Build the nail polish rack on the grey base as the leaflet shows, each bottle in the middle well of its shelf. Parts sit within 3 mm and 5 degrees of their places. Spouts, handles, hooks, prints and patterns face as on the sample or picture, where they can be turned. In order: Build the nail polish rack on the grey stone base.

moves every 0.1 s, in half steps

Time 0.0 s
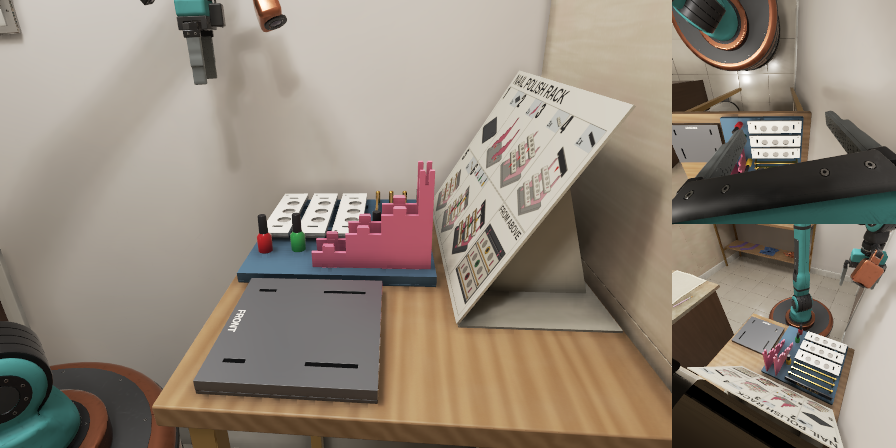C523 R442519462500600500490500599110

R498498499500500500460
R505498494500500500460
R514498486500502500460
R535504467500504500460
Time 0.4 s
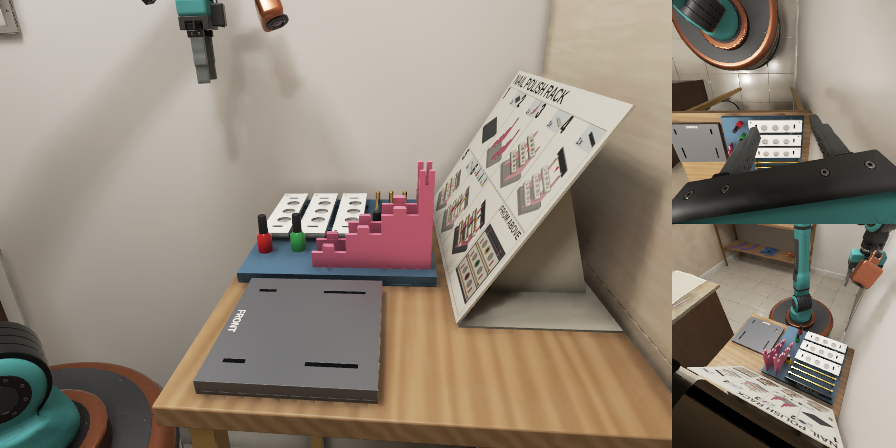C523 R443519461500600500490500600058

R559514448500506500460
R583526429500506500477
R598534415500508500500
R606540408500508500500
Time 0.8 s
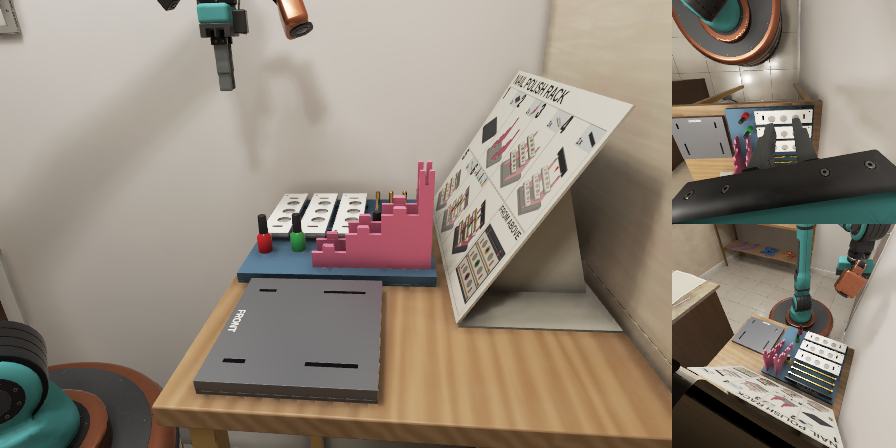C523 R455523451499600500494500600024

R608542405498510499500
R608546405498510499500
R610546407500510497500
R610548407500508497500
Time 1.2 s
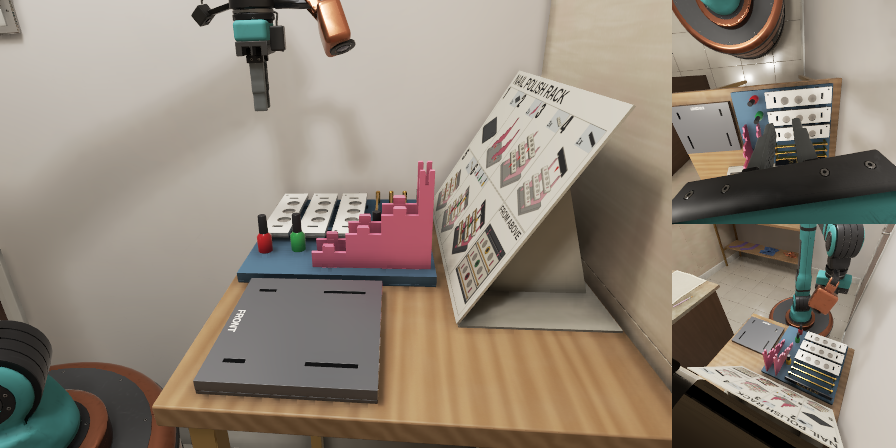C523 R472530437499600501499499600024

R611550405500508497500
R609550404498508499500
R608550405498510499500
R608552405498510499500
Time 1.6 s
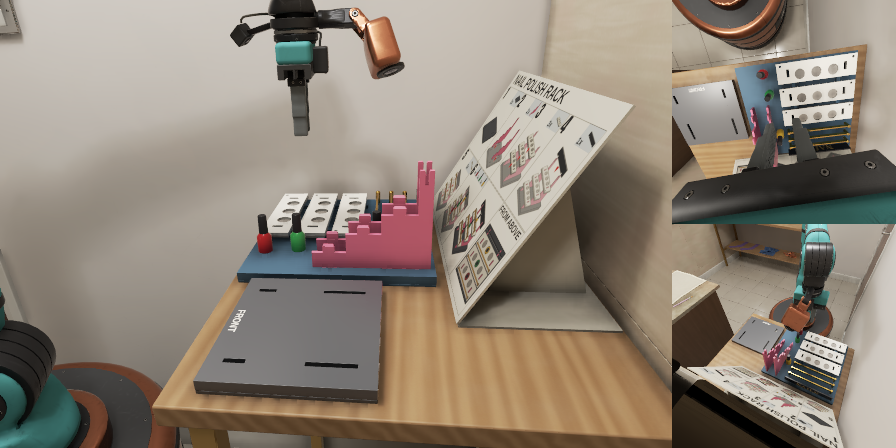C523 R488538423500600501504499600024

R608552408498510499500
R608554408498508499500
R608554408498508499500
R606554408498508499500
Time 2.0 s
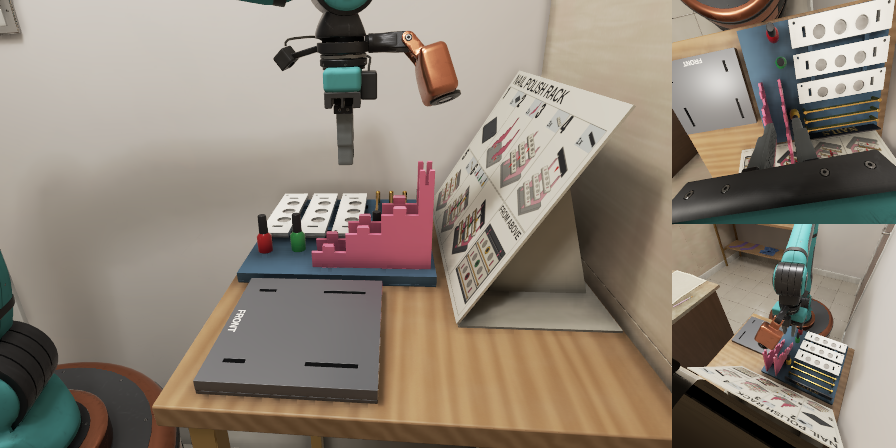C523 R505546409500600501508499600024

R602554413498508499500
R586550426498508499500
R565540445
R540528465
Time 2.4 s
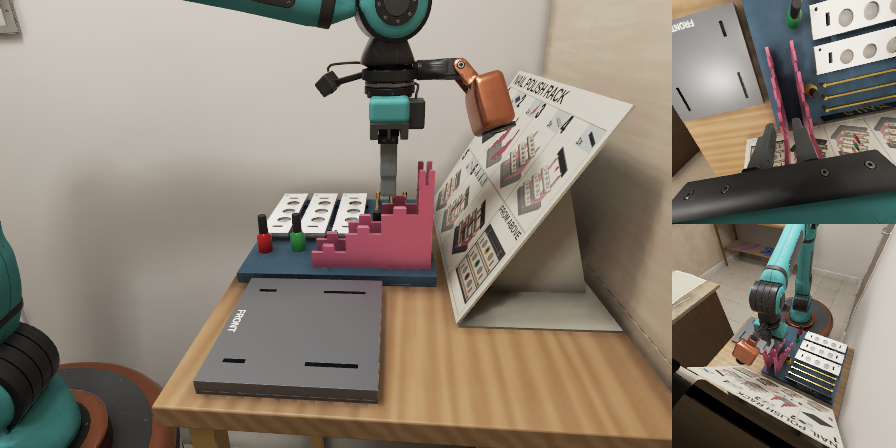C523 R518554398500600500512500599024

hold
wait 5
R497496500
hold
hold
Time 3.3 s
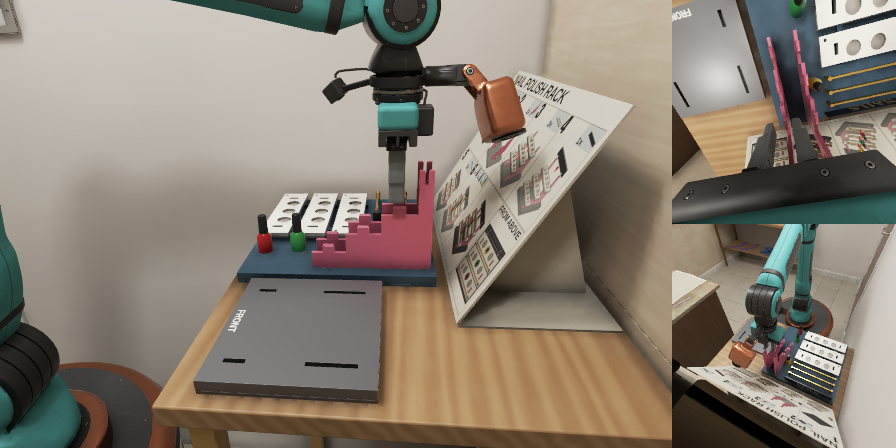C523 R519555397500600500512500599024

hold
R497500500
R499508502
R499522502
R499536502
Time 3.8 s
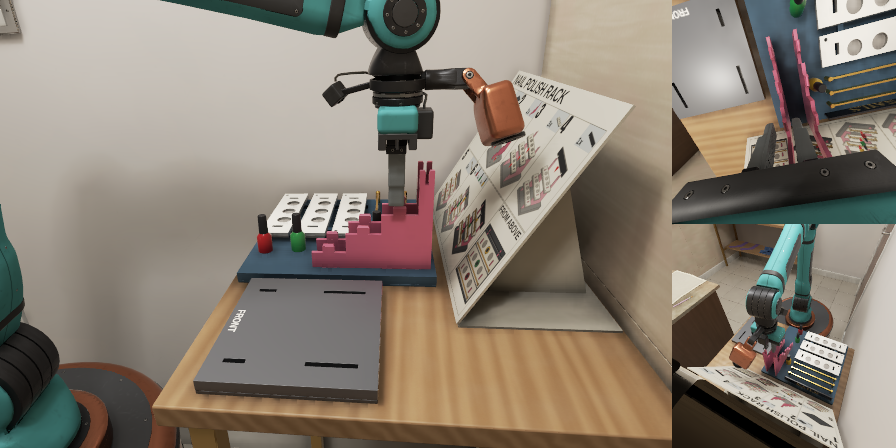C523 R519557397500600500512500599024

R499548502
R497546500
R497540500
hold
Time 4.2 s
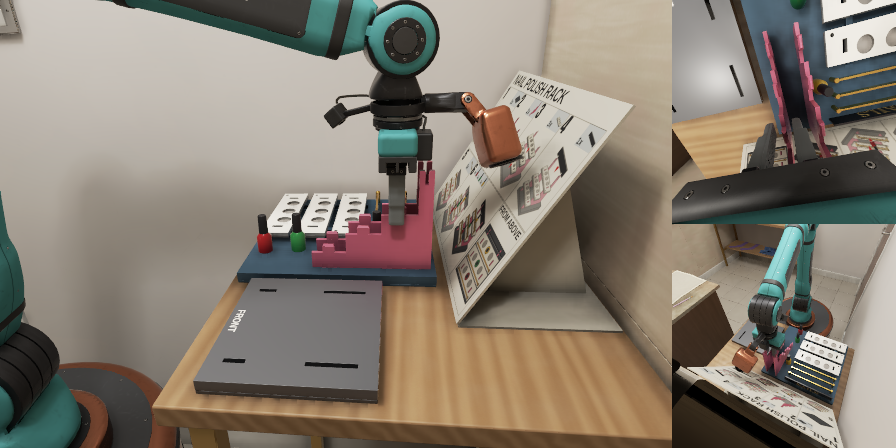C523 R519564397500600500512500599024

R497512500
hold
R499500502500500500476
hold
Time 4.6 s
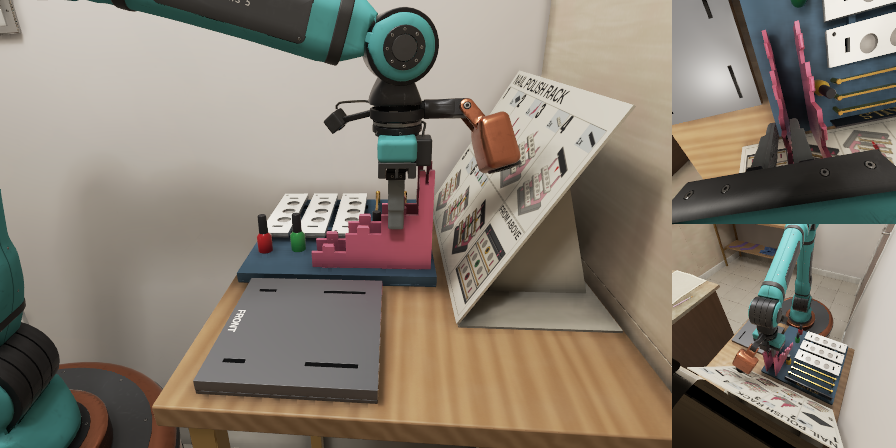C523 R519565397500600500512500599008

hold
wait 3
R498490499
R498482499
R498470499
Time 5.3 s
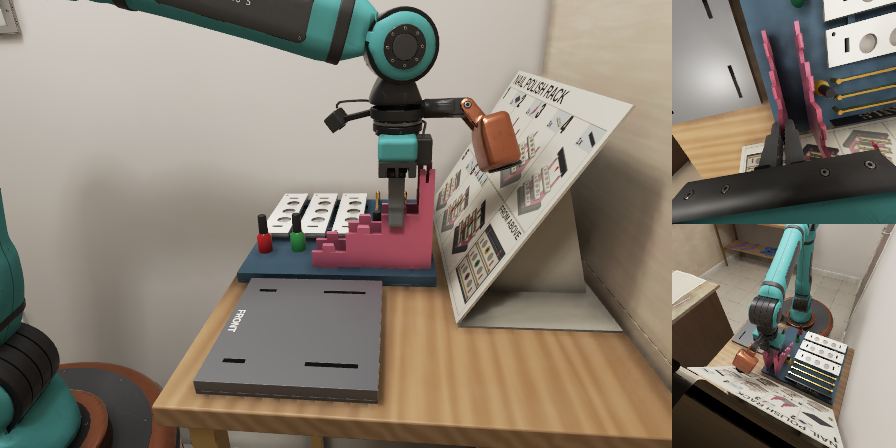C523 R519565397500600500512500599006

R495462496
R485460477
R473462451
R457470414
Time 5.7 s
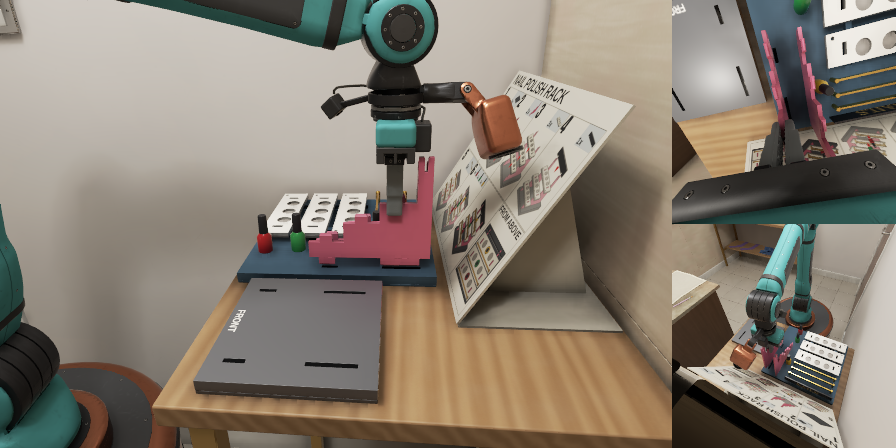C523 R518559394500600500512500599006

R443478387
R435486369
R428490362
R428496359
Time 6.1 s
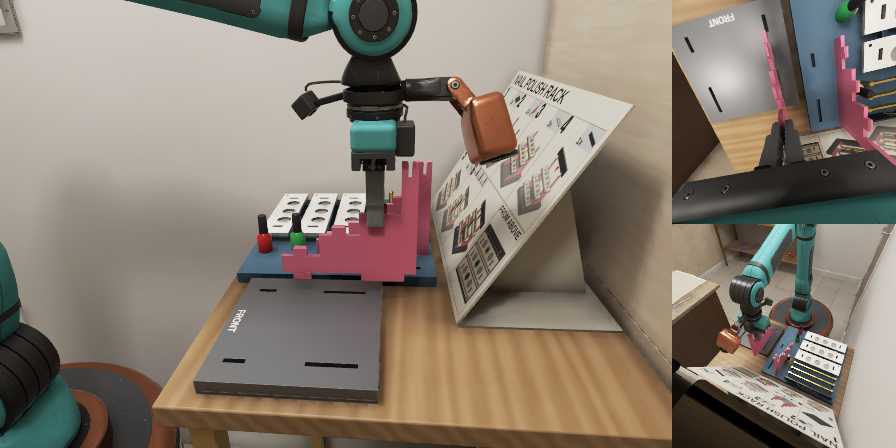C523 R509557377500600500512500599006

R426500357
R428504359
R432508367
R444512393
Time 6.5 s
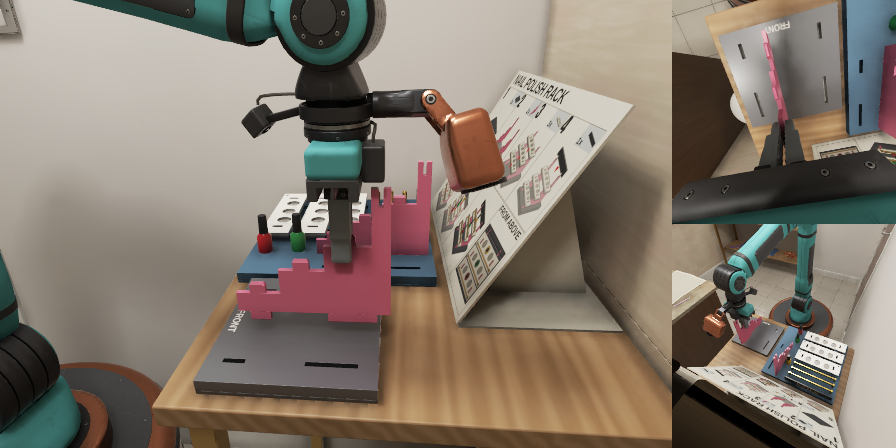C523 R499558355500600501512499599006

R459514421
R475510455
hold
R494500492
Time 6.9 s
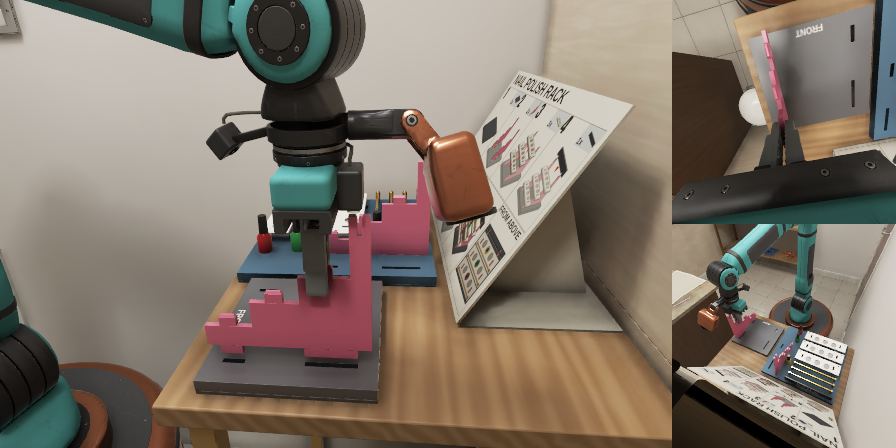C523 R493560345500600500512500599006

hold
hold
hold
R497504503
R497510503
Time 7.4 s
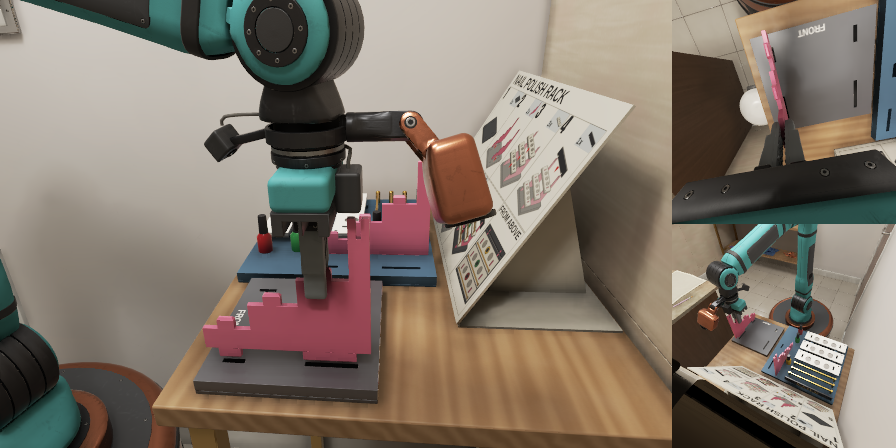C523 R493560345500600500512500599006

R497516503
R497520503
R497524503
R499524502
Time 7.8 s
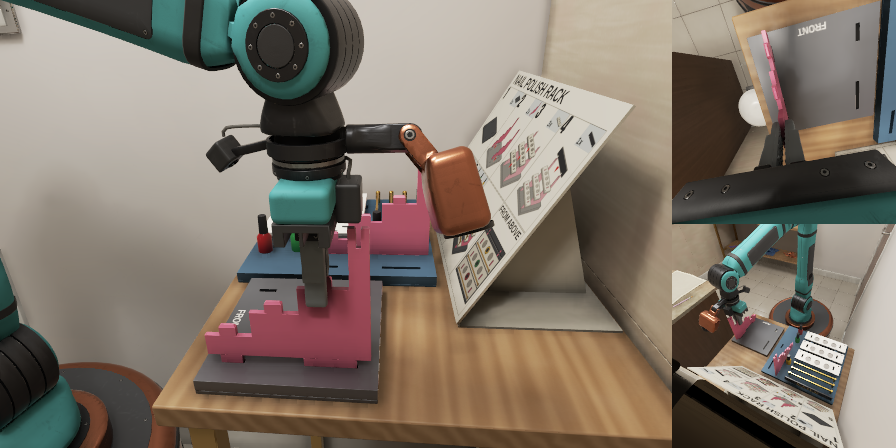C523 R493562345500600500512500599006

R497522500
hold
hold
hold
R497500500500500500515
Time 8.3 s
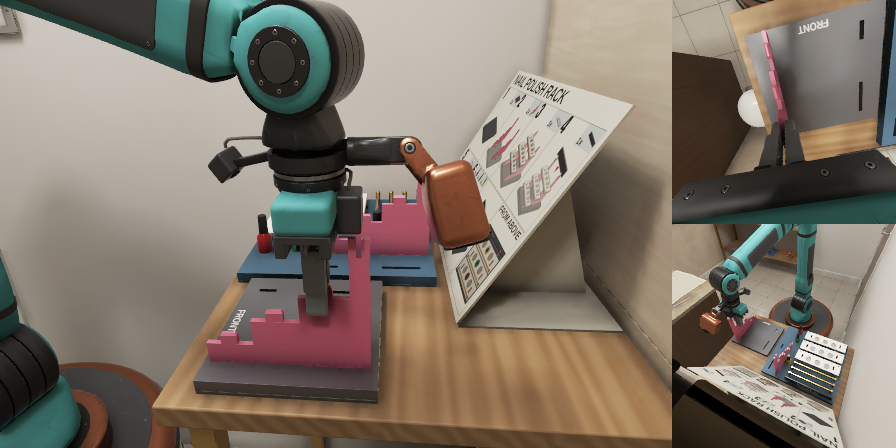C523 R493565345500600500512500599006

R497496500
R497488500
R499470502
R502442510
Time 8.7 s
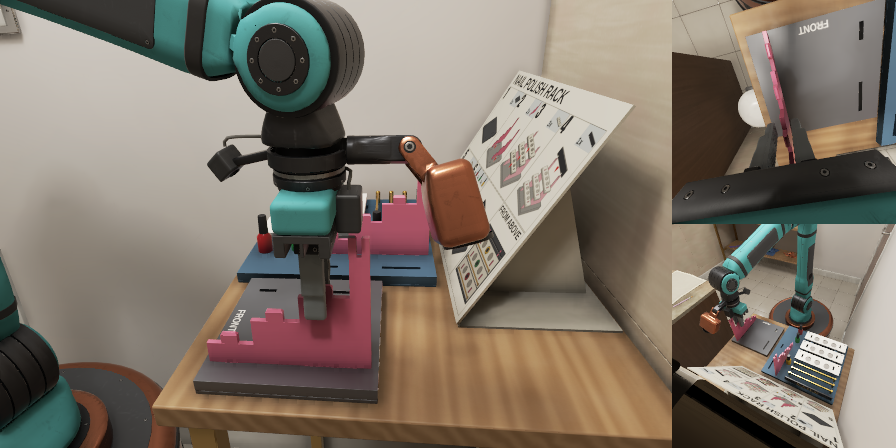C523 R493564345500600500512500599021

R508416522
R519404549
R531404575500500500504
R542422603
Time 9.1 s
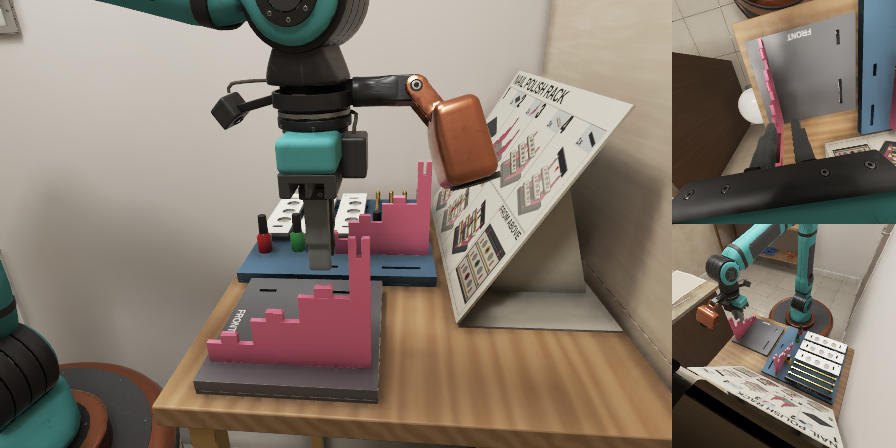C523 R496552351500600500512500599025

R549444622
R553470633
R555488637
R556504638
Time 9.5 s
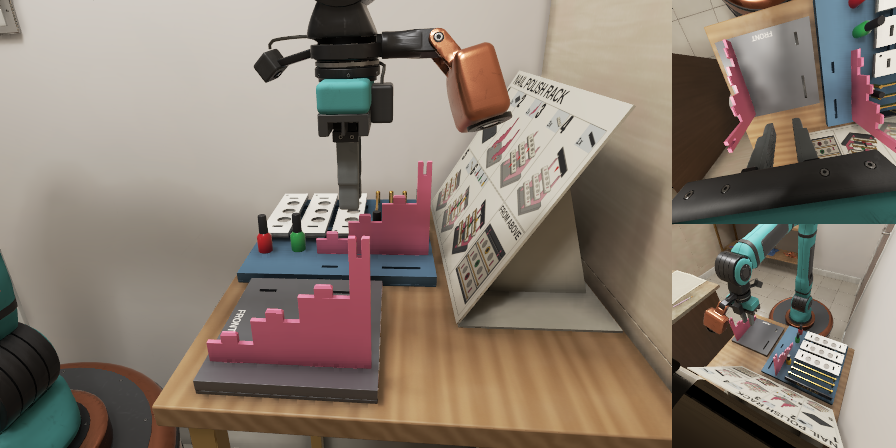C523 R504545369500600500512500599025

R556514638
R556522638
R556530636
R554536632
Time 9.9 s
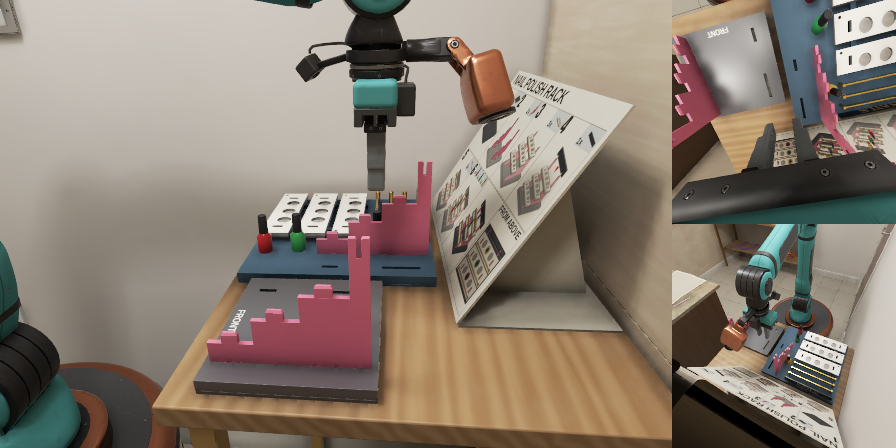C523 R513548390499600500512500599025

R550538621
R540538596
R527532567
R515520538
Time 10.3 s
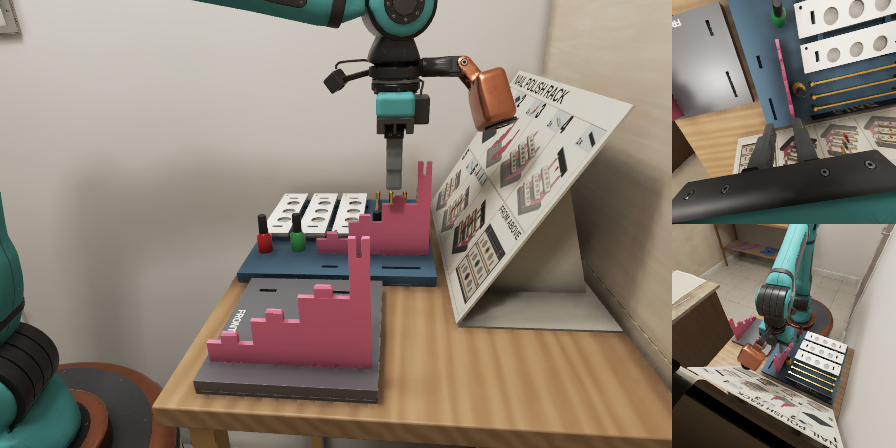C523 R520554406499600500512500599025

hold
R499502507
hold
hold
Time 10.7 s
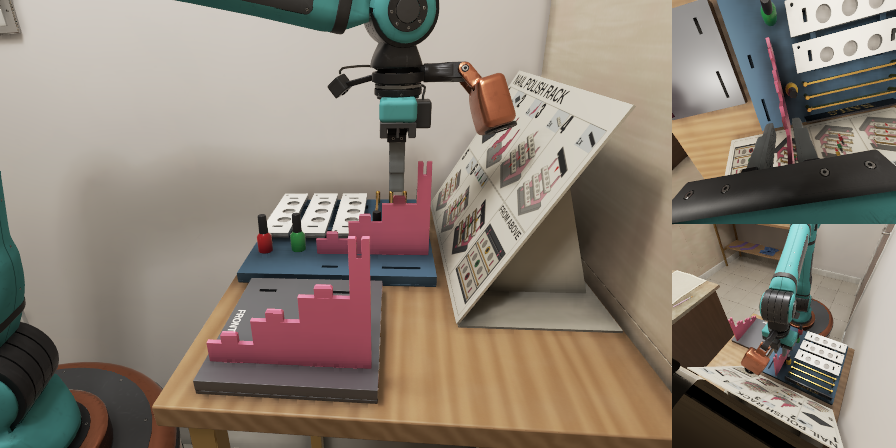C523 R521555408500600500512500599025

hold
hold
R498510499
R498522499
R500538500
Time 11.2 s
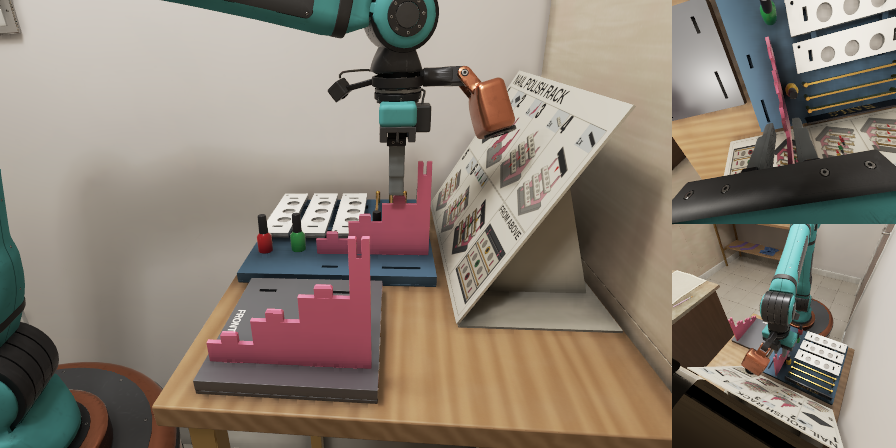C523 R521557408500600500512500599025

R500546500
R500546500
R497538500
R497526500
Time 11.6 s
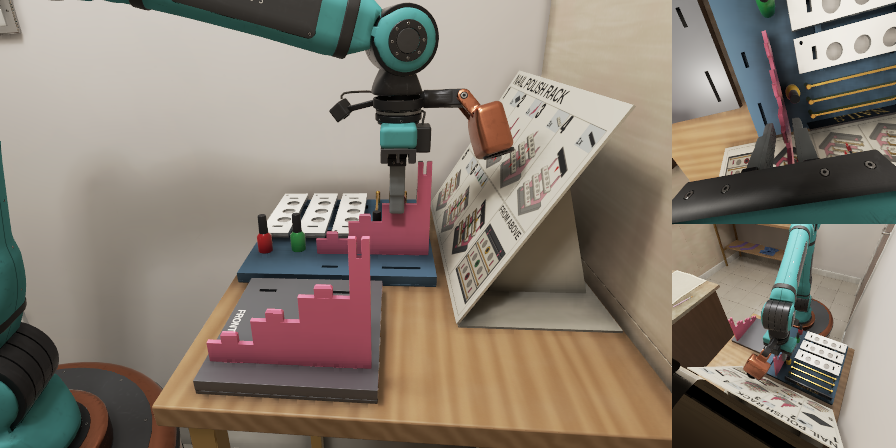C523 R521564408500600500512500599025

hold
hold
R498498499498500499476
hold
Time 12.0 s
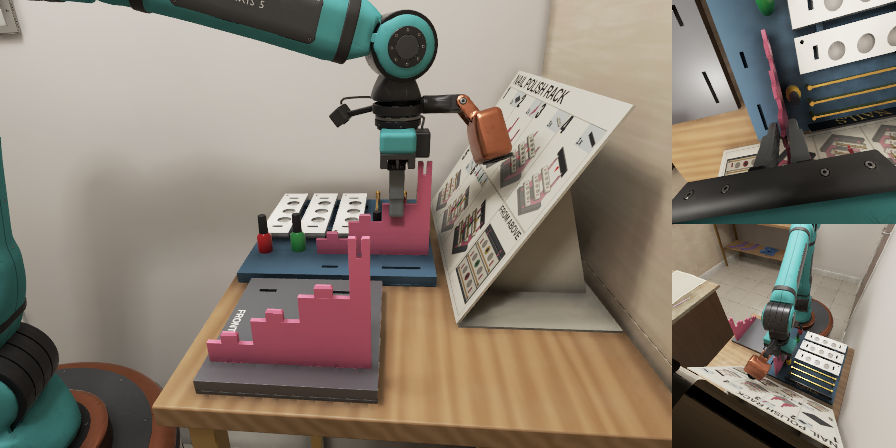C523 R521565408500600500512500599006

hold
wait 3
R499492502
R499484502
R497472500
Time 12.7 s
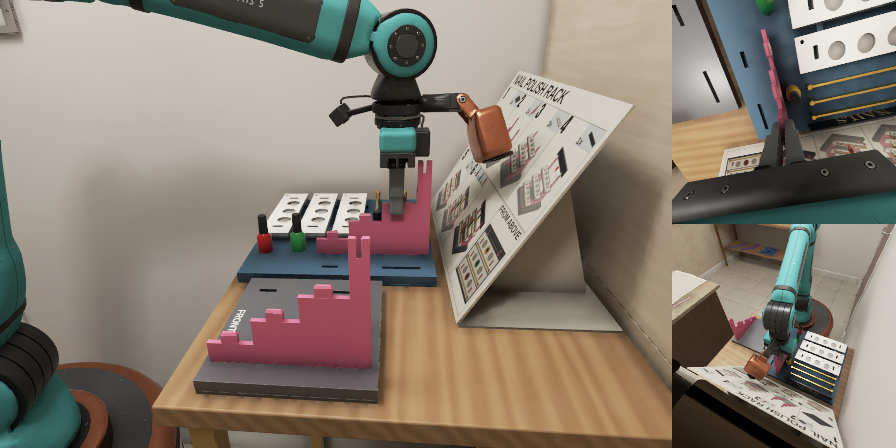C523 R521565408500600500512500599006

R497462497
R486458486
R473462470
R453470445
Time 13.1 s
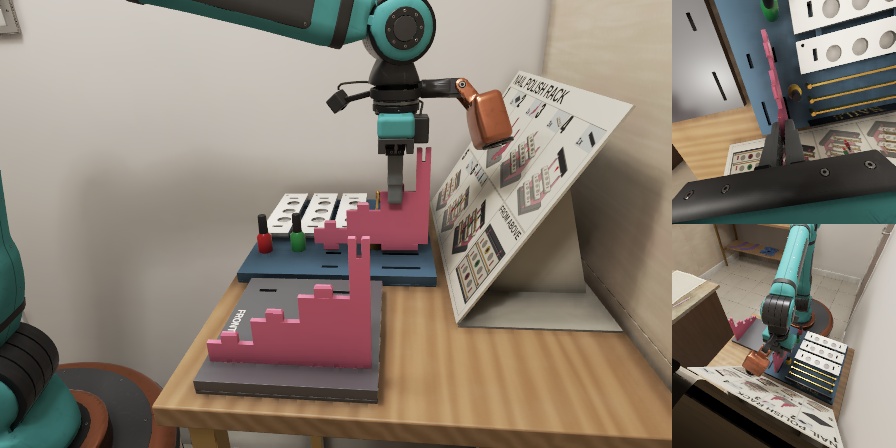C523 R520560407500600500512500599006

R435478422
R422486406
R418494402
R418502405
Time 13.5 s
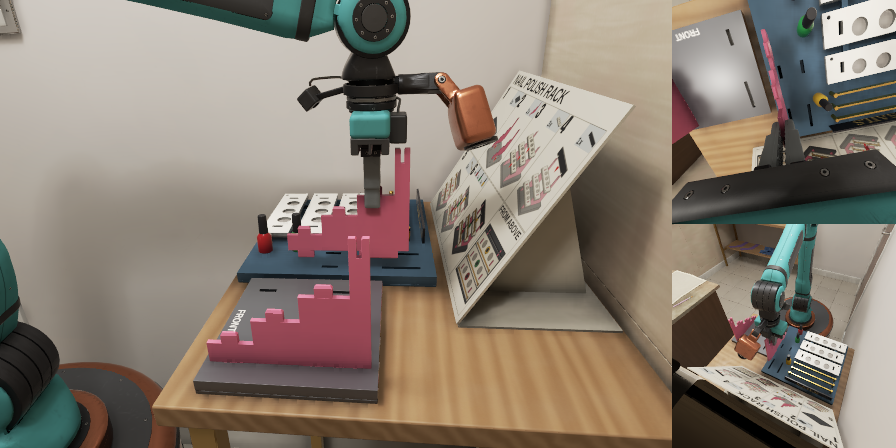C523 R510557394500600500512500599006

R424508413
R440512431
R459514453500502500500
R476510472
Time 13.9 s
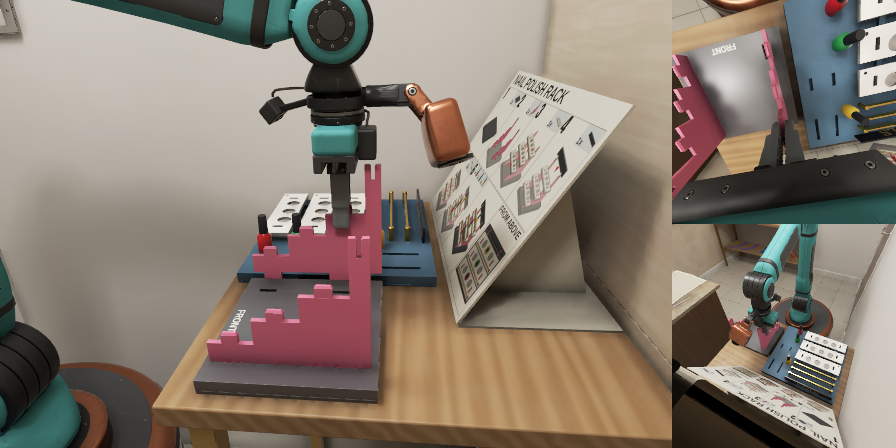C523 R500559383500600500512500599006

hold
hold
hold
hold
R497504500500498500500
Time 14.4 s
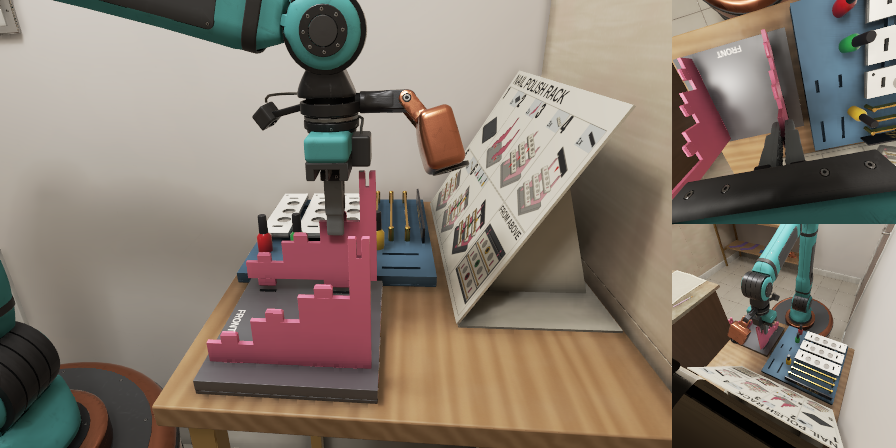C523 R498560381500600500513500599006

R494510500
R494516500
R497520500
R497522500
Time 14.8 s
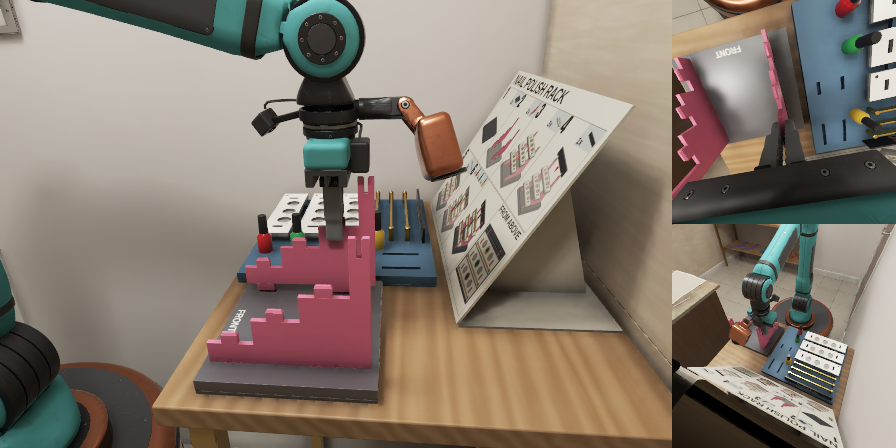C523 R498562381500600500512500599006

R500524500
R497522500
hold
hold
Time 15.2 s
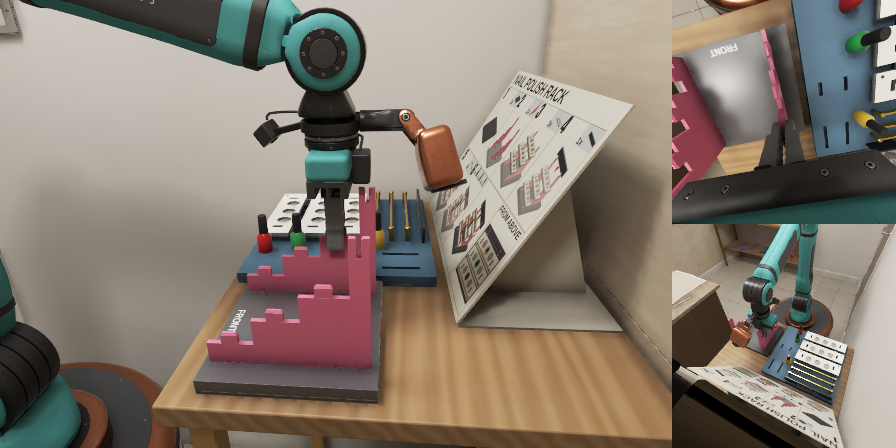C523 R498565381500600500512500599006

hold
R497500500500500500515
R497494500
R497474500
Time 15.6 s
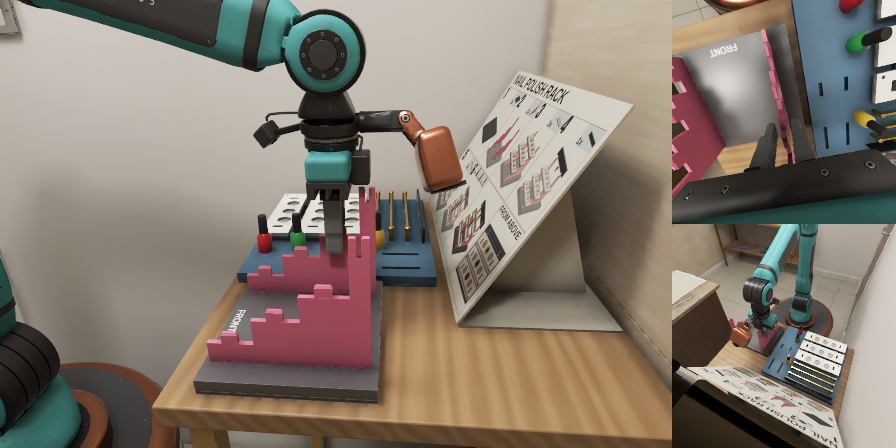C523 R498565381500600500512500599021

R497448503500498500500
R489432517500486500500
R479430537500470500500
R465446567500448500500
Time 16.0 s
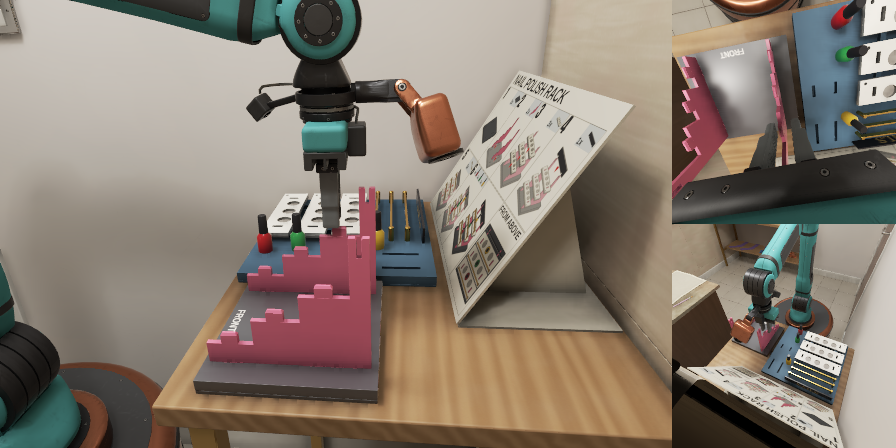C523 R497556384500600500504500600021

R451466592498430499508
R443488611500416500500
R439504619500410500500
R438516620500408500500
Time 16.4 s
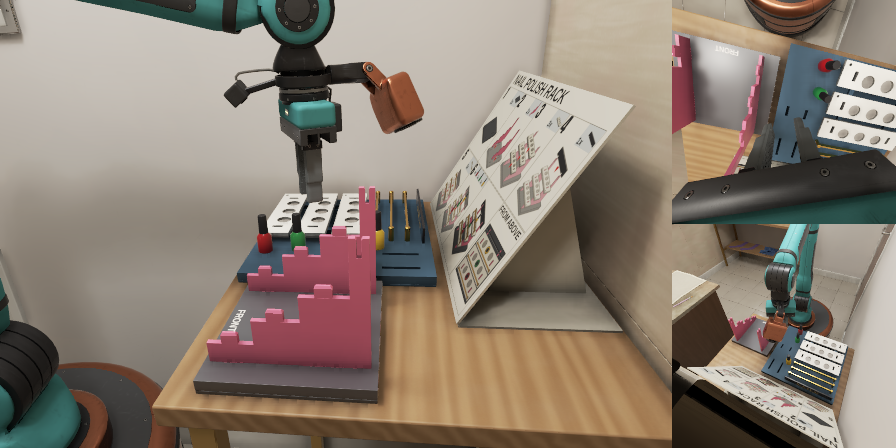C523 R489554400500600499462501593029

R438524620501406498500
R437532622501406498500
R435540621502406501500
R437548622502406501500
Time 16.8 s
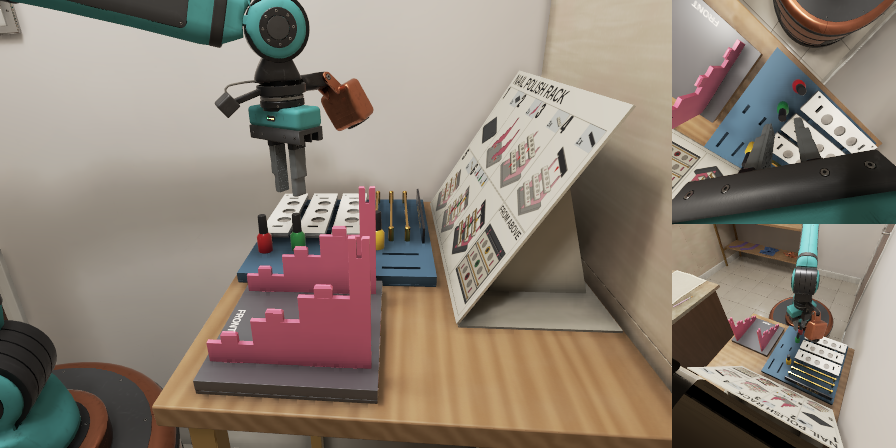C523 R480559418501600499423501564029

R437558619502408501500
R442566610502414501500
R447572597500424500500
R461568572500444500500
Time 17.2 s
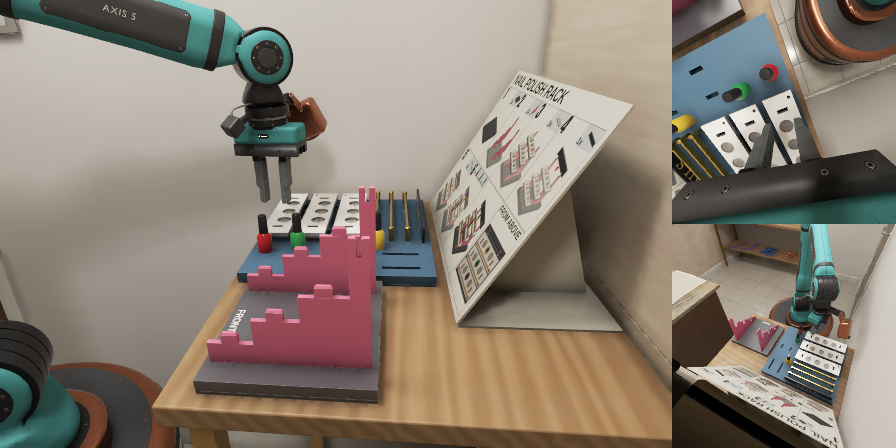C523 R471569435501600499403501524029

R476556548503464500500
R486538522503482500500
hold
hold
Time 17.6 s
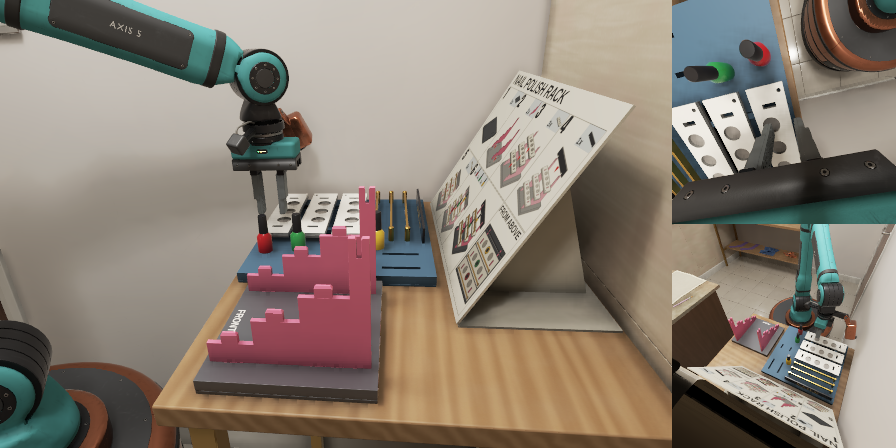C523 R469575439501600500401501513029

hold
hold
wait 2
R498506499
R498514499
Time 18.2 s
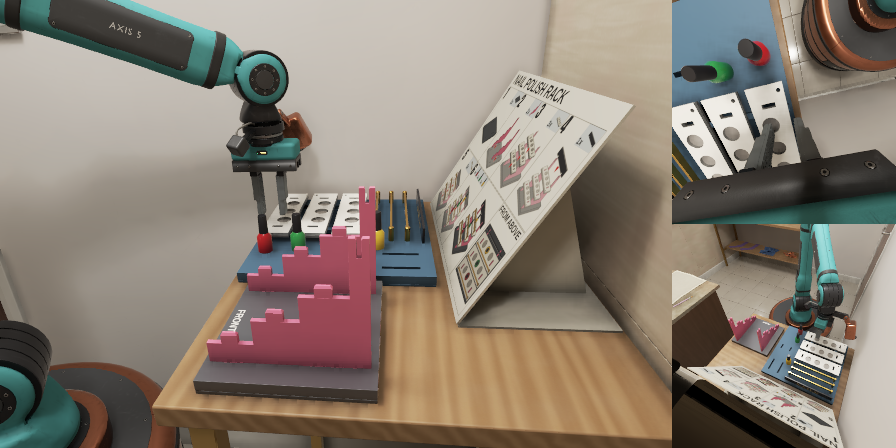C523 R469576439501600500401501513029

R498516499
hold
R498510499
R498510499
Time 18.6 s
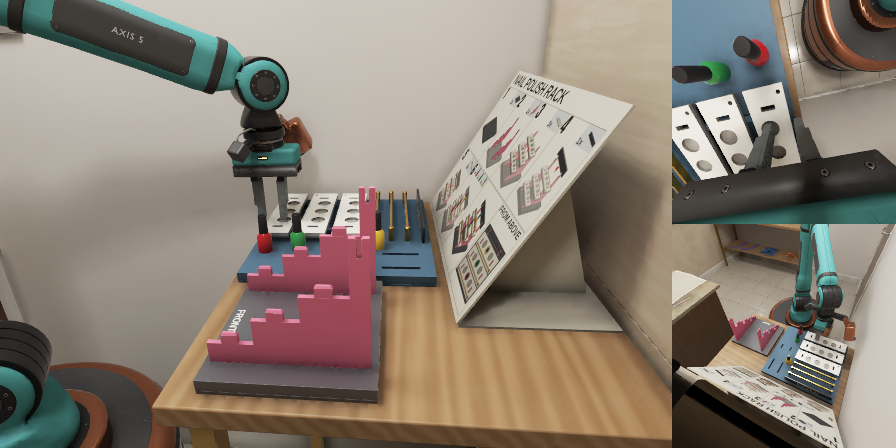C523 R469578439501600500401501513029

hold
hold
hold
R497500500500500500490
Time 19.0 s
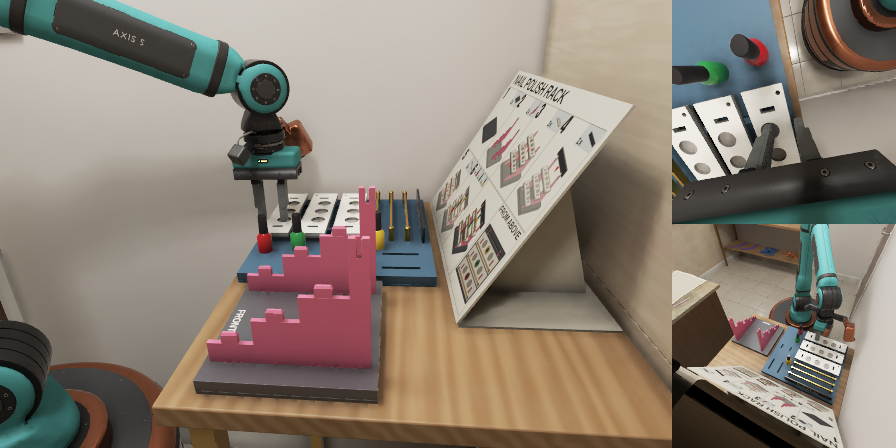C523 R469579439501600500401501513029

hold
hold
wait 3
R500490500
R500478500
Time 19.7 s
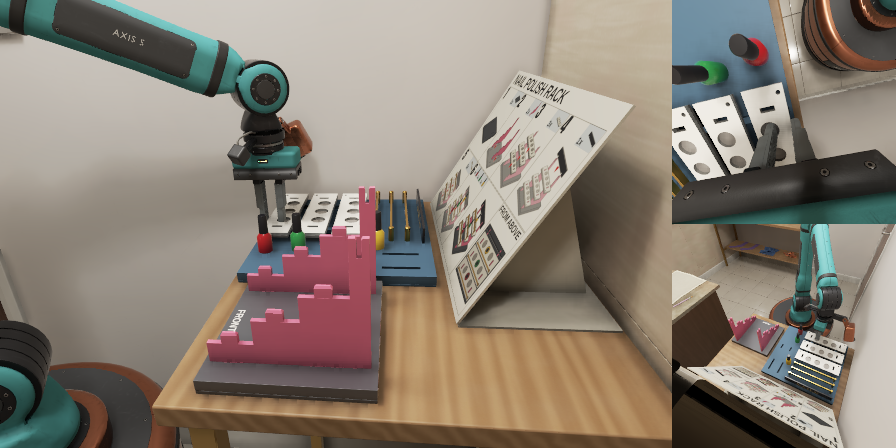C523 R469579439501600500401501513022

R500456500
R498436496
R497414479
R496404455
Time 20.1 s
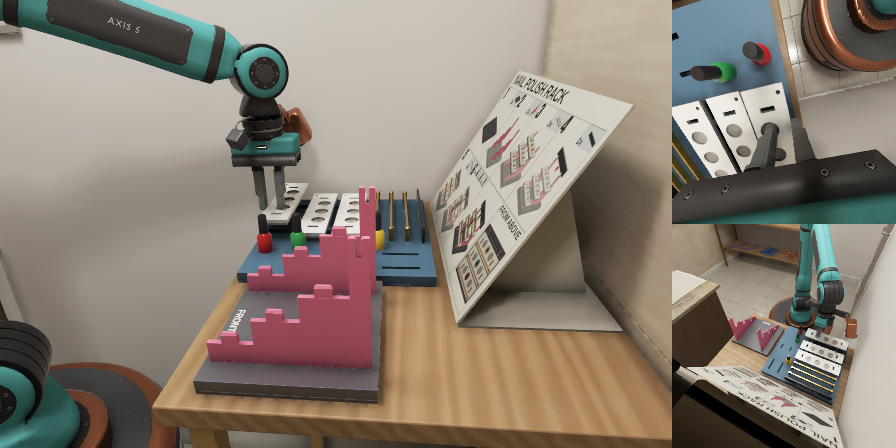C523 R469572439501600500401501513022

R494408420
R492424391
R491444370
R490460359
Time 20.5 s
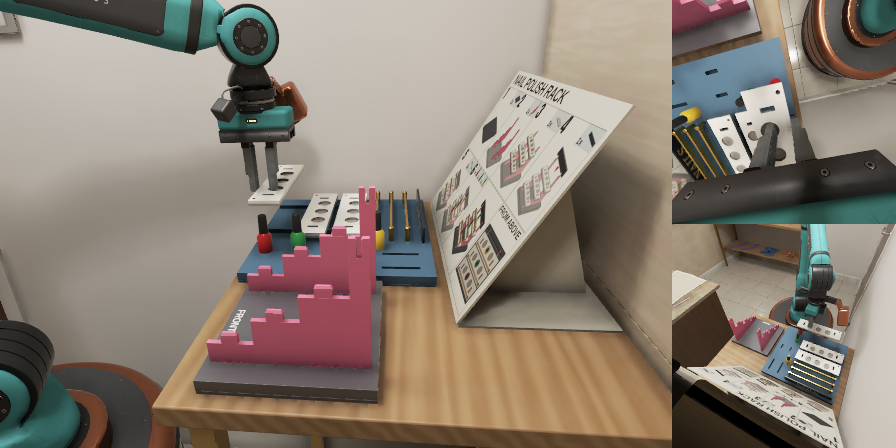C523 R468560425501600500401501513022

R491474352
R491486349
R489496348499500502500
R489502348
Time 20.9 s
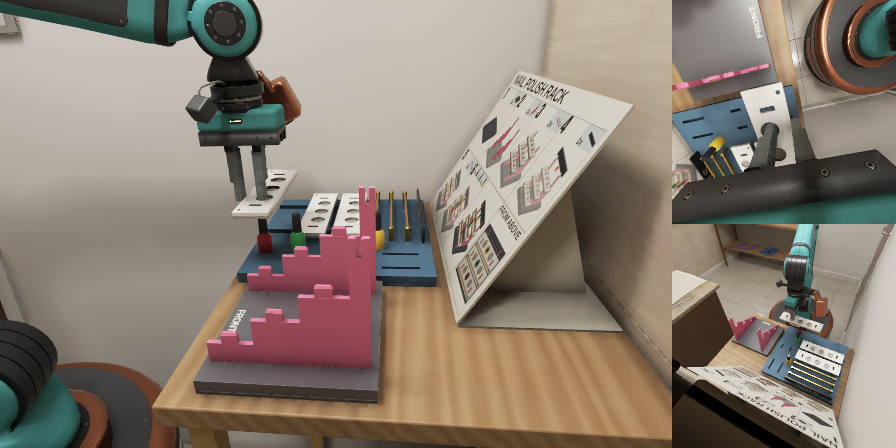C523 R467557403501600501401501513022

R489508348
R491516349
R490524350
R490532353
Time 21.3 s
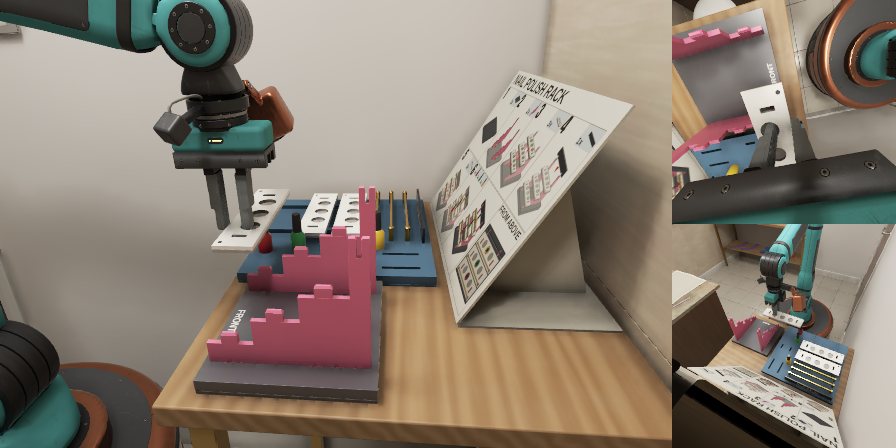C523 R466558380500600501401500513022

R489542360
R492550373
R493552405
R495548438
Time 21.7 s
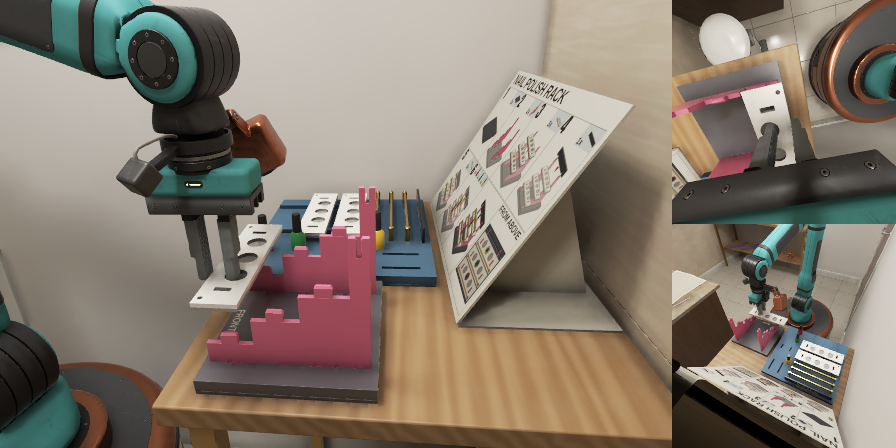C523 R465565361500600501401500513022

R496534468
hold
hold
hold
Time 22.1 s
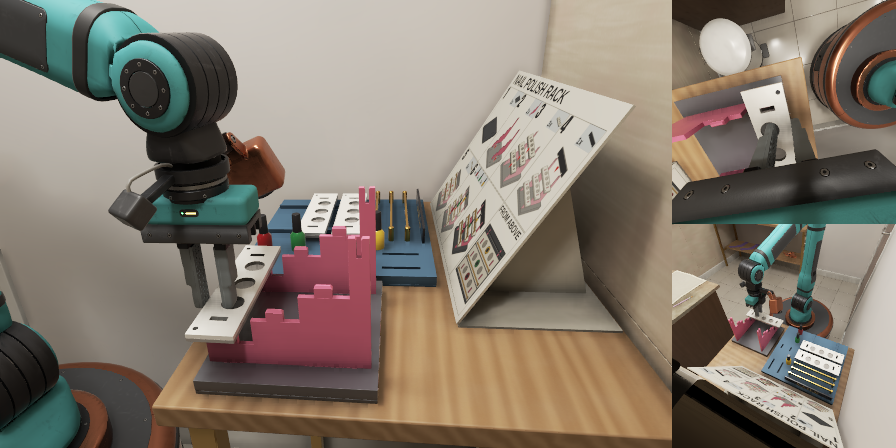C523 R464570357500600500401500513022

hold
R506502500
R514508499
R514516499
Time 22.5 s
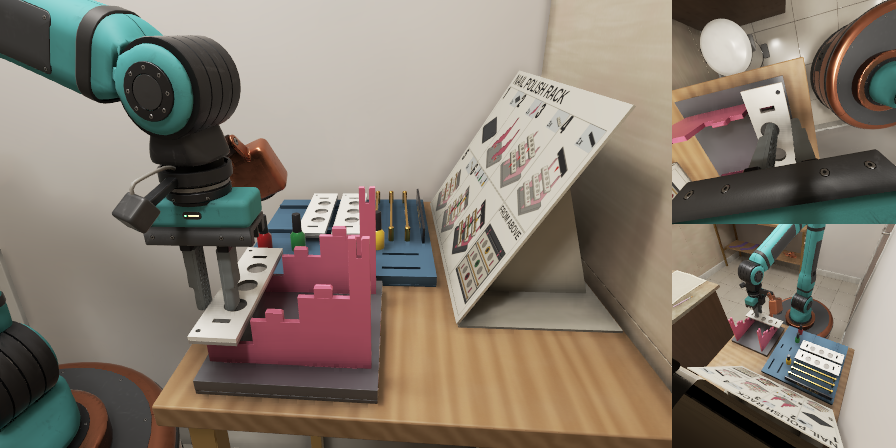C523 R465570356500600500401500513022

R508520499
R503524500
R500524500
hold
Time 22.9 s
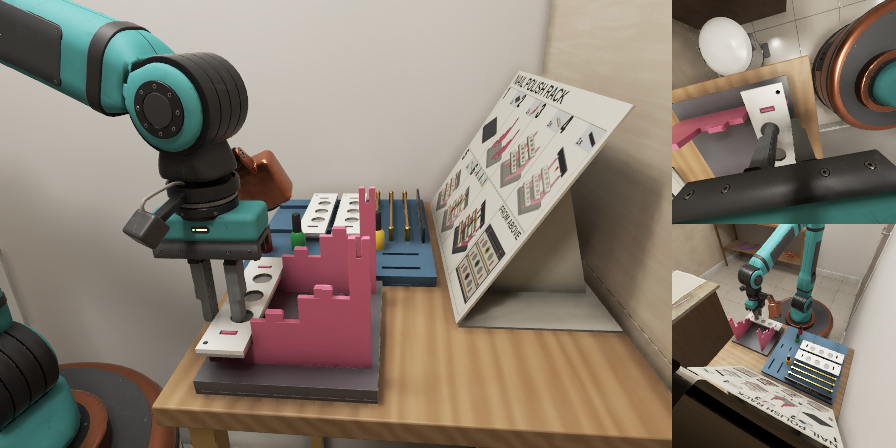C523 R466574356500600500401500513022

hold
R497502500
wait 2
R497500500500500500505
R497496500
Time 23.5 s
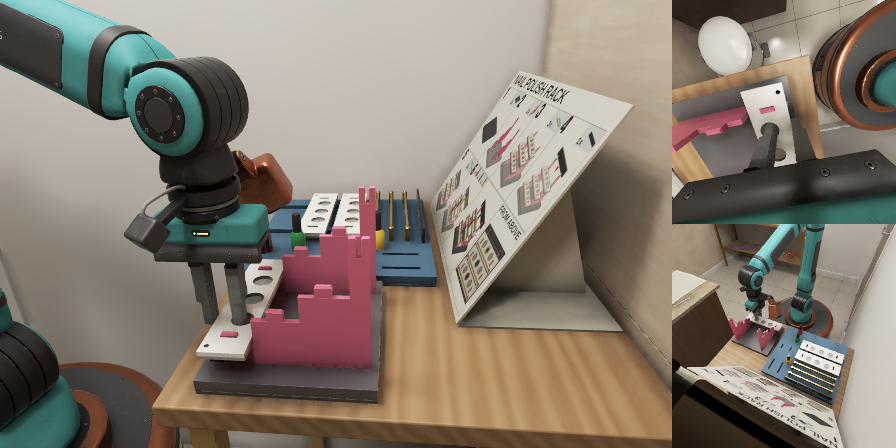C523 R466575356500600500401500513027

R499486502
R499474504
R504464524
R510458547
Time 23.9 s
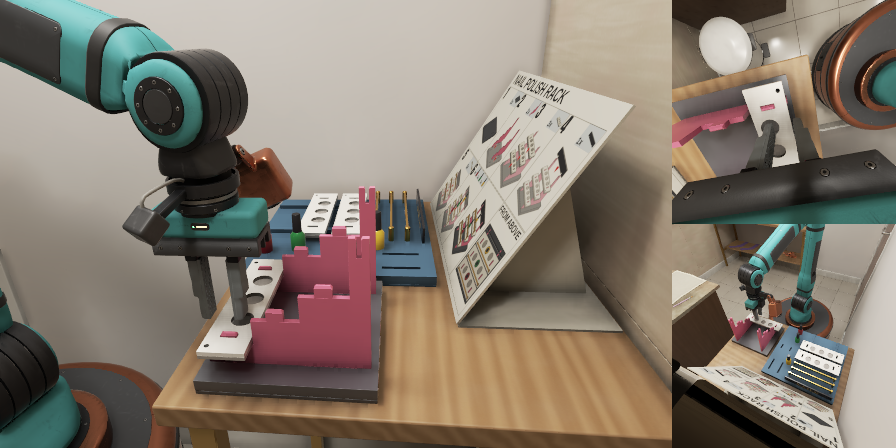C523 R466572357500600500401500513027

R517456582
R523456613500500500503
R527460632
R530464645
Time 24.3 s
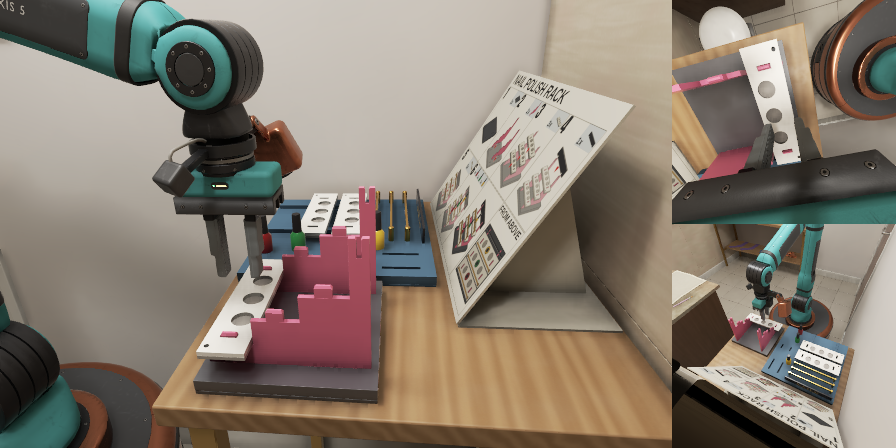C523 R470566371500600499401500513030

R530470648
R530476651
R532482652
R531488653
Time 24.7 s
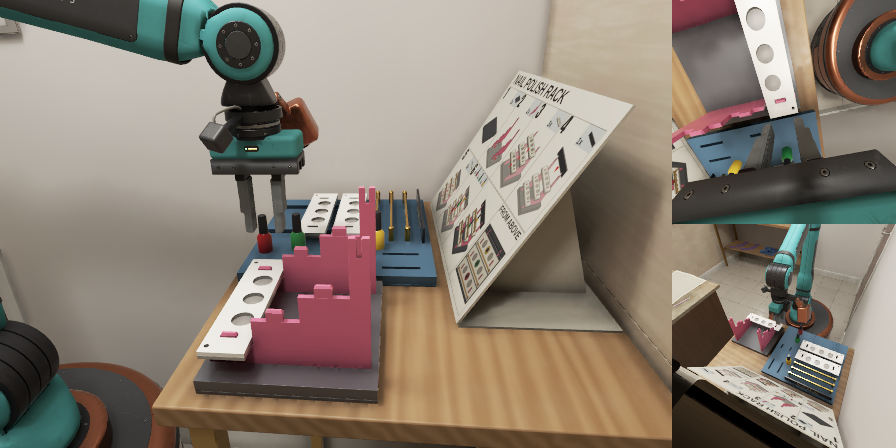C523 R475562393500600499401500513030

R531494653
R531500653
R530512651
R531526646
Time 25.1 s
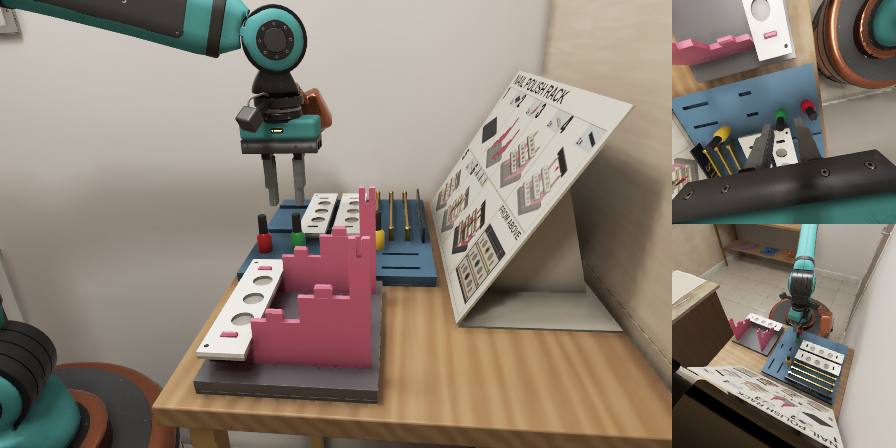C523 R480562416500600499401500513030

R527548632
R524566614
R516568581
R509560549
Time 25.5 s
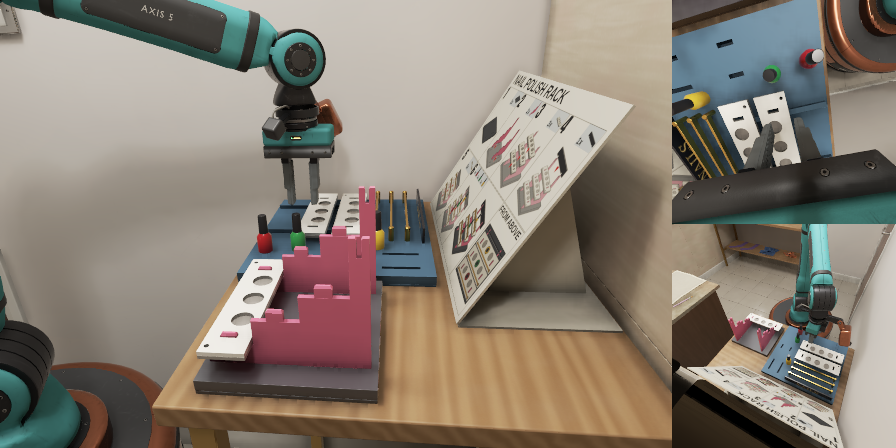C523 R484570434500600499401500513030

R502540523
hold
hold
hold
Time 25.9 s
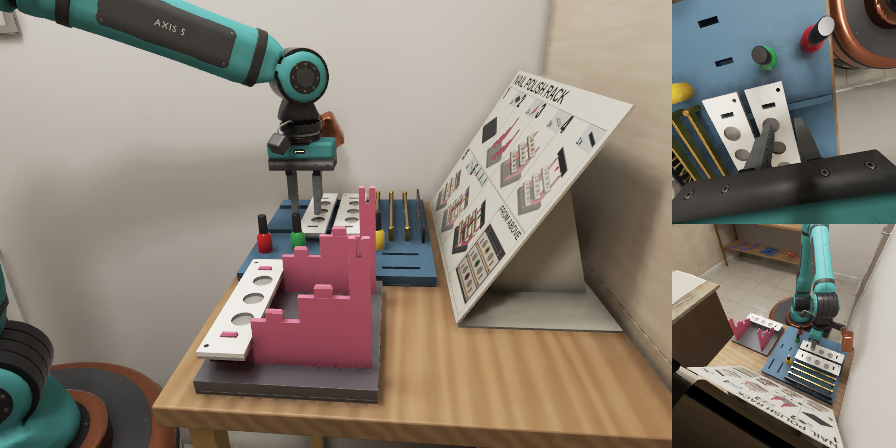C523 R485575437500600500401500513030

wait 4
R500498497
hold
hold
R498506499
R498514499
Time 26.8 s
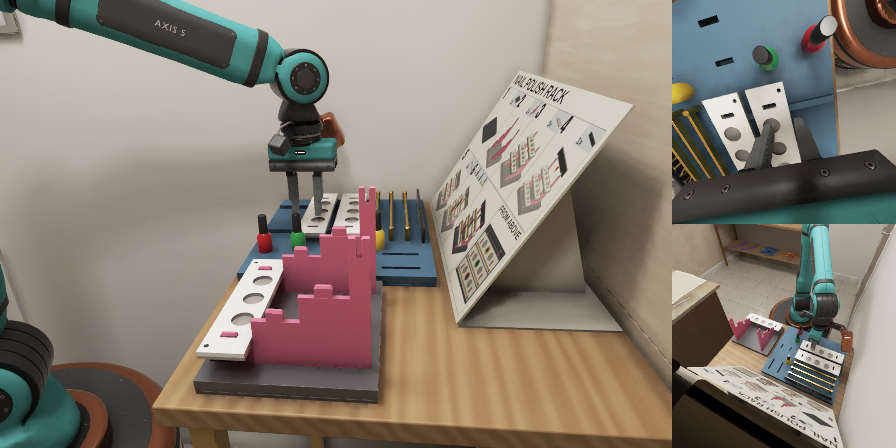C523 R485576437500600500401500513030

R498516499
hold
R498508499
R498510499
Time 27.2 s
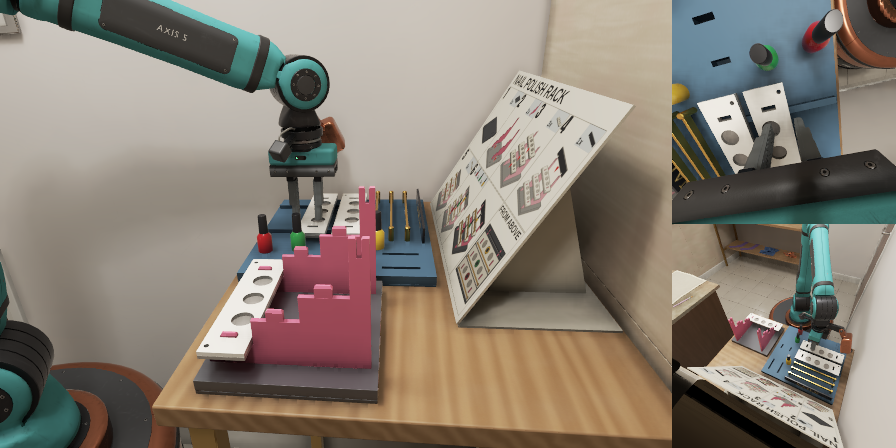C523 R485578437500600500401500513030

hold
hold
hold
R497500500500500500489
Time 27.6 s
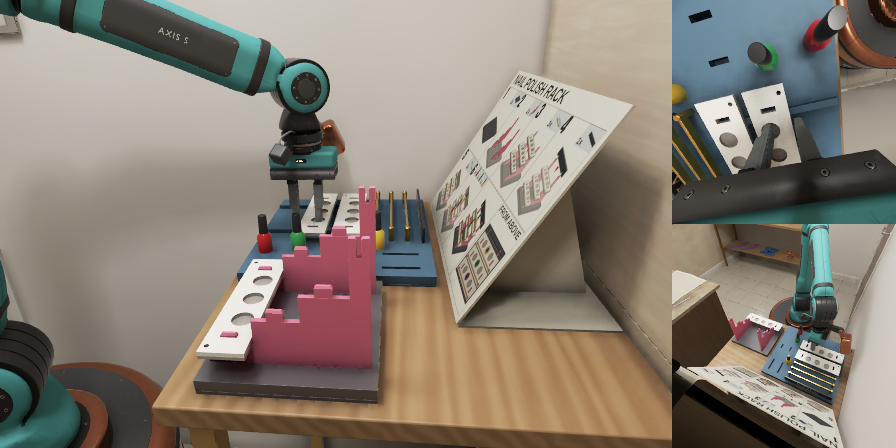C523 R485579437500600500401500513028

hold
hold
R498498499
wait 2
R498490499
R498478499
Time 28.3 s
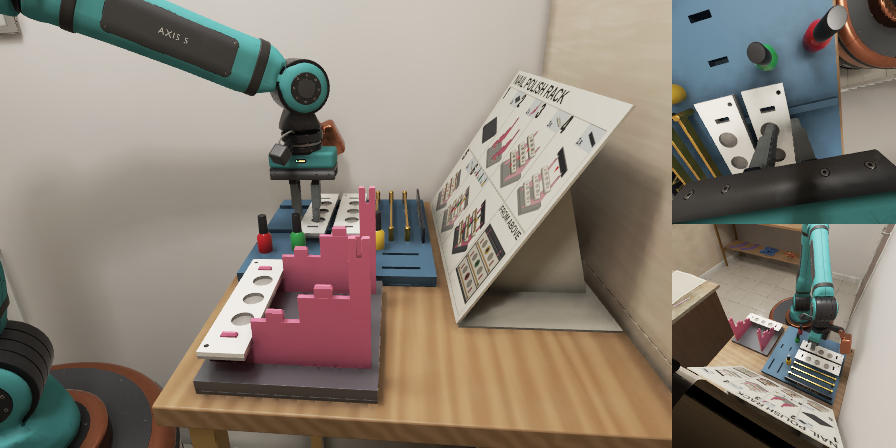C523 R485579437500600500401500513021

R498456499
R498436496
R497412479
R495396456
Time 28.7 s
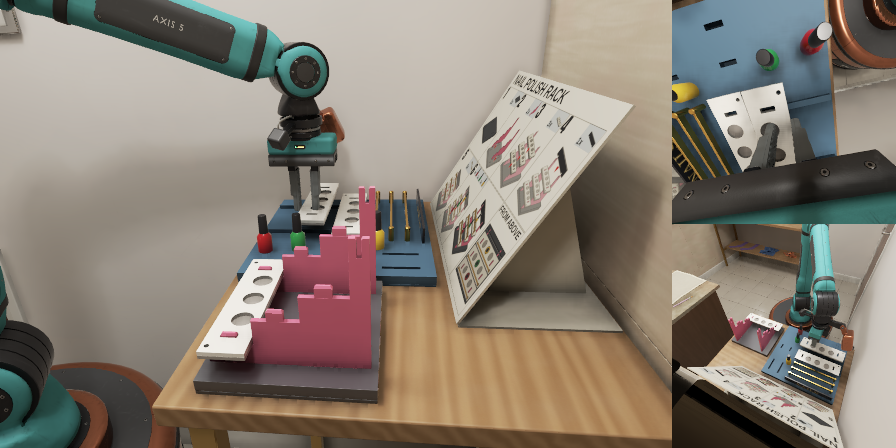C523 R485572437500600500401500513021

R490396424
R490408397
R488428375
R488444362
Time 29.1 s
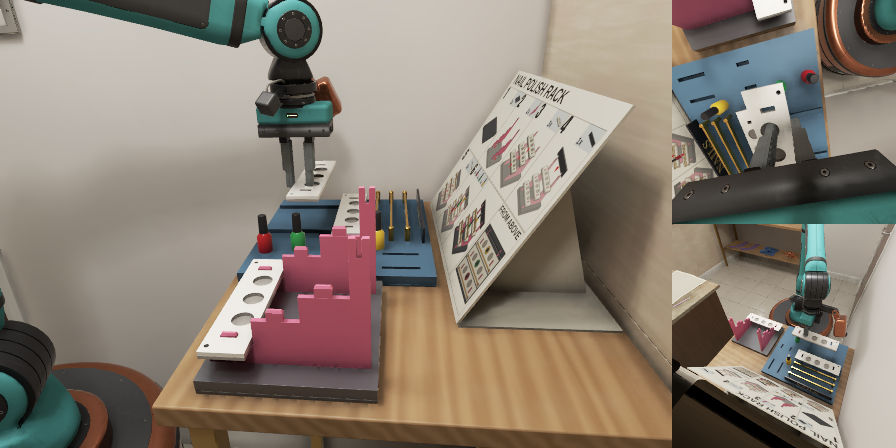C523 R484558424500600500401500513021

R487460353
R485470349
R484480348
R484488348
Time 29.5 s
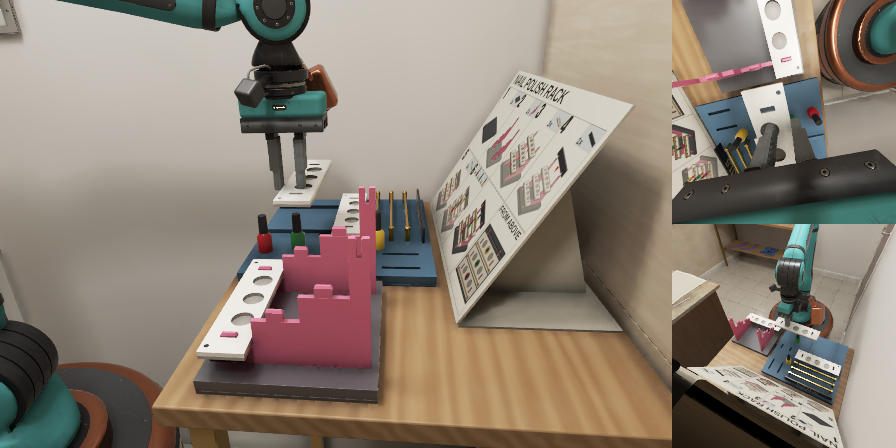C523 R482552402500600501401500513021

R484494348
R485502347
R485512347
R485520349
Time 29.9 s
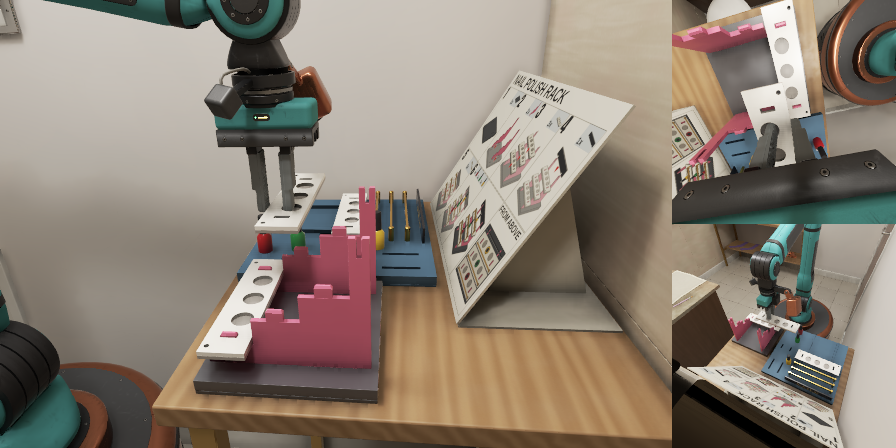C523 R480552379500600501401500513021

R486534358
R487544372
R490550406
R493546440
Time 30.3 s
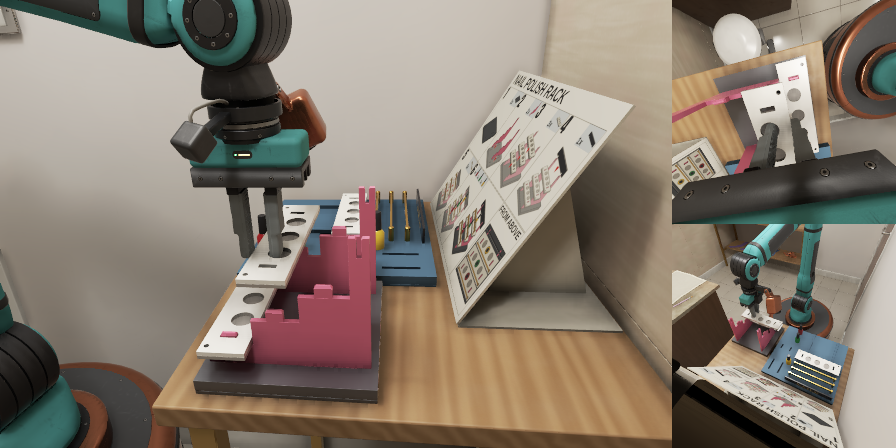C523 R478558359500600500401500513021

R494532469
hold
hold
R498502499
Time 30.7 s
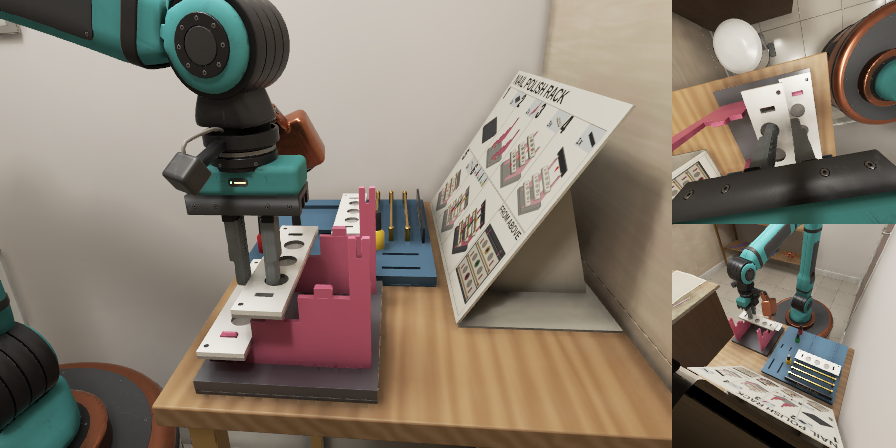C523 R477562355500600500401500513021

hold
hold
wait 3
R497496503
hold
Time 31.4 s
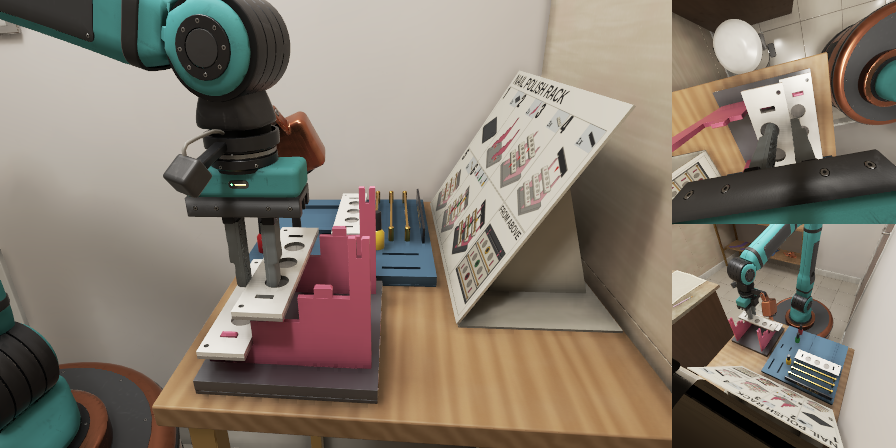C523 R477562355500600500401500513021

hold
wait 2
R506504500501498498500
R513510500
R513516500500496500500
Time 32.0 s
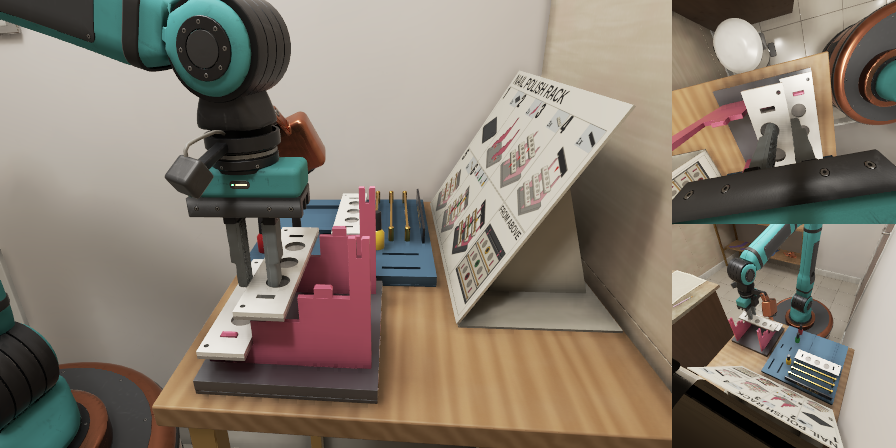C523 R478563355500600500401500512021

R507520501500498500500
R502522501
R499522502
R499516502
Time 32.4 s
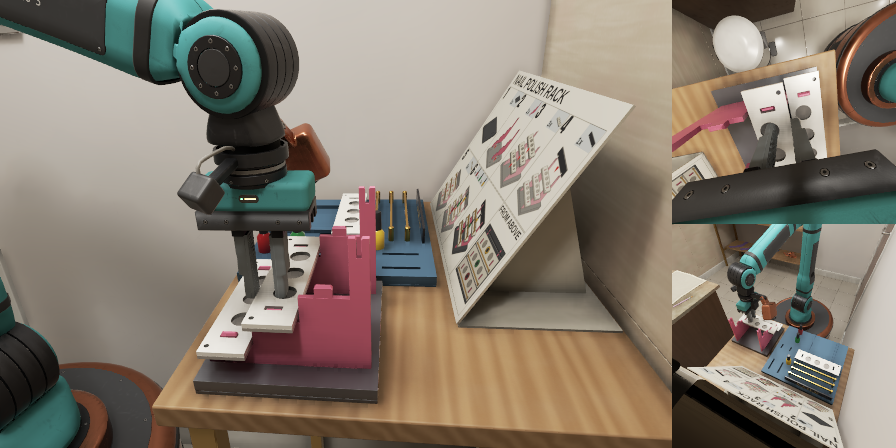C523 R479566355500600500401500511021

hold
hold
hold
R498500499500500500505
R498498499
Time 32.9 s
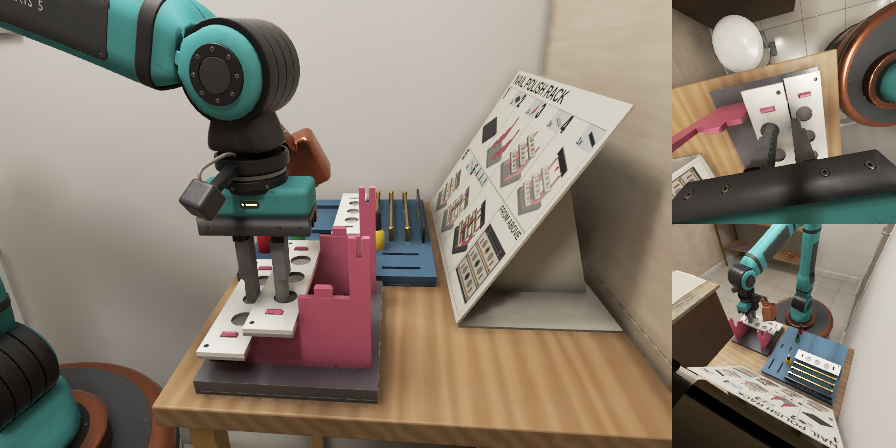C523 R479567355500600500401500511023

R500488500
R499472504
R503450518
R509432539
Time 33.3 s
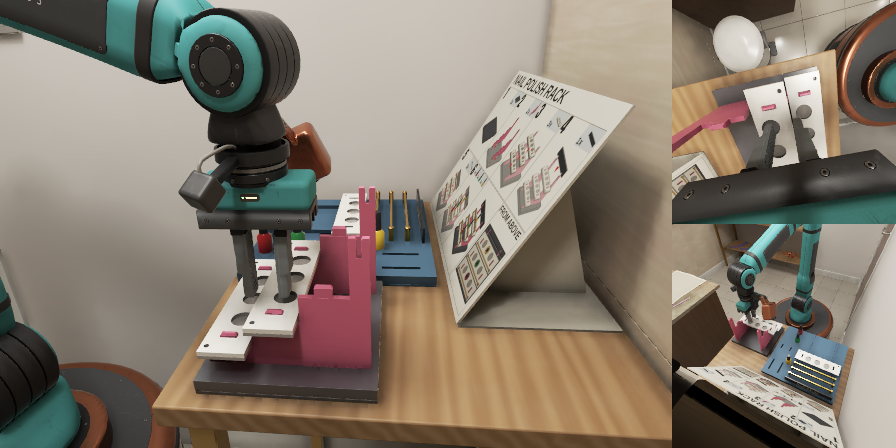C523 R480565355500600500401500511026

R518430572
R526440603500500500530
R532458626
R536476637
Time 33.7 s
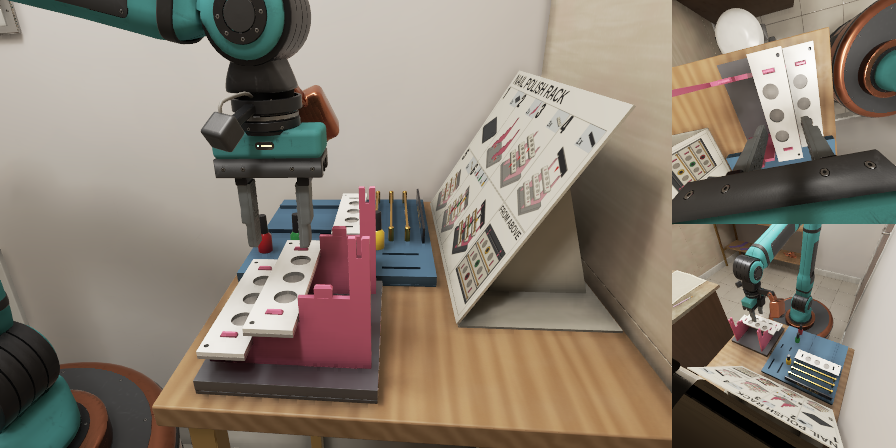C523 R483555368500600500401500511056

R537490643
R538500644
R537508646
R538514644
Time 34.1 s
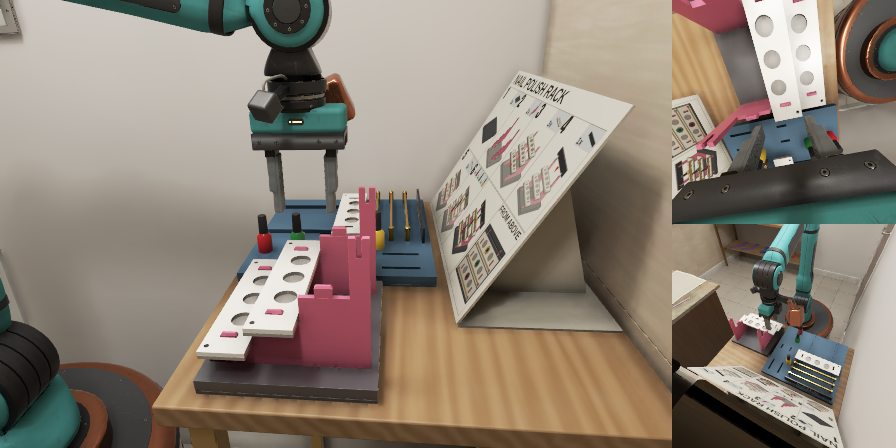C523 R489555389499600499401500511056

R538522644
R538526644501502498500
R537532643
R538536641
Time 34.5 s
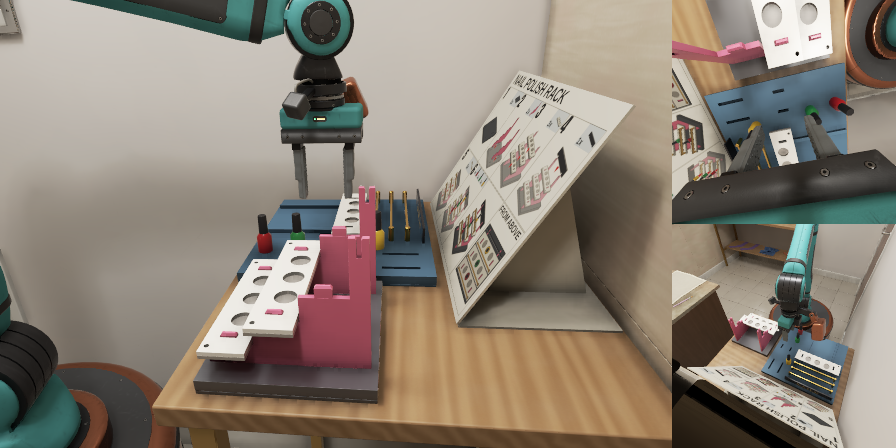C523 R495558411500600499401500512056

R536544640
R537552636503500500500
R532560626
R530566611
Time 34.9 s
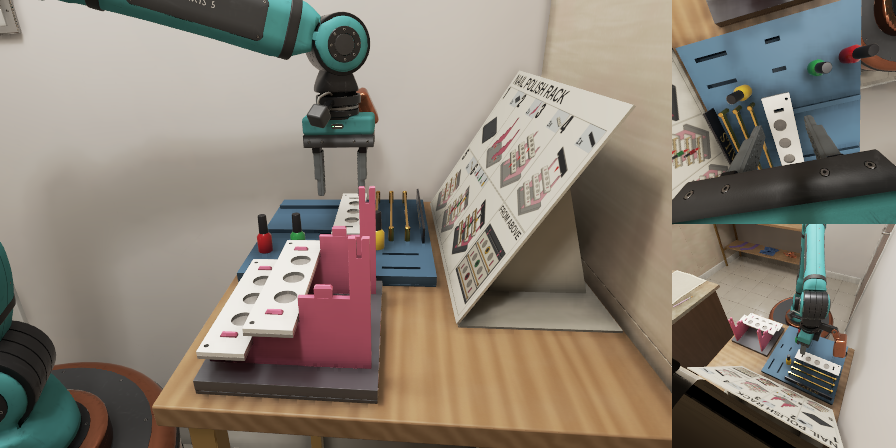C523 R501565431500600499401500512056

R522562583
R513554553
R507536526
R501518511
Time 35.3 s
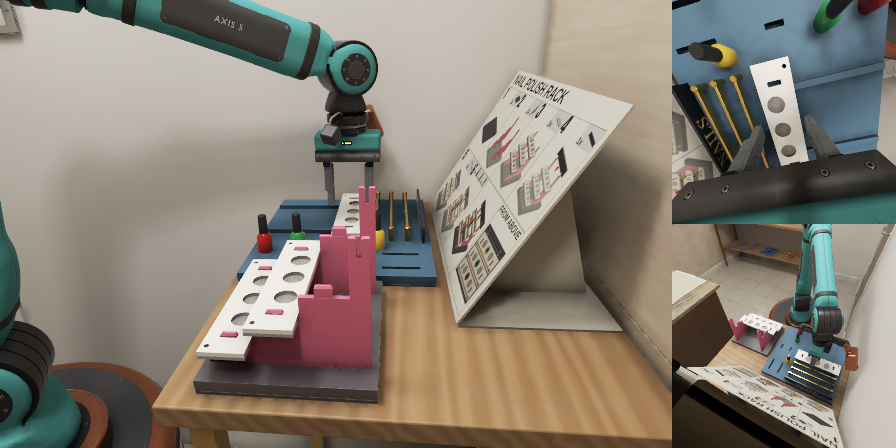C523 R504574442500600500401500512056

hold
hold
hold
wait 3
R498498496
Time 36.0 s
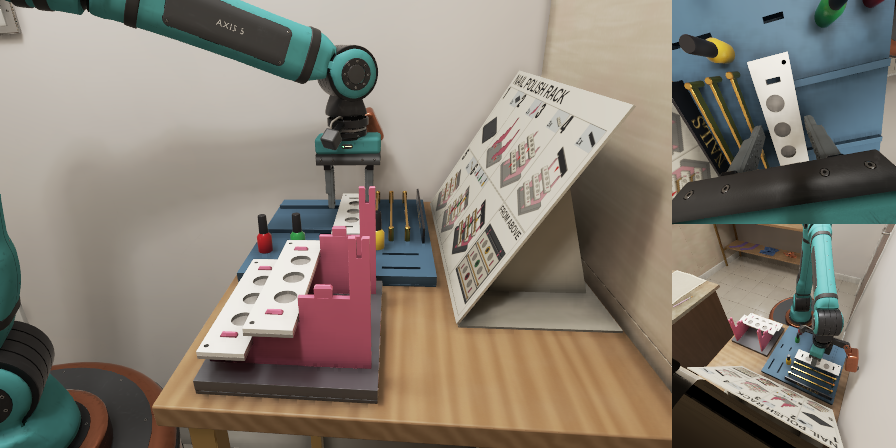C523 R504575443500600500401500512056

hold
hold
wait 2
R498508499
R498520499
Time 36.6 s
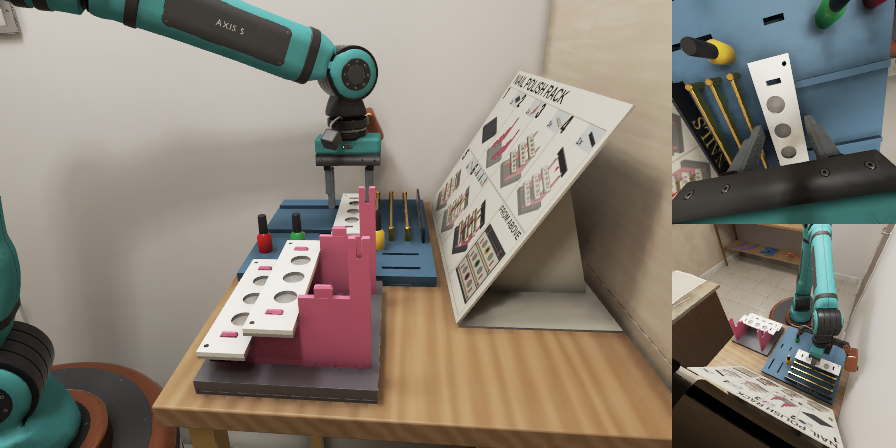C523 R504576442500600500401500512056

R498526499
R500524500
R500516500
R498510499
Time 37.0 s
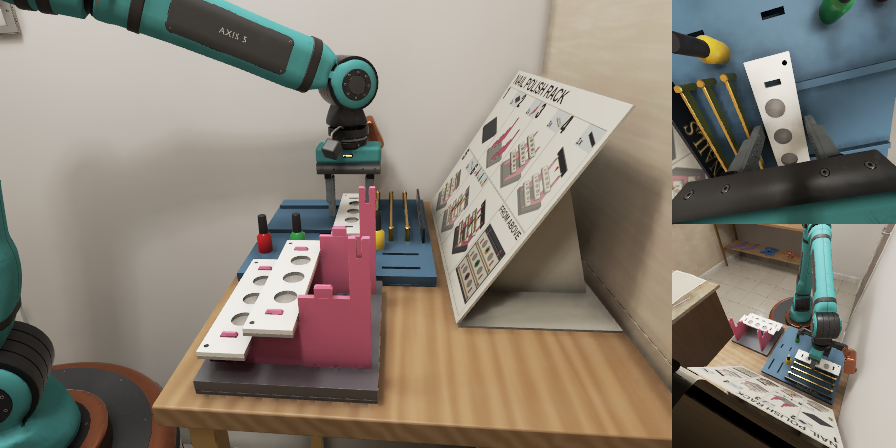C523 R505580442500600500401500512056

hold
R498502499
hold
R498498499500500500460
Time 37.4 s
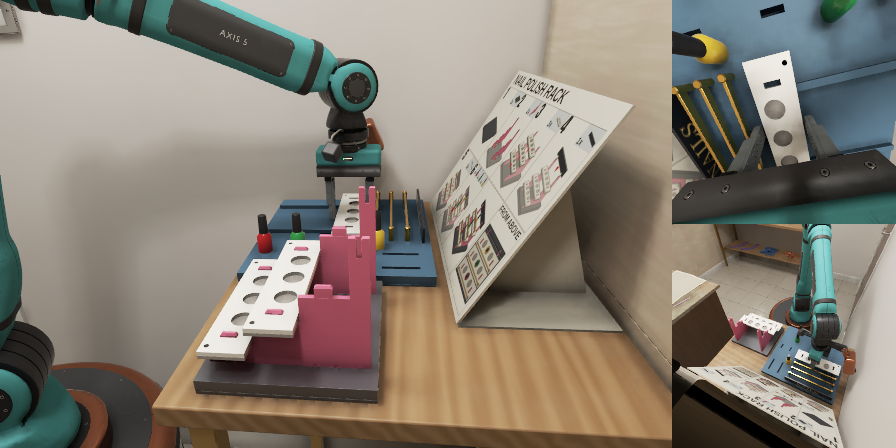C523 R505581442500600500401500512056

R498498499500500500460
R498498499500500500460
R498496499500500500490
R498496499500500500490
R497496500500500500490
hold
hold
R498498499
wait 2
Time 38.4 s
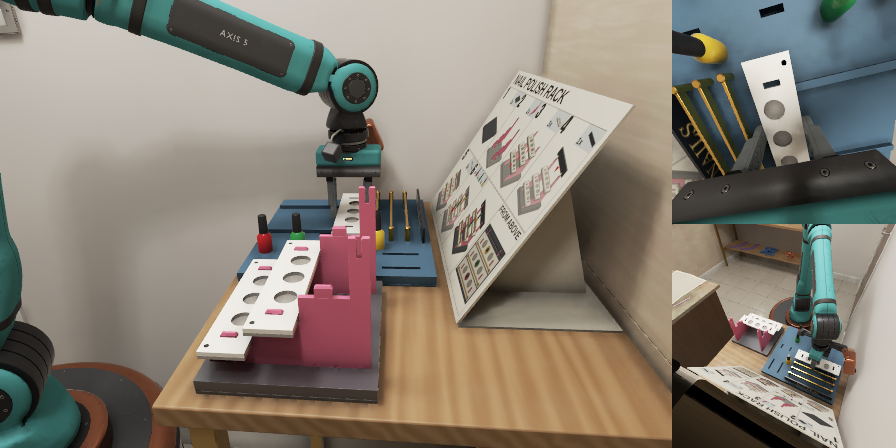C523 R504581442500600500401500512050

R498488499
R500476497
R498448490
R497422479
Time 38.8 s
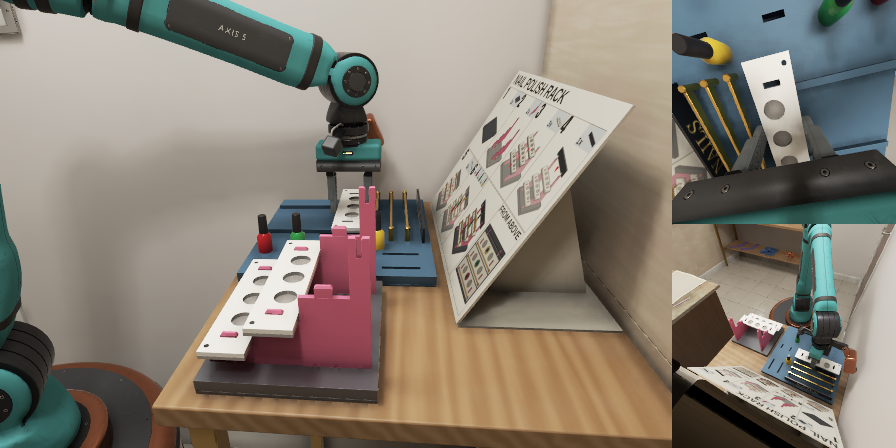C523 R505577442500600500401500512050

R493398455
R490386434
R490384413
R488390399
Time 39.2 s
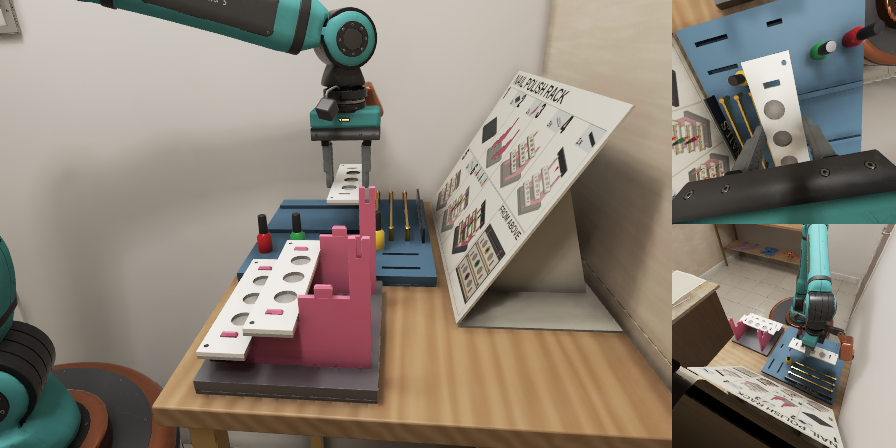C523 R503561432500600501401500512050

R486398389
R484408382
R485414375
R483422371
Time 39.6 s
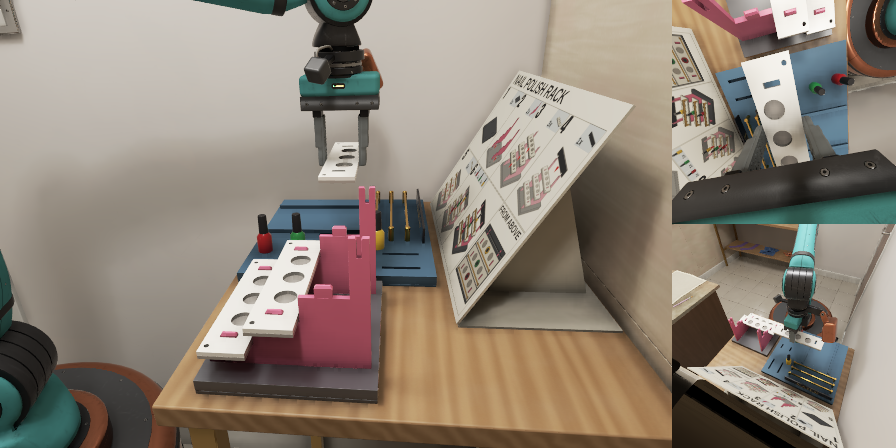C523 R501547415500600501401500512050

R484430367
R482436362
R483448358
R483460355
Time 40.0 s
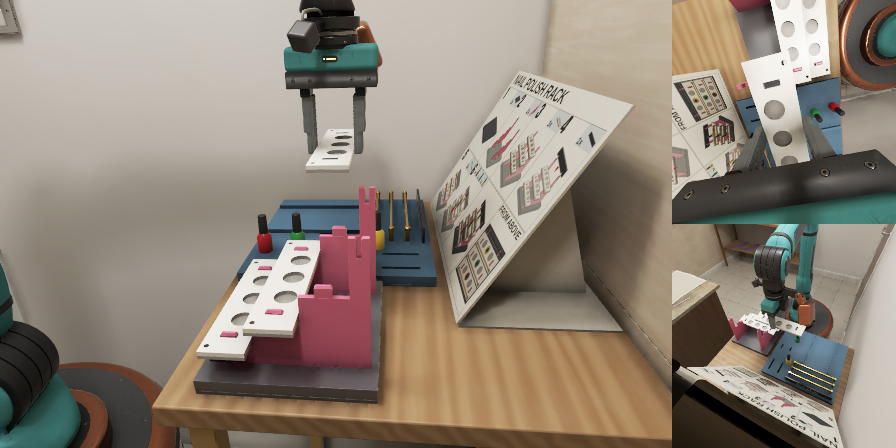C523 R499537394500600501401500512050

R483476352
R481494354
R482524360
R485554372
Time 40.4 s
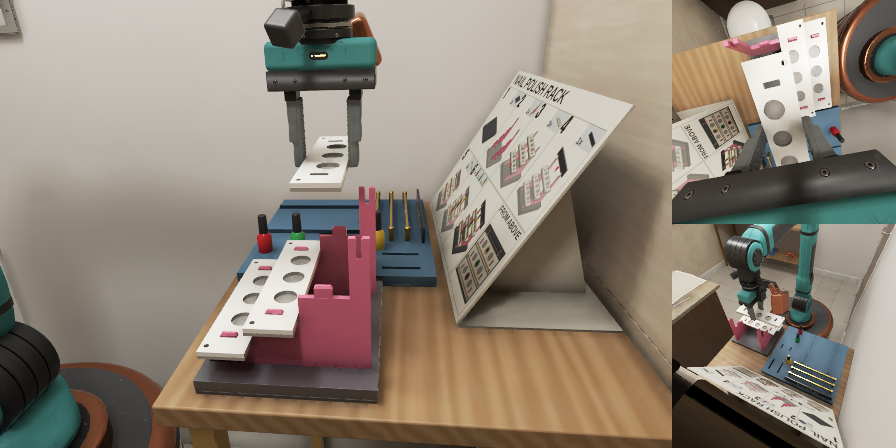C523 R496537372500600501401500512050

R487584398
R491602427
R492596457
R494576479
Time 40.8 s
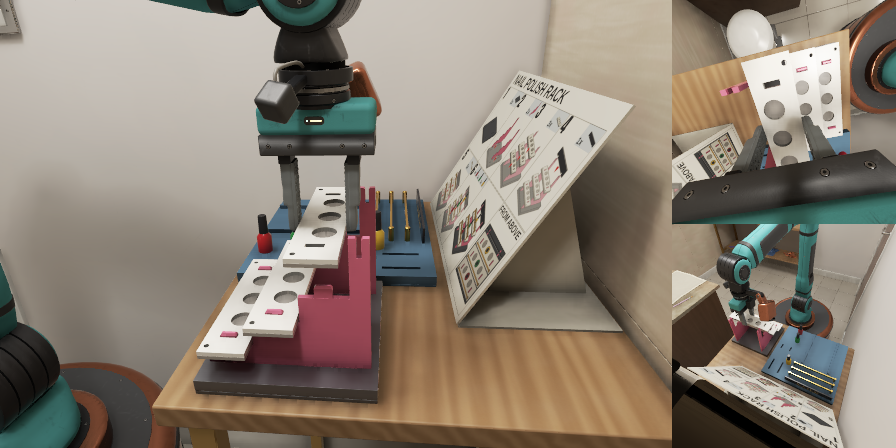C523 R495551361499600500401499512050

R496544492
hold
hold
R499500502
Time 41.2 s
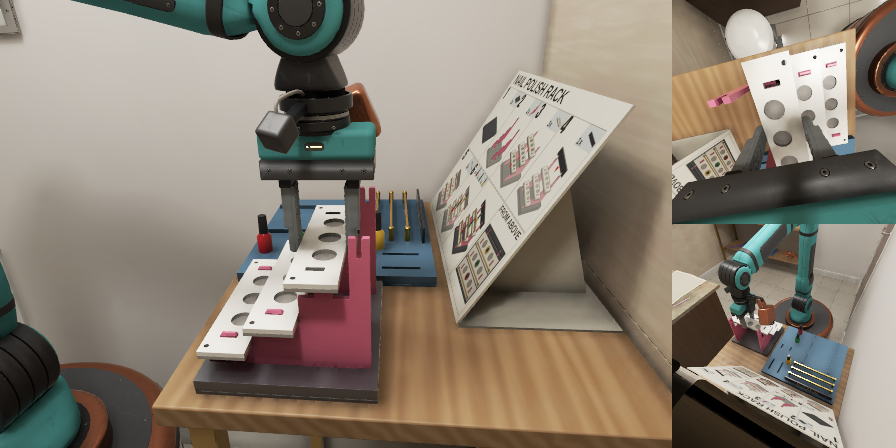C523 R495556360500600500401500512050

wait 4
R497498503
hold
hold
R506502500
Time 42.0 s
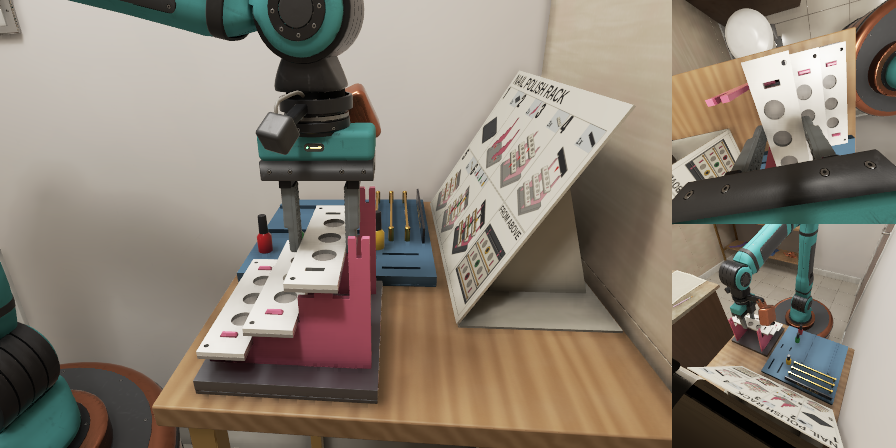C523 R495556360500600500401500512050

R511510499
R513516497
R508522499
R502522501
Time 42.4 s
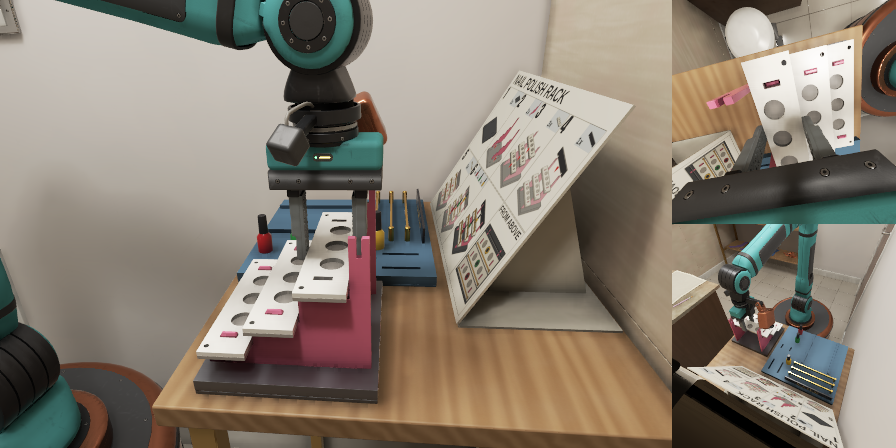C523 R497559360499600500401499512050

R499522502
R499516502
hold
hold
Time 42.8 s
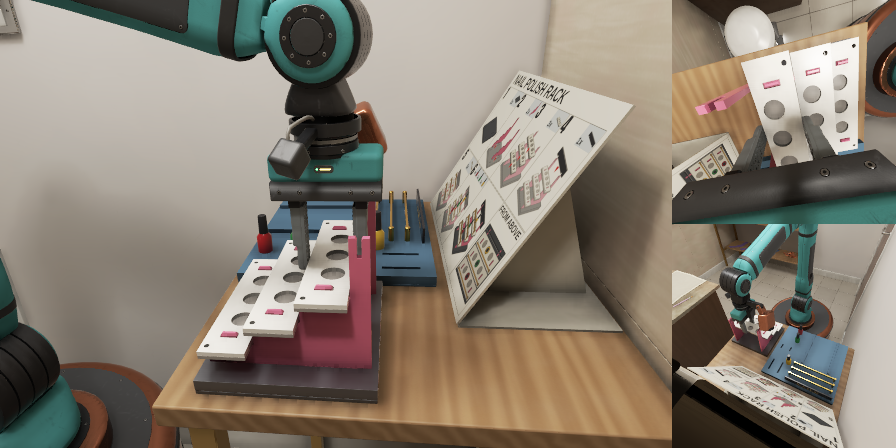C523 R497561360500600500401500512050

hold
R497500500500500500510
R497496500500500500508
R497484500
R499462502
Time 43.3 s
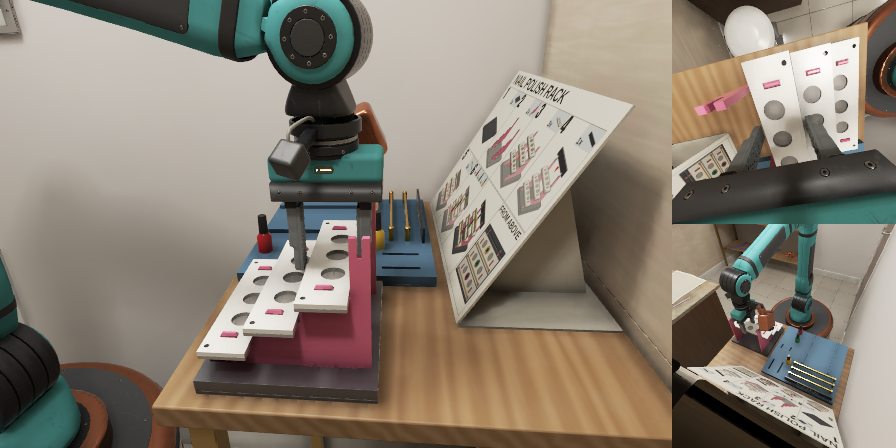C523 R497561360500600500401500512058

R502430510
R509404521
R521394549
R537402578500500500461
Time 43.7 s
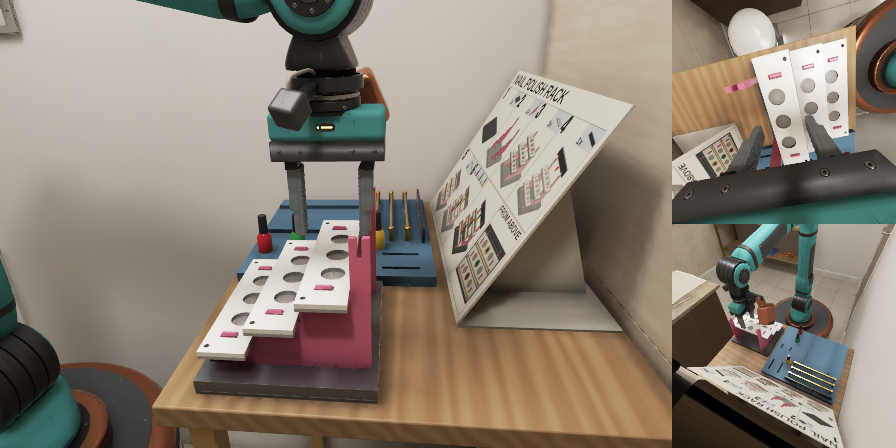C523 R498549362500600500401500512058

R550430605
R559458623
R563488631
R564508635
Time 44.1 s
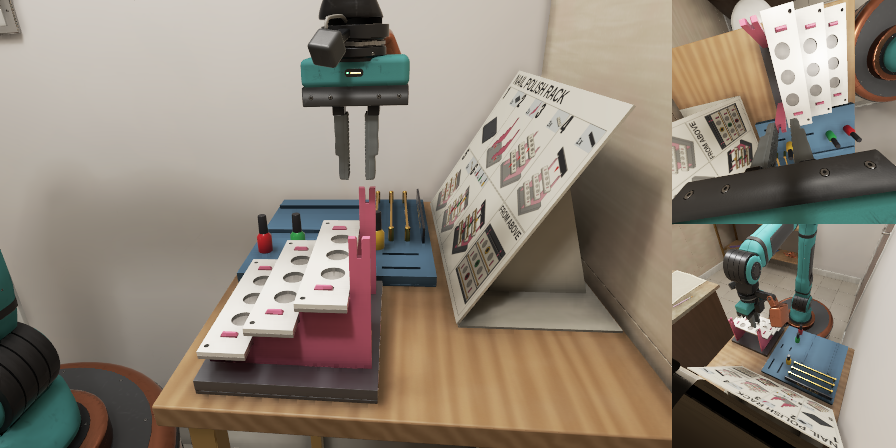C523 R506541379499600500401499512019

R564526635501500498500
R563538634
R564548632
R564554629
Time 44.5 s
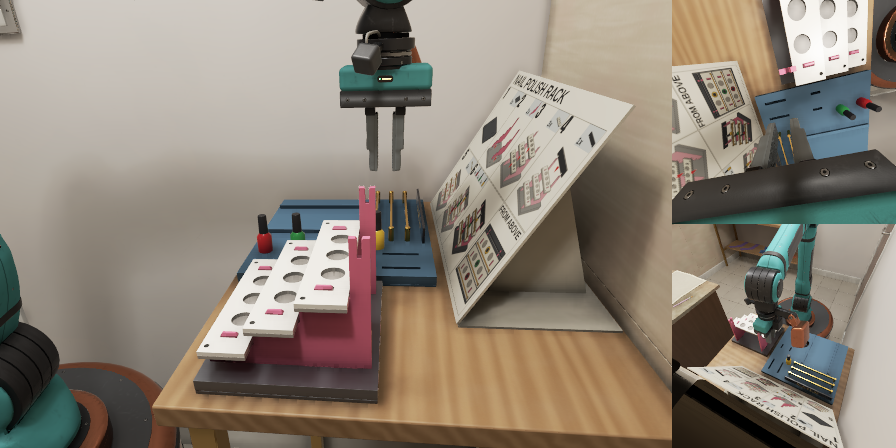C523 R517546399500600500401500513019

R561562627
R561568624
R558572621
R556578617
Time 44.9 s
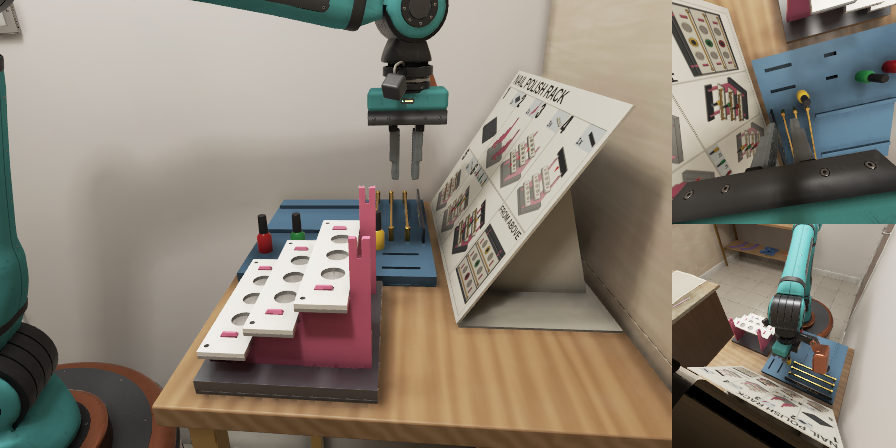C523 R526555418500600500401500512019

R552582609
R546584598
R535574574
R524558549
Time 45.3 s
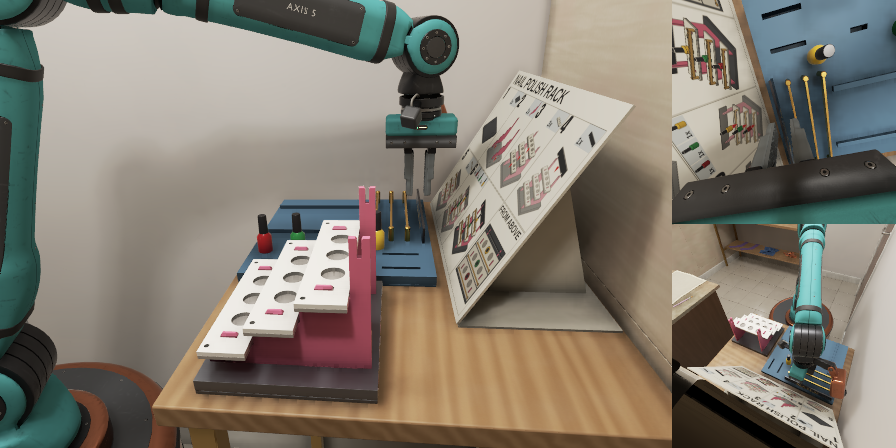C523 R534568433500600500401500512019

R512536526
hold
hold
hold
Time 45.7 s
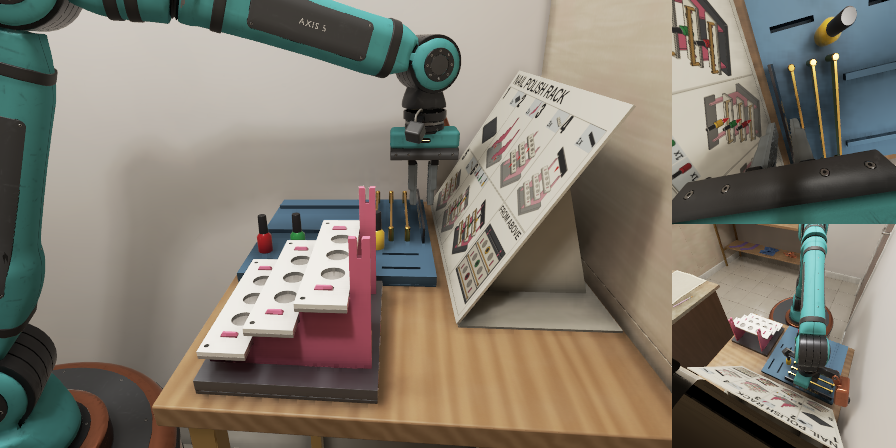C523 R536573437500600500401500512019

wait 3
R497496497
R498496496
hold
hold
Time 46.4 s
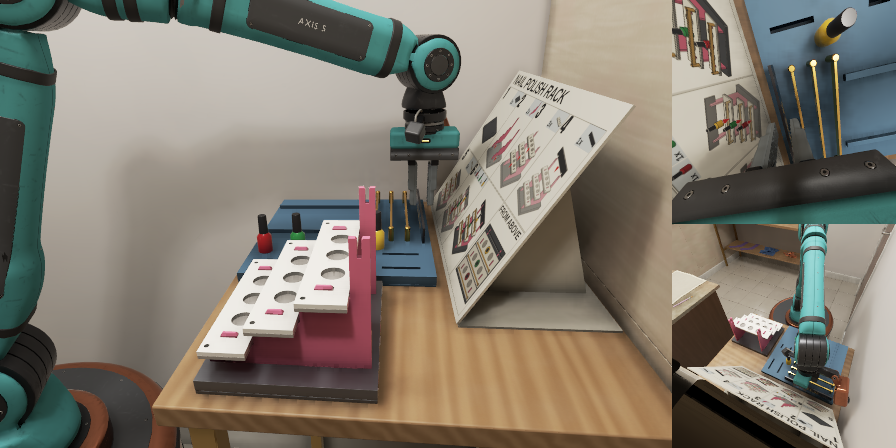C523 R536573436500600500401500512019

hold
R498514499
R498530499
R498542499
R500542500
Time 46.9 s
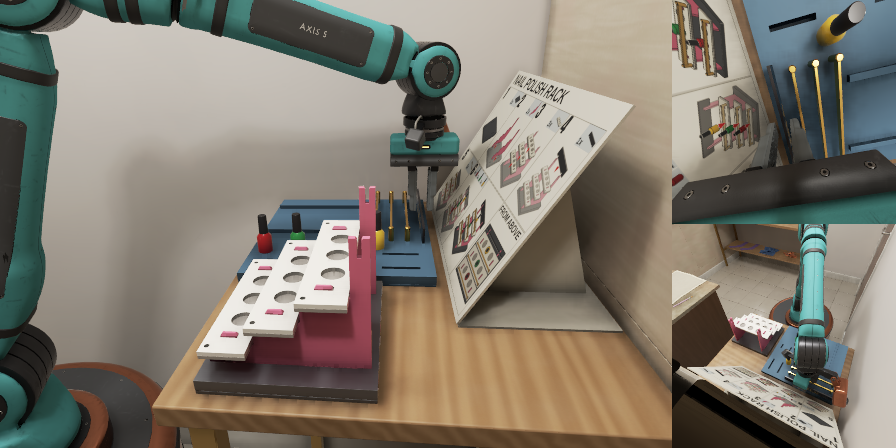C523 R536576436500600500401500512019

R499530502
hold
hold
R498500499500500500481
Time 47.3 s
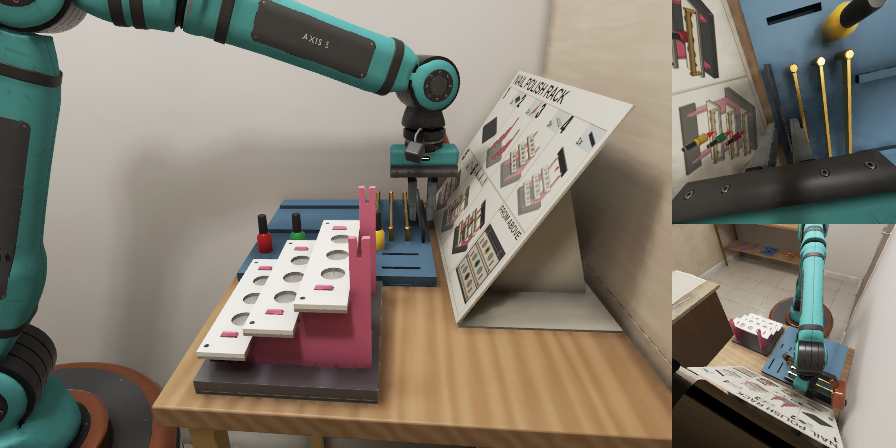C523 R536580437500600500401500512019

hold
hold
hold
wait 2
R498490499
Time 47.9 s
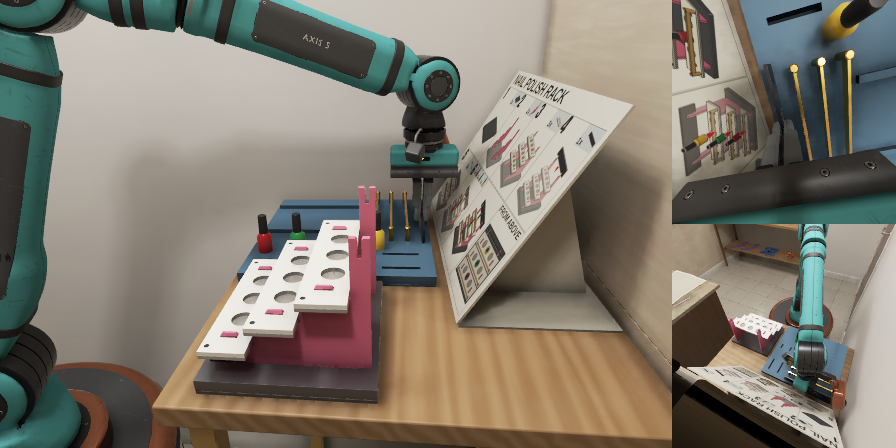C523 R536580436500600500401500512003

R498482499
R498470499
R497458497
R491444482
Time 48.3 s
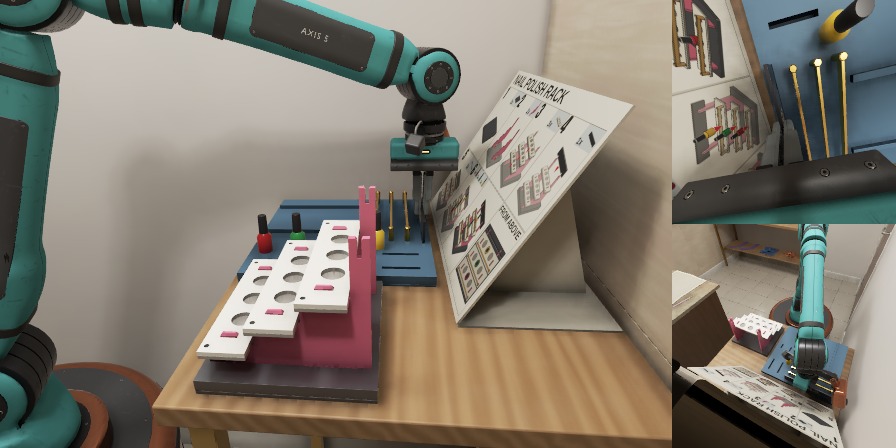C523 R536577436500600500401500512003

R484430463
R476418435
R467410412
R460408396
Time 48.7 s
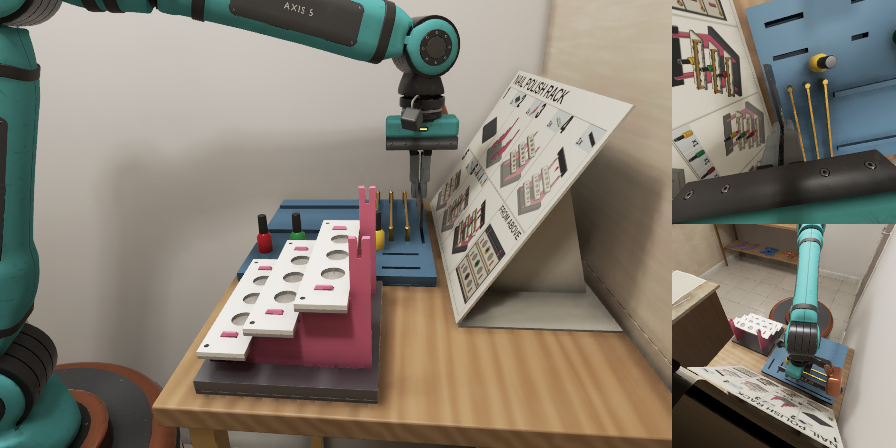C523 R533565427500600501401500512003

R455410386
R453412382
R452416379
R452420376
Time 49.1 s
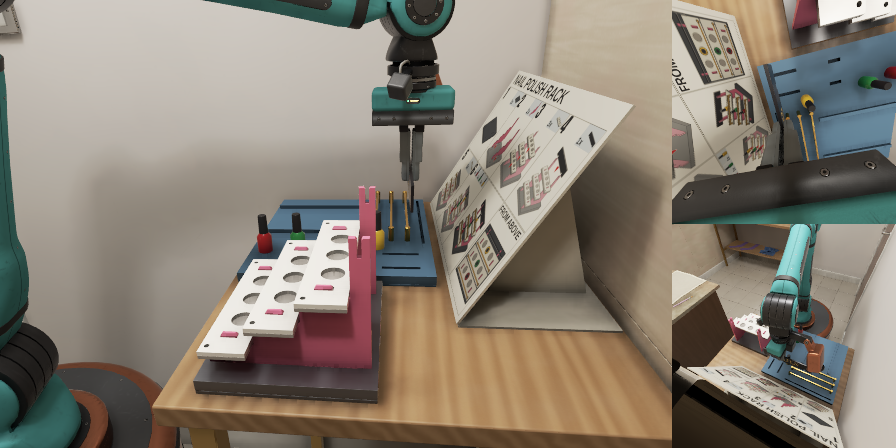C523 R526552409500600501401500512003

R452422376
R451426375
R449428374
R449432371
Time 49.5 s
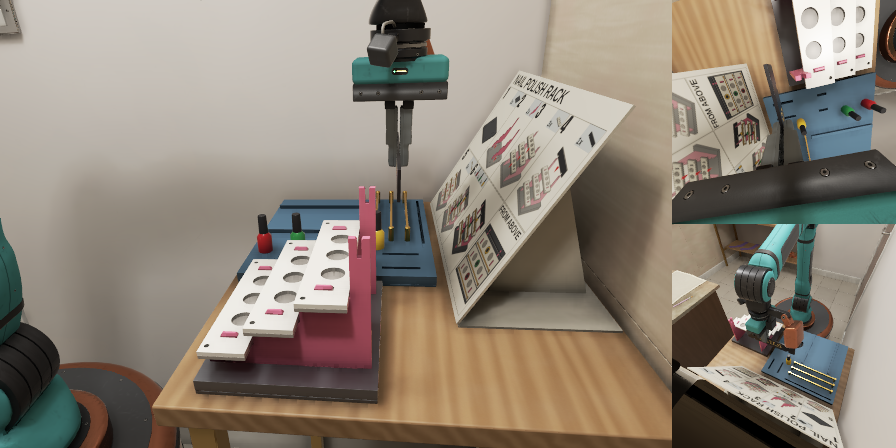C523 R518541390500600501401500512003

R449436368
R447444367
R447456367
R449478374
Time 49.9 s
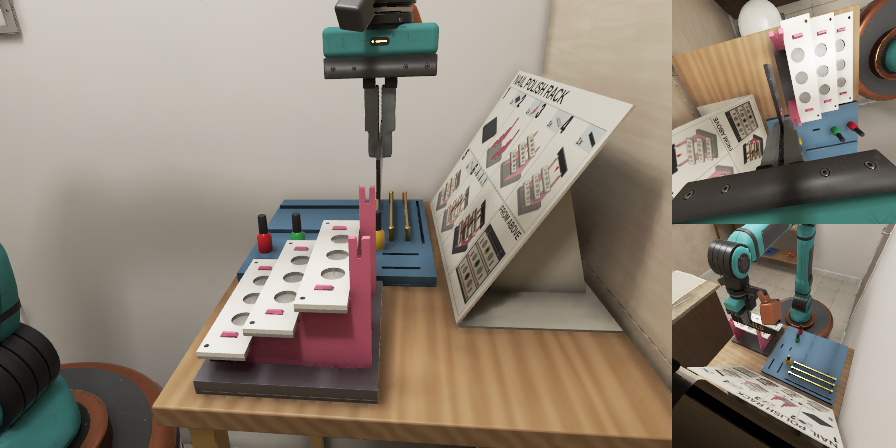C523 R511533370500600501401500512003

R455500386
R467520418
R480532449
R489528475
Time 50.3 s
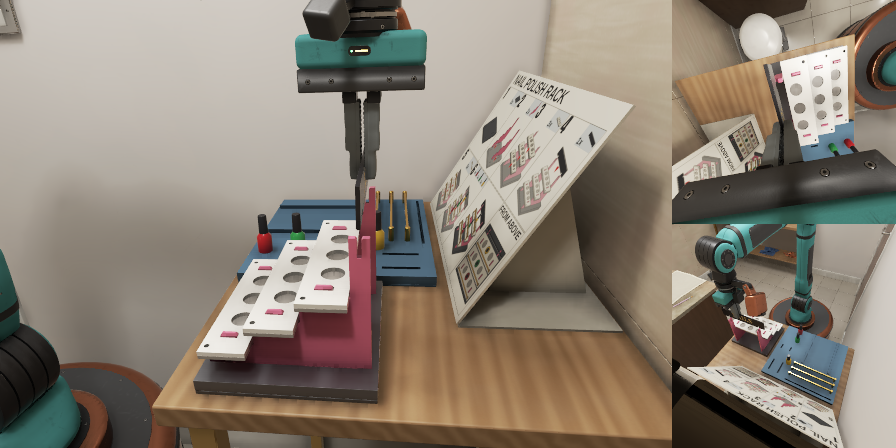C523 R506536358500600501401500512003

R495516491
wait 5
R497498503
hold
hold
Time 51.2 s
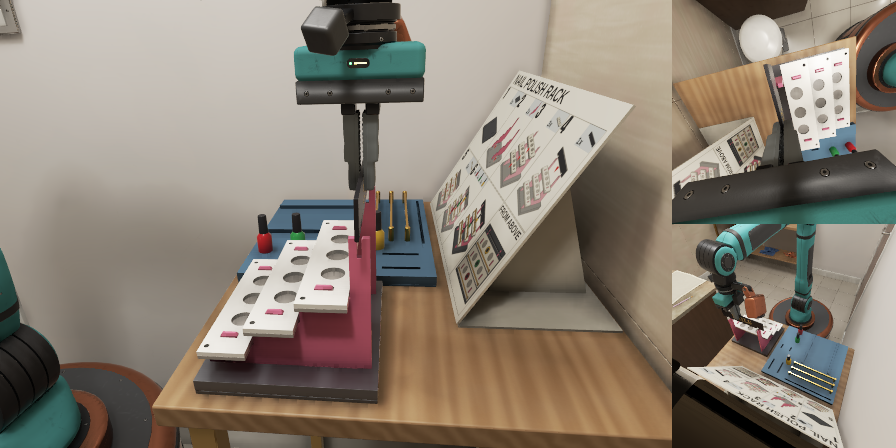C523 R505538357500600500401500512003

R497502503
R497508503
R497514503
R499518502
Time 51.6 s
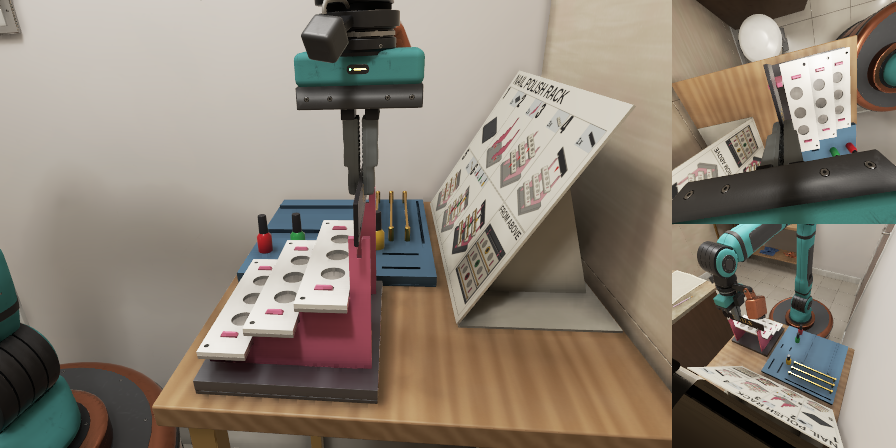C523 R505539357500600500401500512003

R499522502
R497526500
R497528500
R497528500
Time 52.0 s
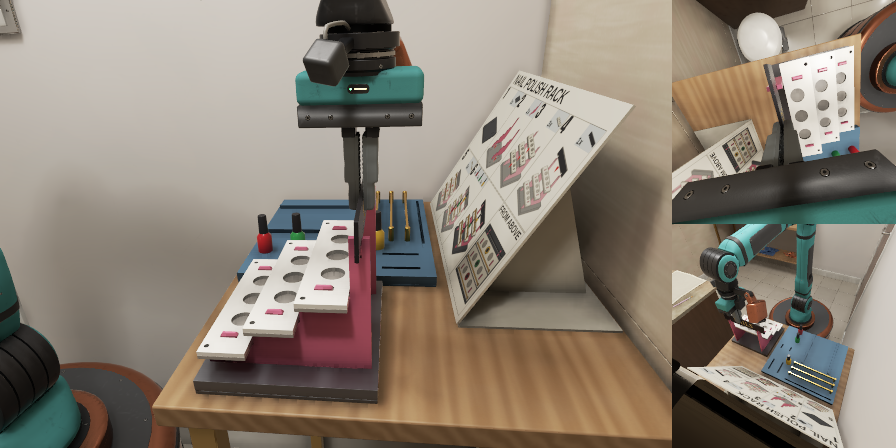C523 R505543357500600500401500512003

R499526502
R499522502
hold
hold
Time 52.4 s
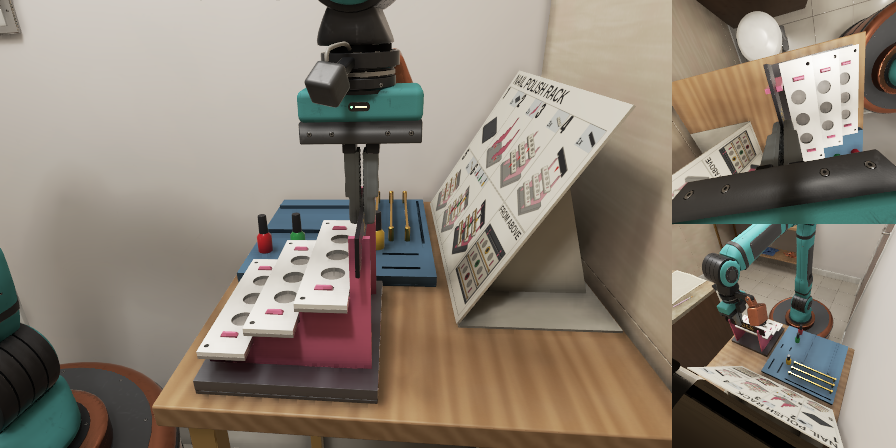C523 R505547357500600500401500512003

hold
R497500500500500500515
R499496502
R499482504
R500464513
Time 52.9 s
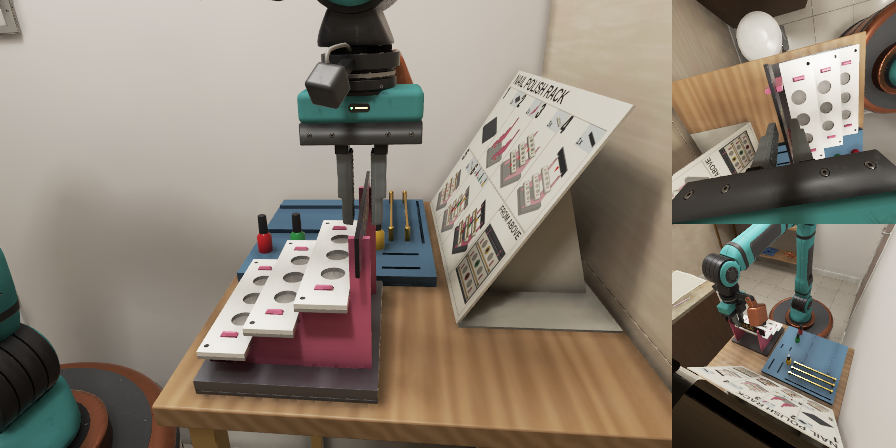C523 R505546357500600500401500512018

R502446544
R507438579
R513448615
R515466641
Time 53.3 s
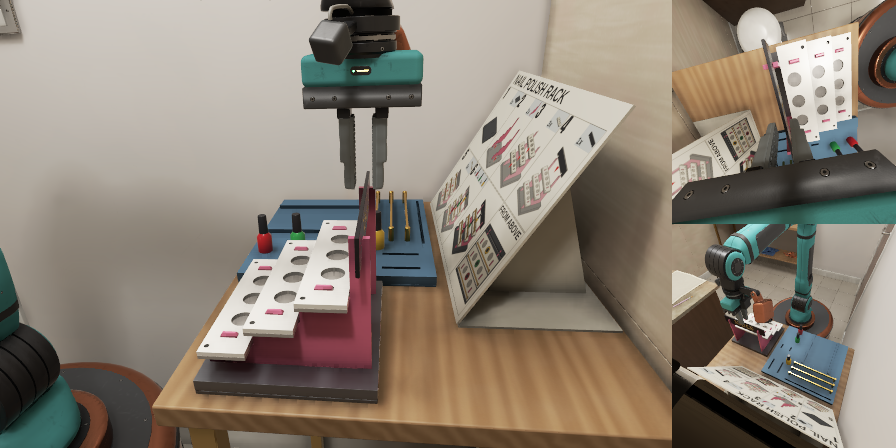C523 R507539366500600500401500512018

R516488652
R517506658
R515520659
R517532658
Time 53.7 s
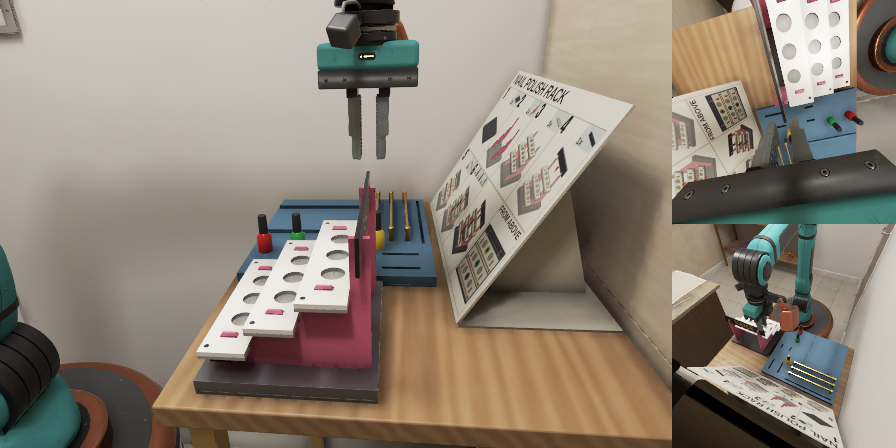C523 R510538389500600500401500512018

R517542658
R516552655
R516562649
R515570643
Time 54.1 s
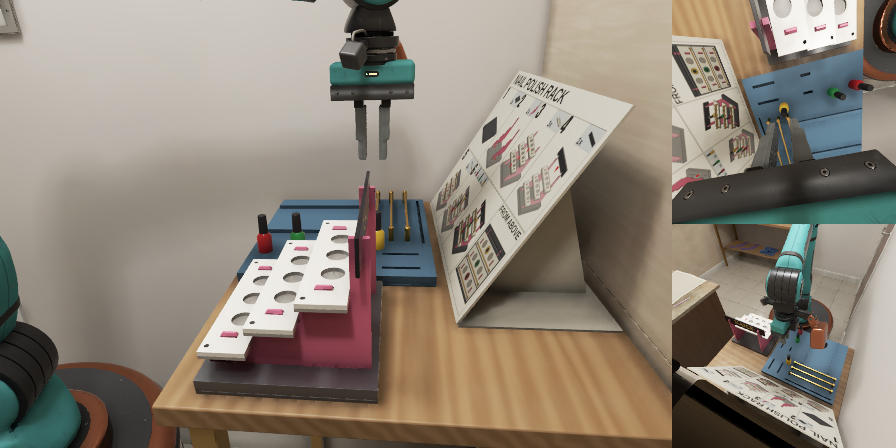C523 R513545412500600499401500512018

R513582637
R514592629
R510604613
R508612593
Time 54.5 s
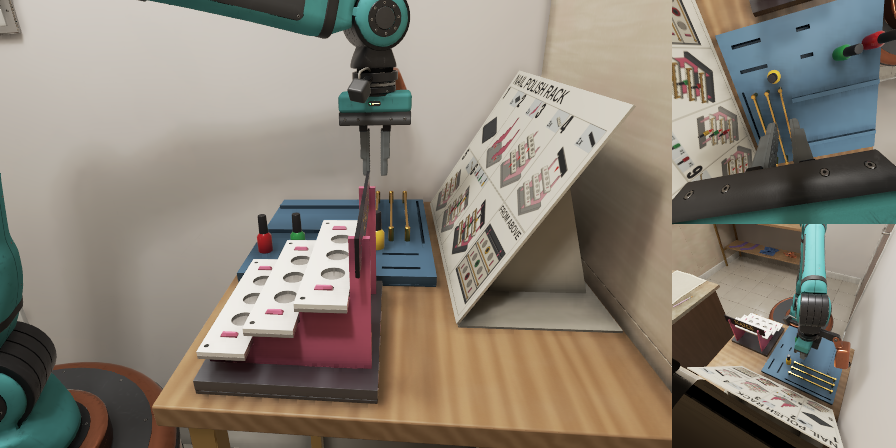C523 R515559432500600500401500512018

R505600562
R503580537
R500548516
hold
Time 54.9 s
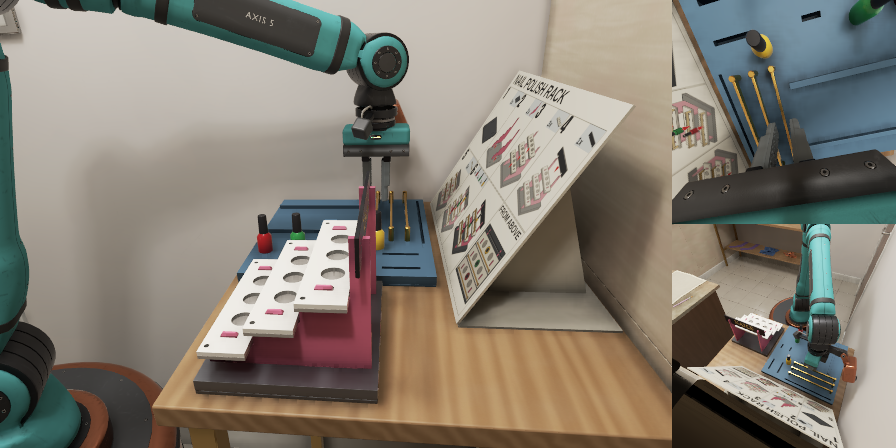C523 R516572440500600500401500512018

hold
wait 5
R500498497
hold
hold
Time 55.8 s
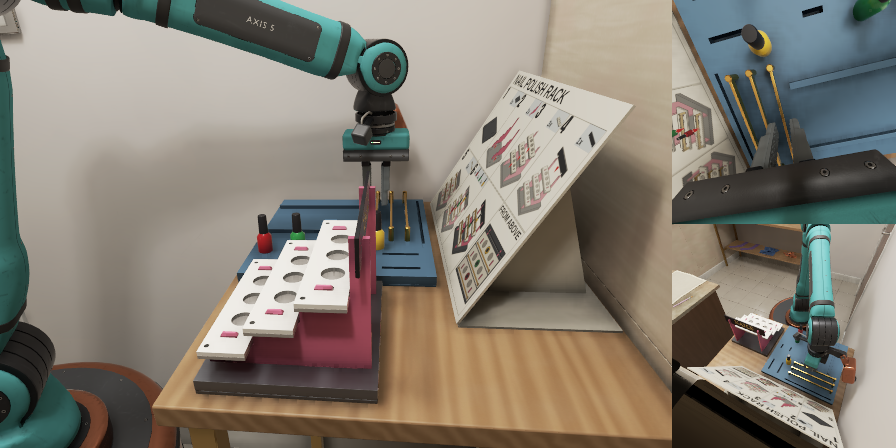C523 R516574440500600500401500512018

R498512499
R497526497
R497538497
R497538497
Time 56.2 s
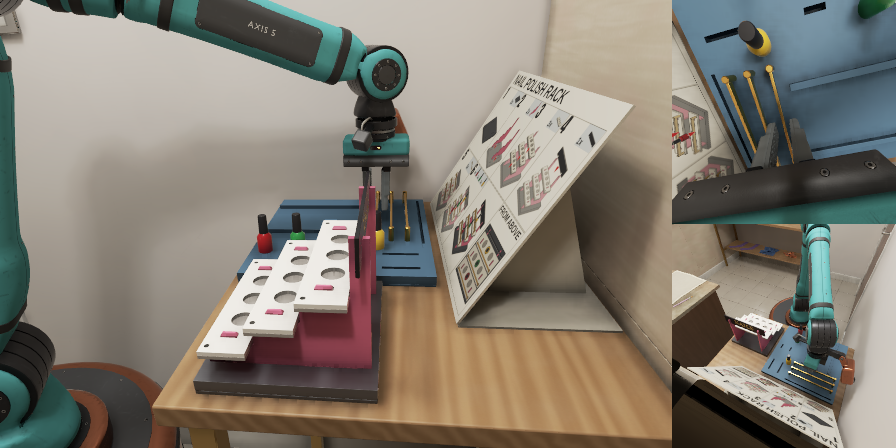C523 R516577440500600500401500512018

R498528499
hold
hold
R498500499500500500482
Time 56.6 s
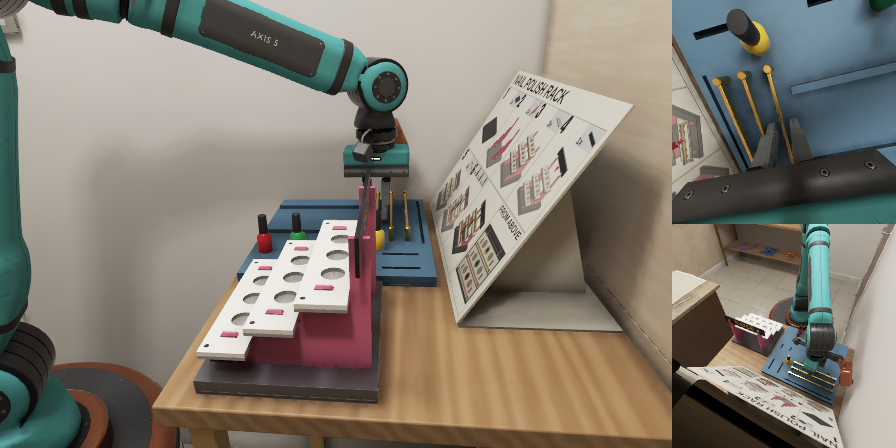C523 R516581440500600500401500512018

hold
hold
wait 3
R498486499
R498470499
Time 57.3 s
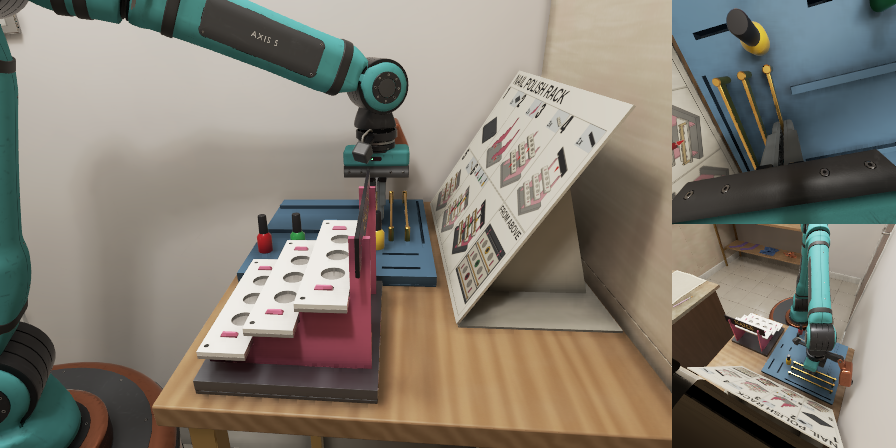C523 R516581440500600500401500512003

R498444499
R497422497
R493398484
R488384464
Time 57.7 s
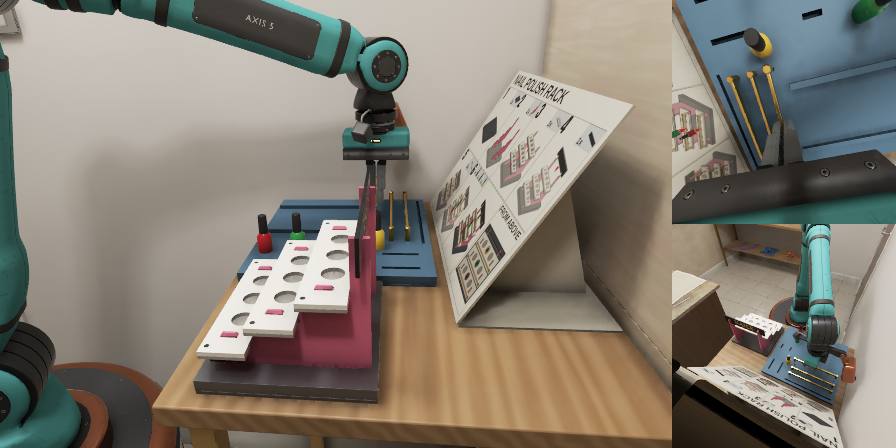C523 R516571440500600500401500512003

R480384434
R471394407
R464416384
R460434370
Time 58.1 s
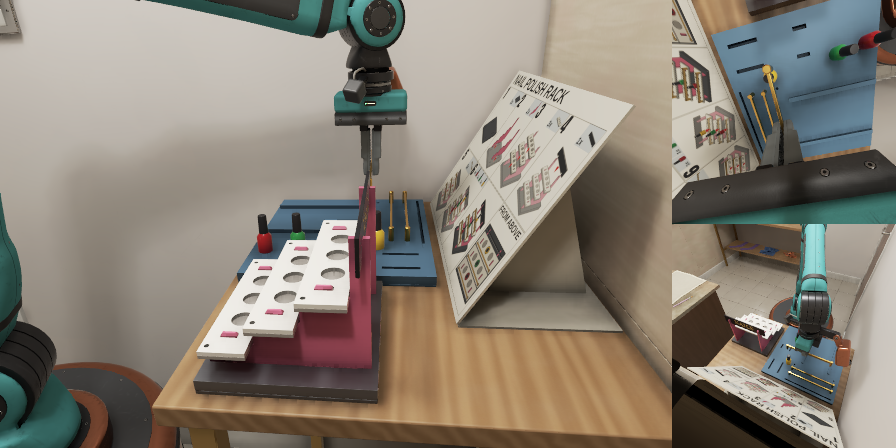C523 R513555428500600501401500512003

R459452362
R458464357
R457474355
R456482353
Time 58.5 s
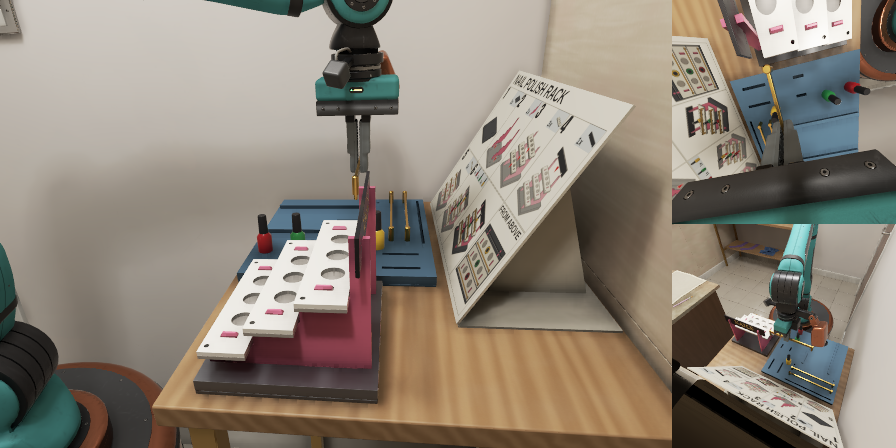C523 R507548407500600501401500512003

R456490353
R456496353
R456502353
R455508355
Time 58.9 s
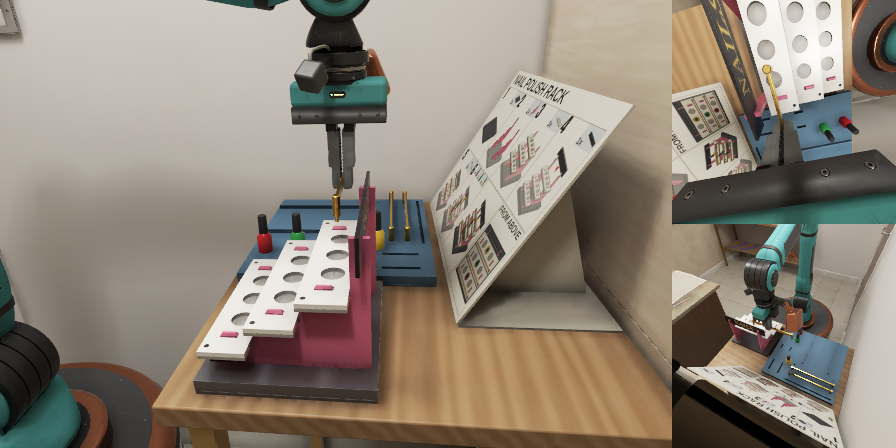C523 R500547385500600501401500512003

R456514359
R459520369
R467524396
R476524425
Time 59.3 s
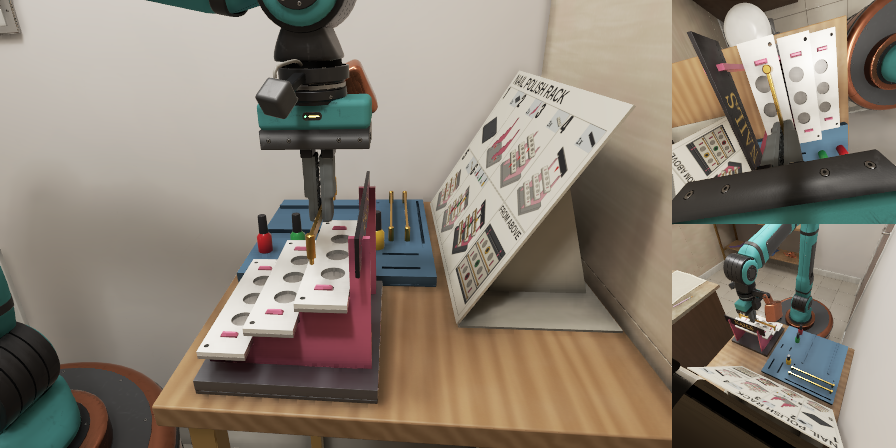C523 R494550365500600501401500512003

R486518457
hold
hold
hold
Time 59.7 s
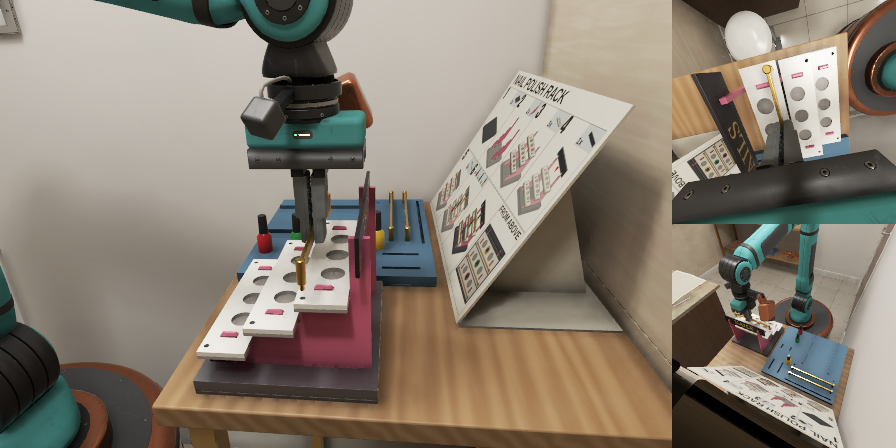C523 R492553360500600500401500512003

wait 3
R497498503
hold
hold
R497502503
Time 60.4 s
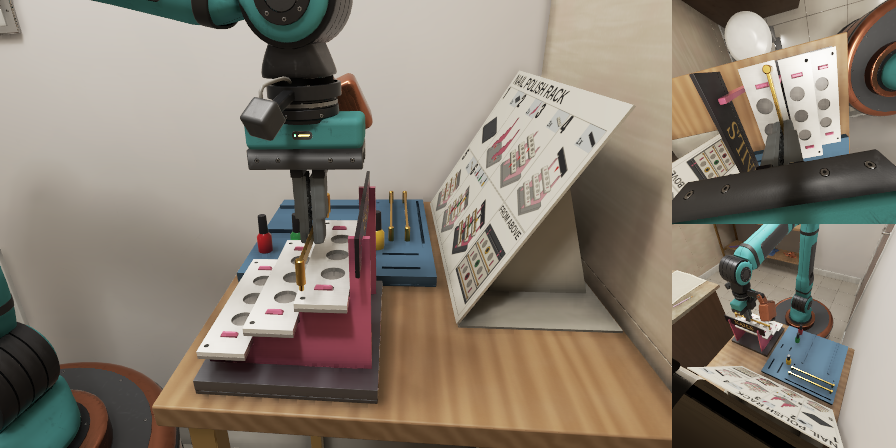C523 R492553360500600500401500512003

R497508503
R499516502
R499520502
R499524502
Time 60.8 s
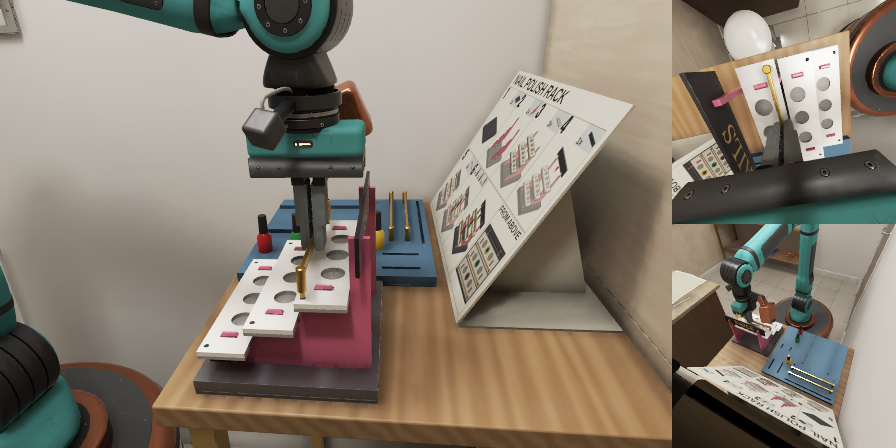C523 R492555360500600500401500512003

R499524502
hold
R499514502
hold
hold
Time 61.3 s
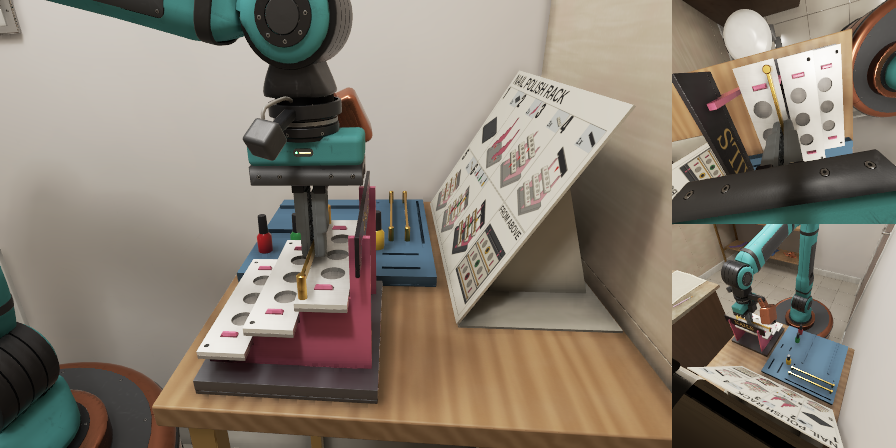C523 R492557360500600500401500512003

R499504502500500500513
R499496502
R497472500
R497438503
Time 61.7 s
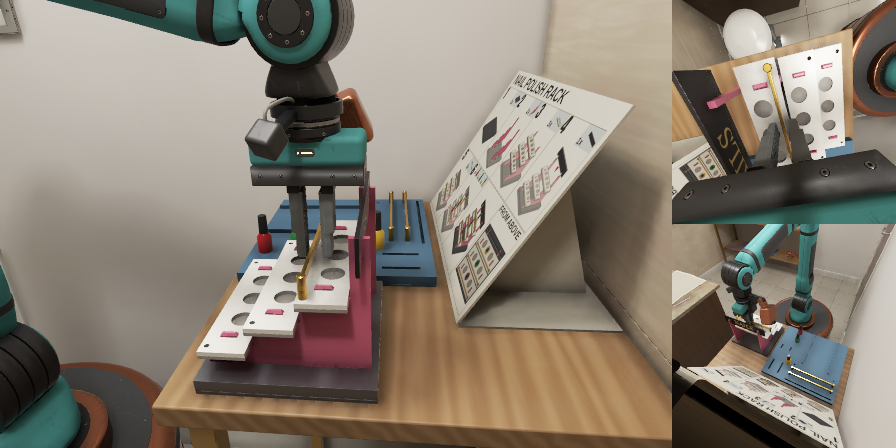C523 R492556360500600500401500512016

R503410515
R512394536
R525400570
R536418600500500500503
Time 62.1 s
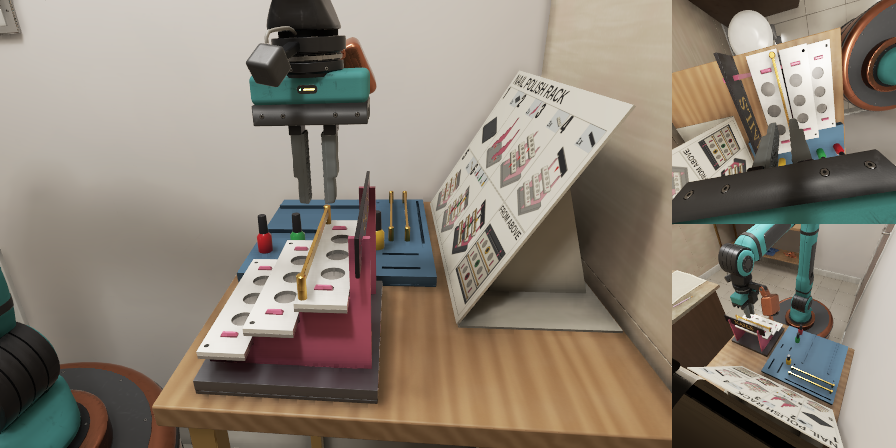C523 R495541366500600500401500512016

R544448625
R549474638
R551496642
R552512643
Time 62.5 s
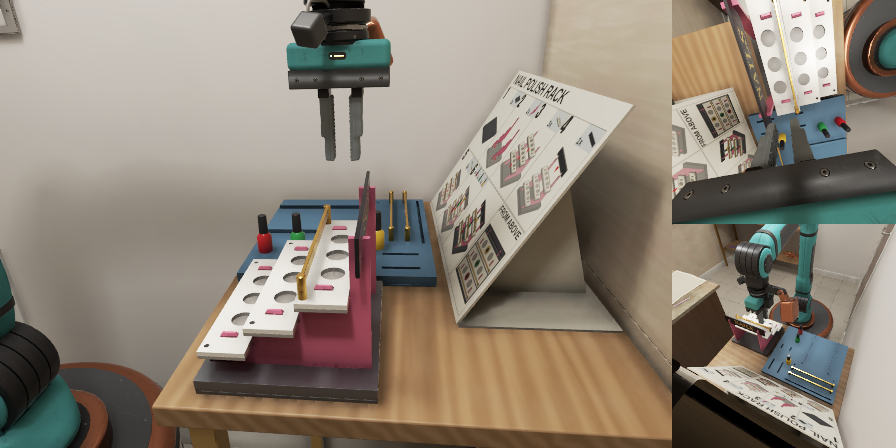C523 R502537386500600500401500512019

R552526643
R551536642
R549546640
R547554636
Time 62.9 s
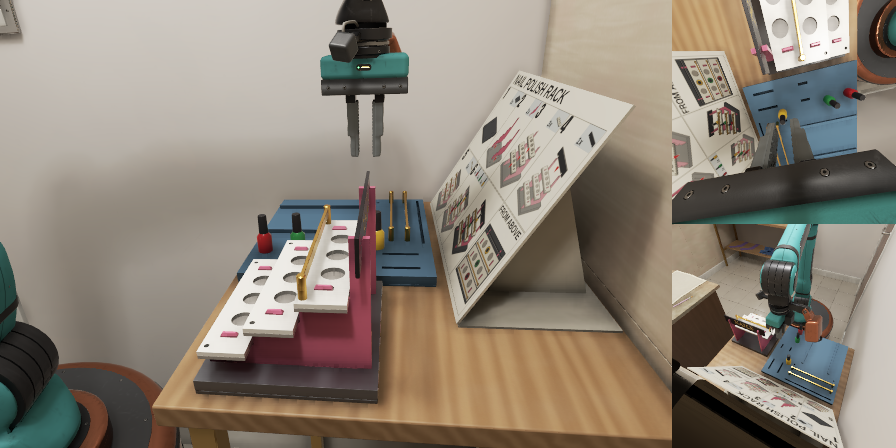C523 R511543407500600499401500512019

R547564634
R547572628
R543584623
R540592614
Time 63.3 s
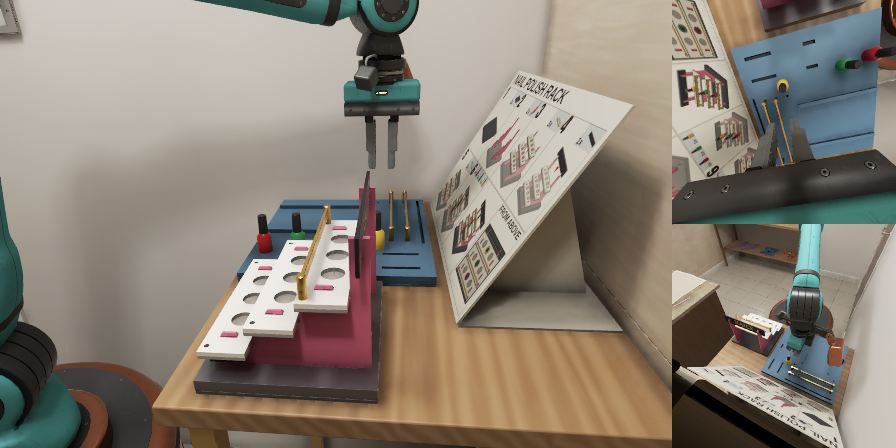C523 R518554427500600499401500512019

R534602599
R528606581
R520594554
R510574532
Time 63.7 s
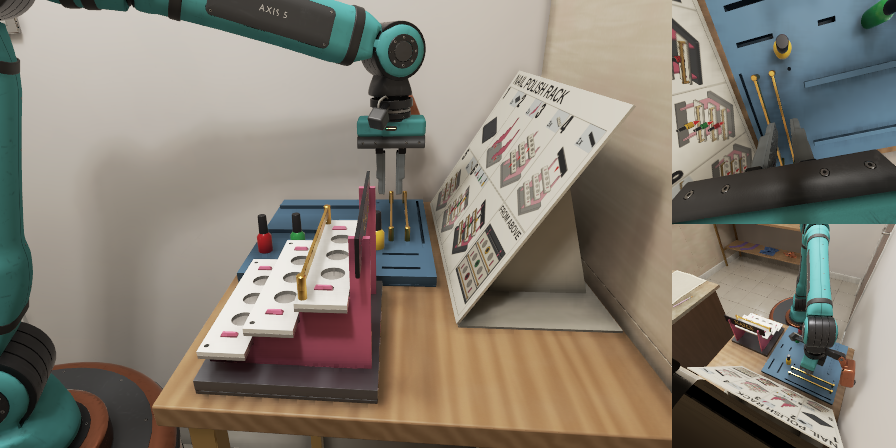C523 R523569439500600500401500512019

R503544513
hold
hold
hold
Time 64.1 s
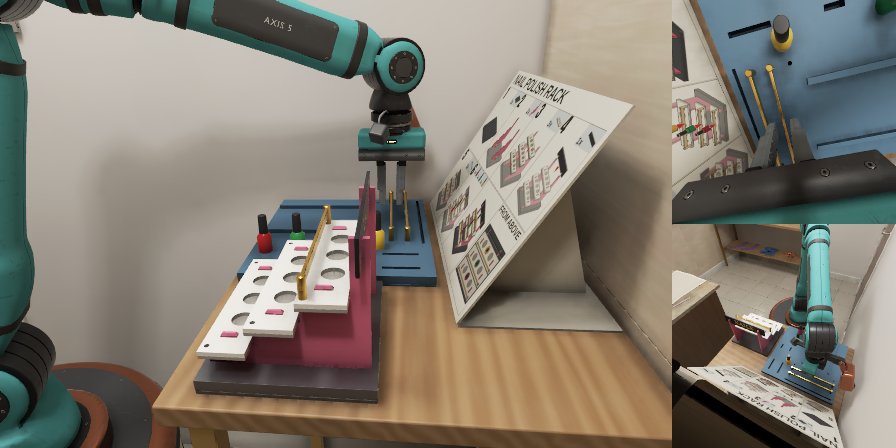C523 R523574440500600500401500512019

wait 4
R500496497
hold
hold
R500514497
R498528499
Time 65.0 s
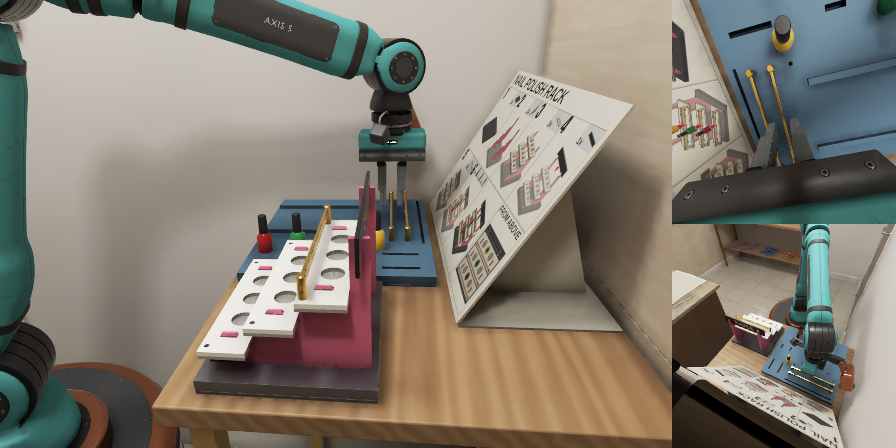C523 R523574439500600500401500512019

R497540497
R498538499
R498526499
hold
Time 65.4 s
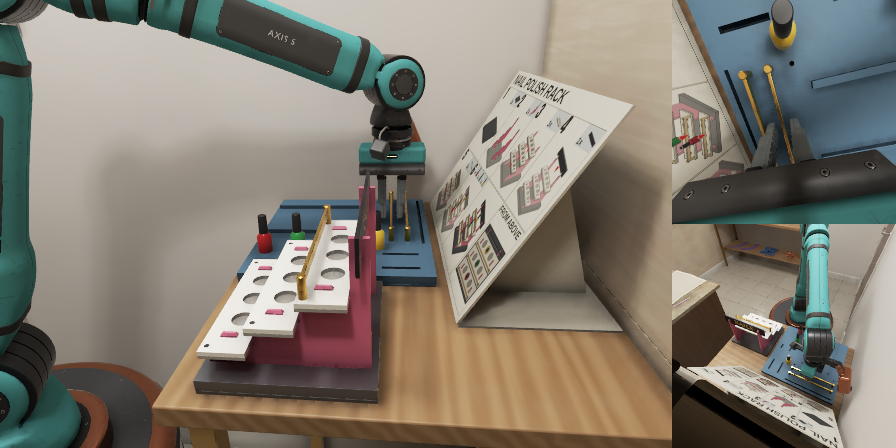C523 R523580439500600500401500512019

hold
R498500499500500500481
R498498499
hold
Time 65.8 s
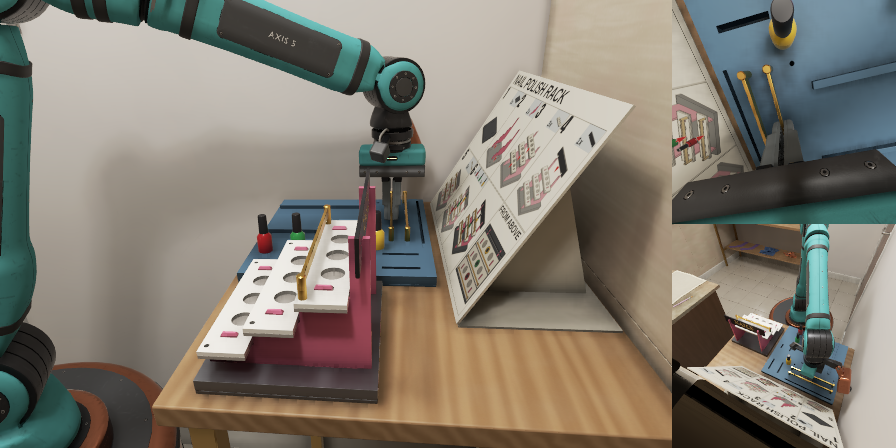C523 R523581439500600500401500512003

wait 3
R498482499
R498462499
R497432495
R492408491
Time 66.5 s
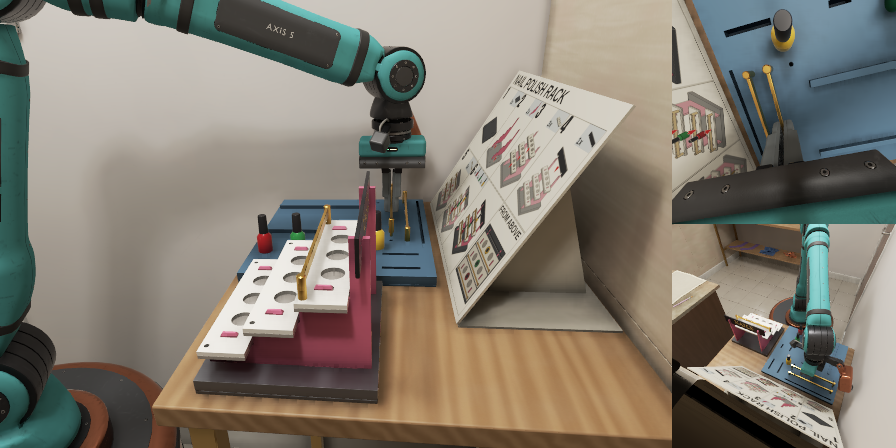C523 R523575439500600500401500512003

R487388476
R477376459
R466378438
R453386419
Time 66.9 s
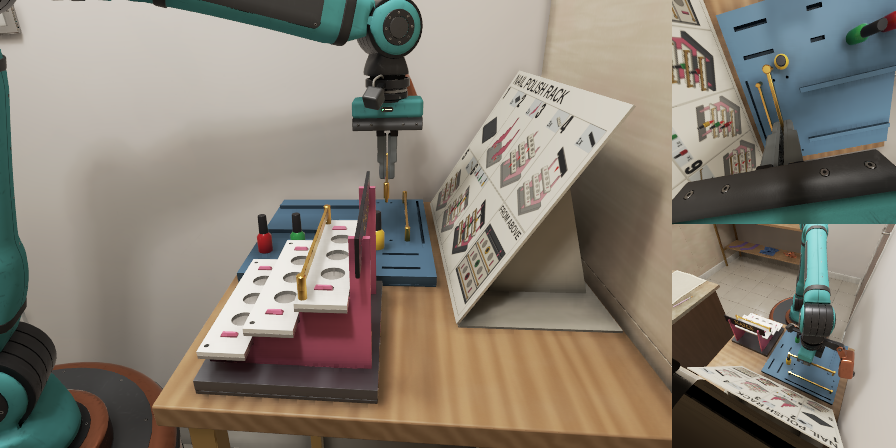C523 R520557433500600500401500512003

R443404403
R438420390
R433438381
R429454376
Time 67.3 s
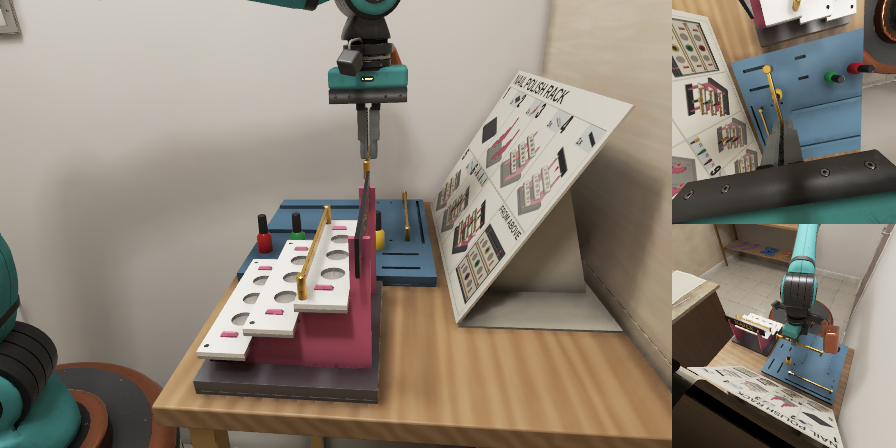C523 R510545417500600501401500512003

R428470371
R426482370
R425494369
R425504369
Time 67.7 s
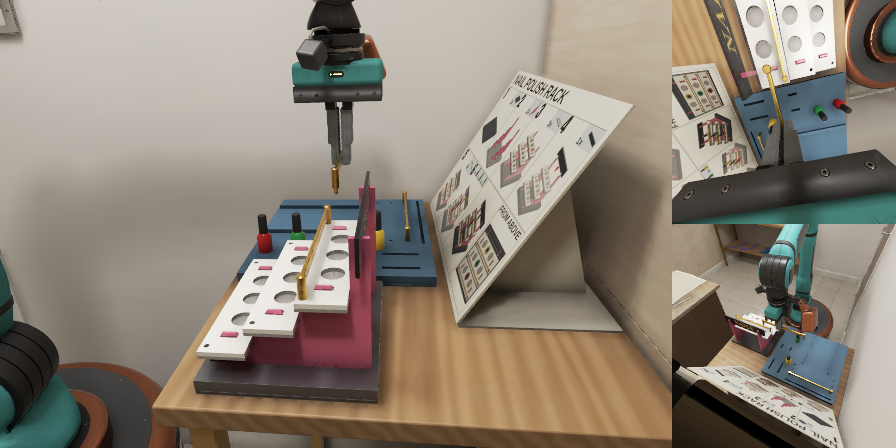C523 R499543397500600501401500512003

R425514369
R426522370
R428534371498502499500
R429544376
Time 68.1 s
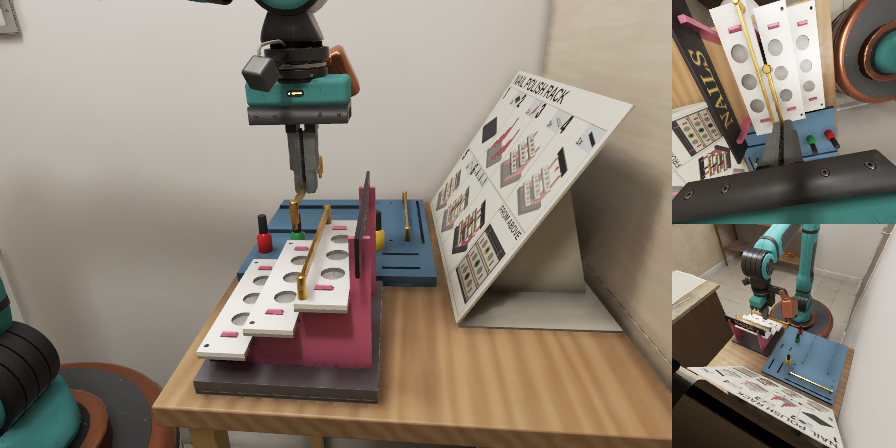C523 R488546378500600501401500513003

R436558386
R443568400
R458566428
R473558454499500502500
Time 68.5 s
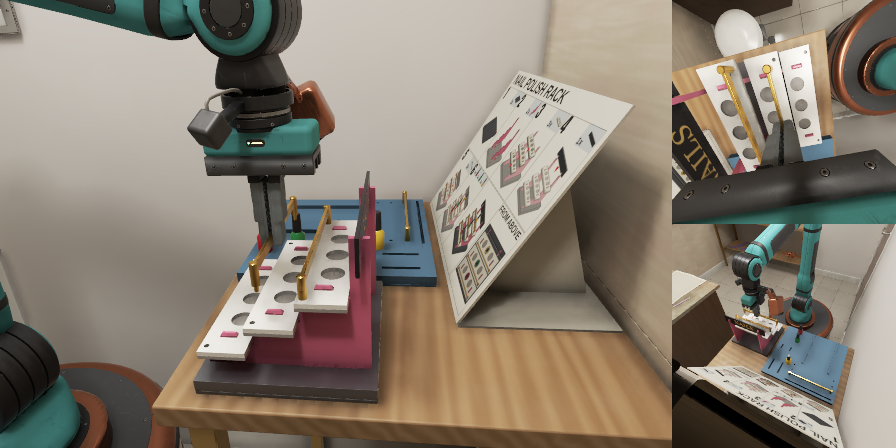C523 R480556363501600501401501513003

R487538478
R494520492
hold
hold
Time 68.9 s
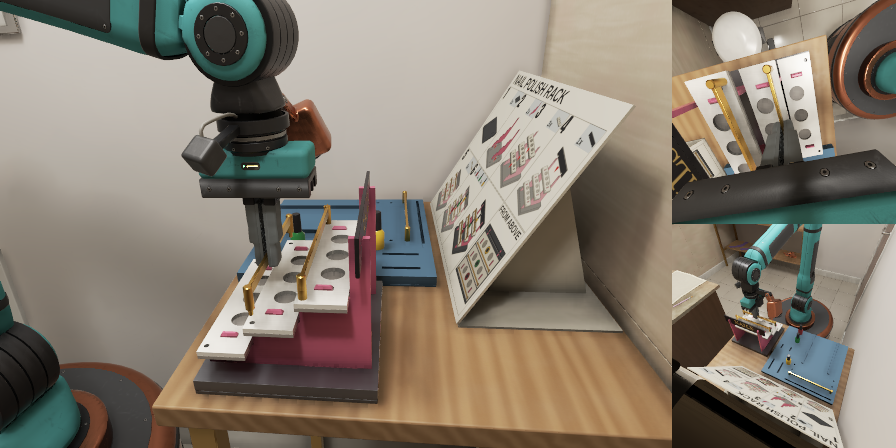C523 R479560362500600500401500513003

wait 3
R499498502
hold
hold
R497504503
R497510503
R499516502
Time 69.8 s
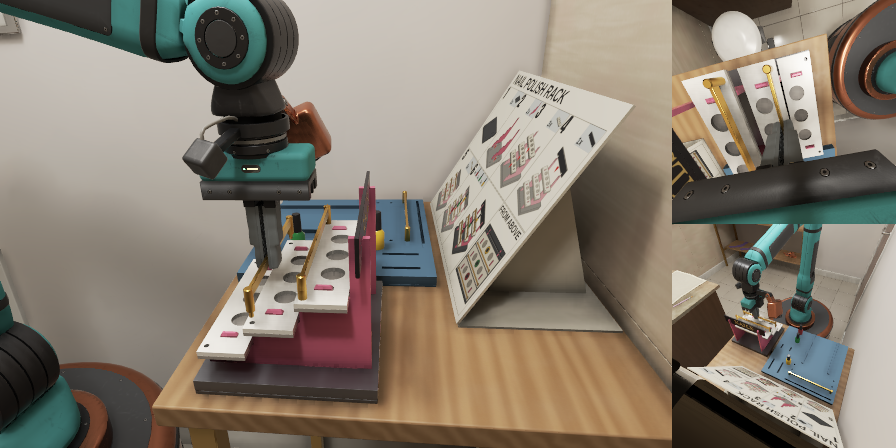C523 R479561362500600500401500513003

R497520500
R497524500
R497524500
R499518502
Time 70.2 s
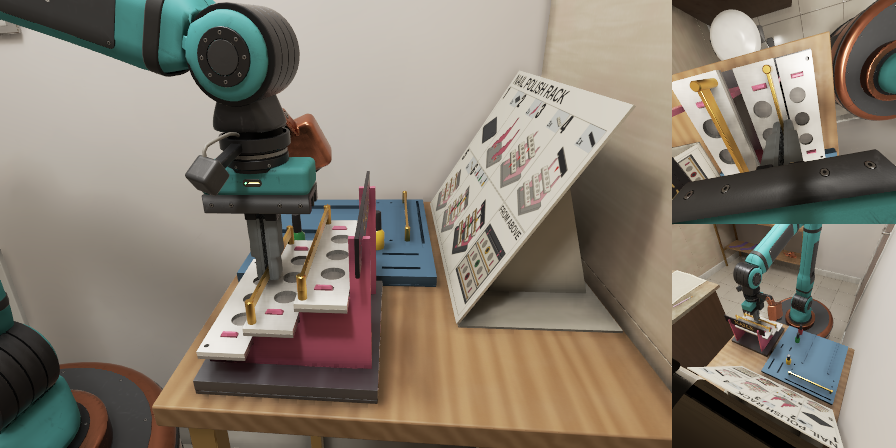C523 R479564362500600500401500513003

hold
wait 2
R500504500500500500513
R500498500
R500488500
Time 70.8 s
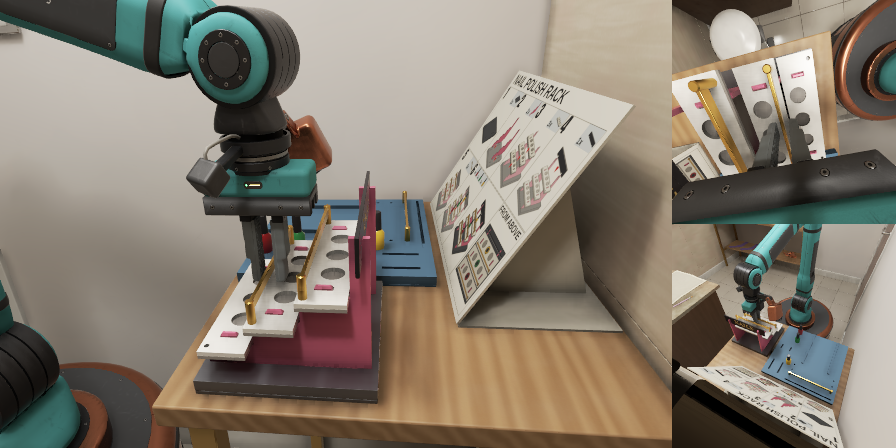C523 R479565362500600500401500513016

R497468503
R502440510
R512418523
R532410553
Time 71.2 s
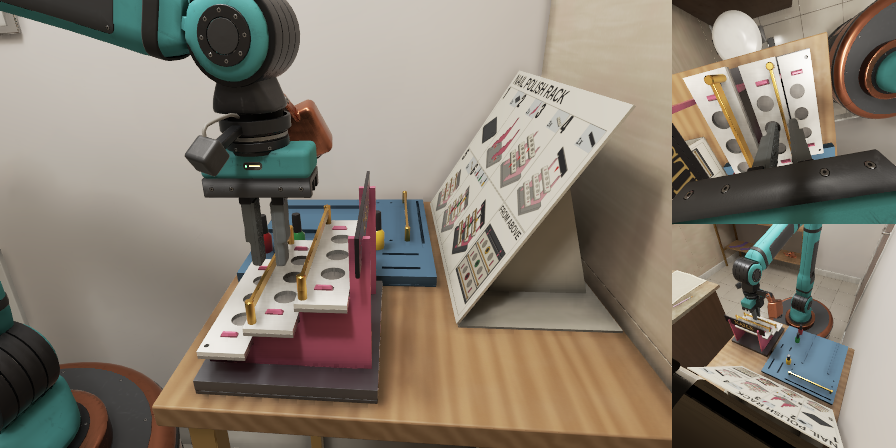C523 R480559363500600500401500513016

R550418581500500500503
R566442605
R574466620
R579488626
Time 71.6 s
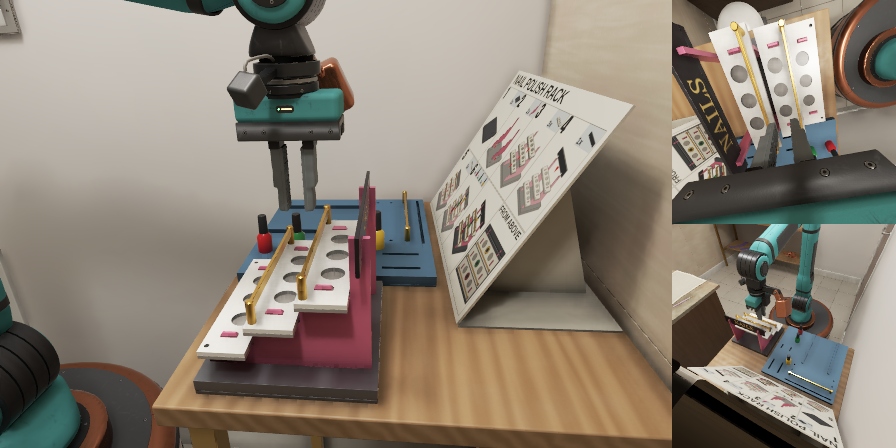C523 R489548376500600500401500513019

R580506629
R581518631
R580528629
R580534629
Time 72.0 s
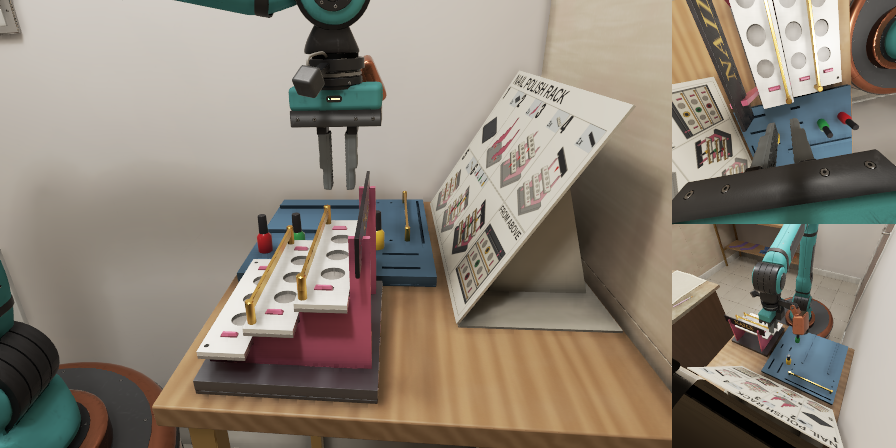C523 R501550395500600500401500513019

R579542626
R579546626
R578552625
R576556624
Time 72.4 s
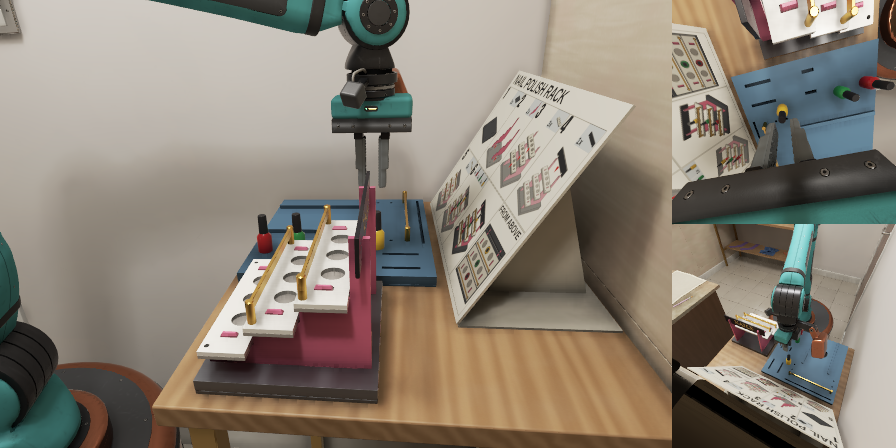C523 R514557414500600500401500513019

R574562620501498498500
R570568613
R563570602
R549564578
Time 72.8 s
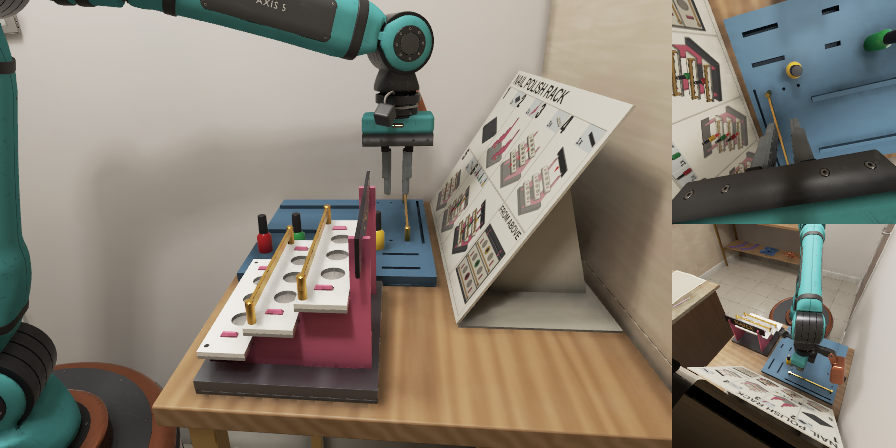C523 R525566432500600500401500512019

R533552554
R518532528
hold
hold
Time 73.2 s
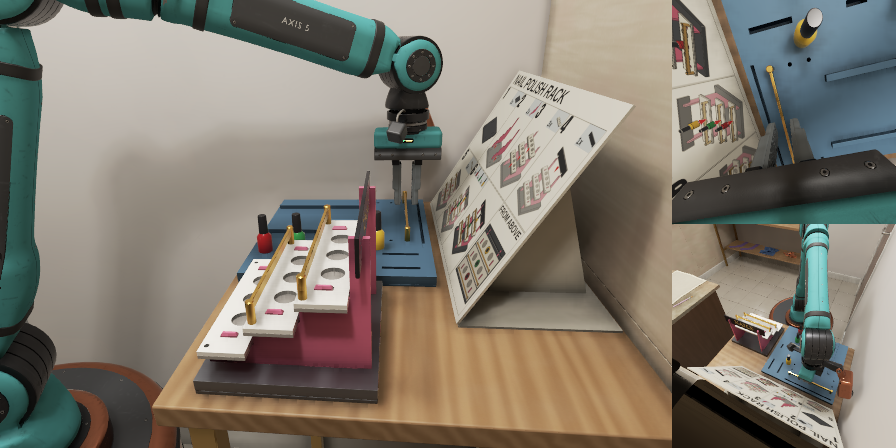C523 R530573439500600500401500512019

hold
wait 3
R498498496
hold
hold
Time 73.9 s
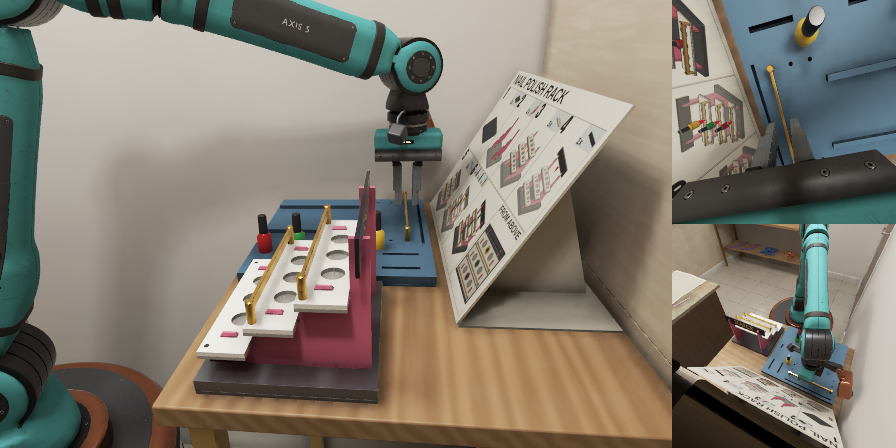C523 R530574439500600500401500512019

hold
R498496499
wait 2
R498512499
R498528499
R498538499
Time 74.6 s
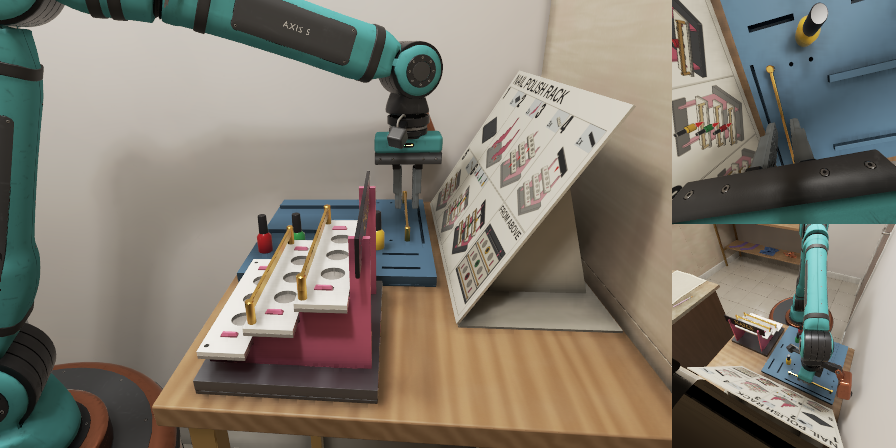C523 R530576438500600500401500512019

R497538500
R497528500
hold
hold
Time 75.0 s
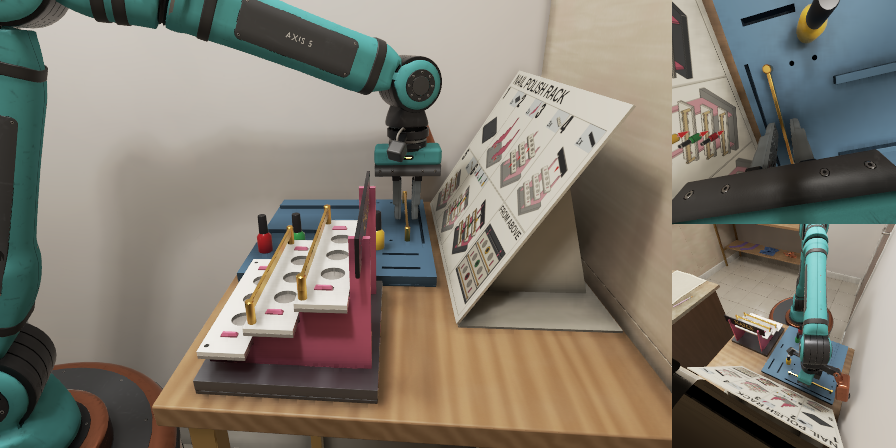C523 R530580439500600500401500512019

R498500499500502500481
hold
hold
R498498499500500500500
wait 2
R498482499
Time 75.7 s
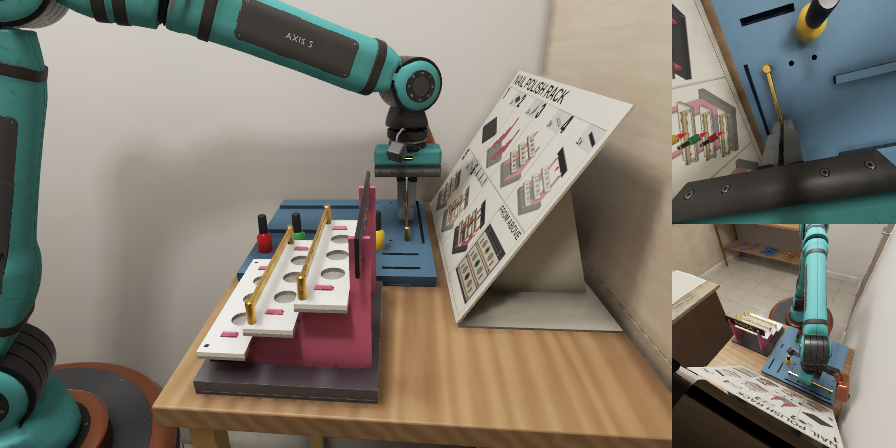C523 R530581439500600500401500513003

R498462499
R497432495
R491408489
R478390474
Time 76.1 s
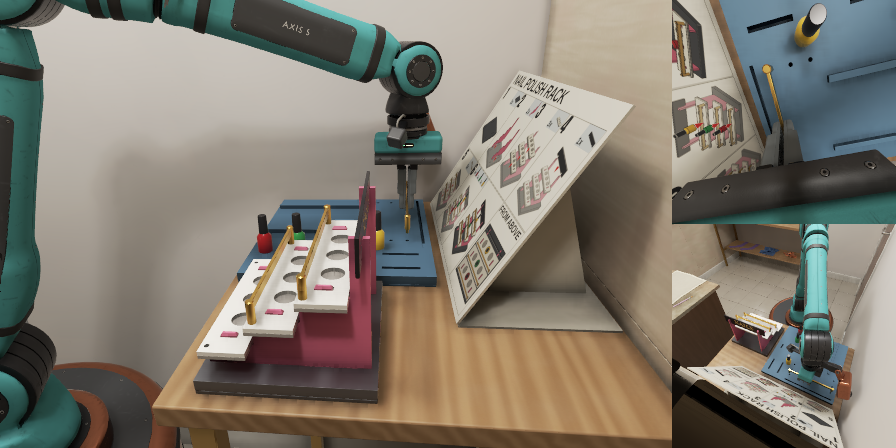C523 R529573438500600500401500513003

R465380458
R448384438
R435394422
R422412409
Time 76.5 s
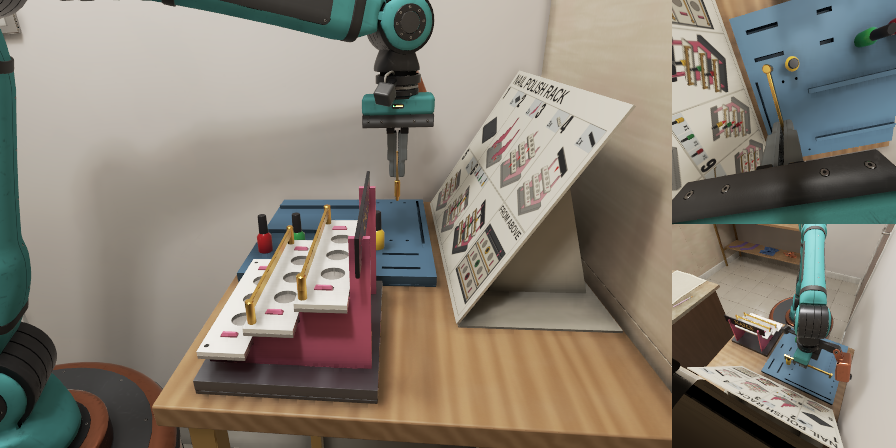C523 R523556431500600500401500513003

R416428401
R410444393
R408456389
R405468386
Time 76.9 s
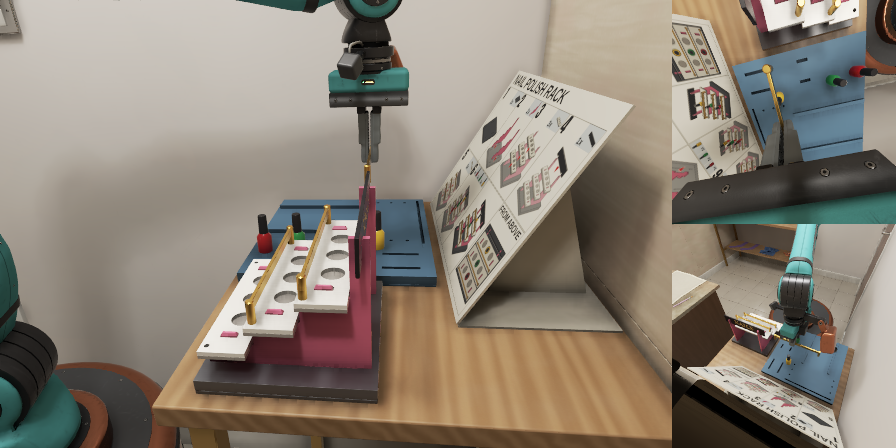C523 R510547415500600501401500513003

R405478386
R403490385
R403498385
R403508385
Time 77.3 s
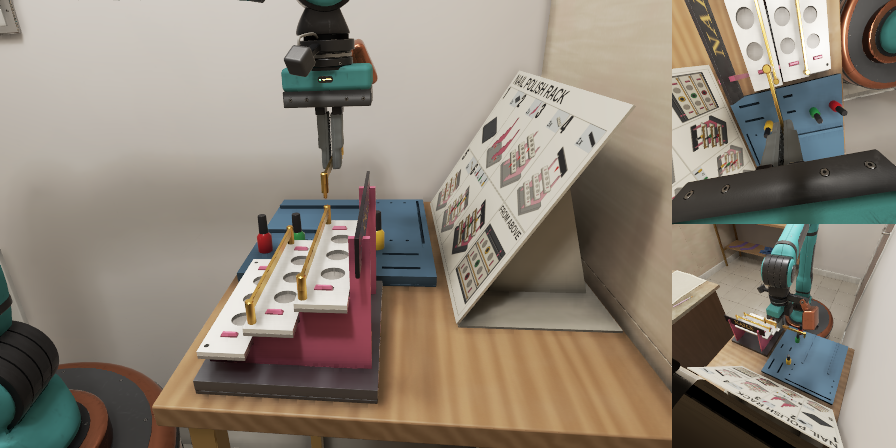C523 R496544398500600501401500513003

R403516385
R405526386
R405536389
R410550393
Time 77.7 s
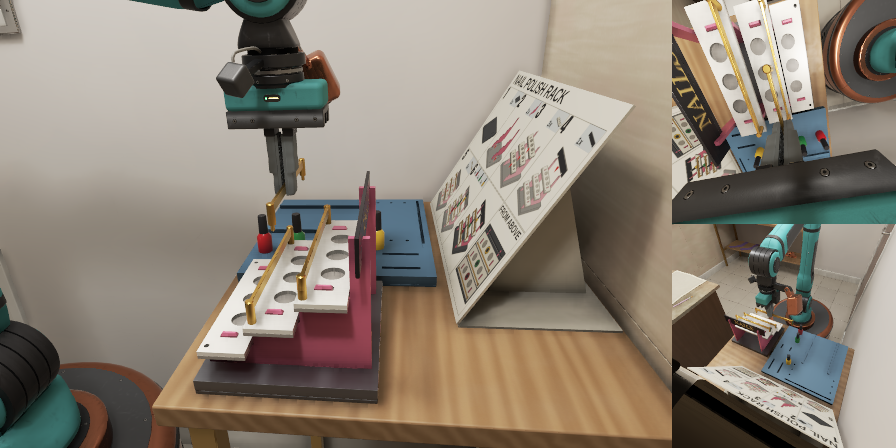C523 R482548381500600501401500513003

R413564398
R425580411
R438590427
R457582451
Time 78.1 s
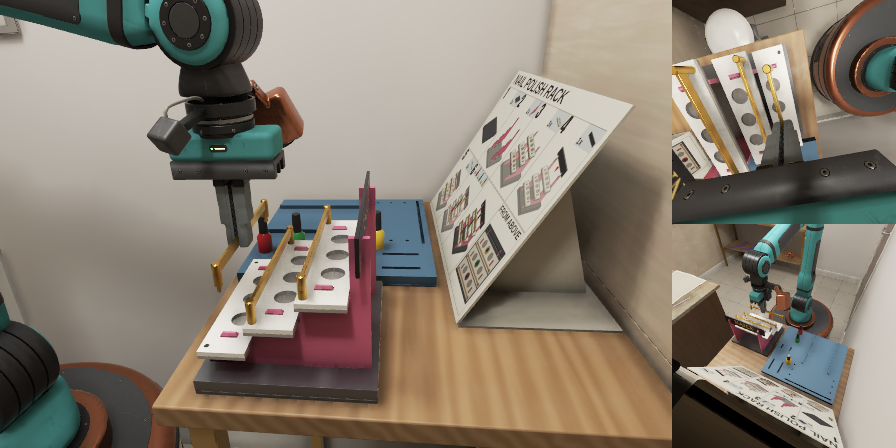C523 R470559367500600501401500513003

R473566473
R486540488
R494520495
hold
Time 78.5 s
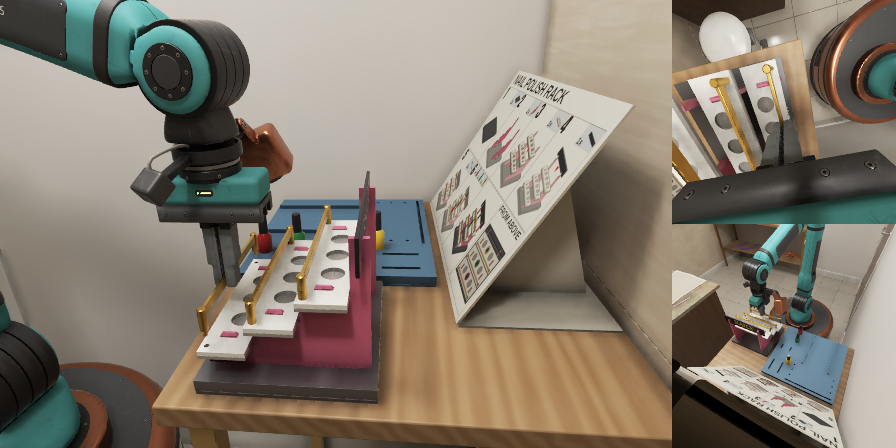C523 R466567363500600500401500513003

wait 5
R499498502
hold
hold
R499504502
R497510503
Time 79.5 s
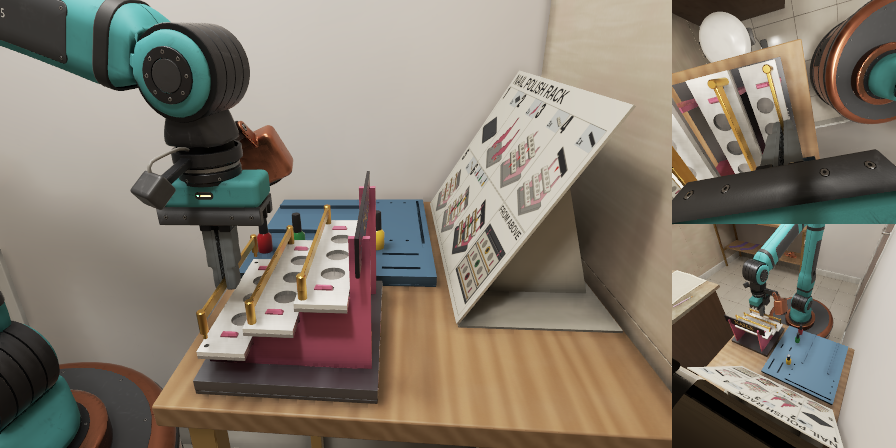C523 R466568363500600500401500513003

R497516503
R497520500
R497524500
R497524500
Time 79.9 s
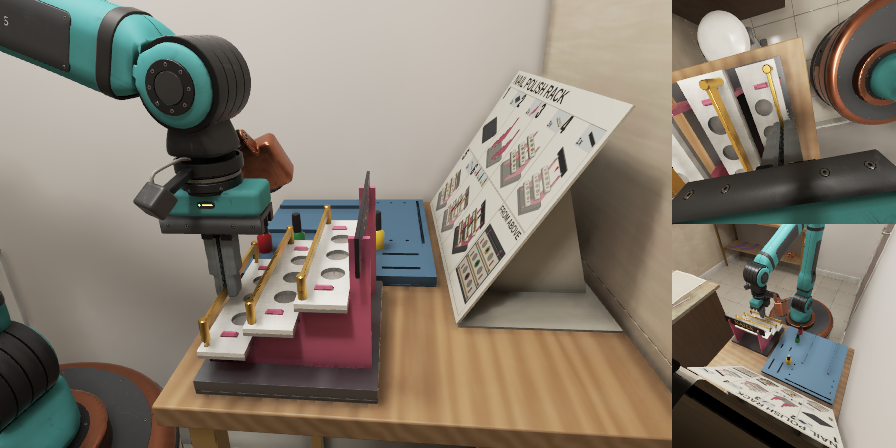C523 R466571363500600500401500513003

R497520500
hold
hold
hold
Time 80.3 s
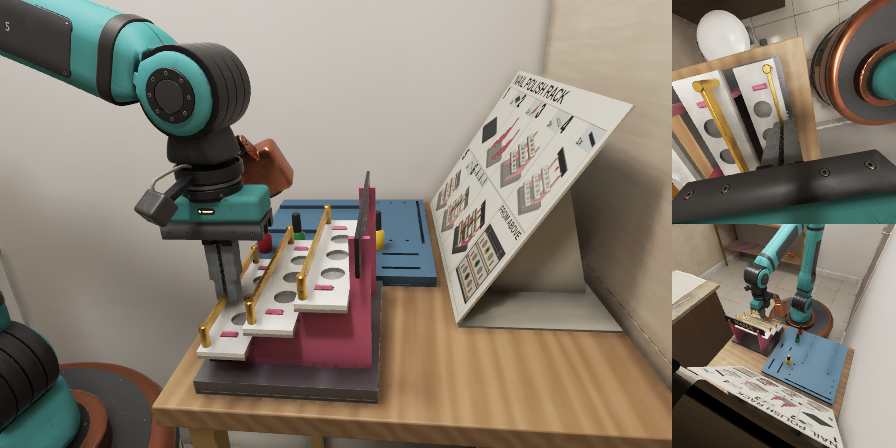C523 R466572363500600500401500513003

R499504502500500500513
R499496502
R500474500
R497450503
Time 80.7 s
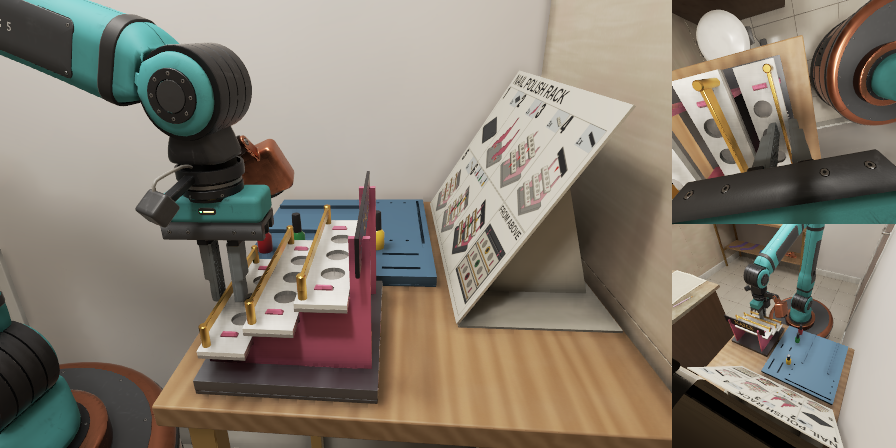C523 R466571363500600500401500513016

R499446523
R499452548
R502464585
R502472616500500500518
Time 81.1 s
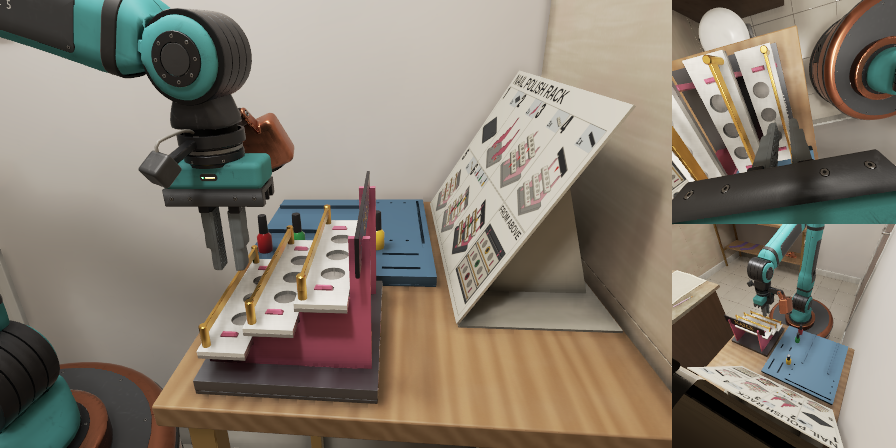C523 R467564371500600500401500513016

R503480636
R503486646
R503490649
R500494649
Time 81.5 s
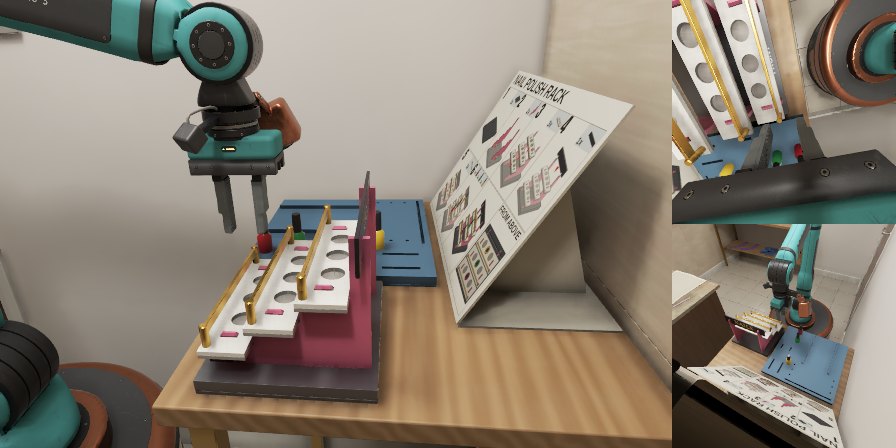C523 R468562392500600499401500513034

R500498646
R501502636
R501508611
R501510579
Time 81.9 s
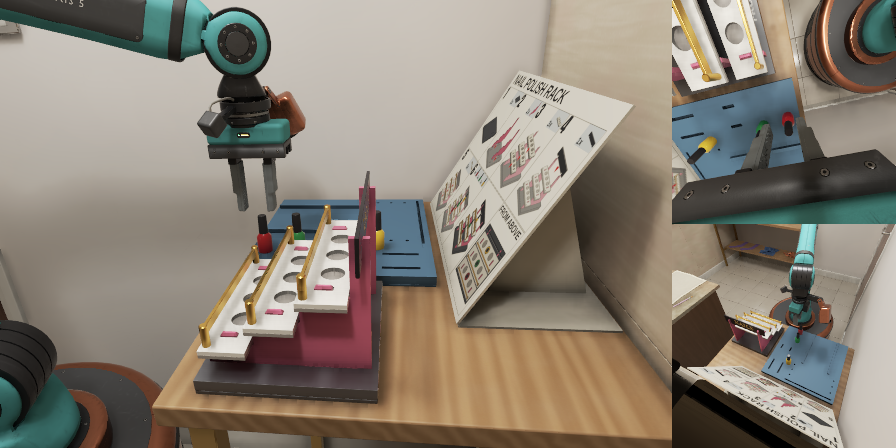C523 R468563412500600499401500513034

R500508547
hold
hold
hold
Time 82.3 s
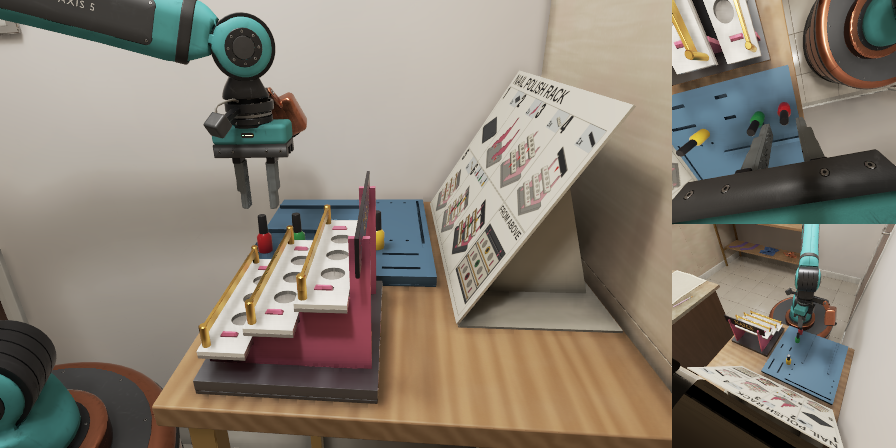C523 R469564416500600500401500513034

hold
R498510499
R498520499
R498534499
R497540500
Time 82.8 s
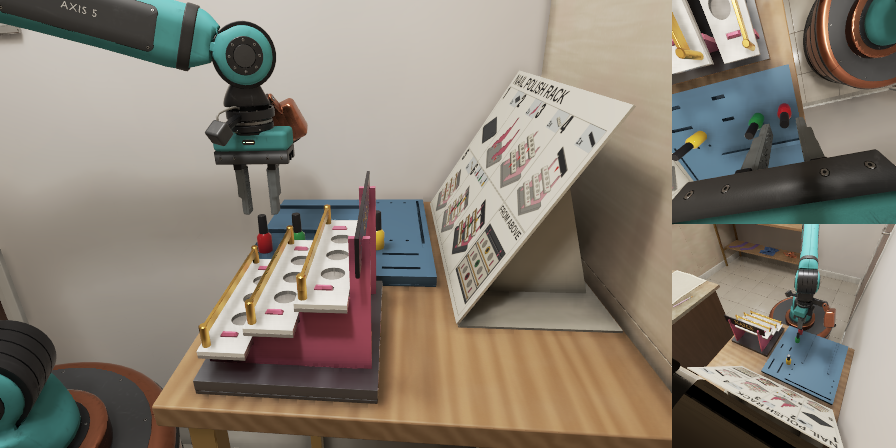C523 R469567416500600500401500513034

R497540500
R497532500
R498520499
hold
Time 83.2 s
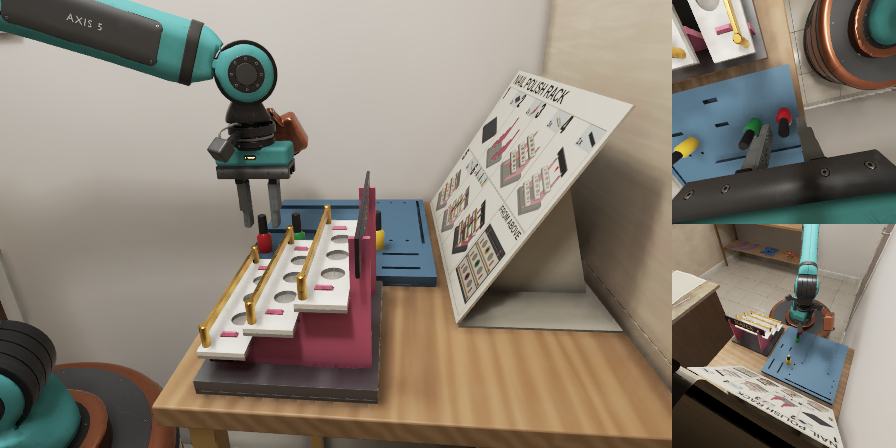C523 R468572416500600500401500513034

hold
R497500500500500500466
hold
hold
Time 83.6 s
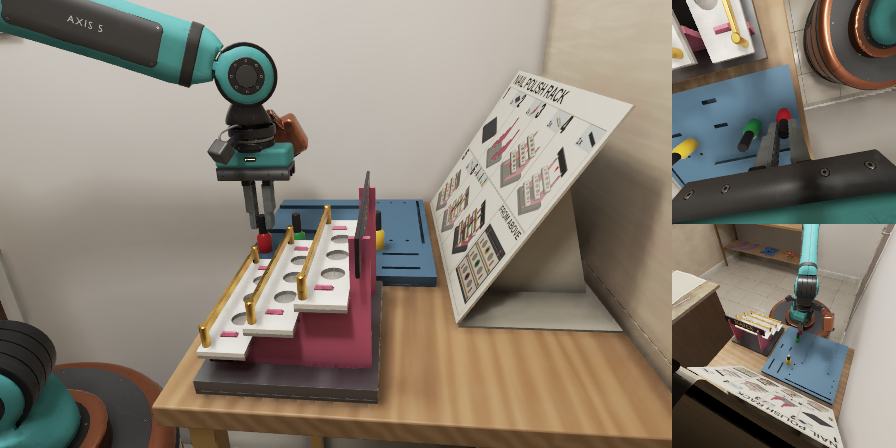C523 R468572416500600500401500513013

hold
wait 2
R498490499
R500478497
R500454484
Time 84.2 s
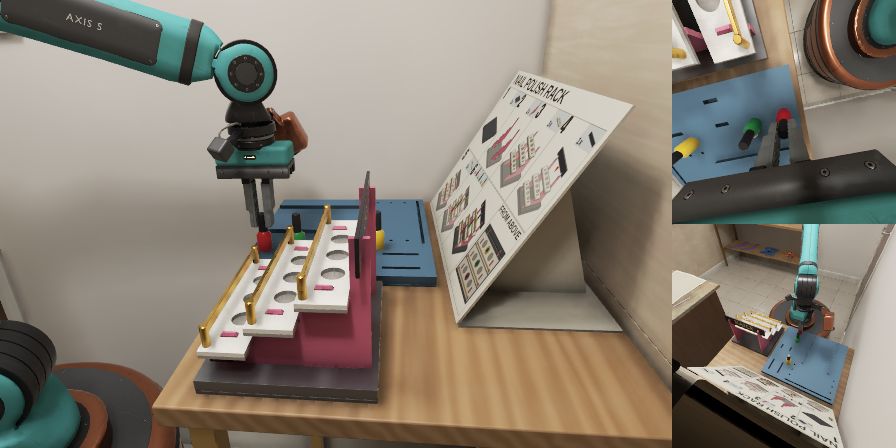C523 R468571416500600500401500513013

R501432467
R505420439
R507416414
R507424391
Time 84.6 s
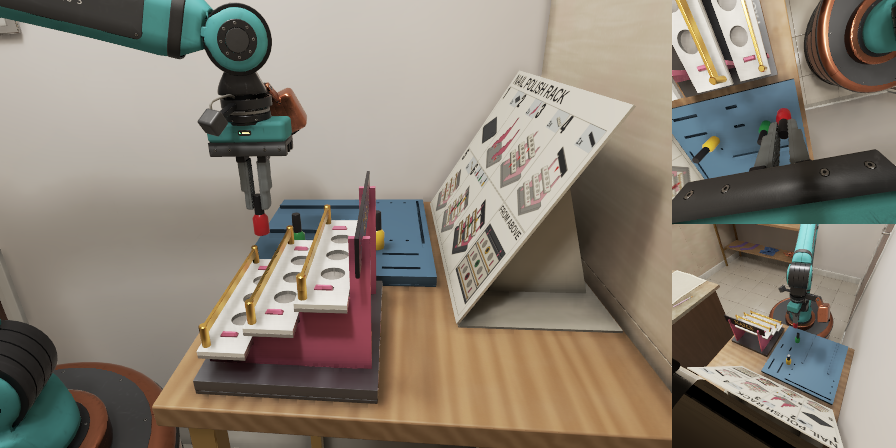C523 R469560407500600500401500513013

R509432377
R510446367
R511458363
R510478360
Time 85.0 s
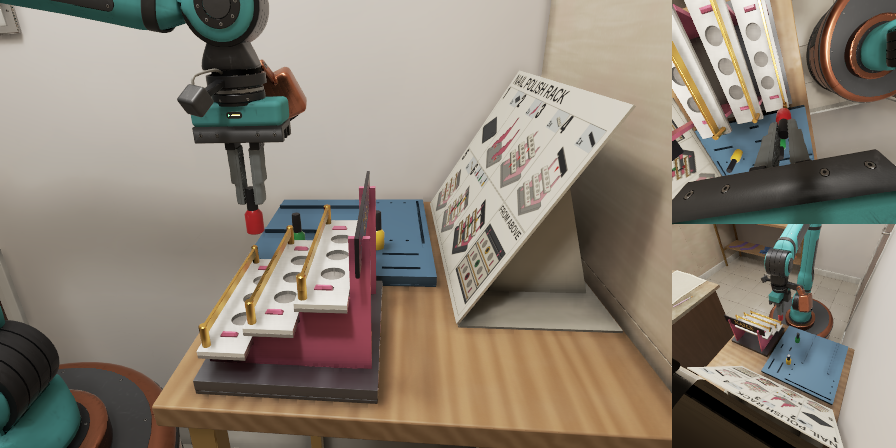C523 R471552388500600501401500513013

R511498363
R509528377
R507552399
R504558433
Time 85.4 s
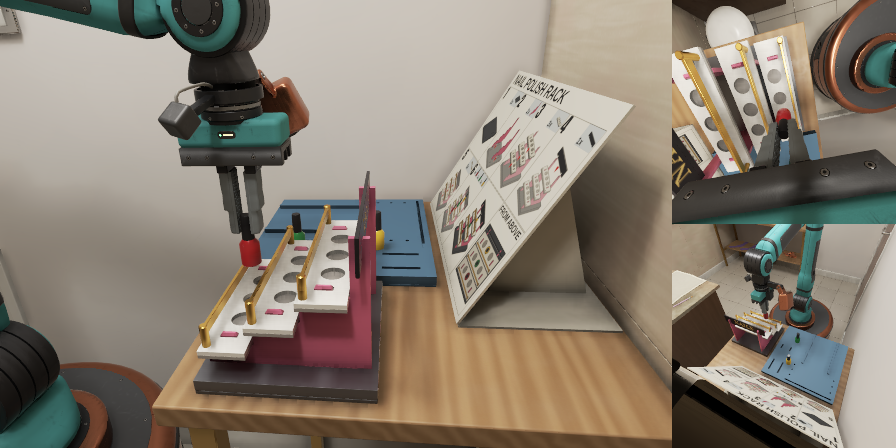C523 R472555370500600501401500513013

R501554462
R500536482
hold
hold
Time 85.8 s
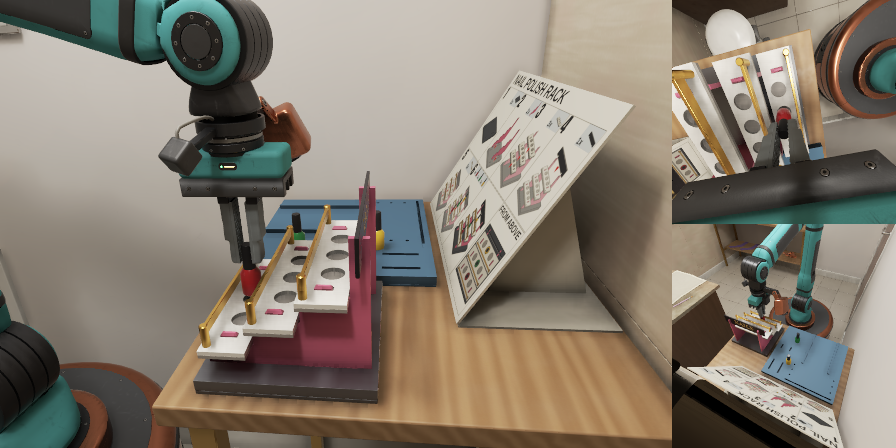C523 R473561366500600500401500513013

hold
hold
R497504503
R497508503
R497512503
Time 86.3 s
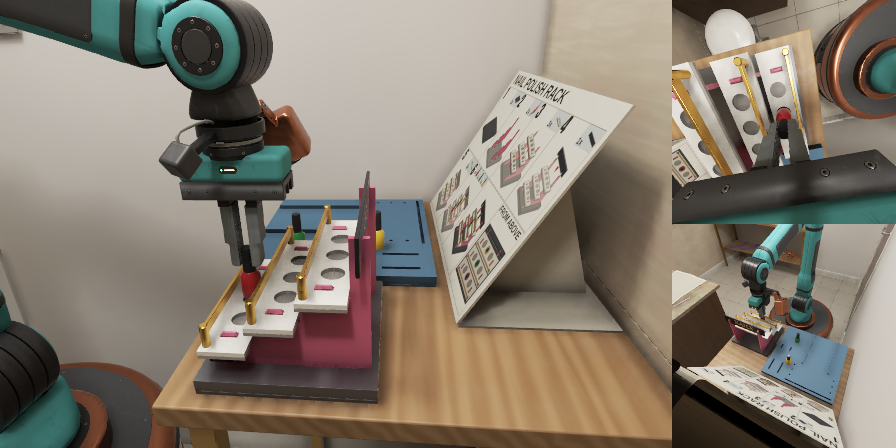C523 R472562366500600500401500513013

R499514502
R499514502
R499512502
R499508502
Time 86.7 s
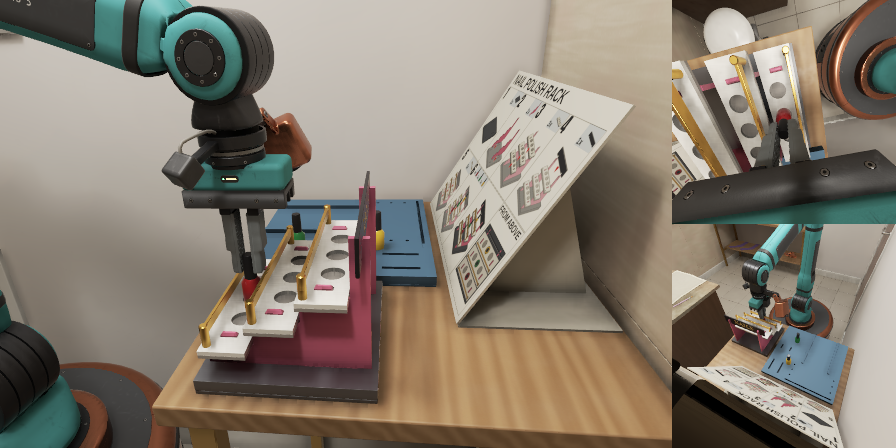C523 R473565367500600500401500513013

hold
hold
R497500500500498500510
R497498500500498500508
R497490500
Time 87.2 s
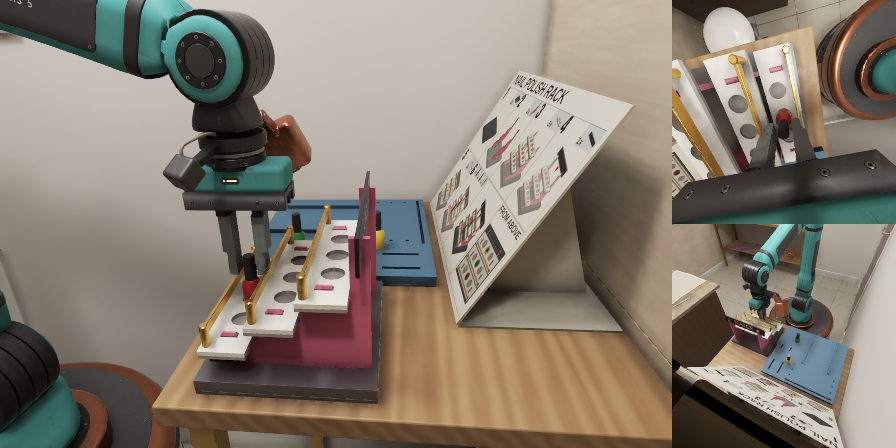C523 R473565367500600500401500512021

R497478500
R499462502
R499450504
R504450524
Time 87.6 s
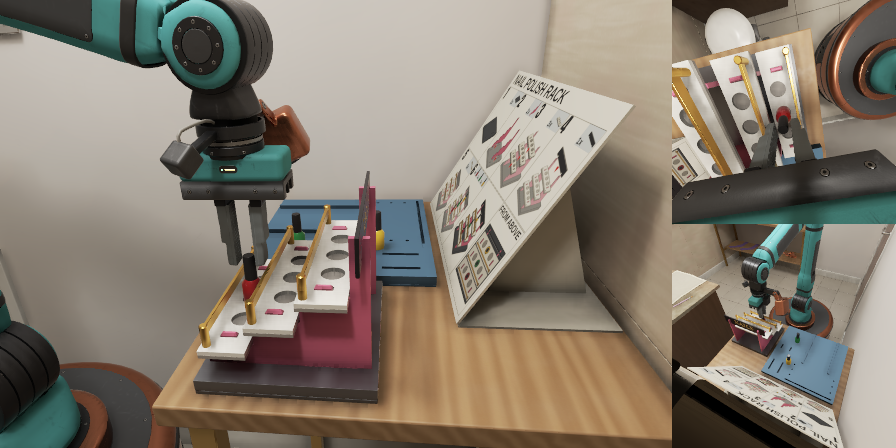C523 R473561367500600500401500512021

R507458548
R514474582
R518484612500500500514
R523494631
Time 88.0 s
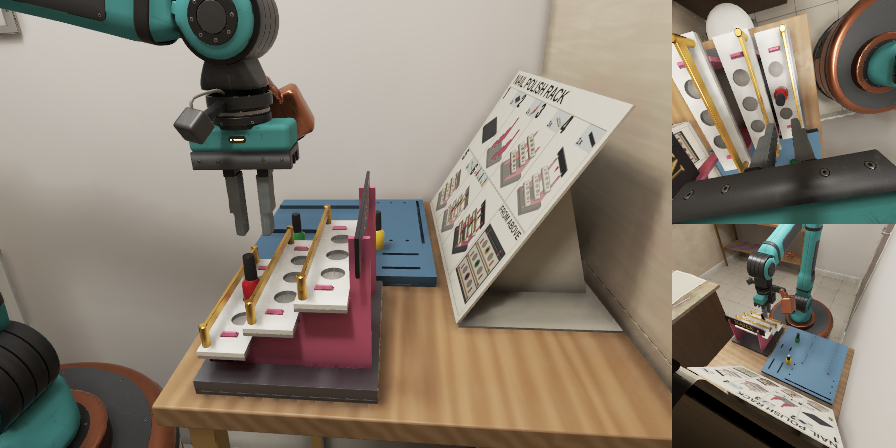C523 R475556376500600499401500512025

R522502641
R523510644503500500500
R523516644
R522524639
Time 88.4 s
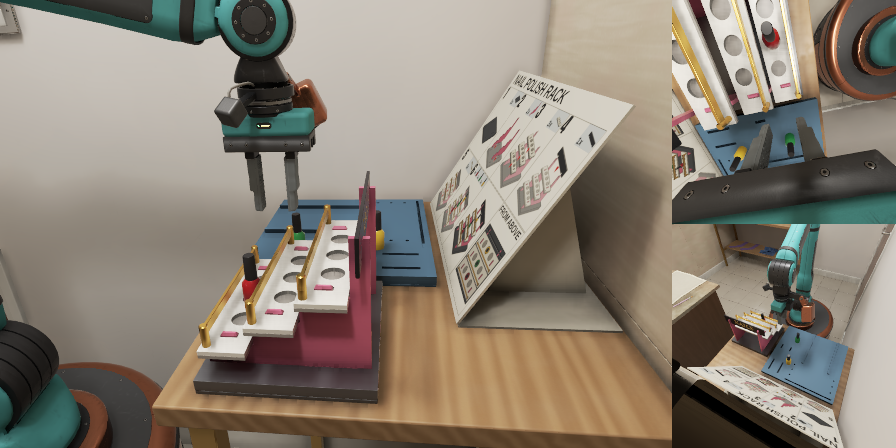C523 R479557397500600499401500512035

R521532627
R516536597
R510534566
R505524535
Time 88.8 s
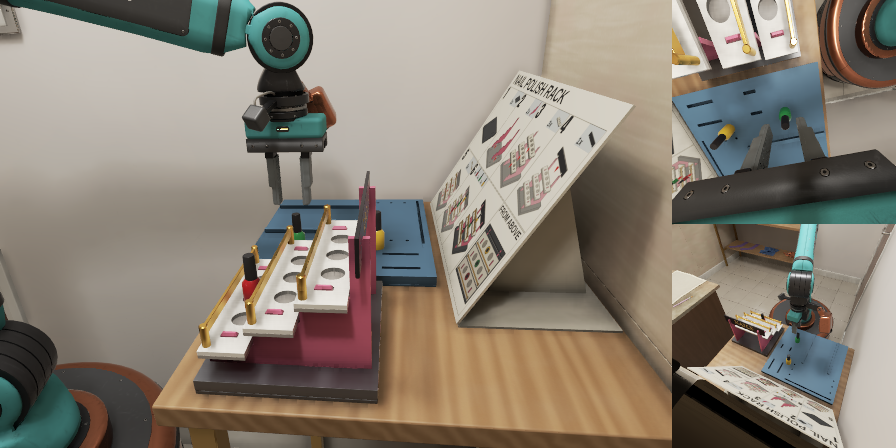C523 R482562414500600500401500512035

hold
hold
hold
R497498500
hold
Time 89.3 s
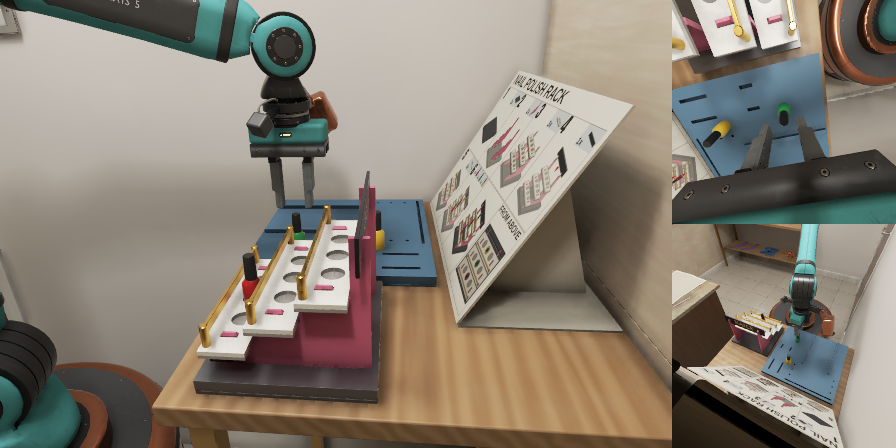C523 R482564416500600500401500512035

R497500500
R498508499
R498518499
R498530499
R498538499
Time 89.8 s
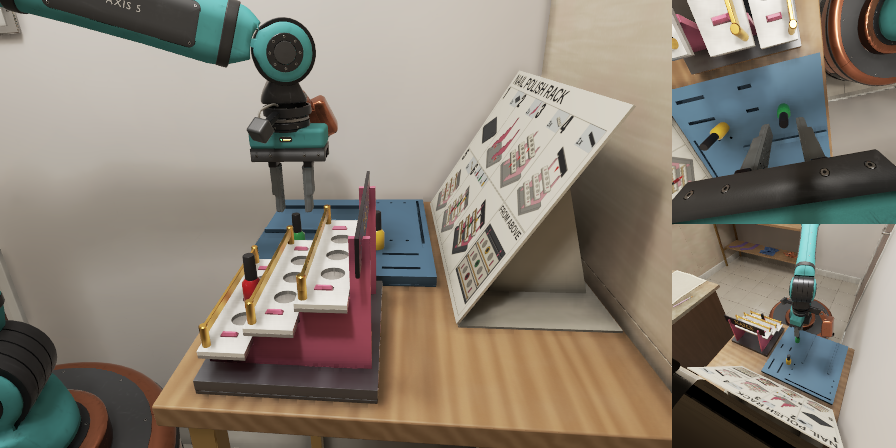C523 R482566416500600500401500512035

R500538500
R500532500
R497522500
R497510500
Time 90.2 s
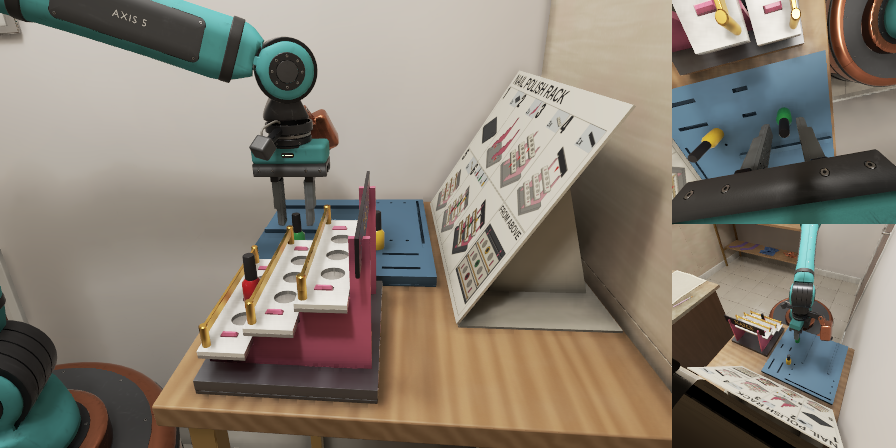C523 R482572416500600500401500512035

hold
R498498499500500500466
hold
hold
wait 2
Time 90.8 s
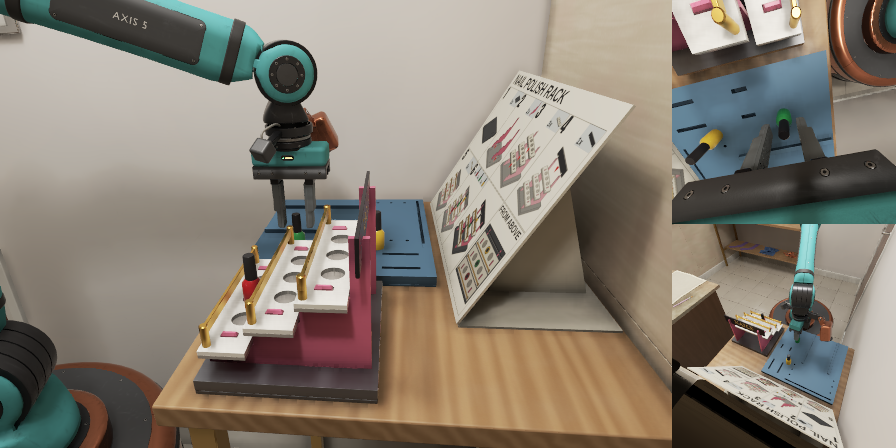C523 R482572416500600500401500512027

hold
hold
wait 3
R499490502
R498476499
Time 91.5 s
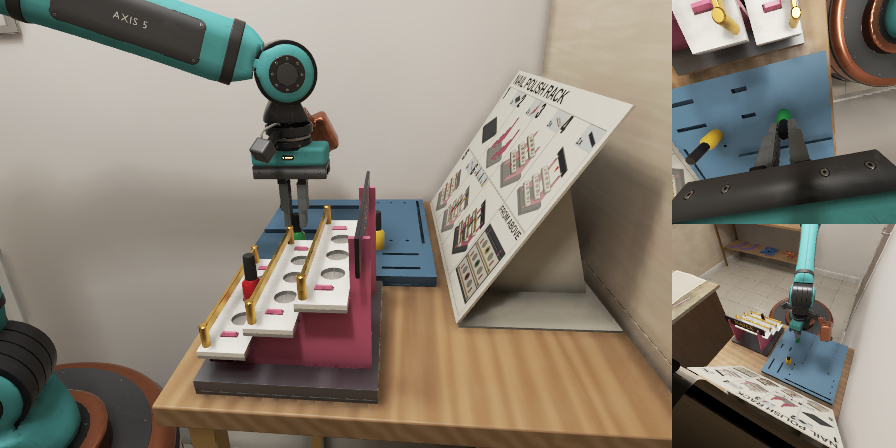C523 R482572416500600500401500512013

R498448493
R500420482
R501398459
R503388434
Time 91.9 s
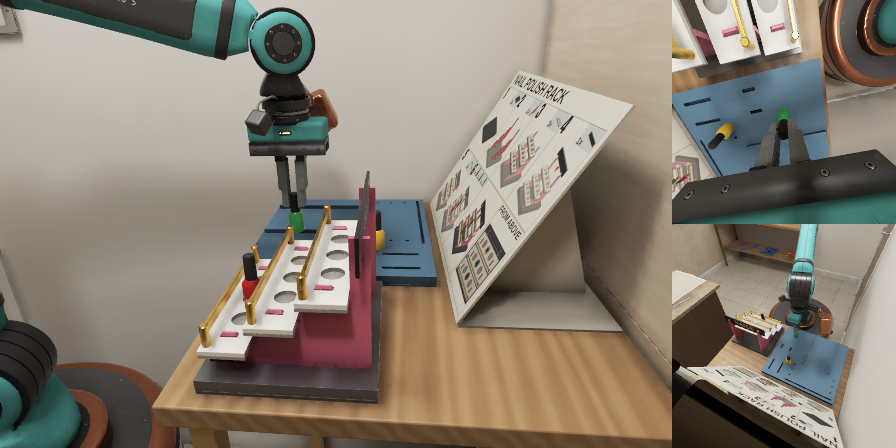C523 R482561413500600501401500512013

R505394407
R507408386
R508428369
R509446359
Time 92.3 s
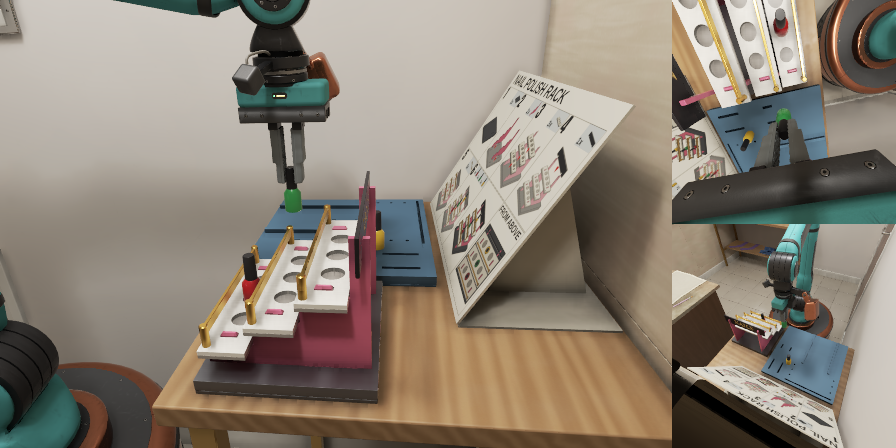C523 R483547396500600501401500512013

R510468352
R508490350
R509518359
R506542375
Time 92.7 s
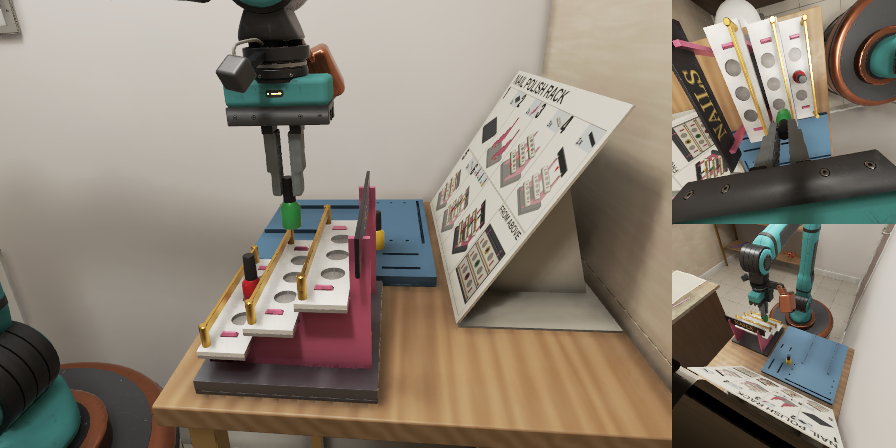C523 R485546374500600501401500512013

R503554409
R501552443
R499536473
hold
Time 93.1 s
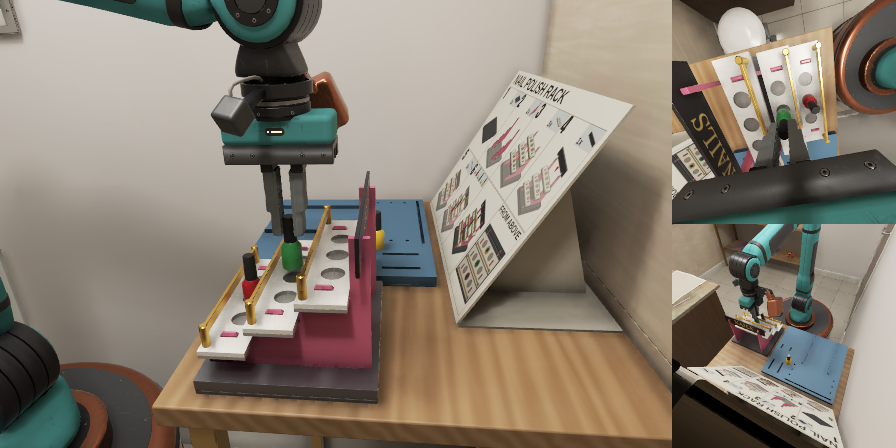C523 R485553365500600501401500512013

hold
hold
R499500502
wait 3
R497504500
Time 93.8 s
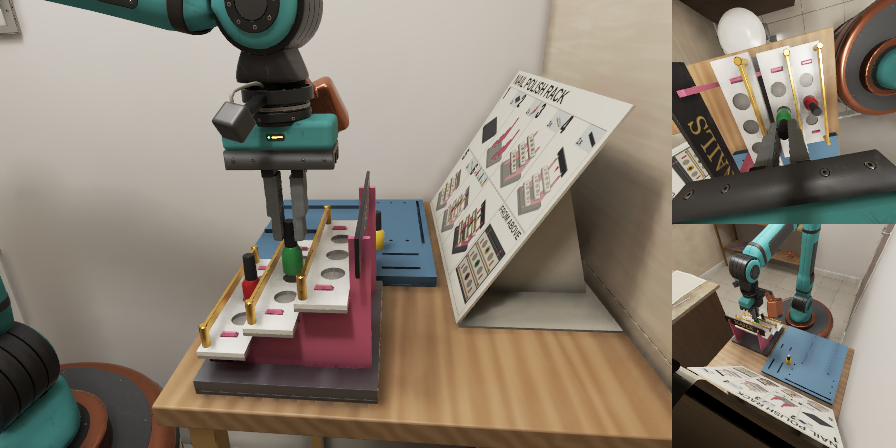C523 R485554365500600500401500512013

R499510502
R499514502
R499514502
R499514502
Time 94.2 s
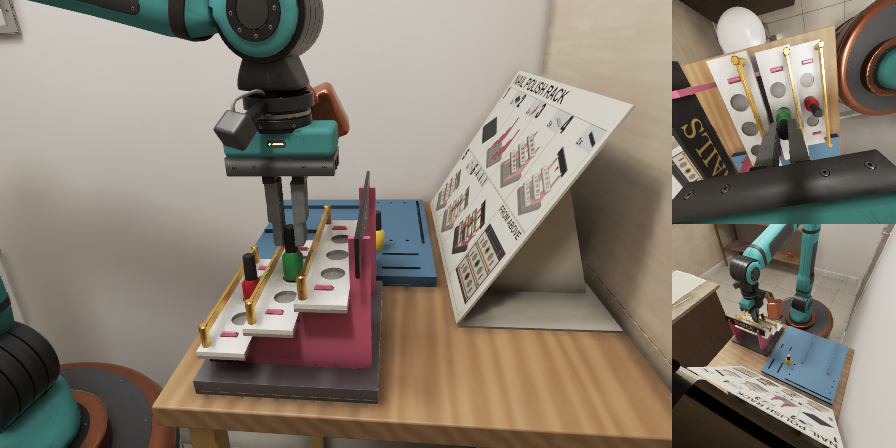C523 R485556365500600500401500512013

R497512500
hold
hold
hold
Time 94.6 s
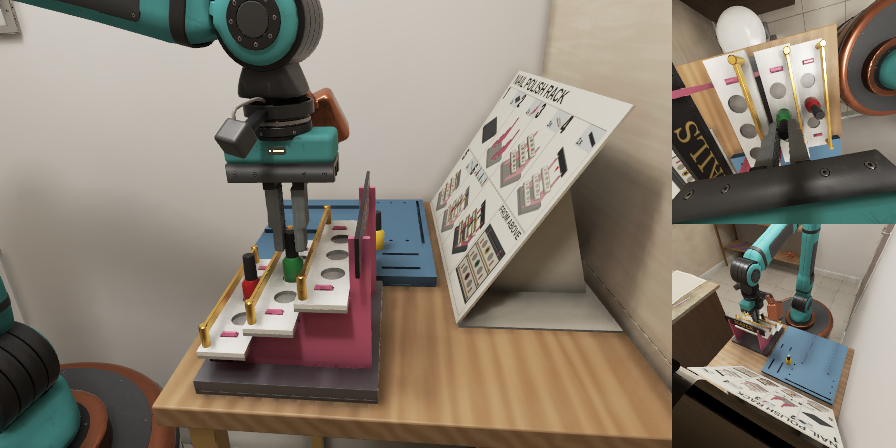C523 R485557365500600500401500512013

R498500499500502500510
R498498499500502500508
R497492500
R499480502
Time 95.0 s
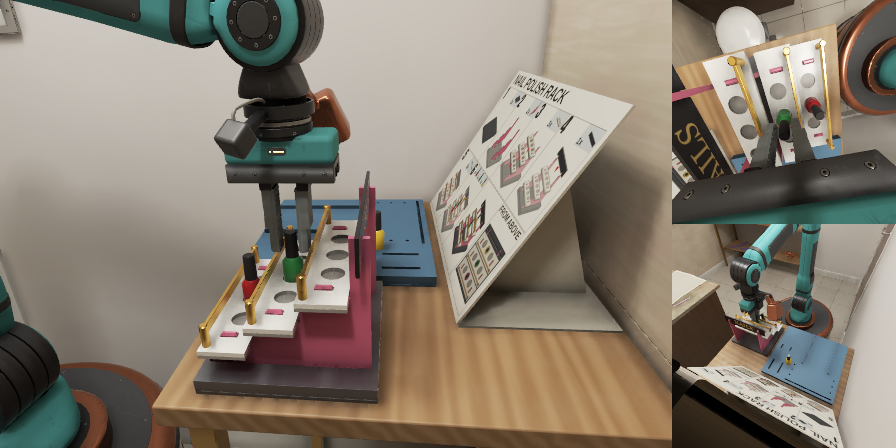C523 R485557365500600501401500513021

R499464502
R500446503
R509430518
R519420539
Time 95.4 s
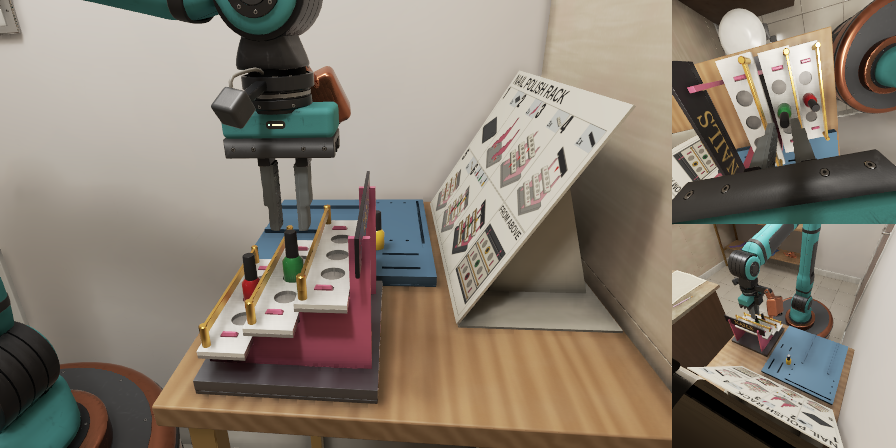C523 R486550366500600501401500513021

R536422569
R549432591500500500514
R559448610
R564464619
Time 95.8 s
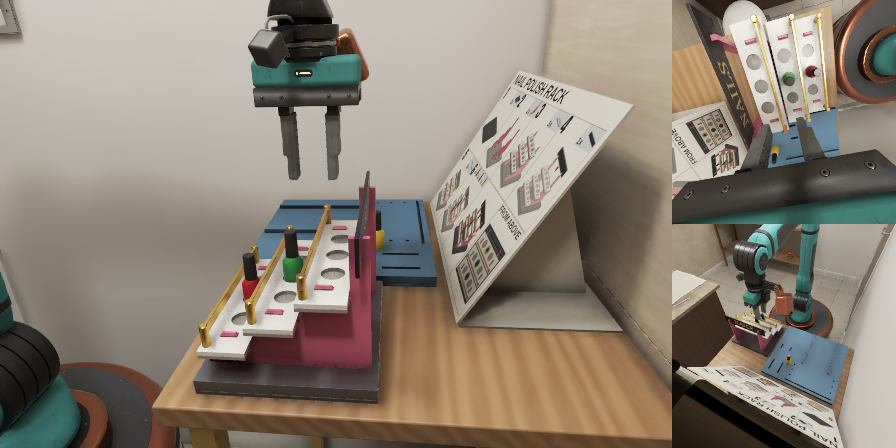C523 R494540379500600500401500513035

R568480625
R569498626
R568518625
R566538621
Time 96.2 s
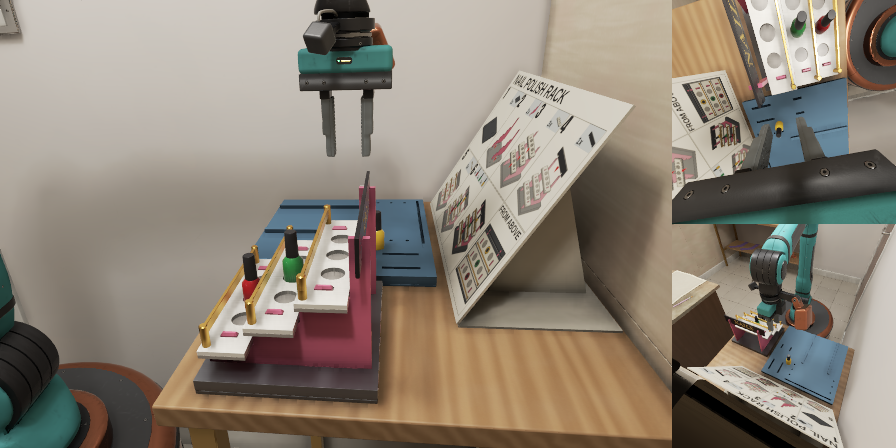C523 R505540398500600500401500513035

R559564610
R551584595
R539602575501498498500
R526608553
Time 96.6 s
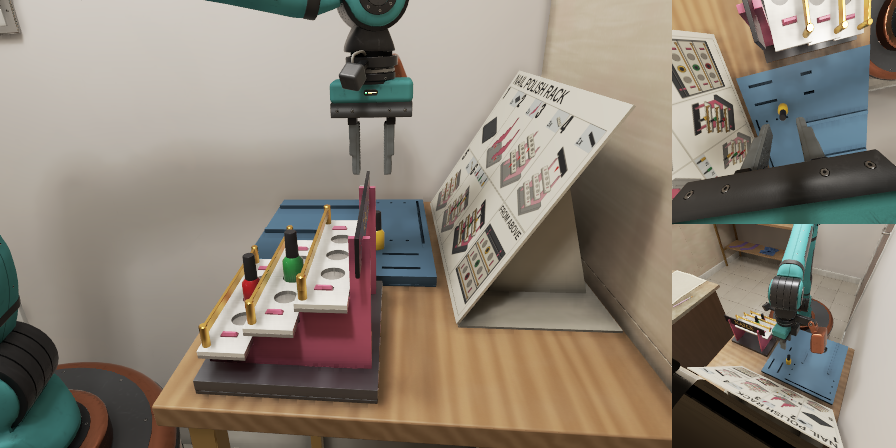C523 R513552412500600500401500512035

R514594530
R506570515
R500542506
hold
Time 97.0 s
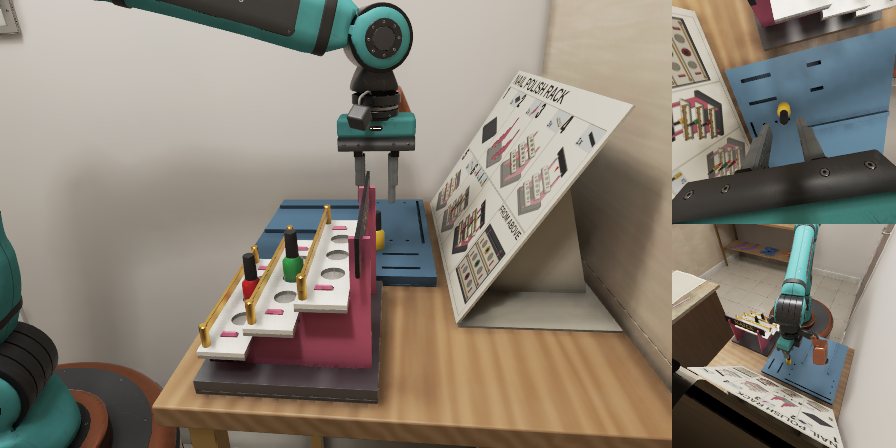C523 R514563415500600500401500512035

hold
hold
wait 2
R498508499
R498518499
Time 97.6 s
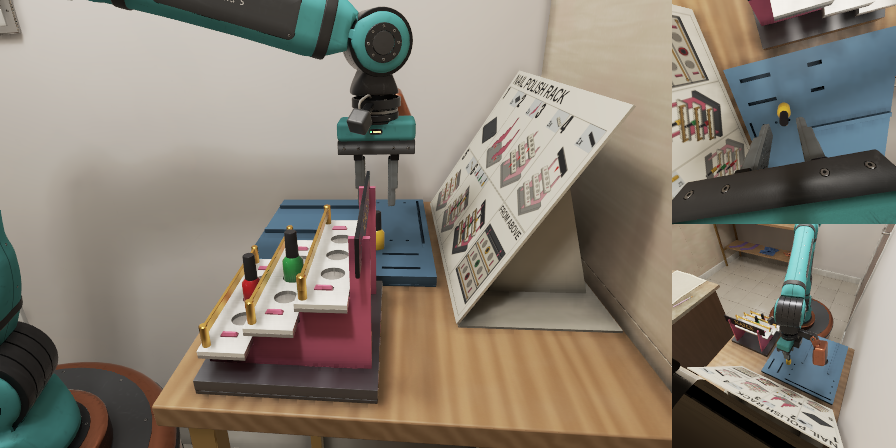C523 R514564415500600500401500512035

R498532499
R499538502
R499538502
R499532502
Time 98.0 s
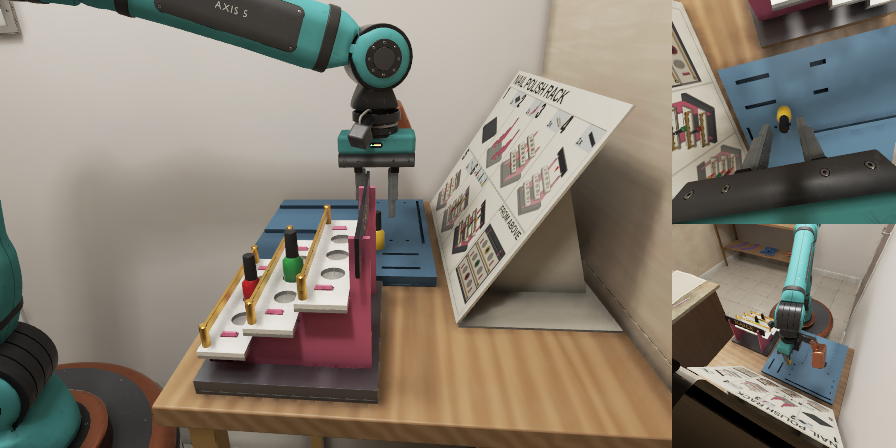C523 R514569415500600500401500512035

R498520499
hold
R498502499
R497498500500500500466
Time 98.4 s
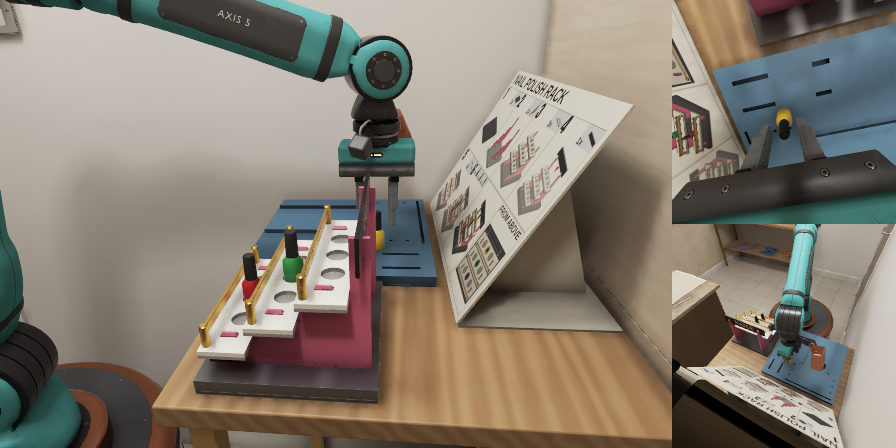C523 R514572415500600500401500512035

R497498500
hold
hold
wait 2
R498488499
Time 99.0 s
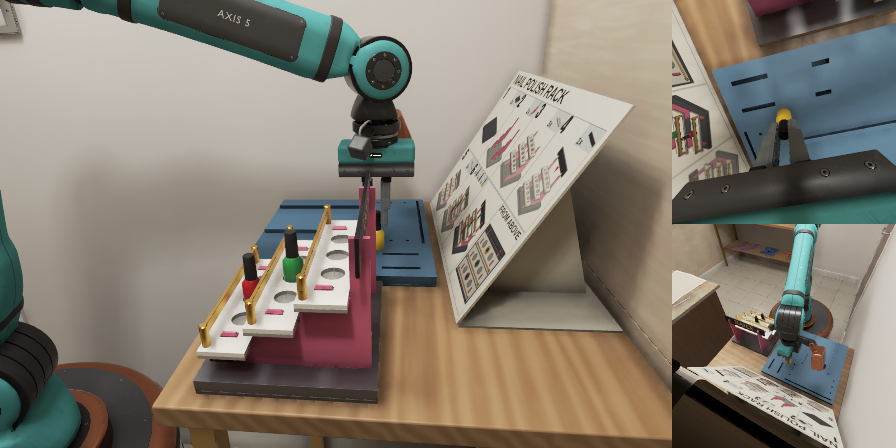C523 R514572415500600500401500512013

R498476499
R498444496
R498414493
R493382484
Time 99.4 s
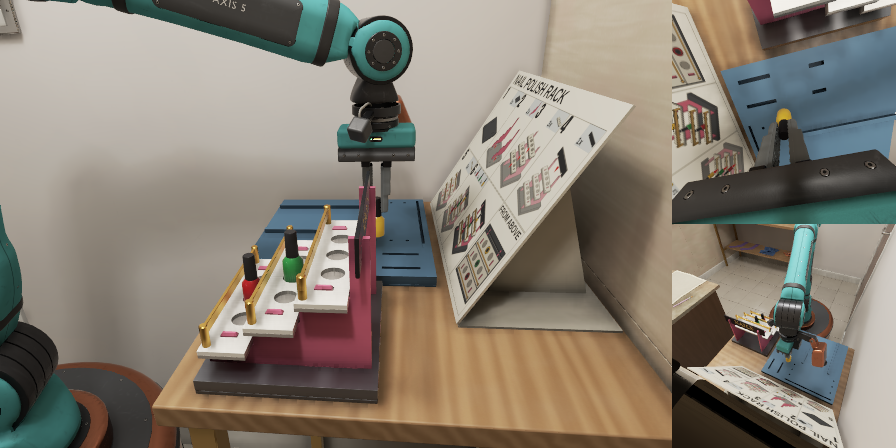C523 R514564414500600500401500512013

R489362473
R483354455
R480356439
R475366421
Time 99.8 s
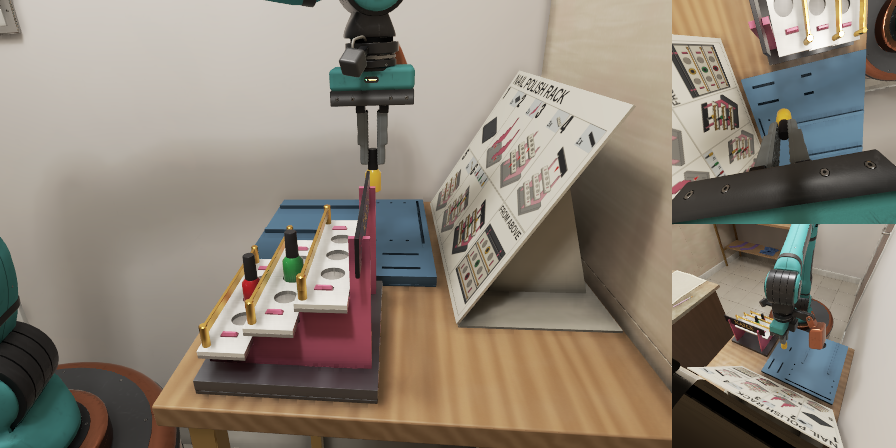C523 R512543407500600501401500512013

R472376406
R465392390
R461412376
R457442365
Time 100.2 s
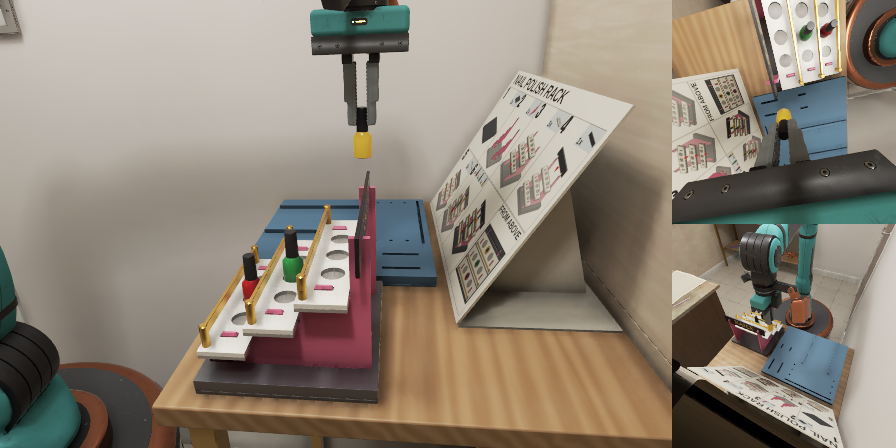C523 R507527391500600501401500512013

R455470358
R457512362
R460554373
R468590398
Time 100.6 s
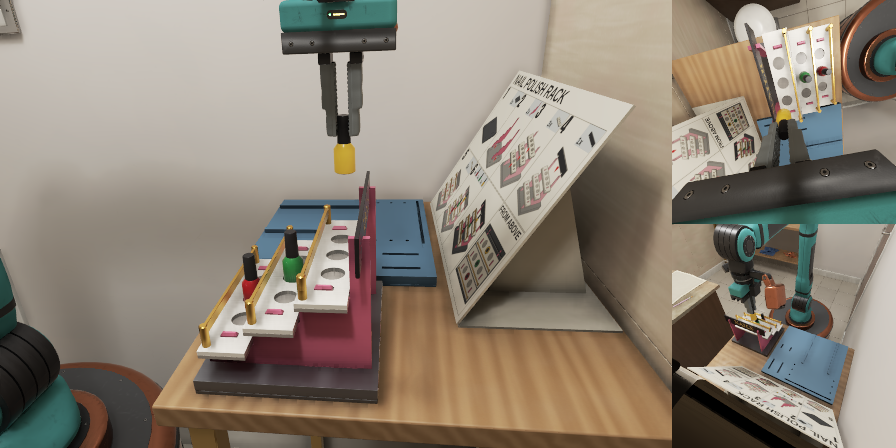C523 R501529371500600501401500512013

R475612427
R483604457
R490584478
R494550492
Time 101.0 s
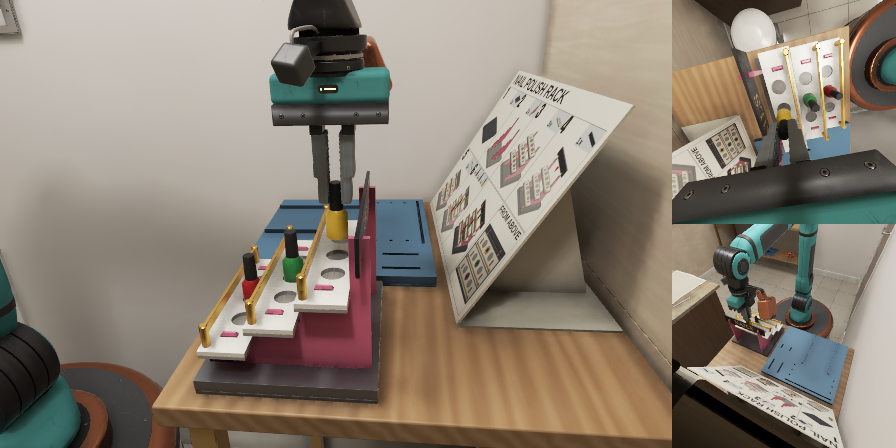C523 R499544363500600500401500512013

hold
hold
hold
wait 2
R499504502
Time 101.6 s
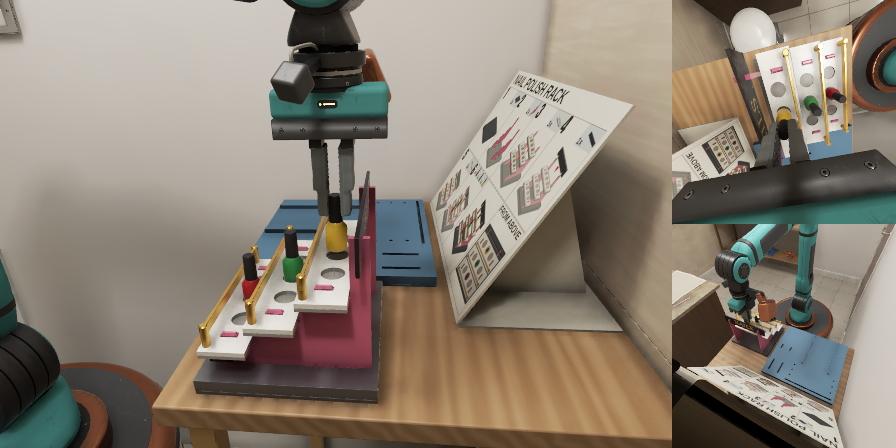C523 R498546363500600500401500512013

R499510502
R500514500
R497514500
R497514500
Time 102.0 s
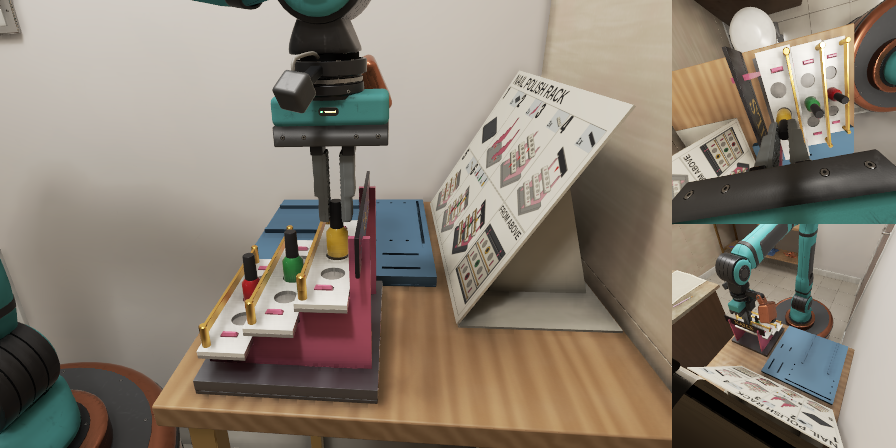C523 R499549363500600500401500512013

R497512500
hold
hold
hold
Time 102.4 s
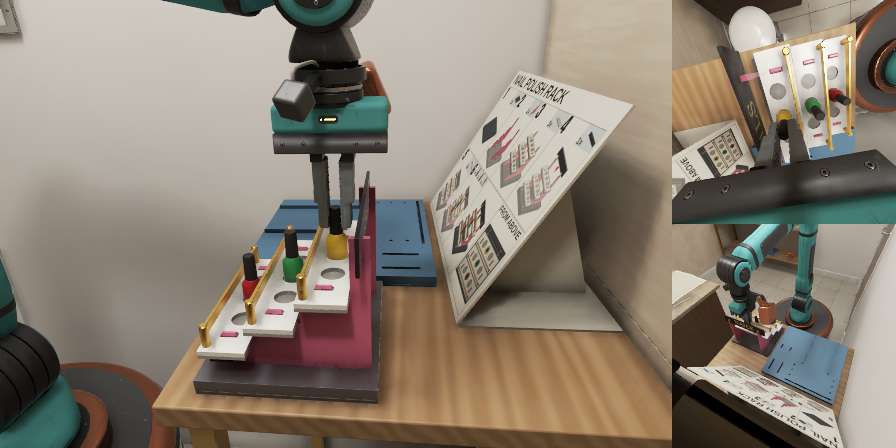C523 R498550363500600500401500512013

R499500502500500500510
R499496502500500500508
R499482502
R497460500
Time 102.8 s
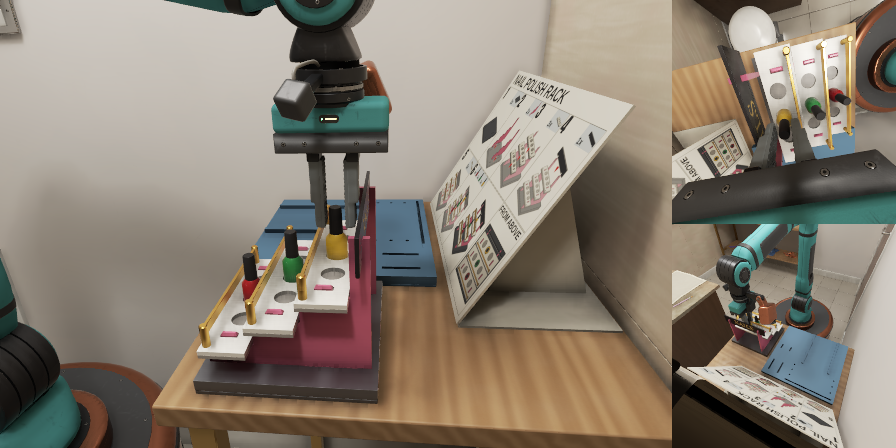C523 R499549363500600500401500512021

R494428500
R489402501498500499539
R471382504
R455374507
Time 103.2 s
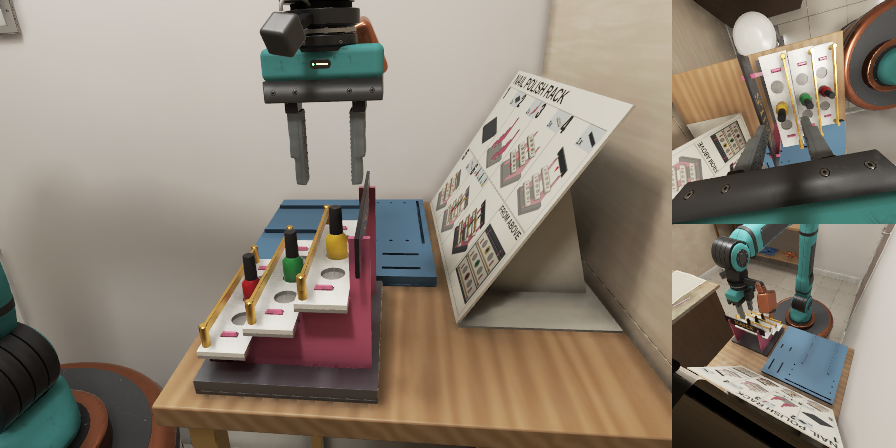C523 R497535363500600500401500512057

R450392507
R454418505
R468452504
hold
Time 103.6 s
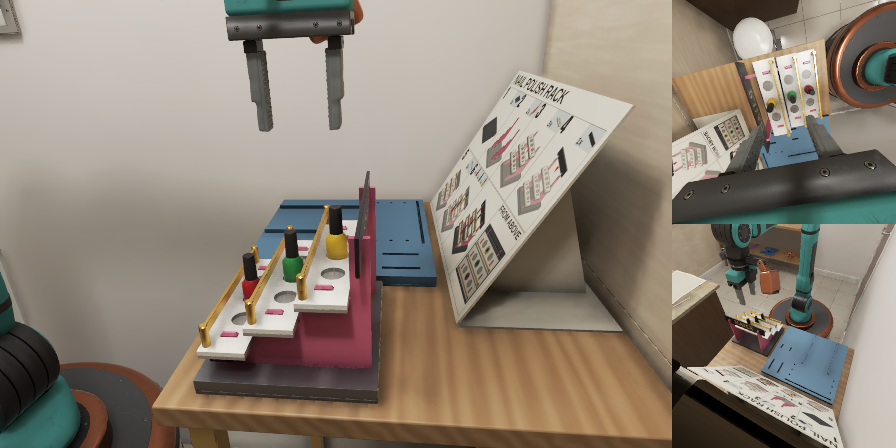C523 R490523364500600500401500512060

hold
hold
hold
hold
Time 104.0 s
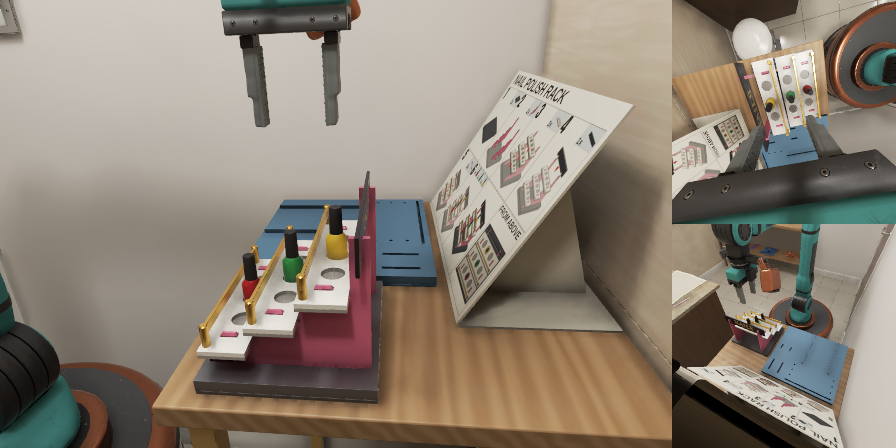C523 R490523364500600500401500512060

hold
hold
hold
hold
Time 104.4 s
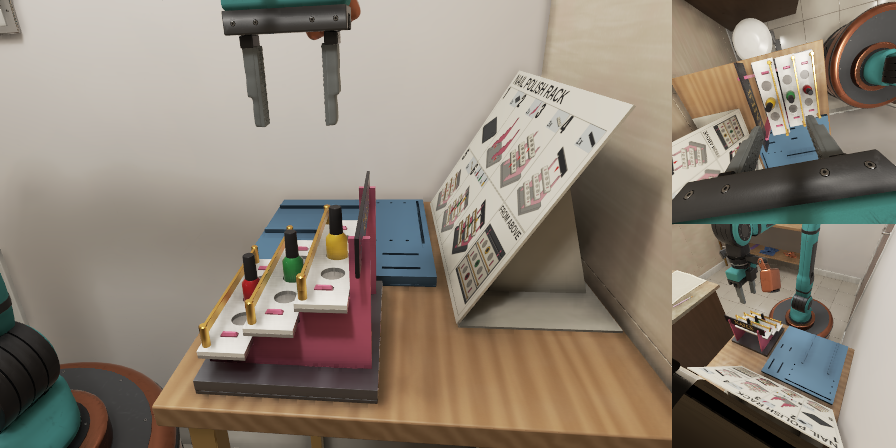C523 R490523364500600500401500512060

done
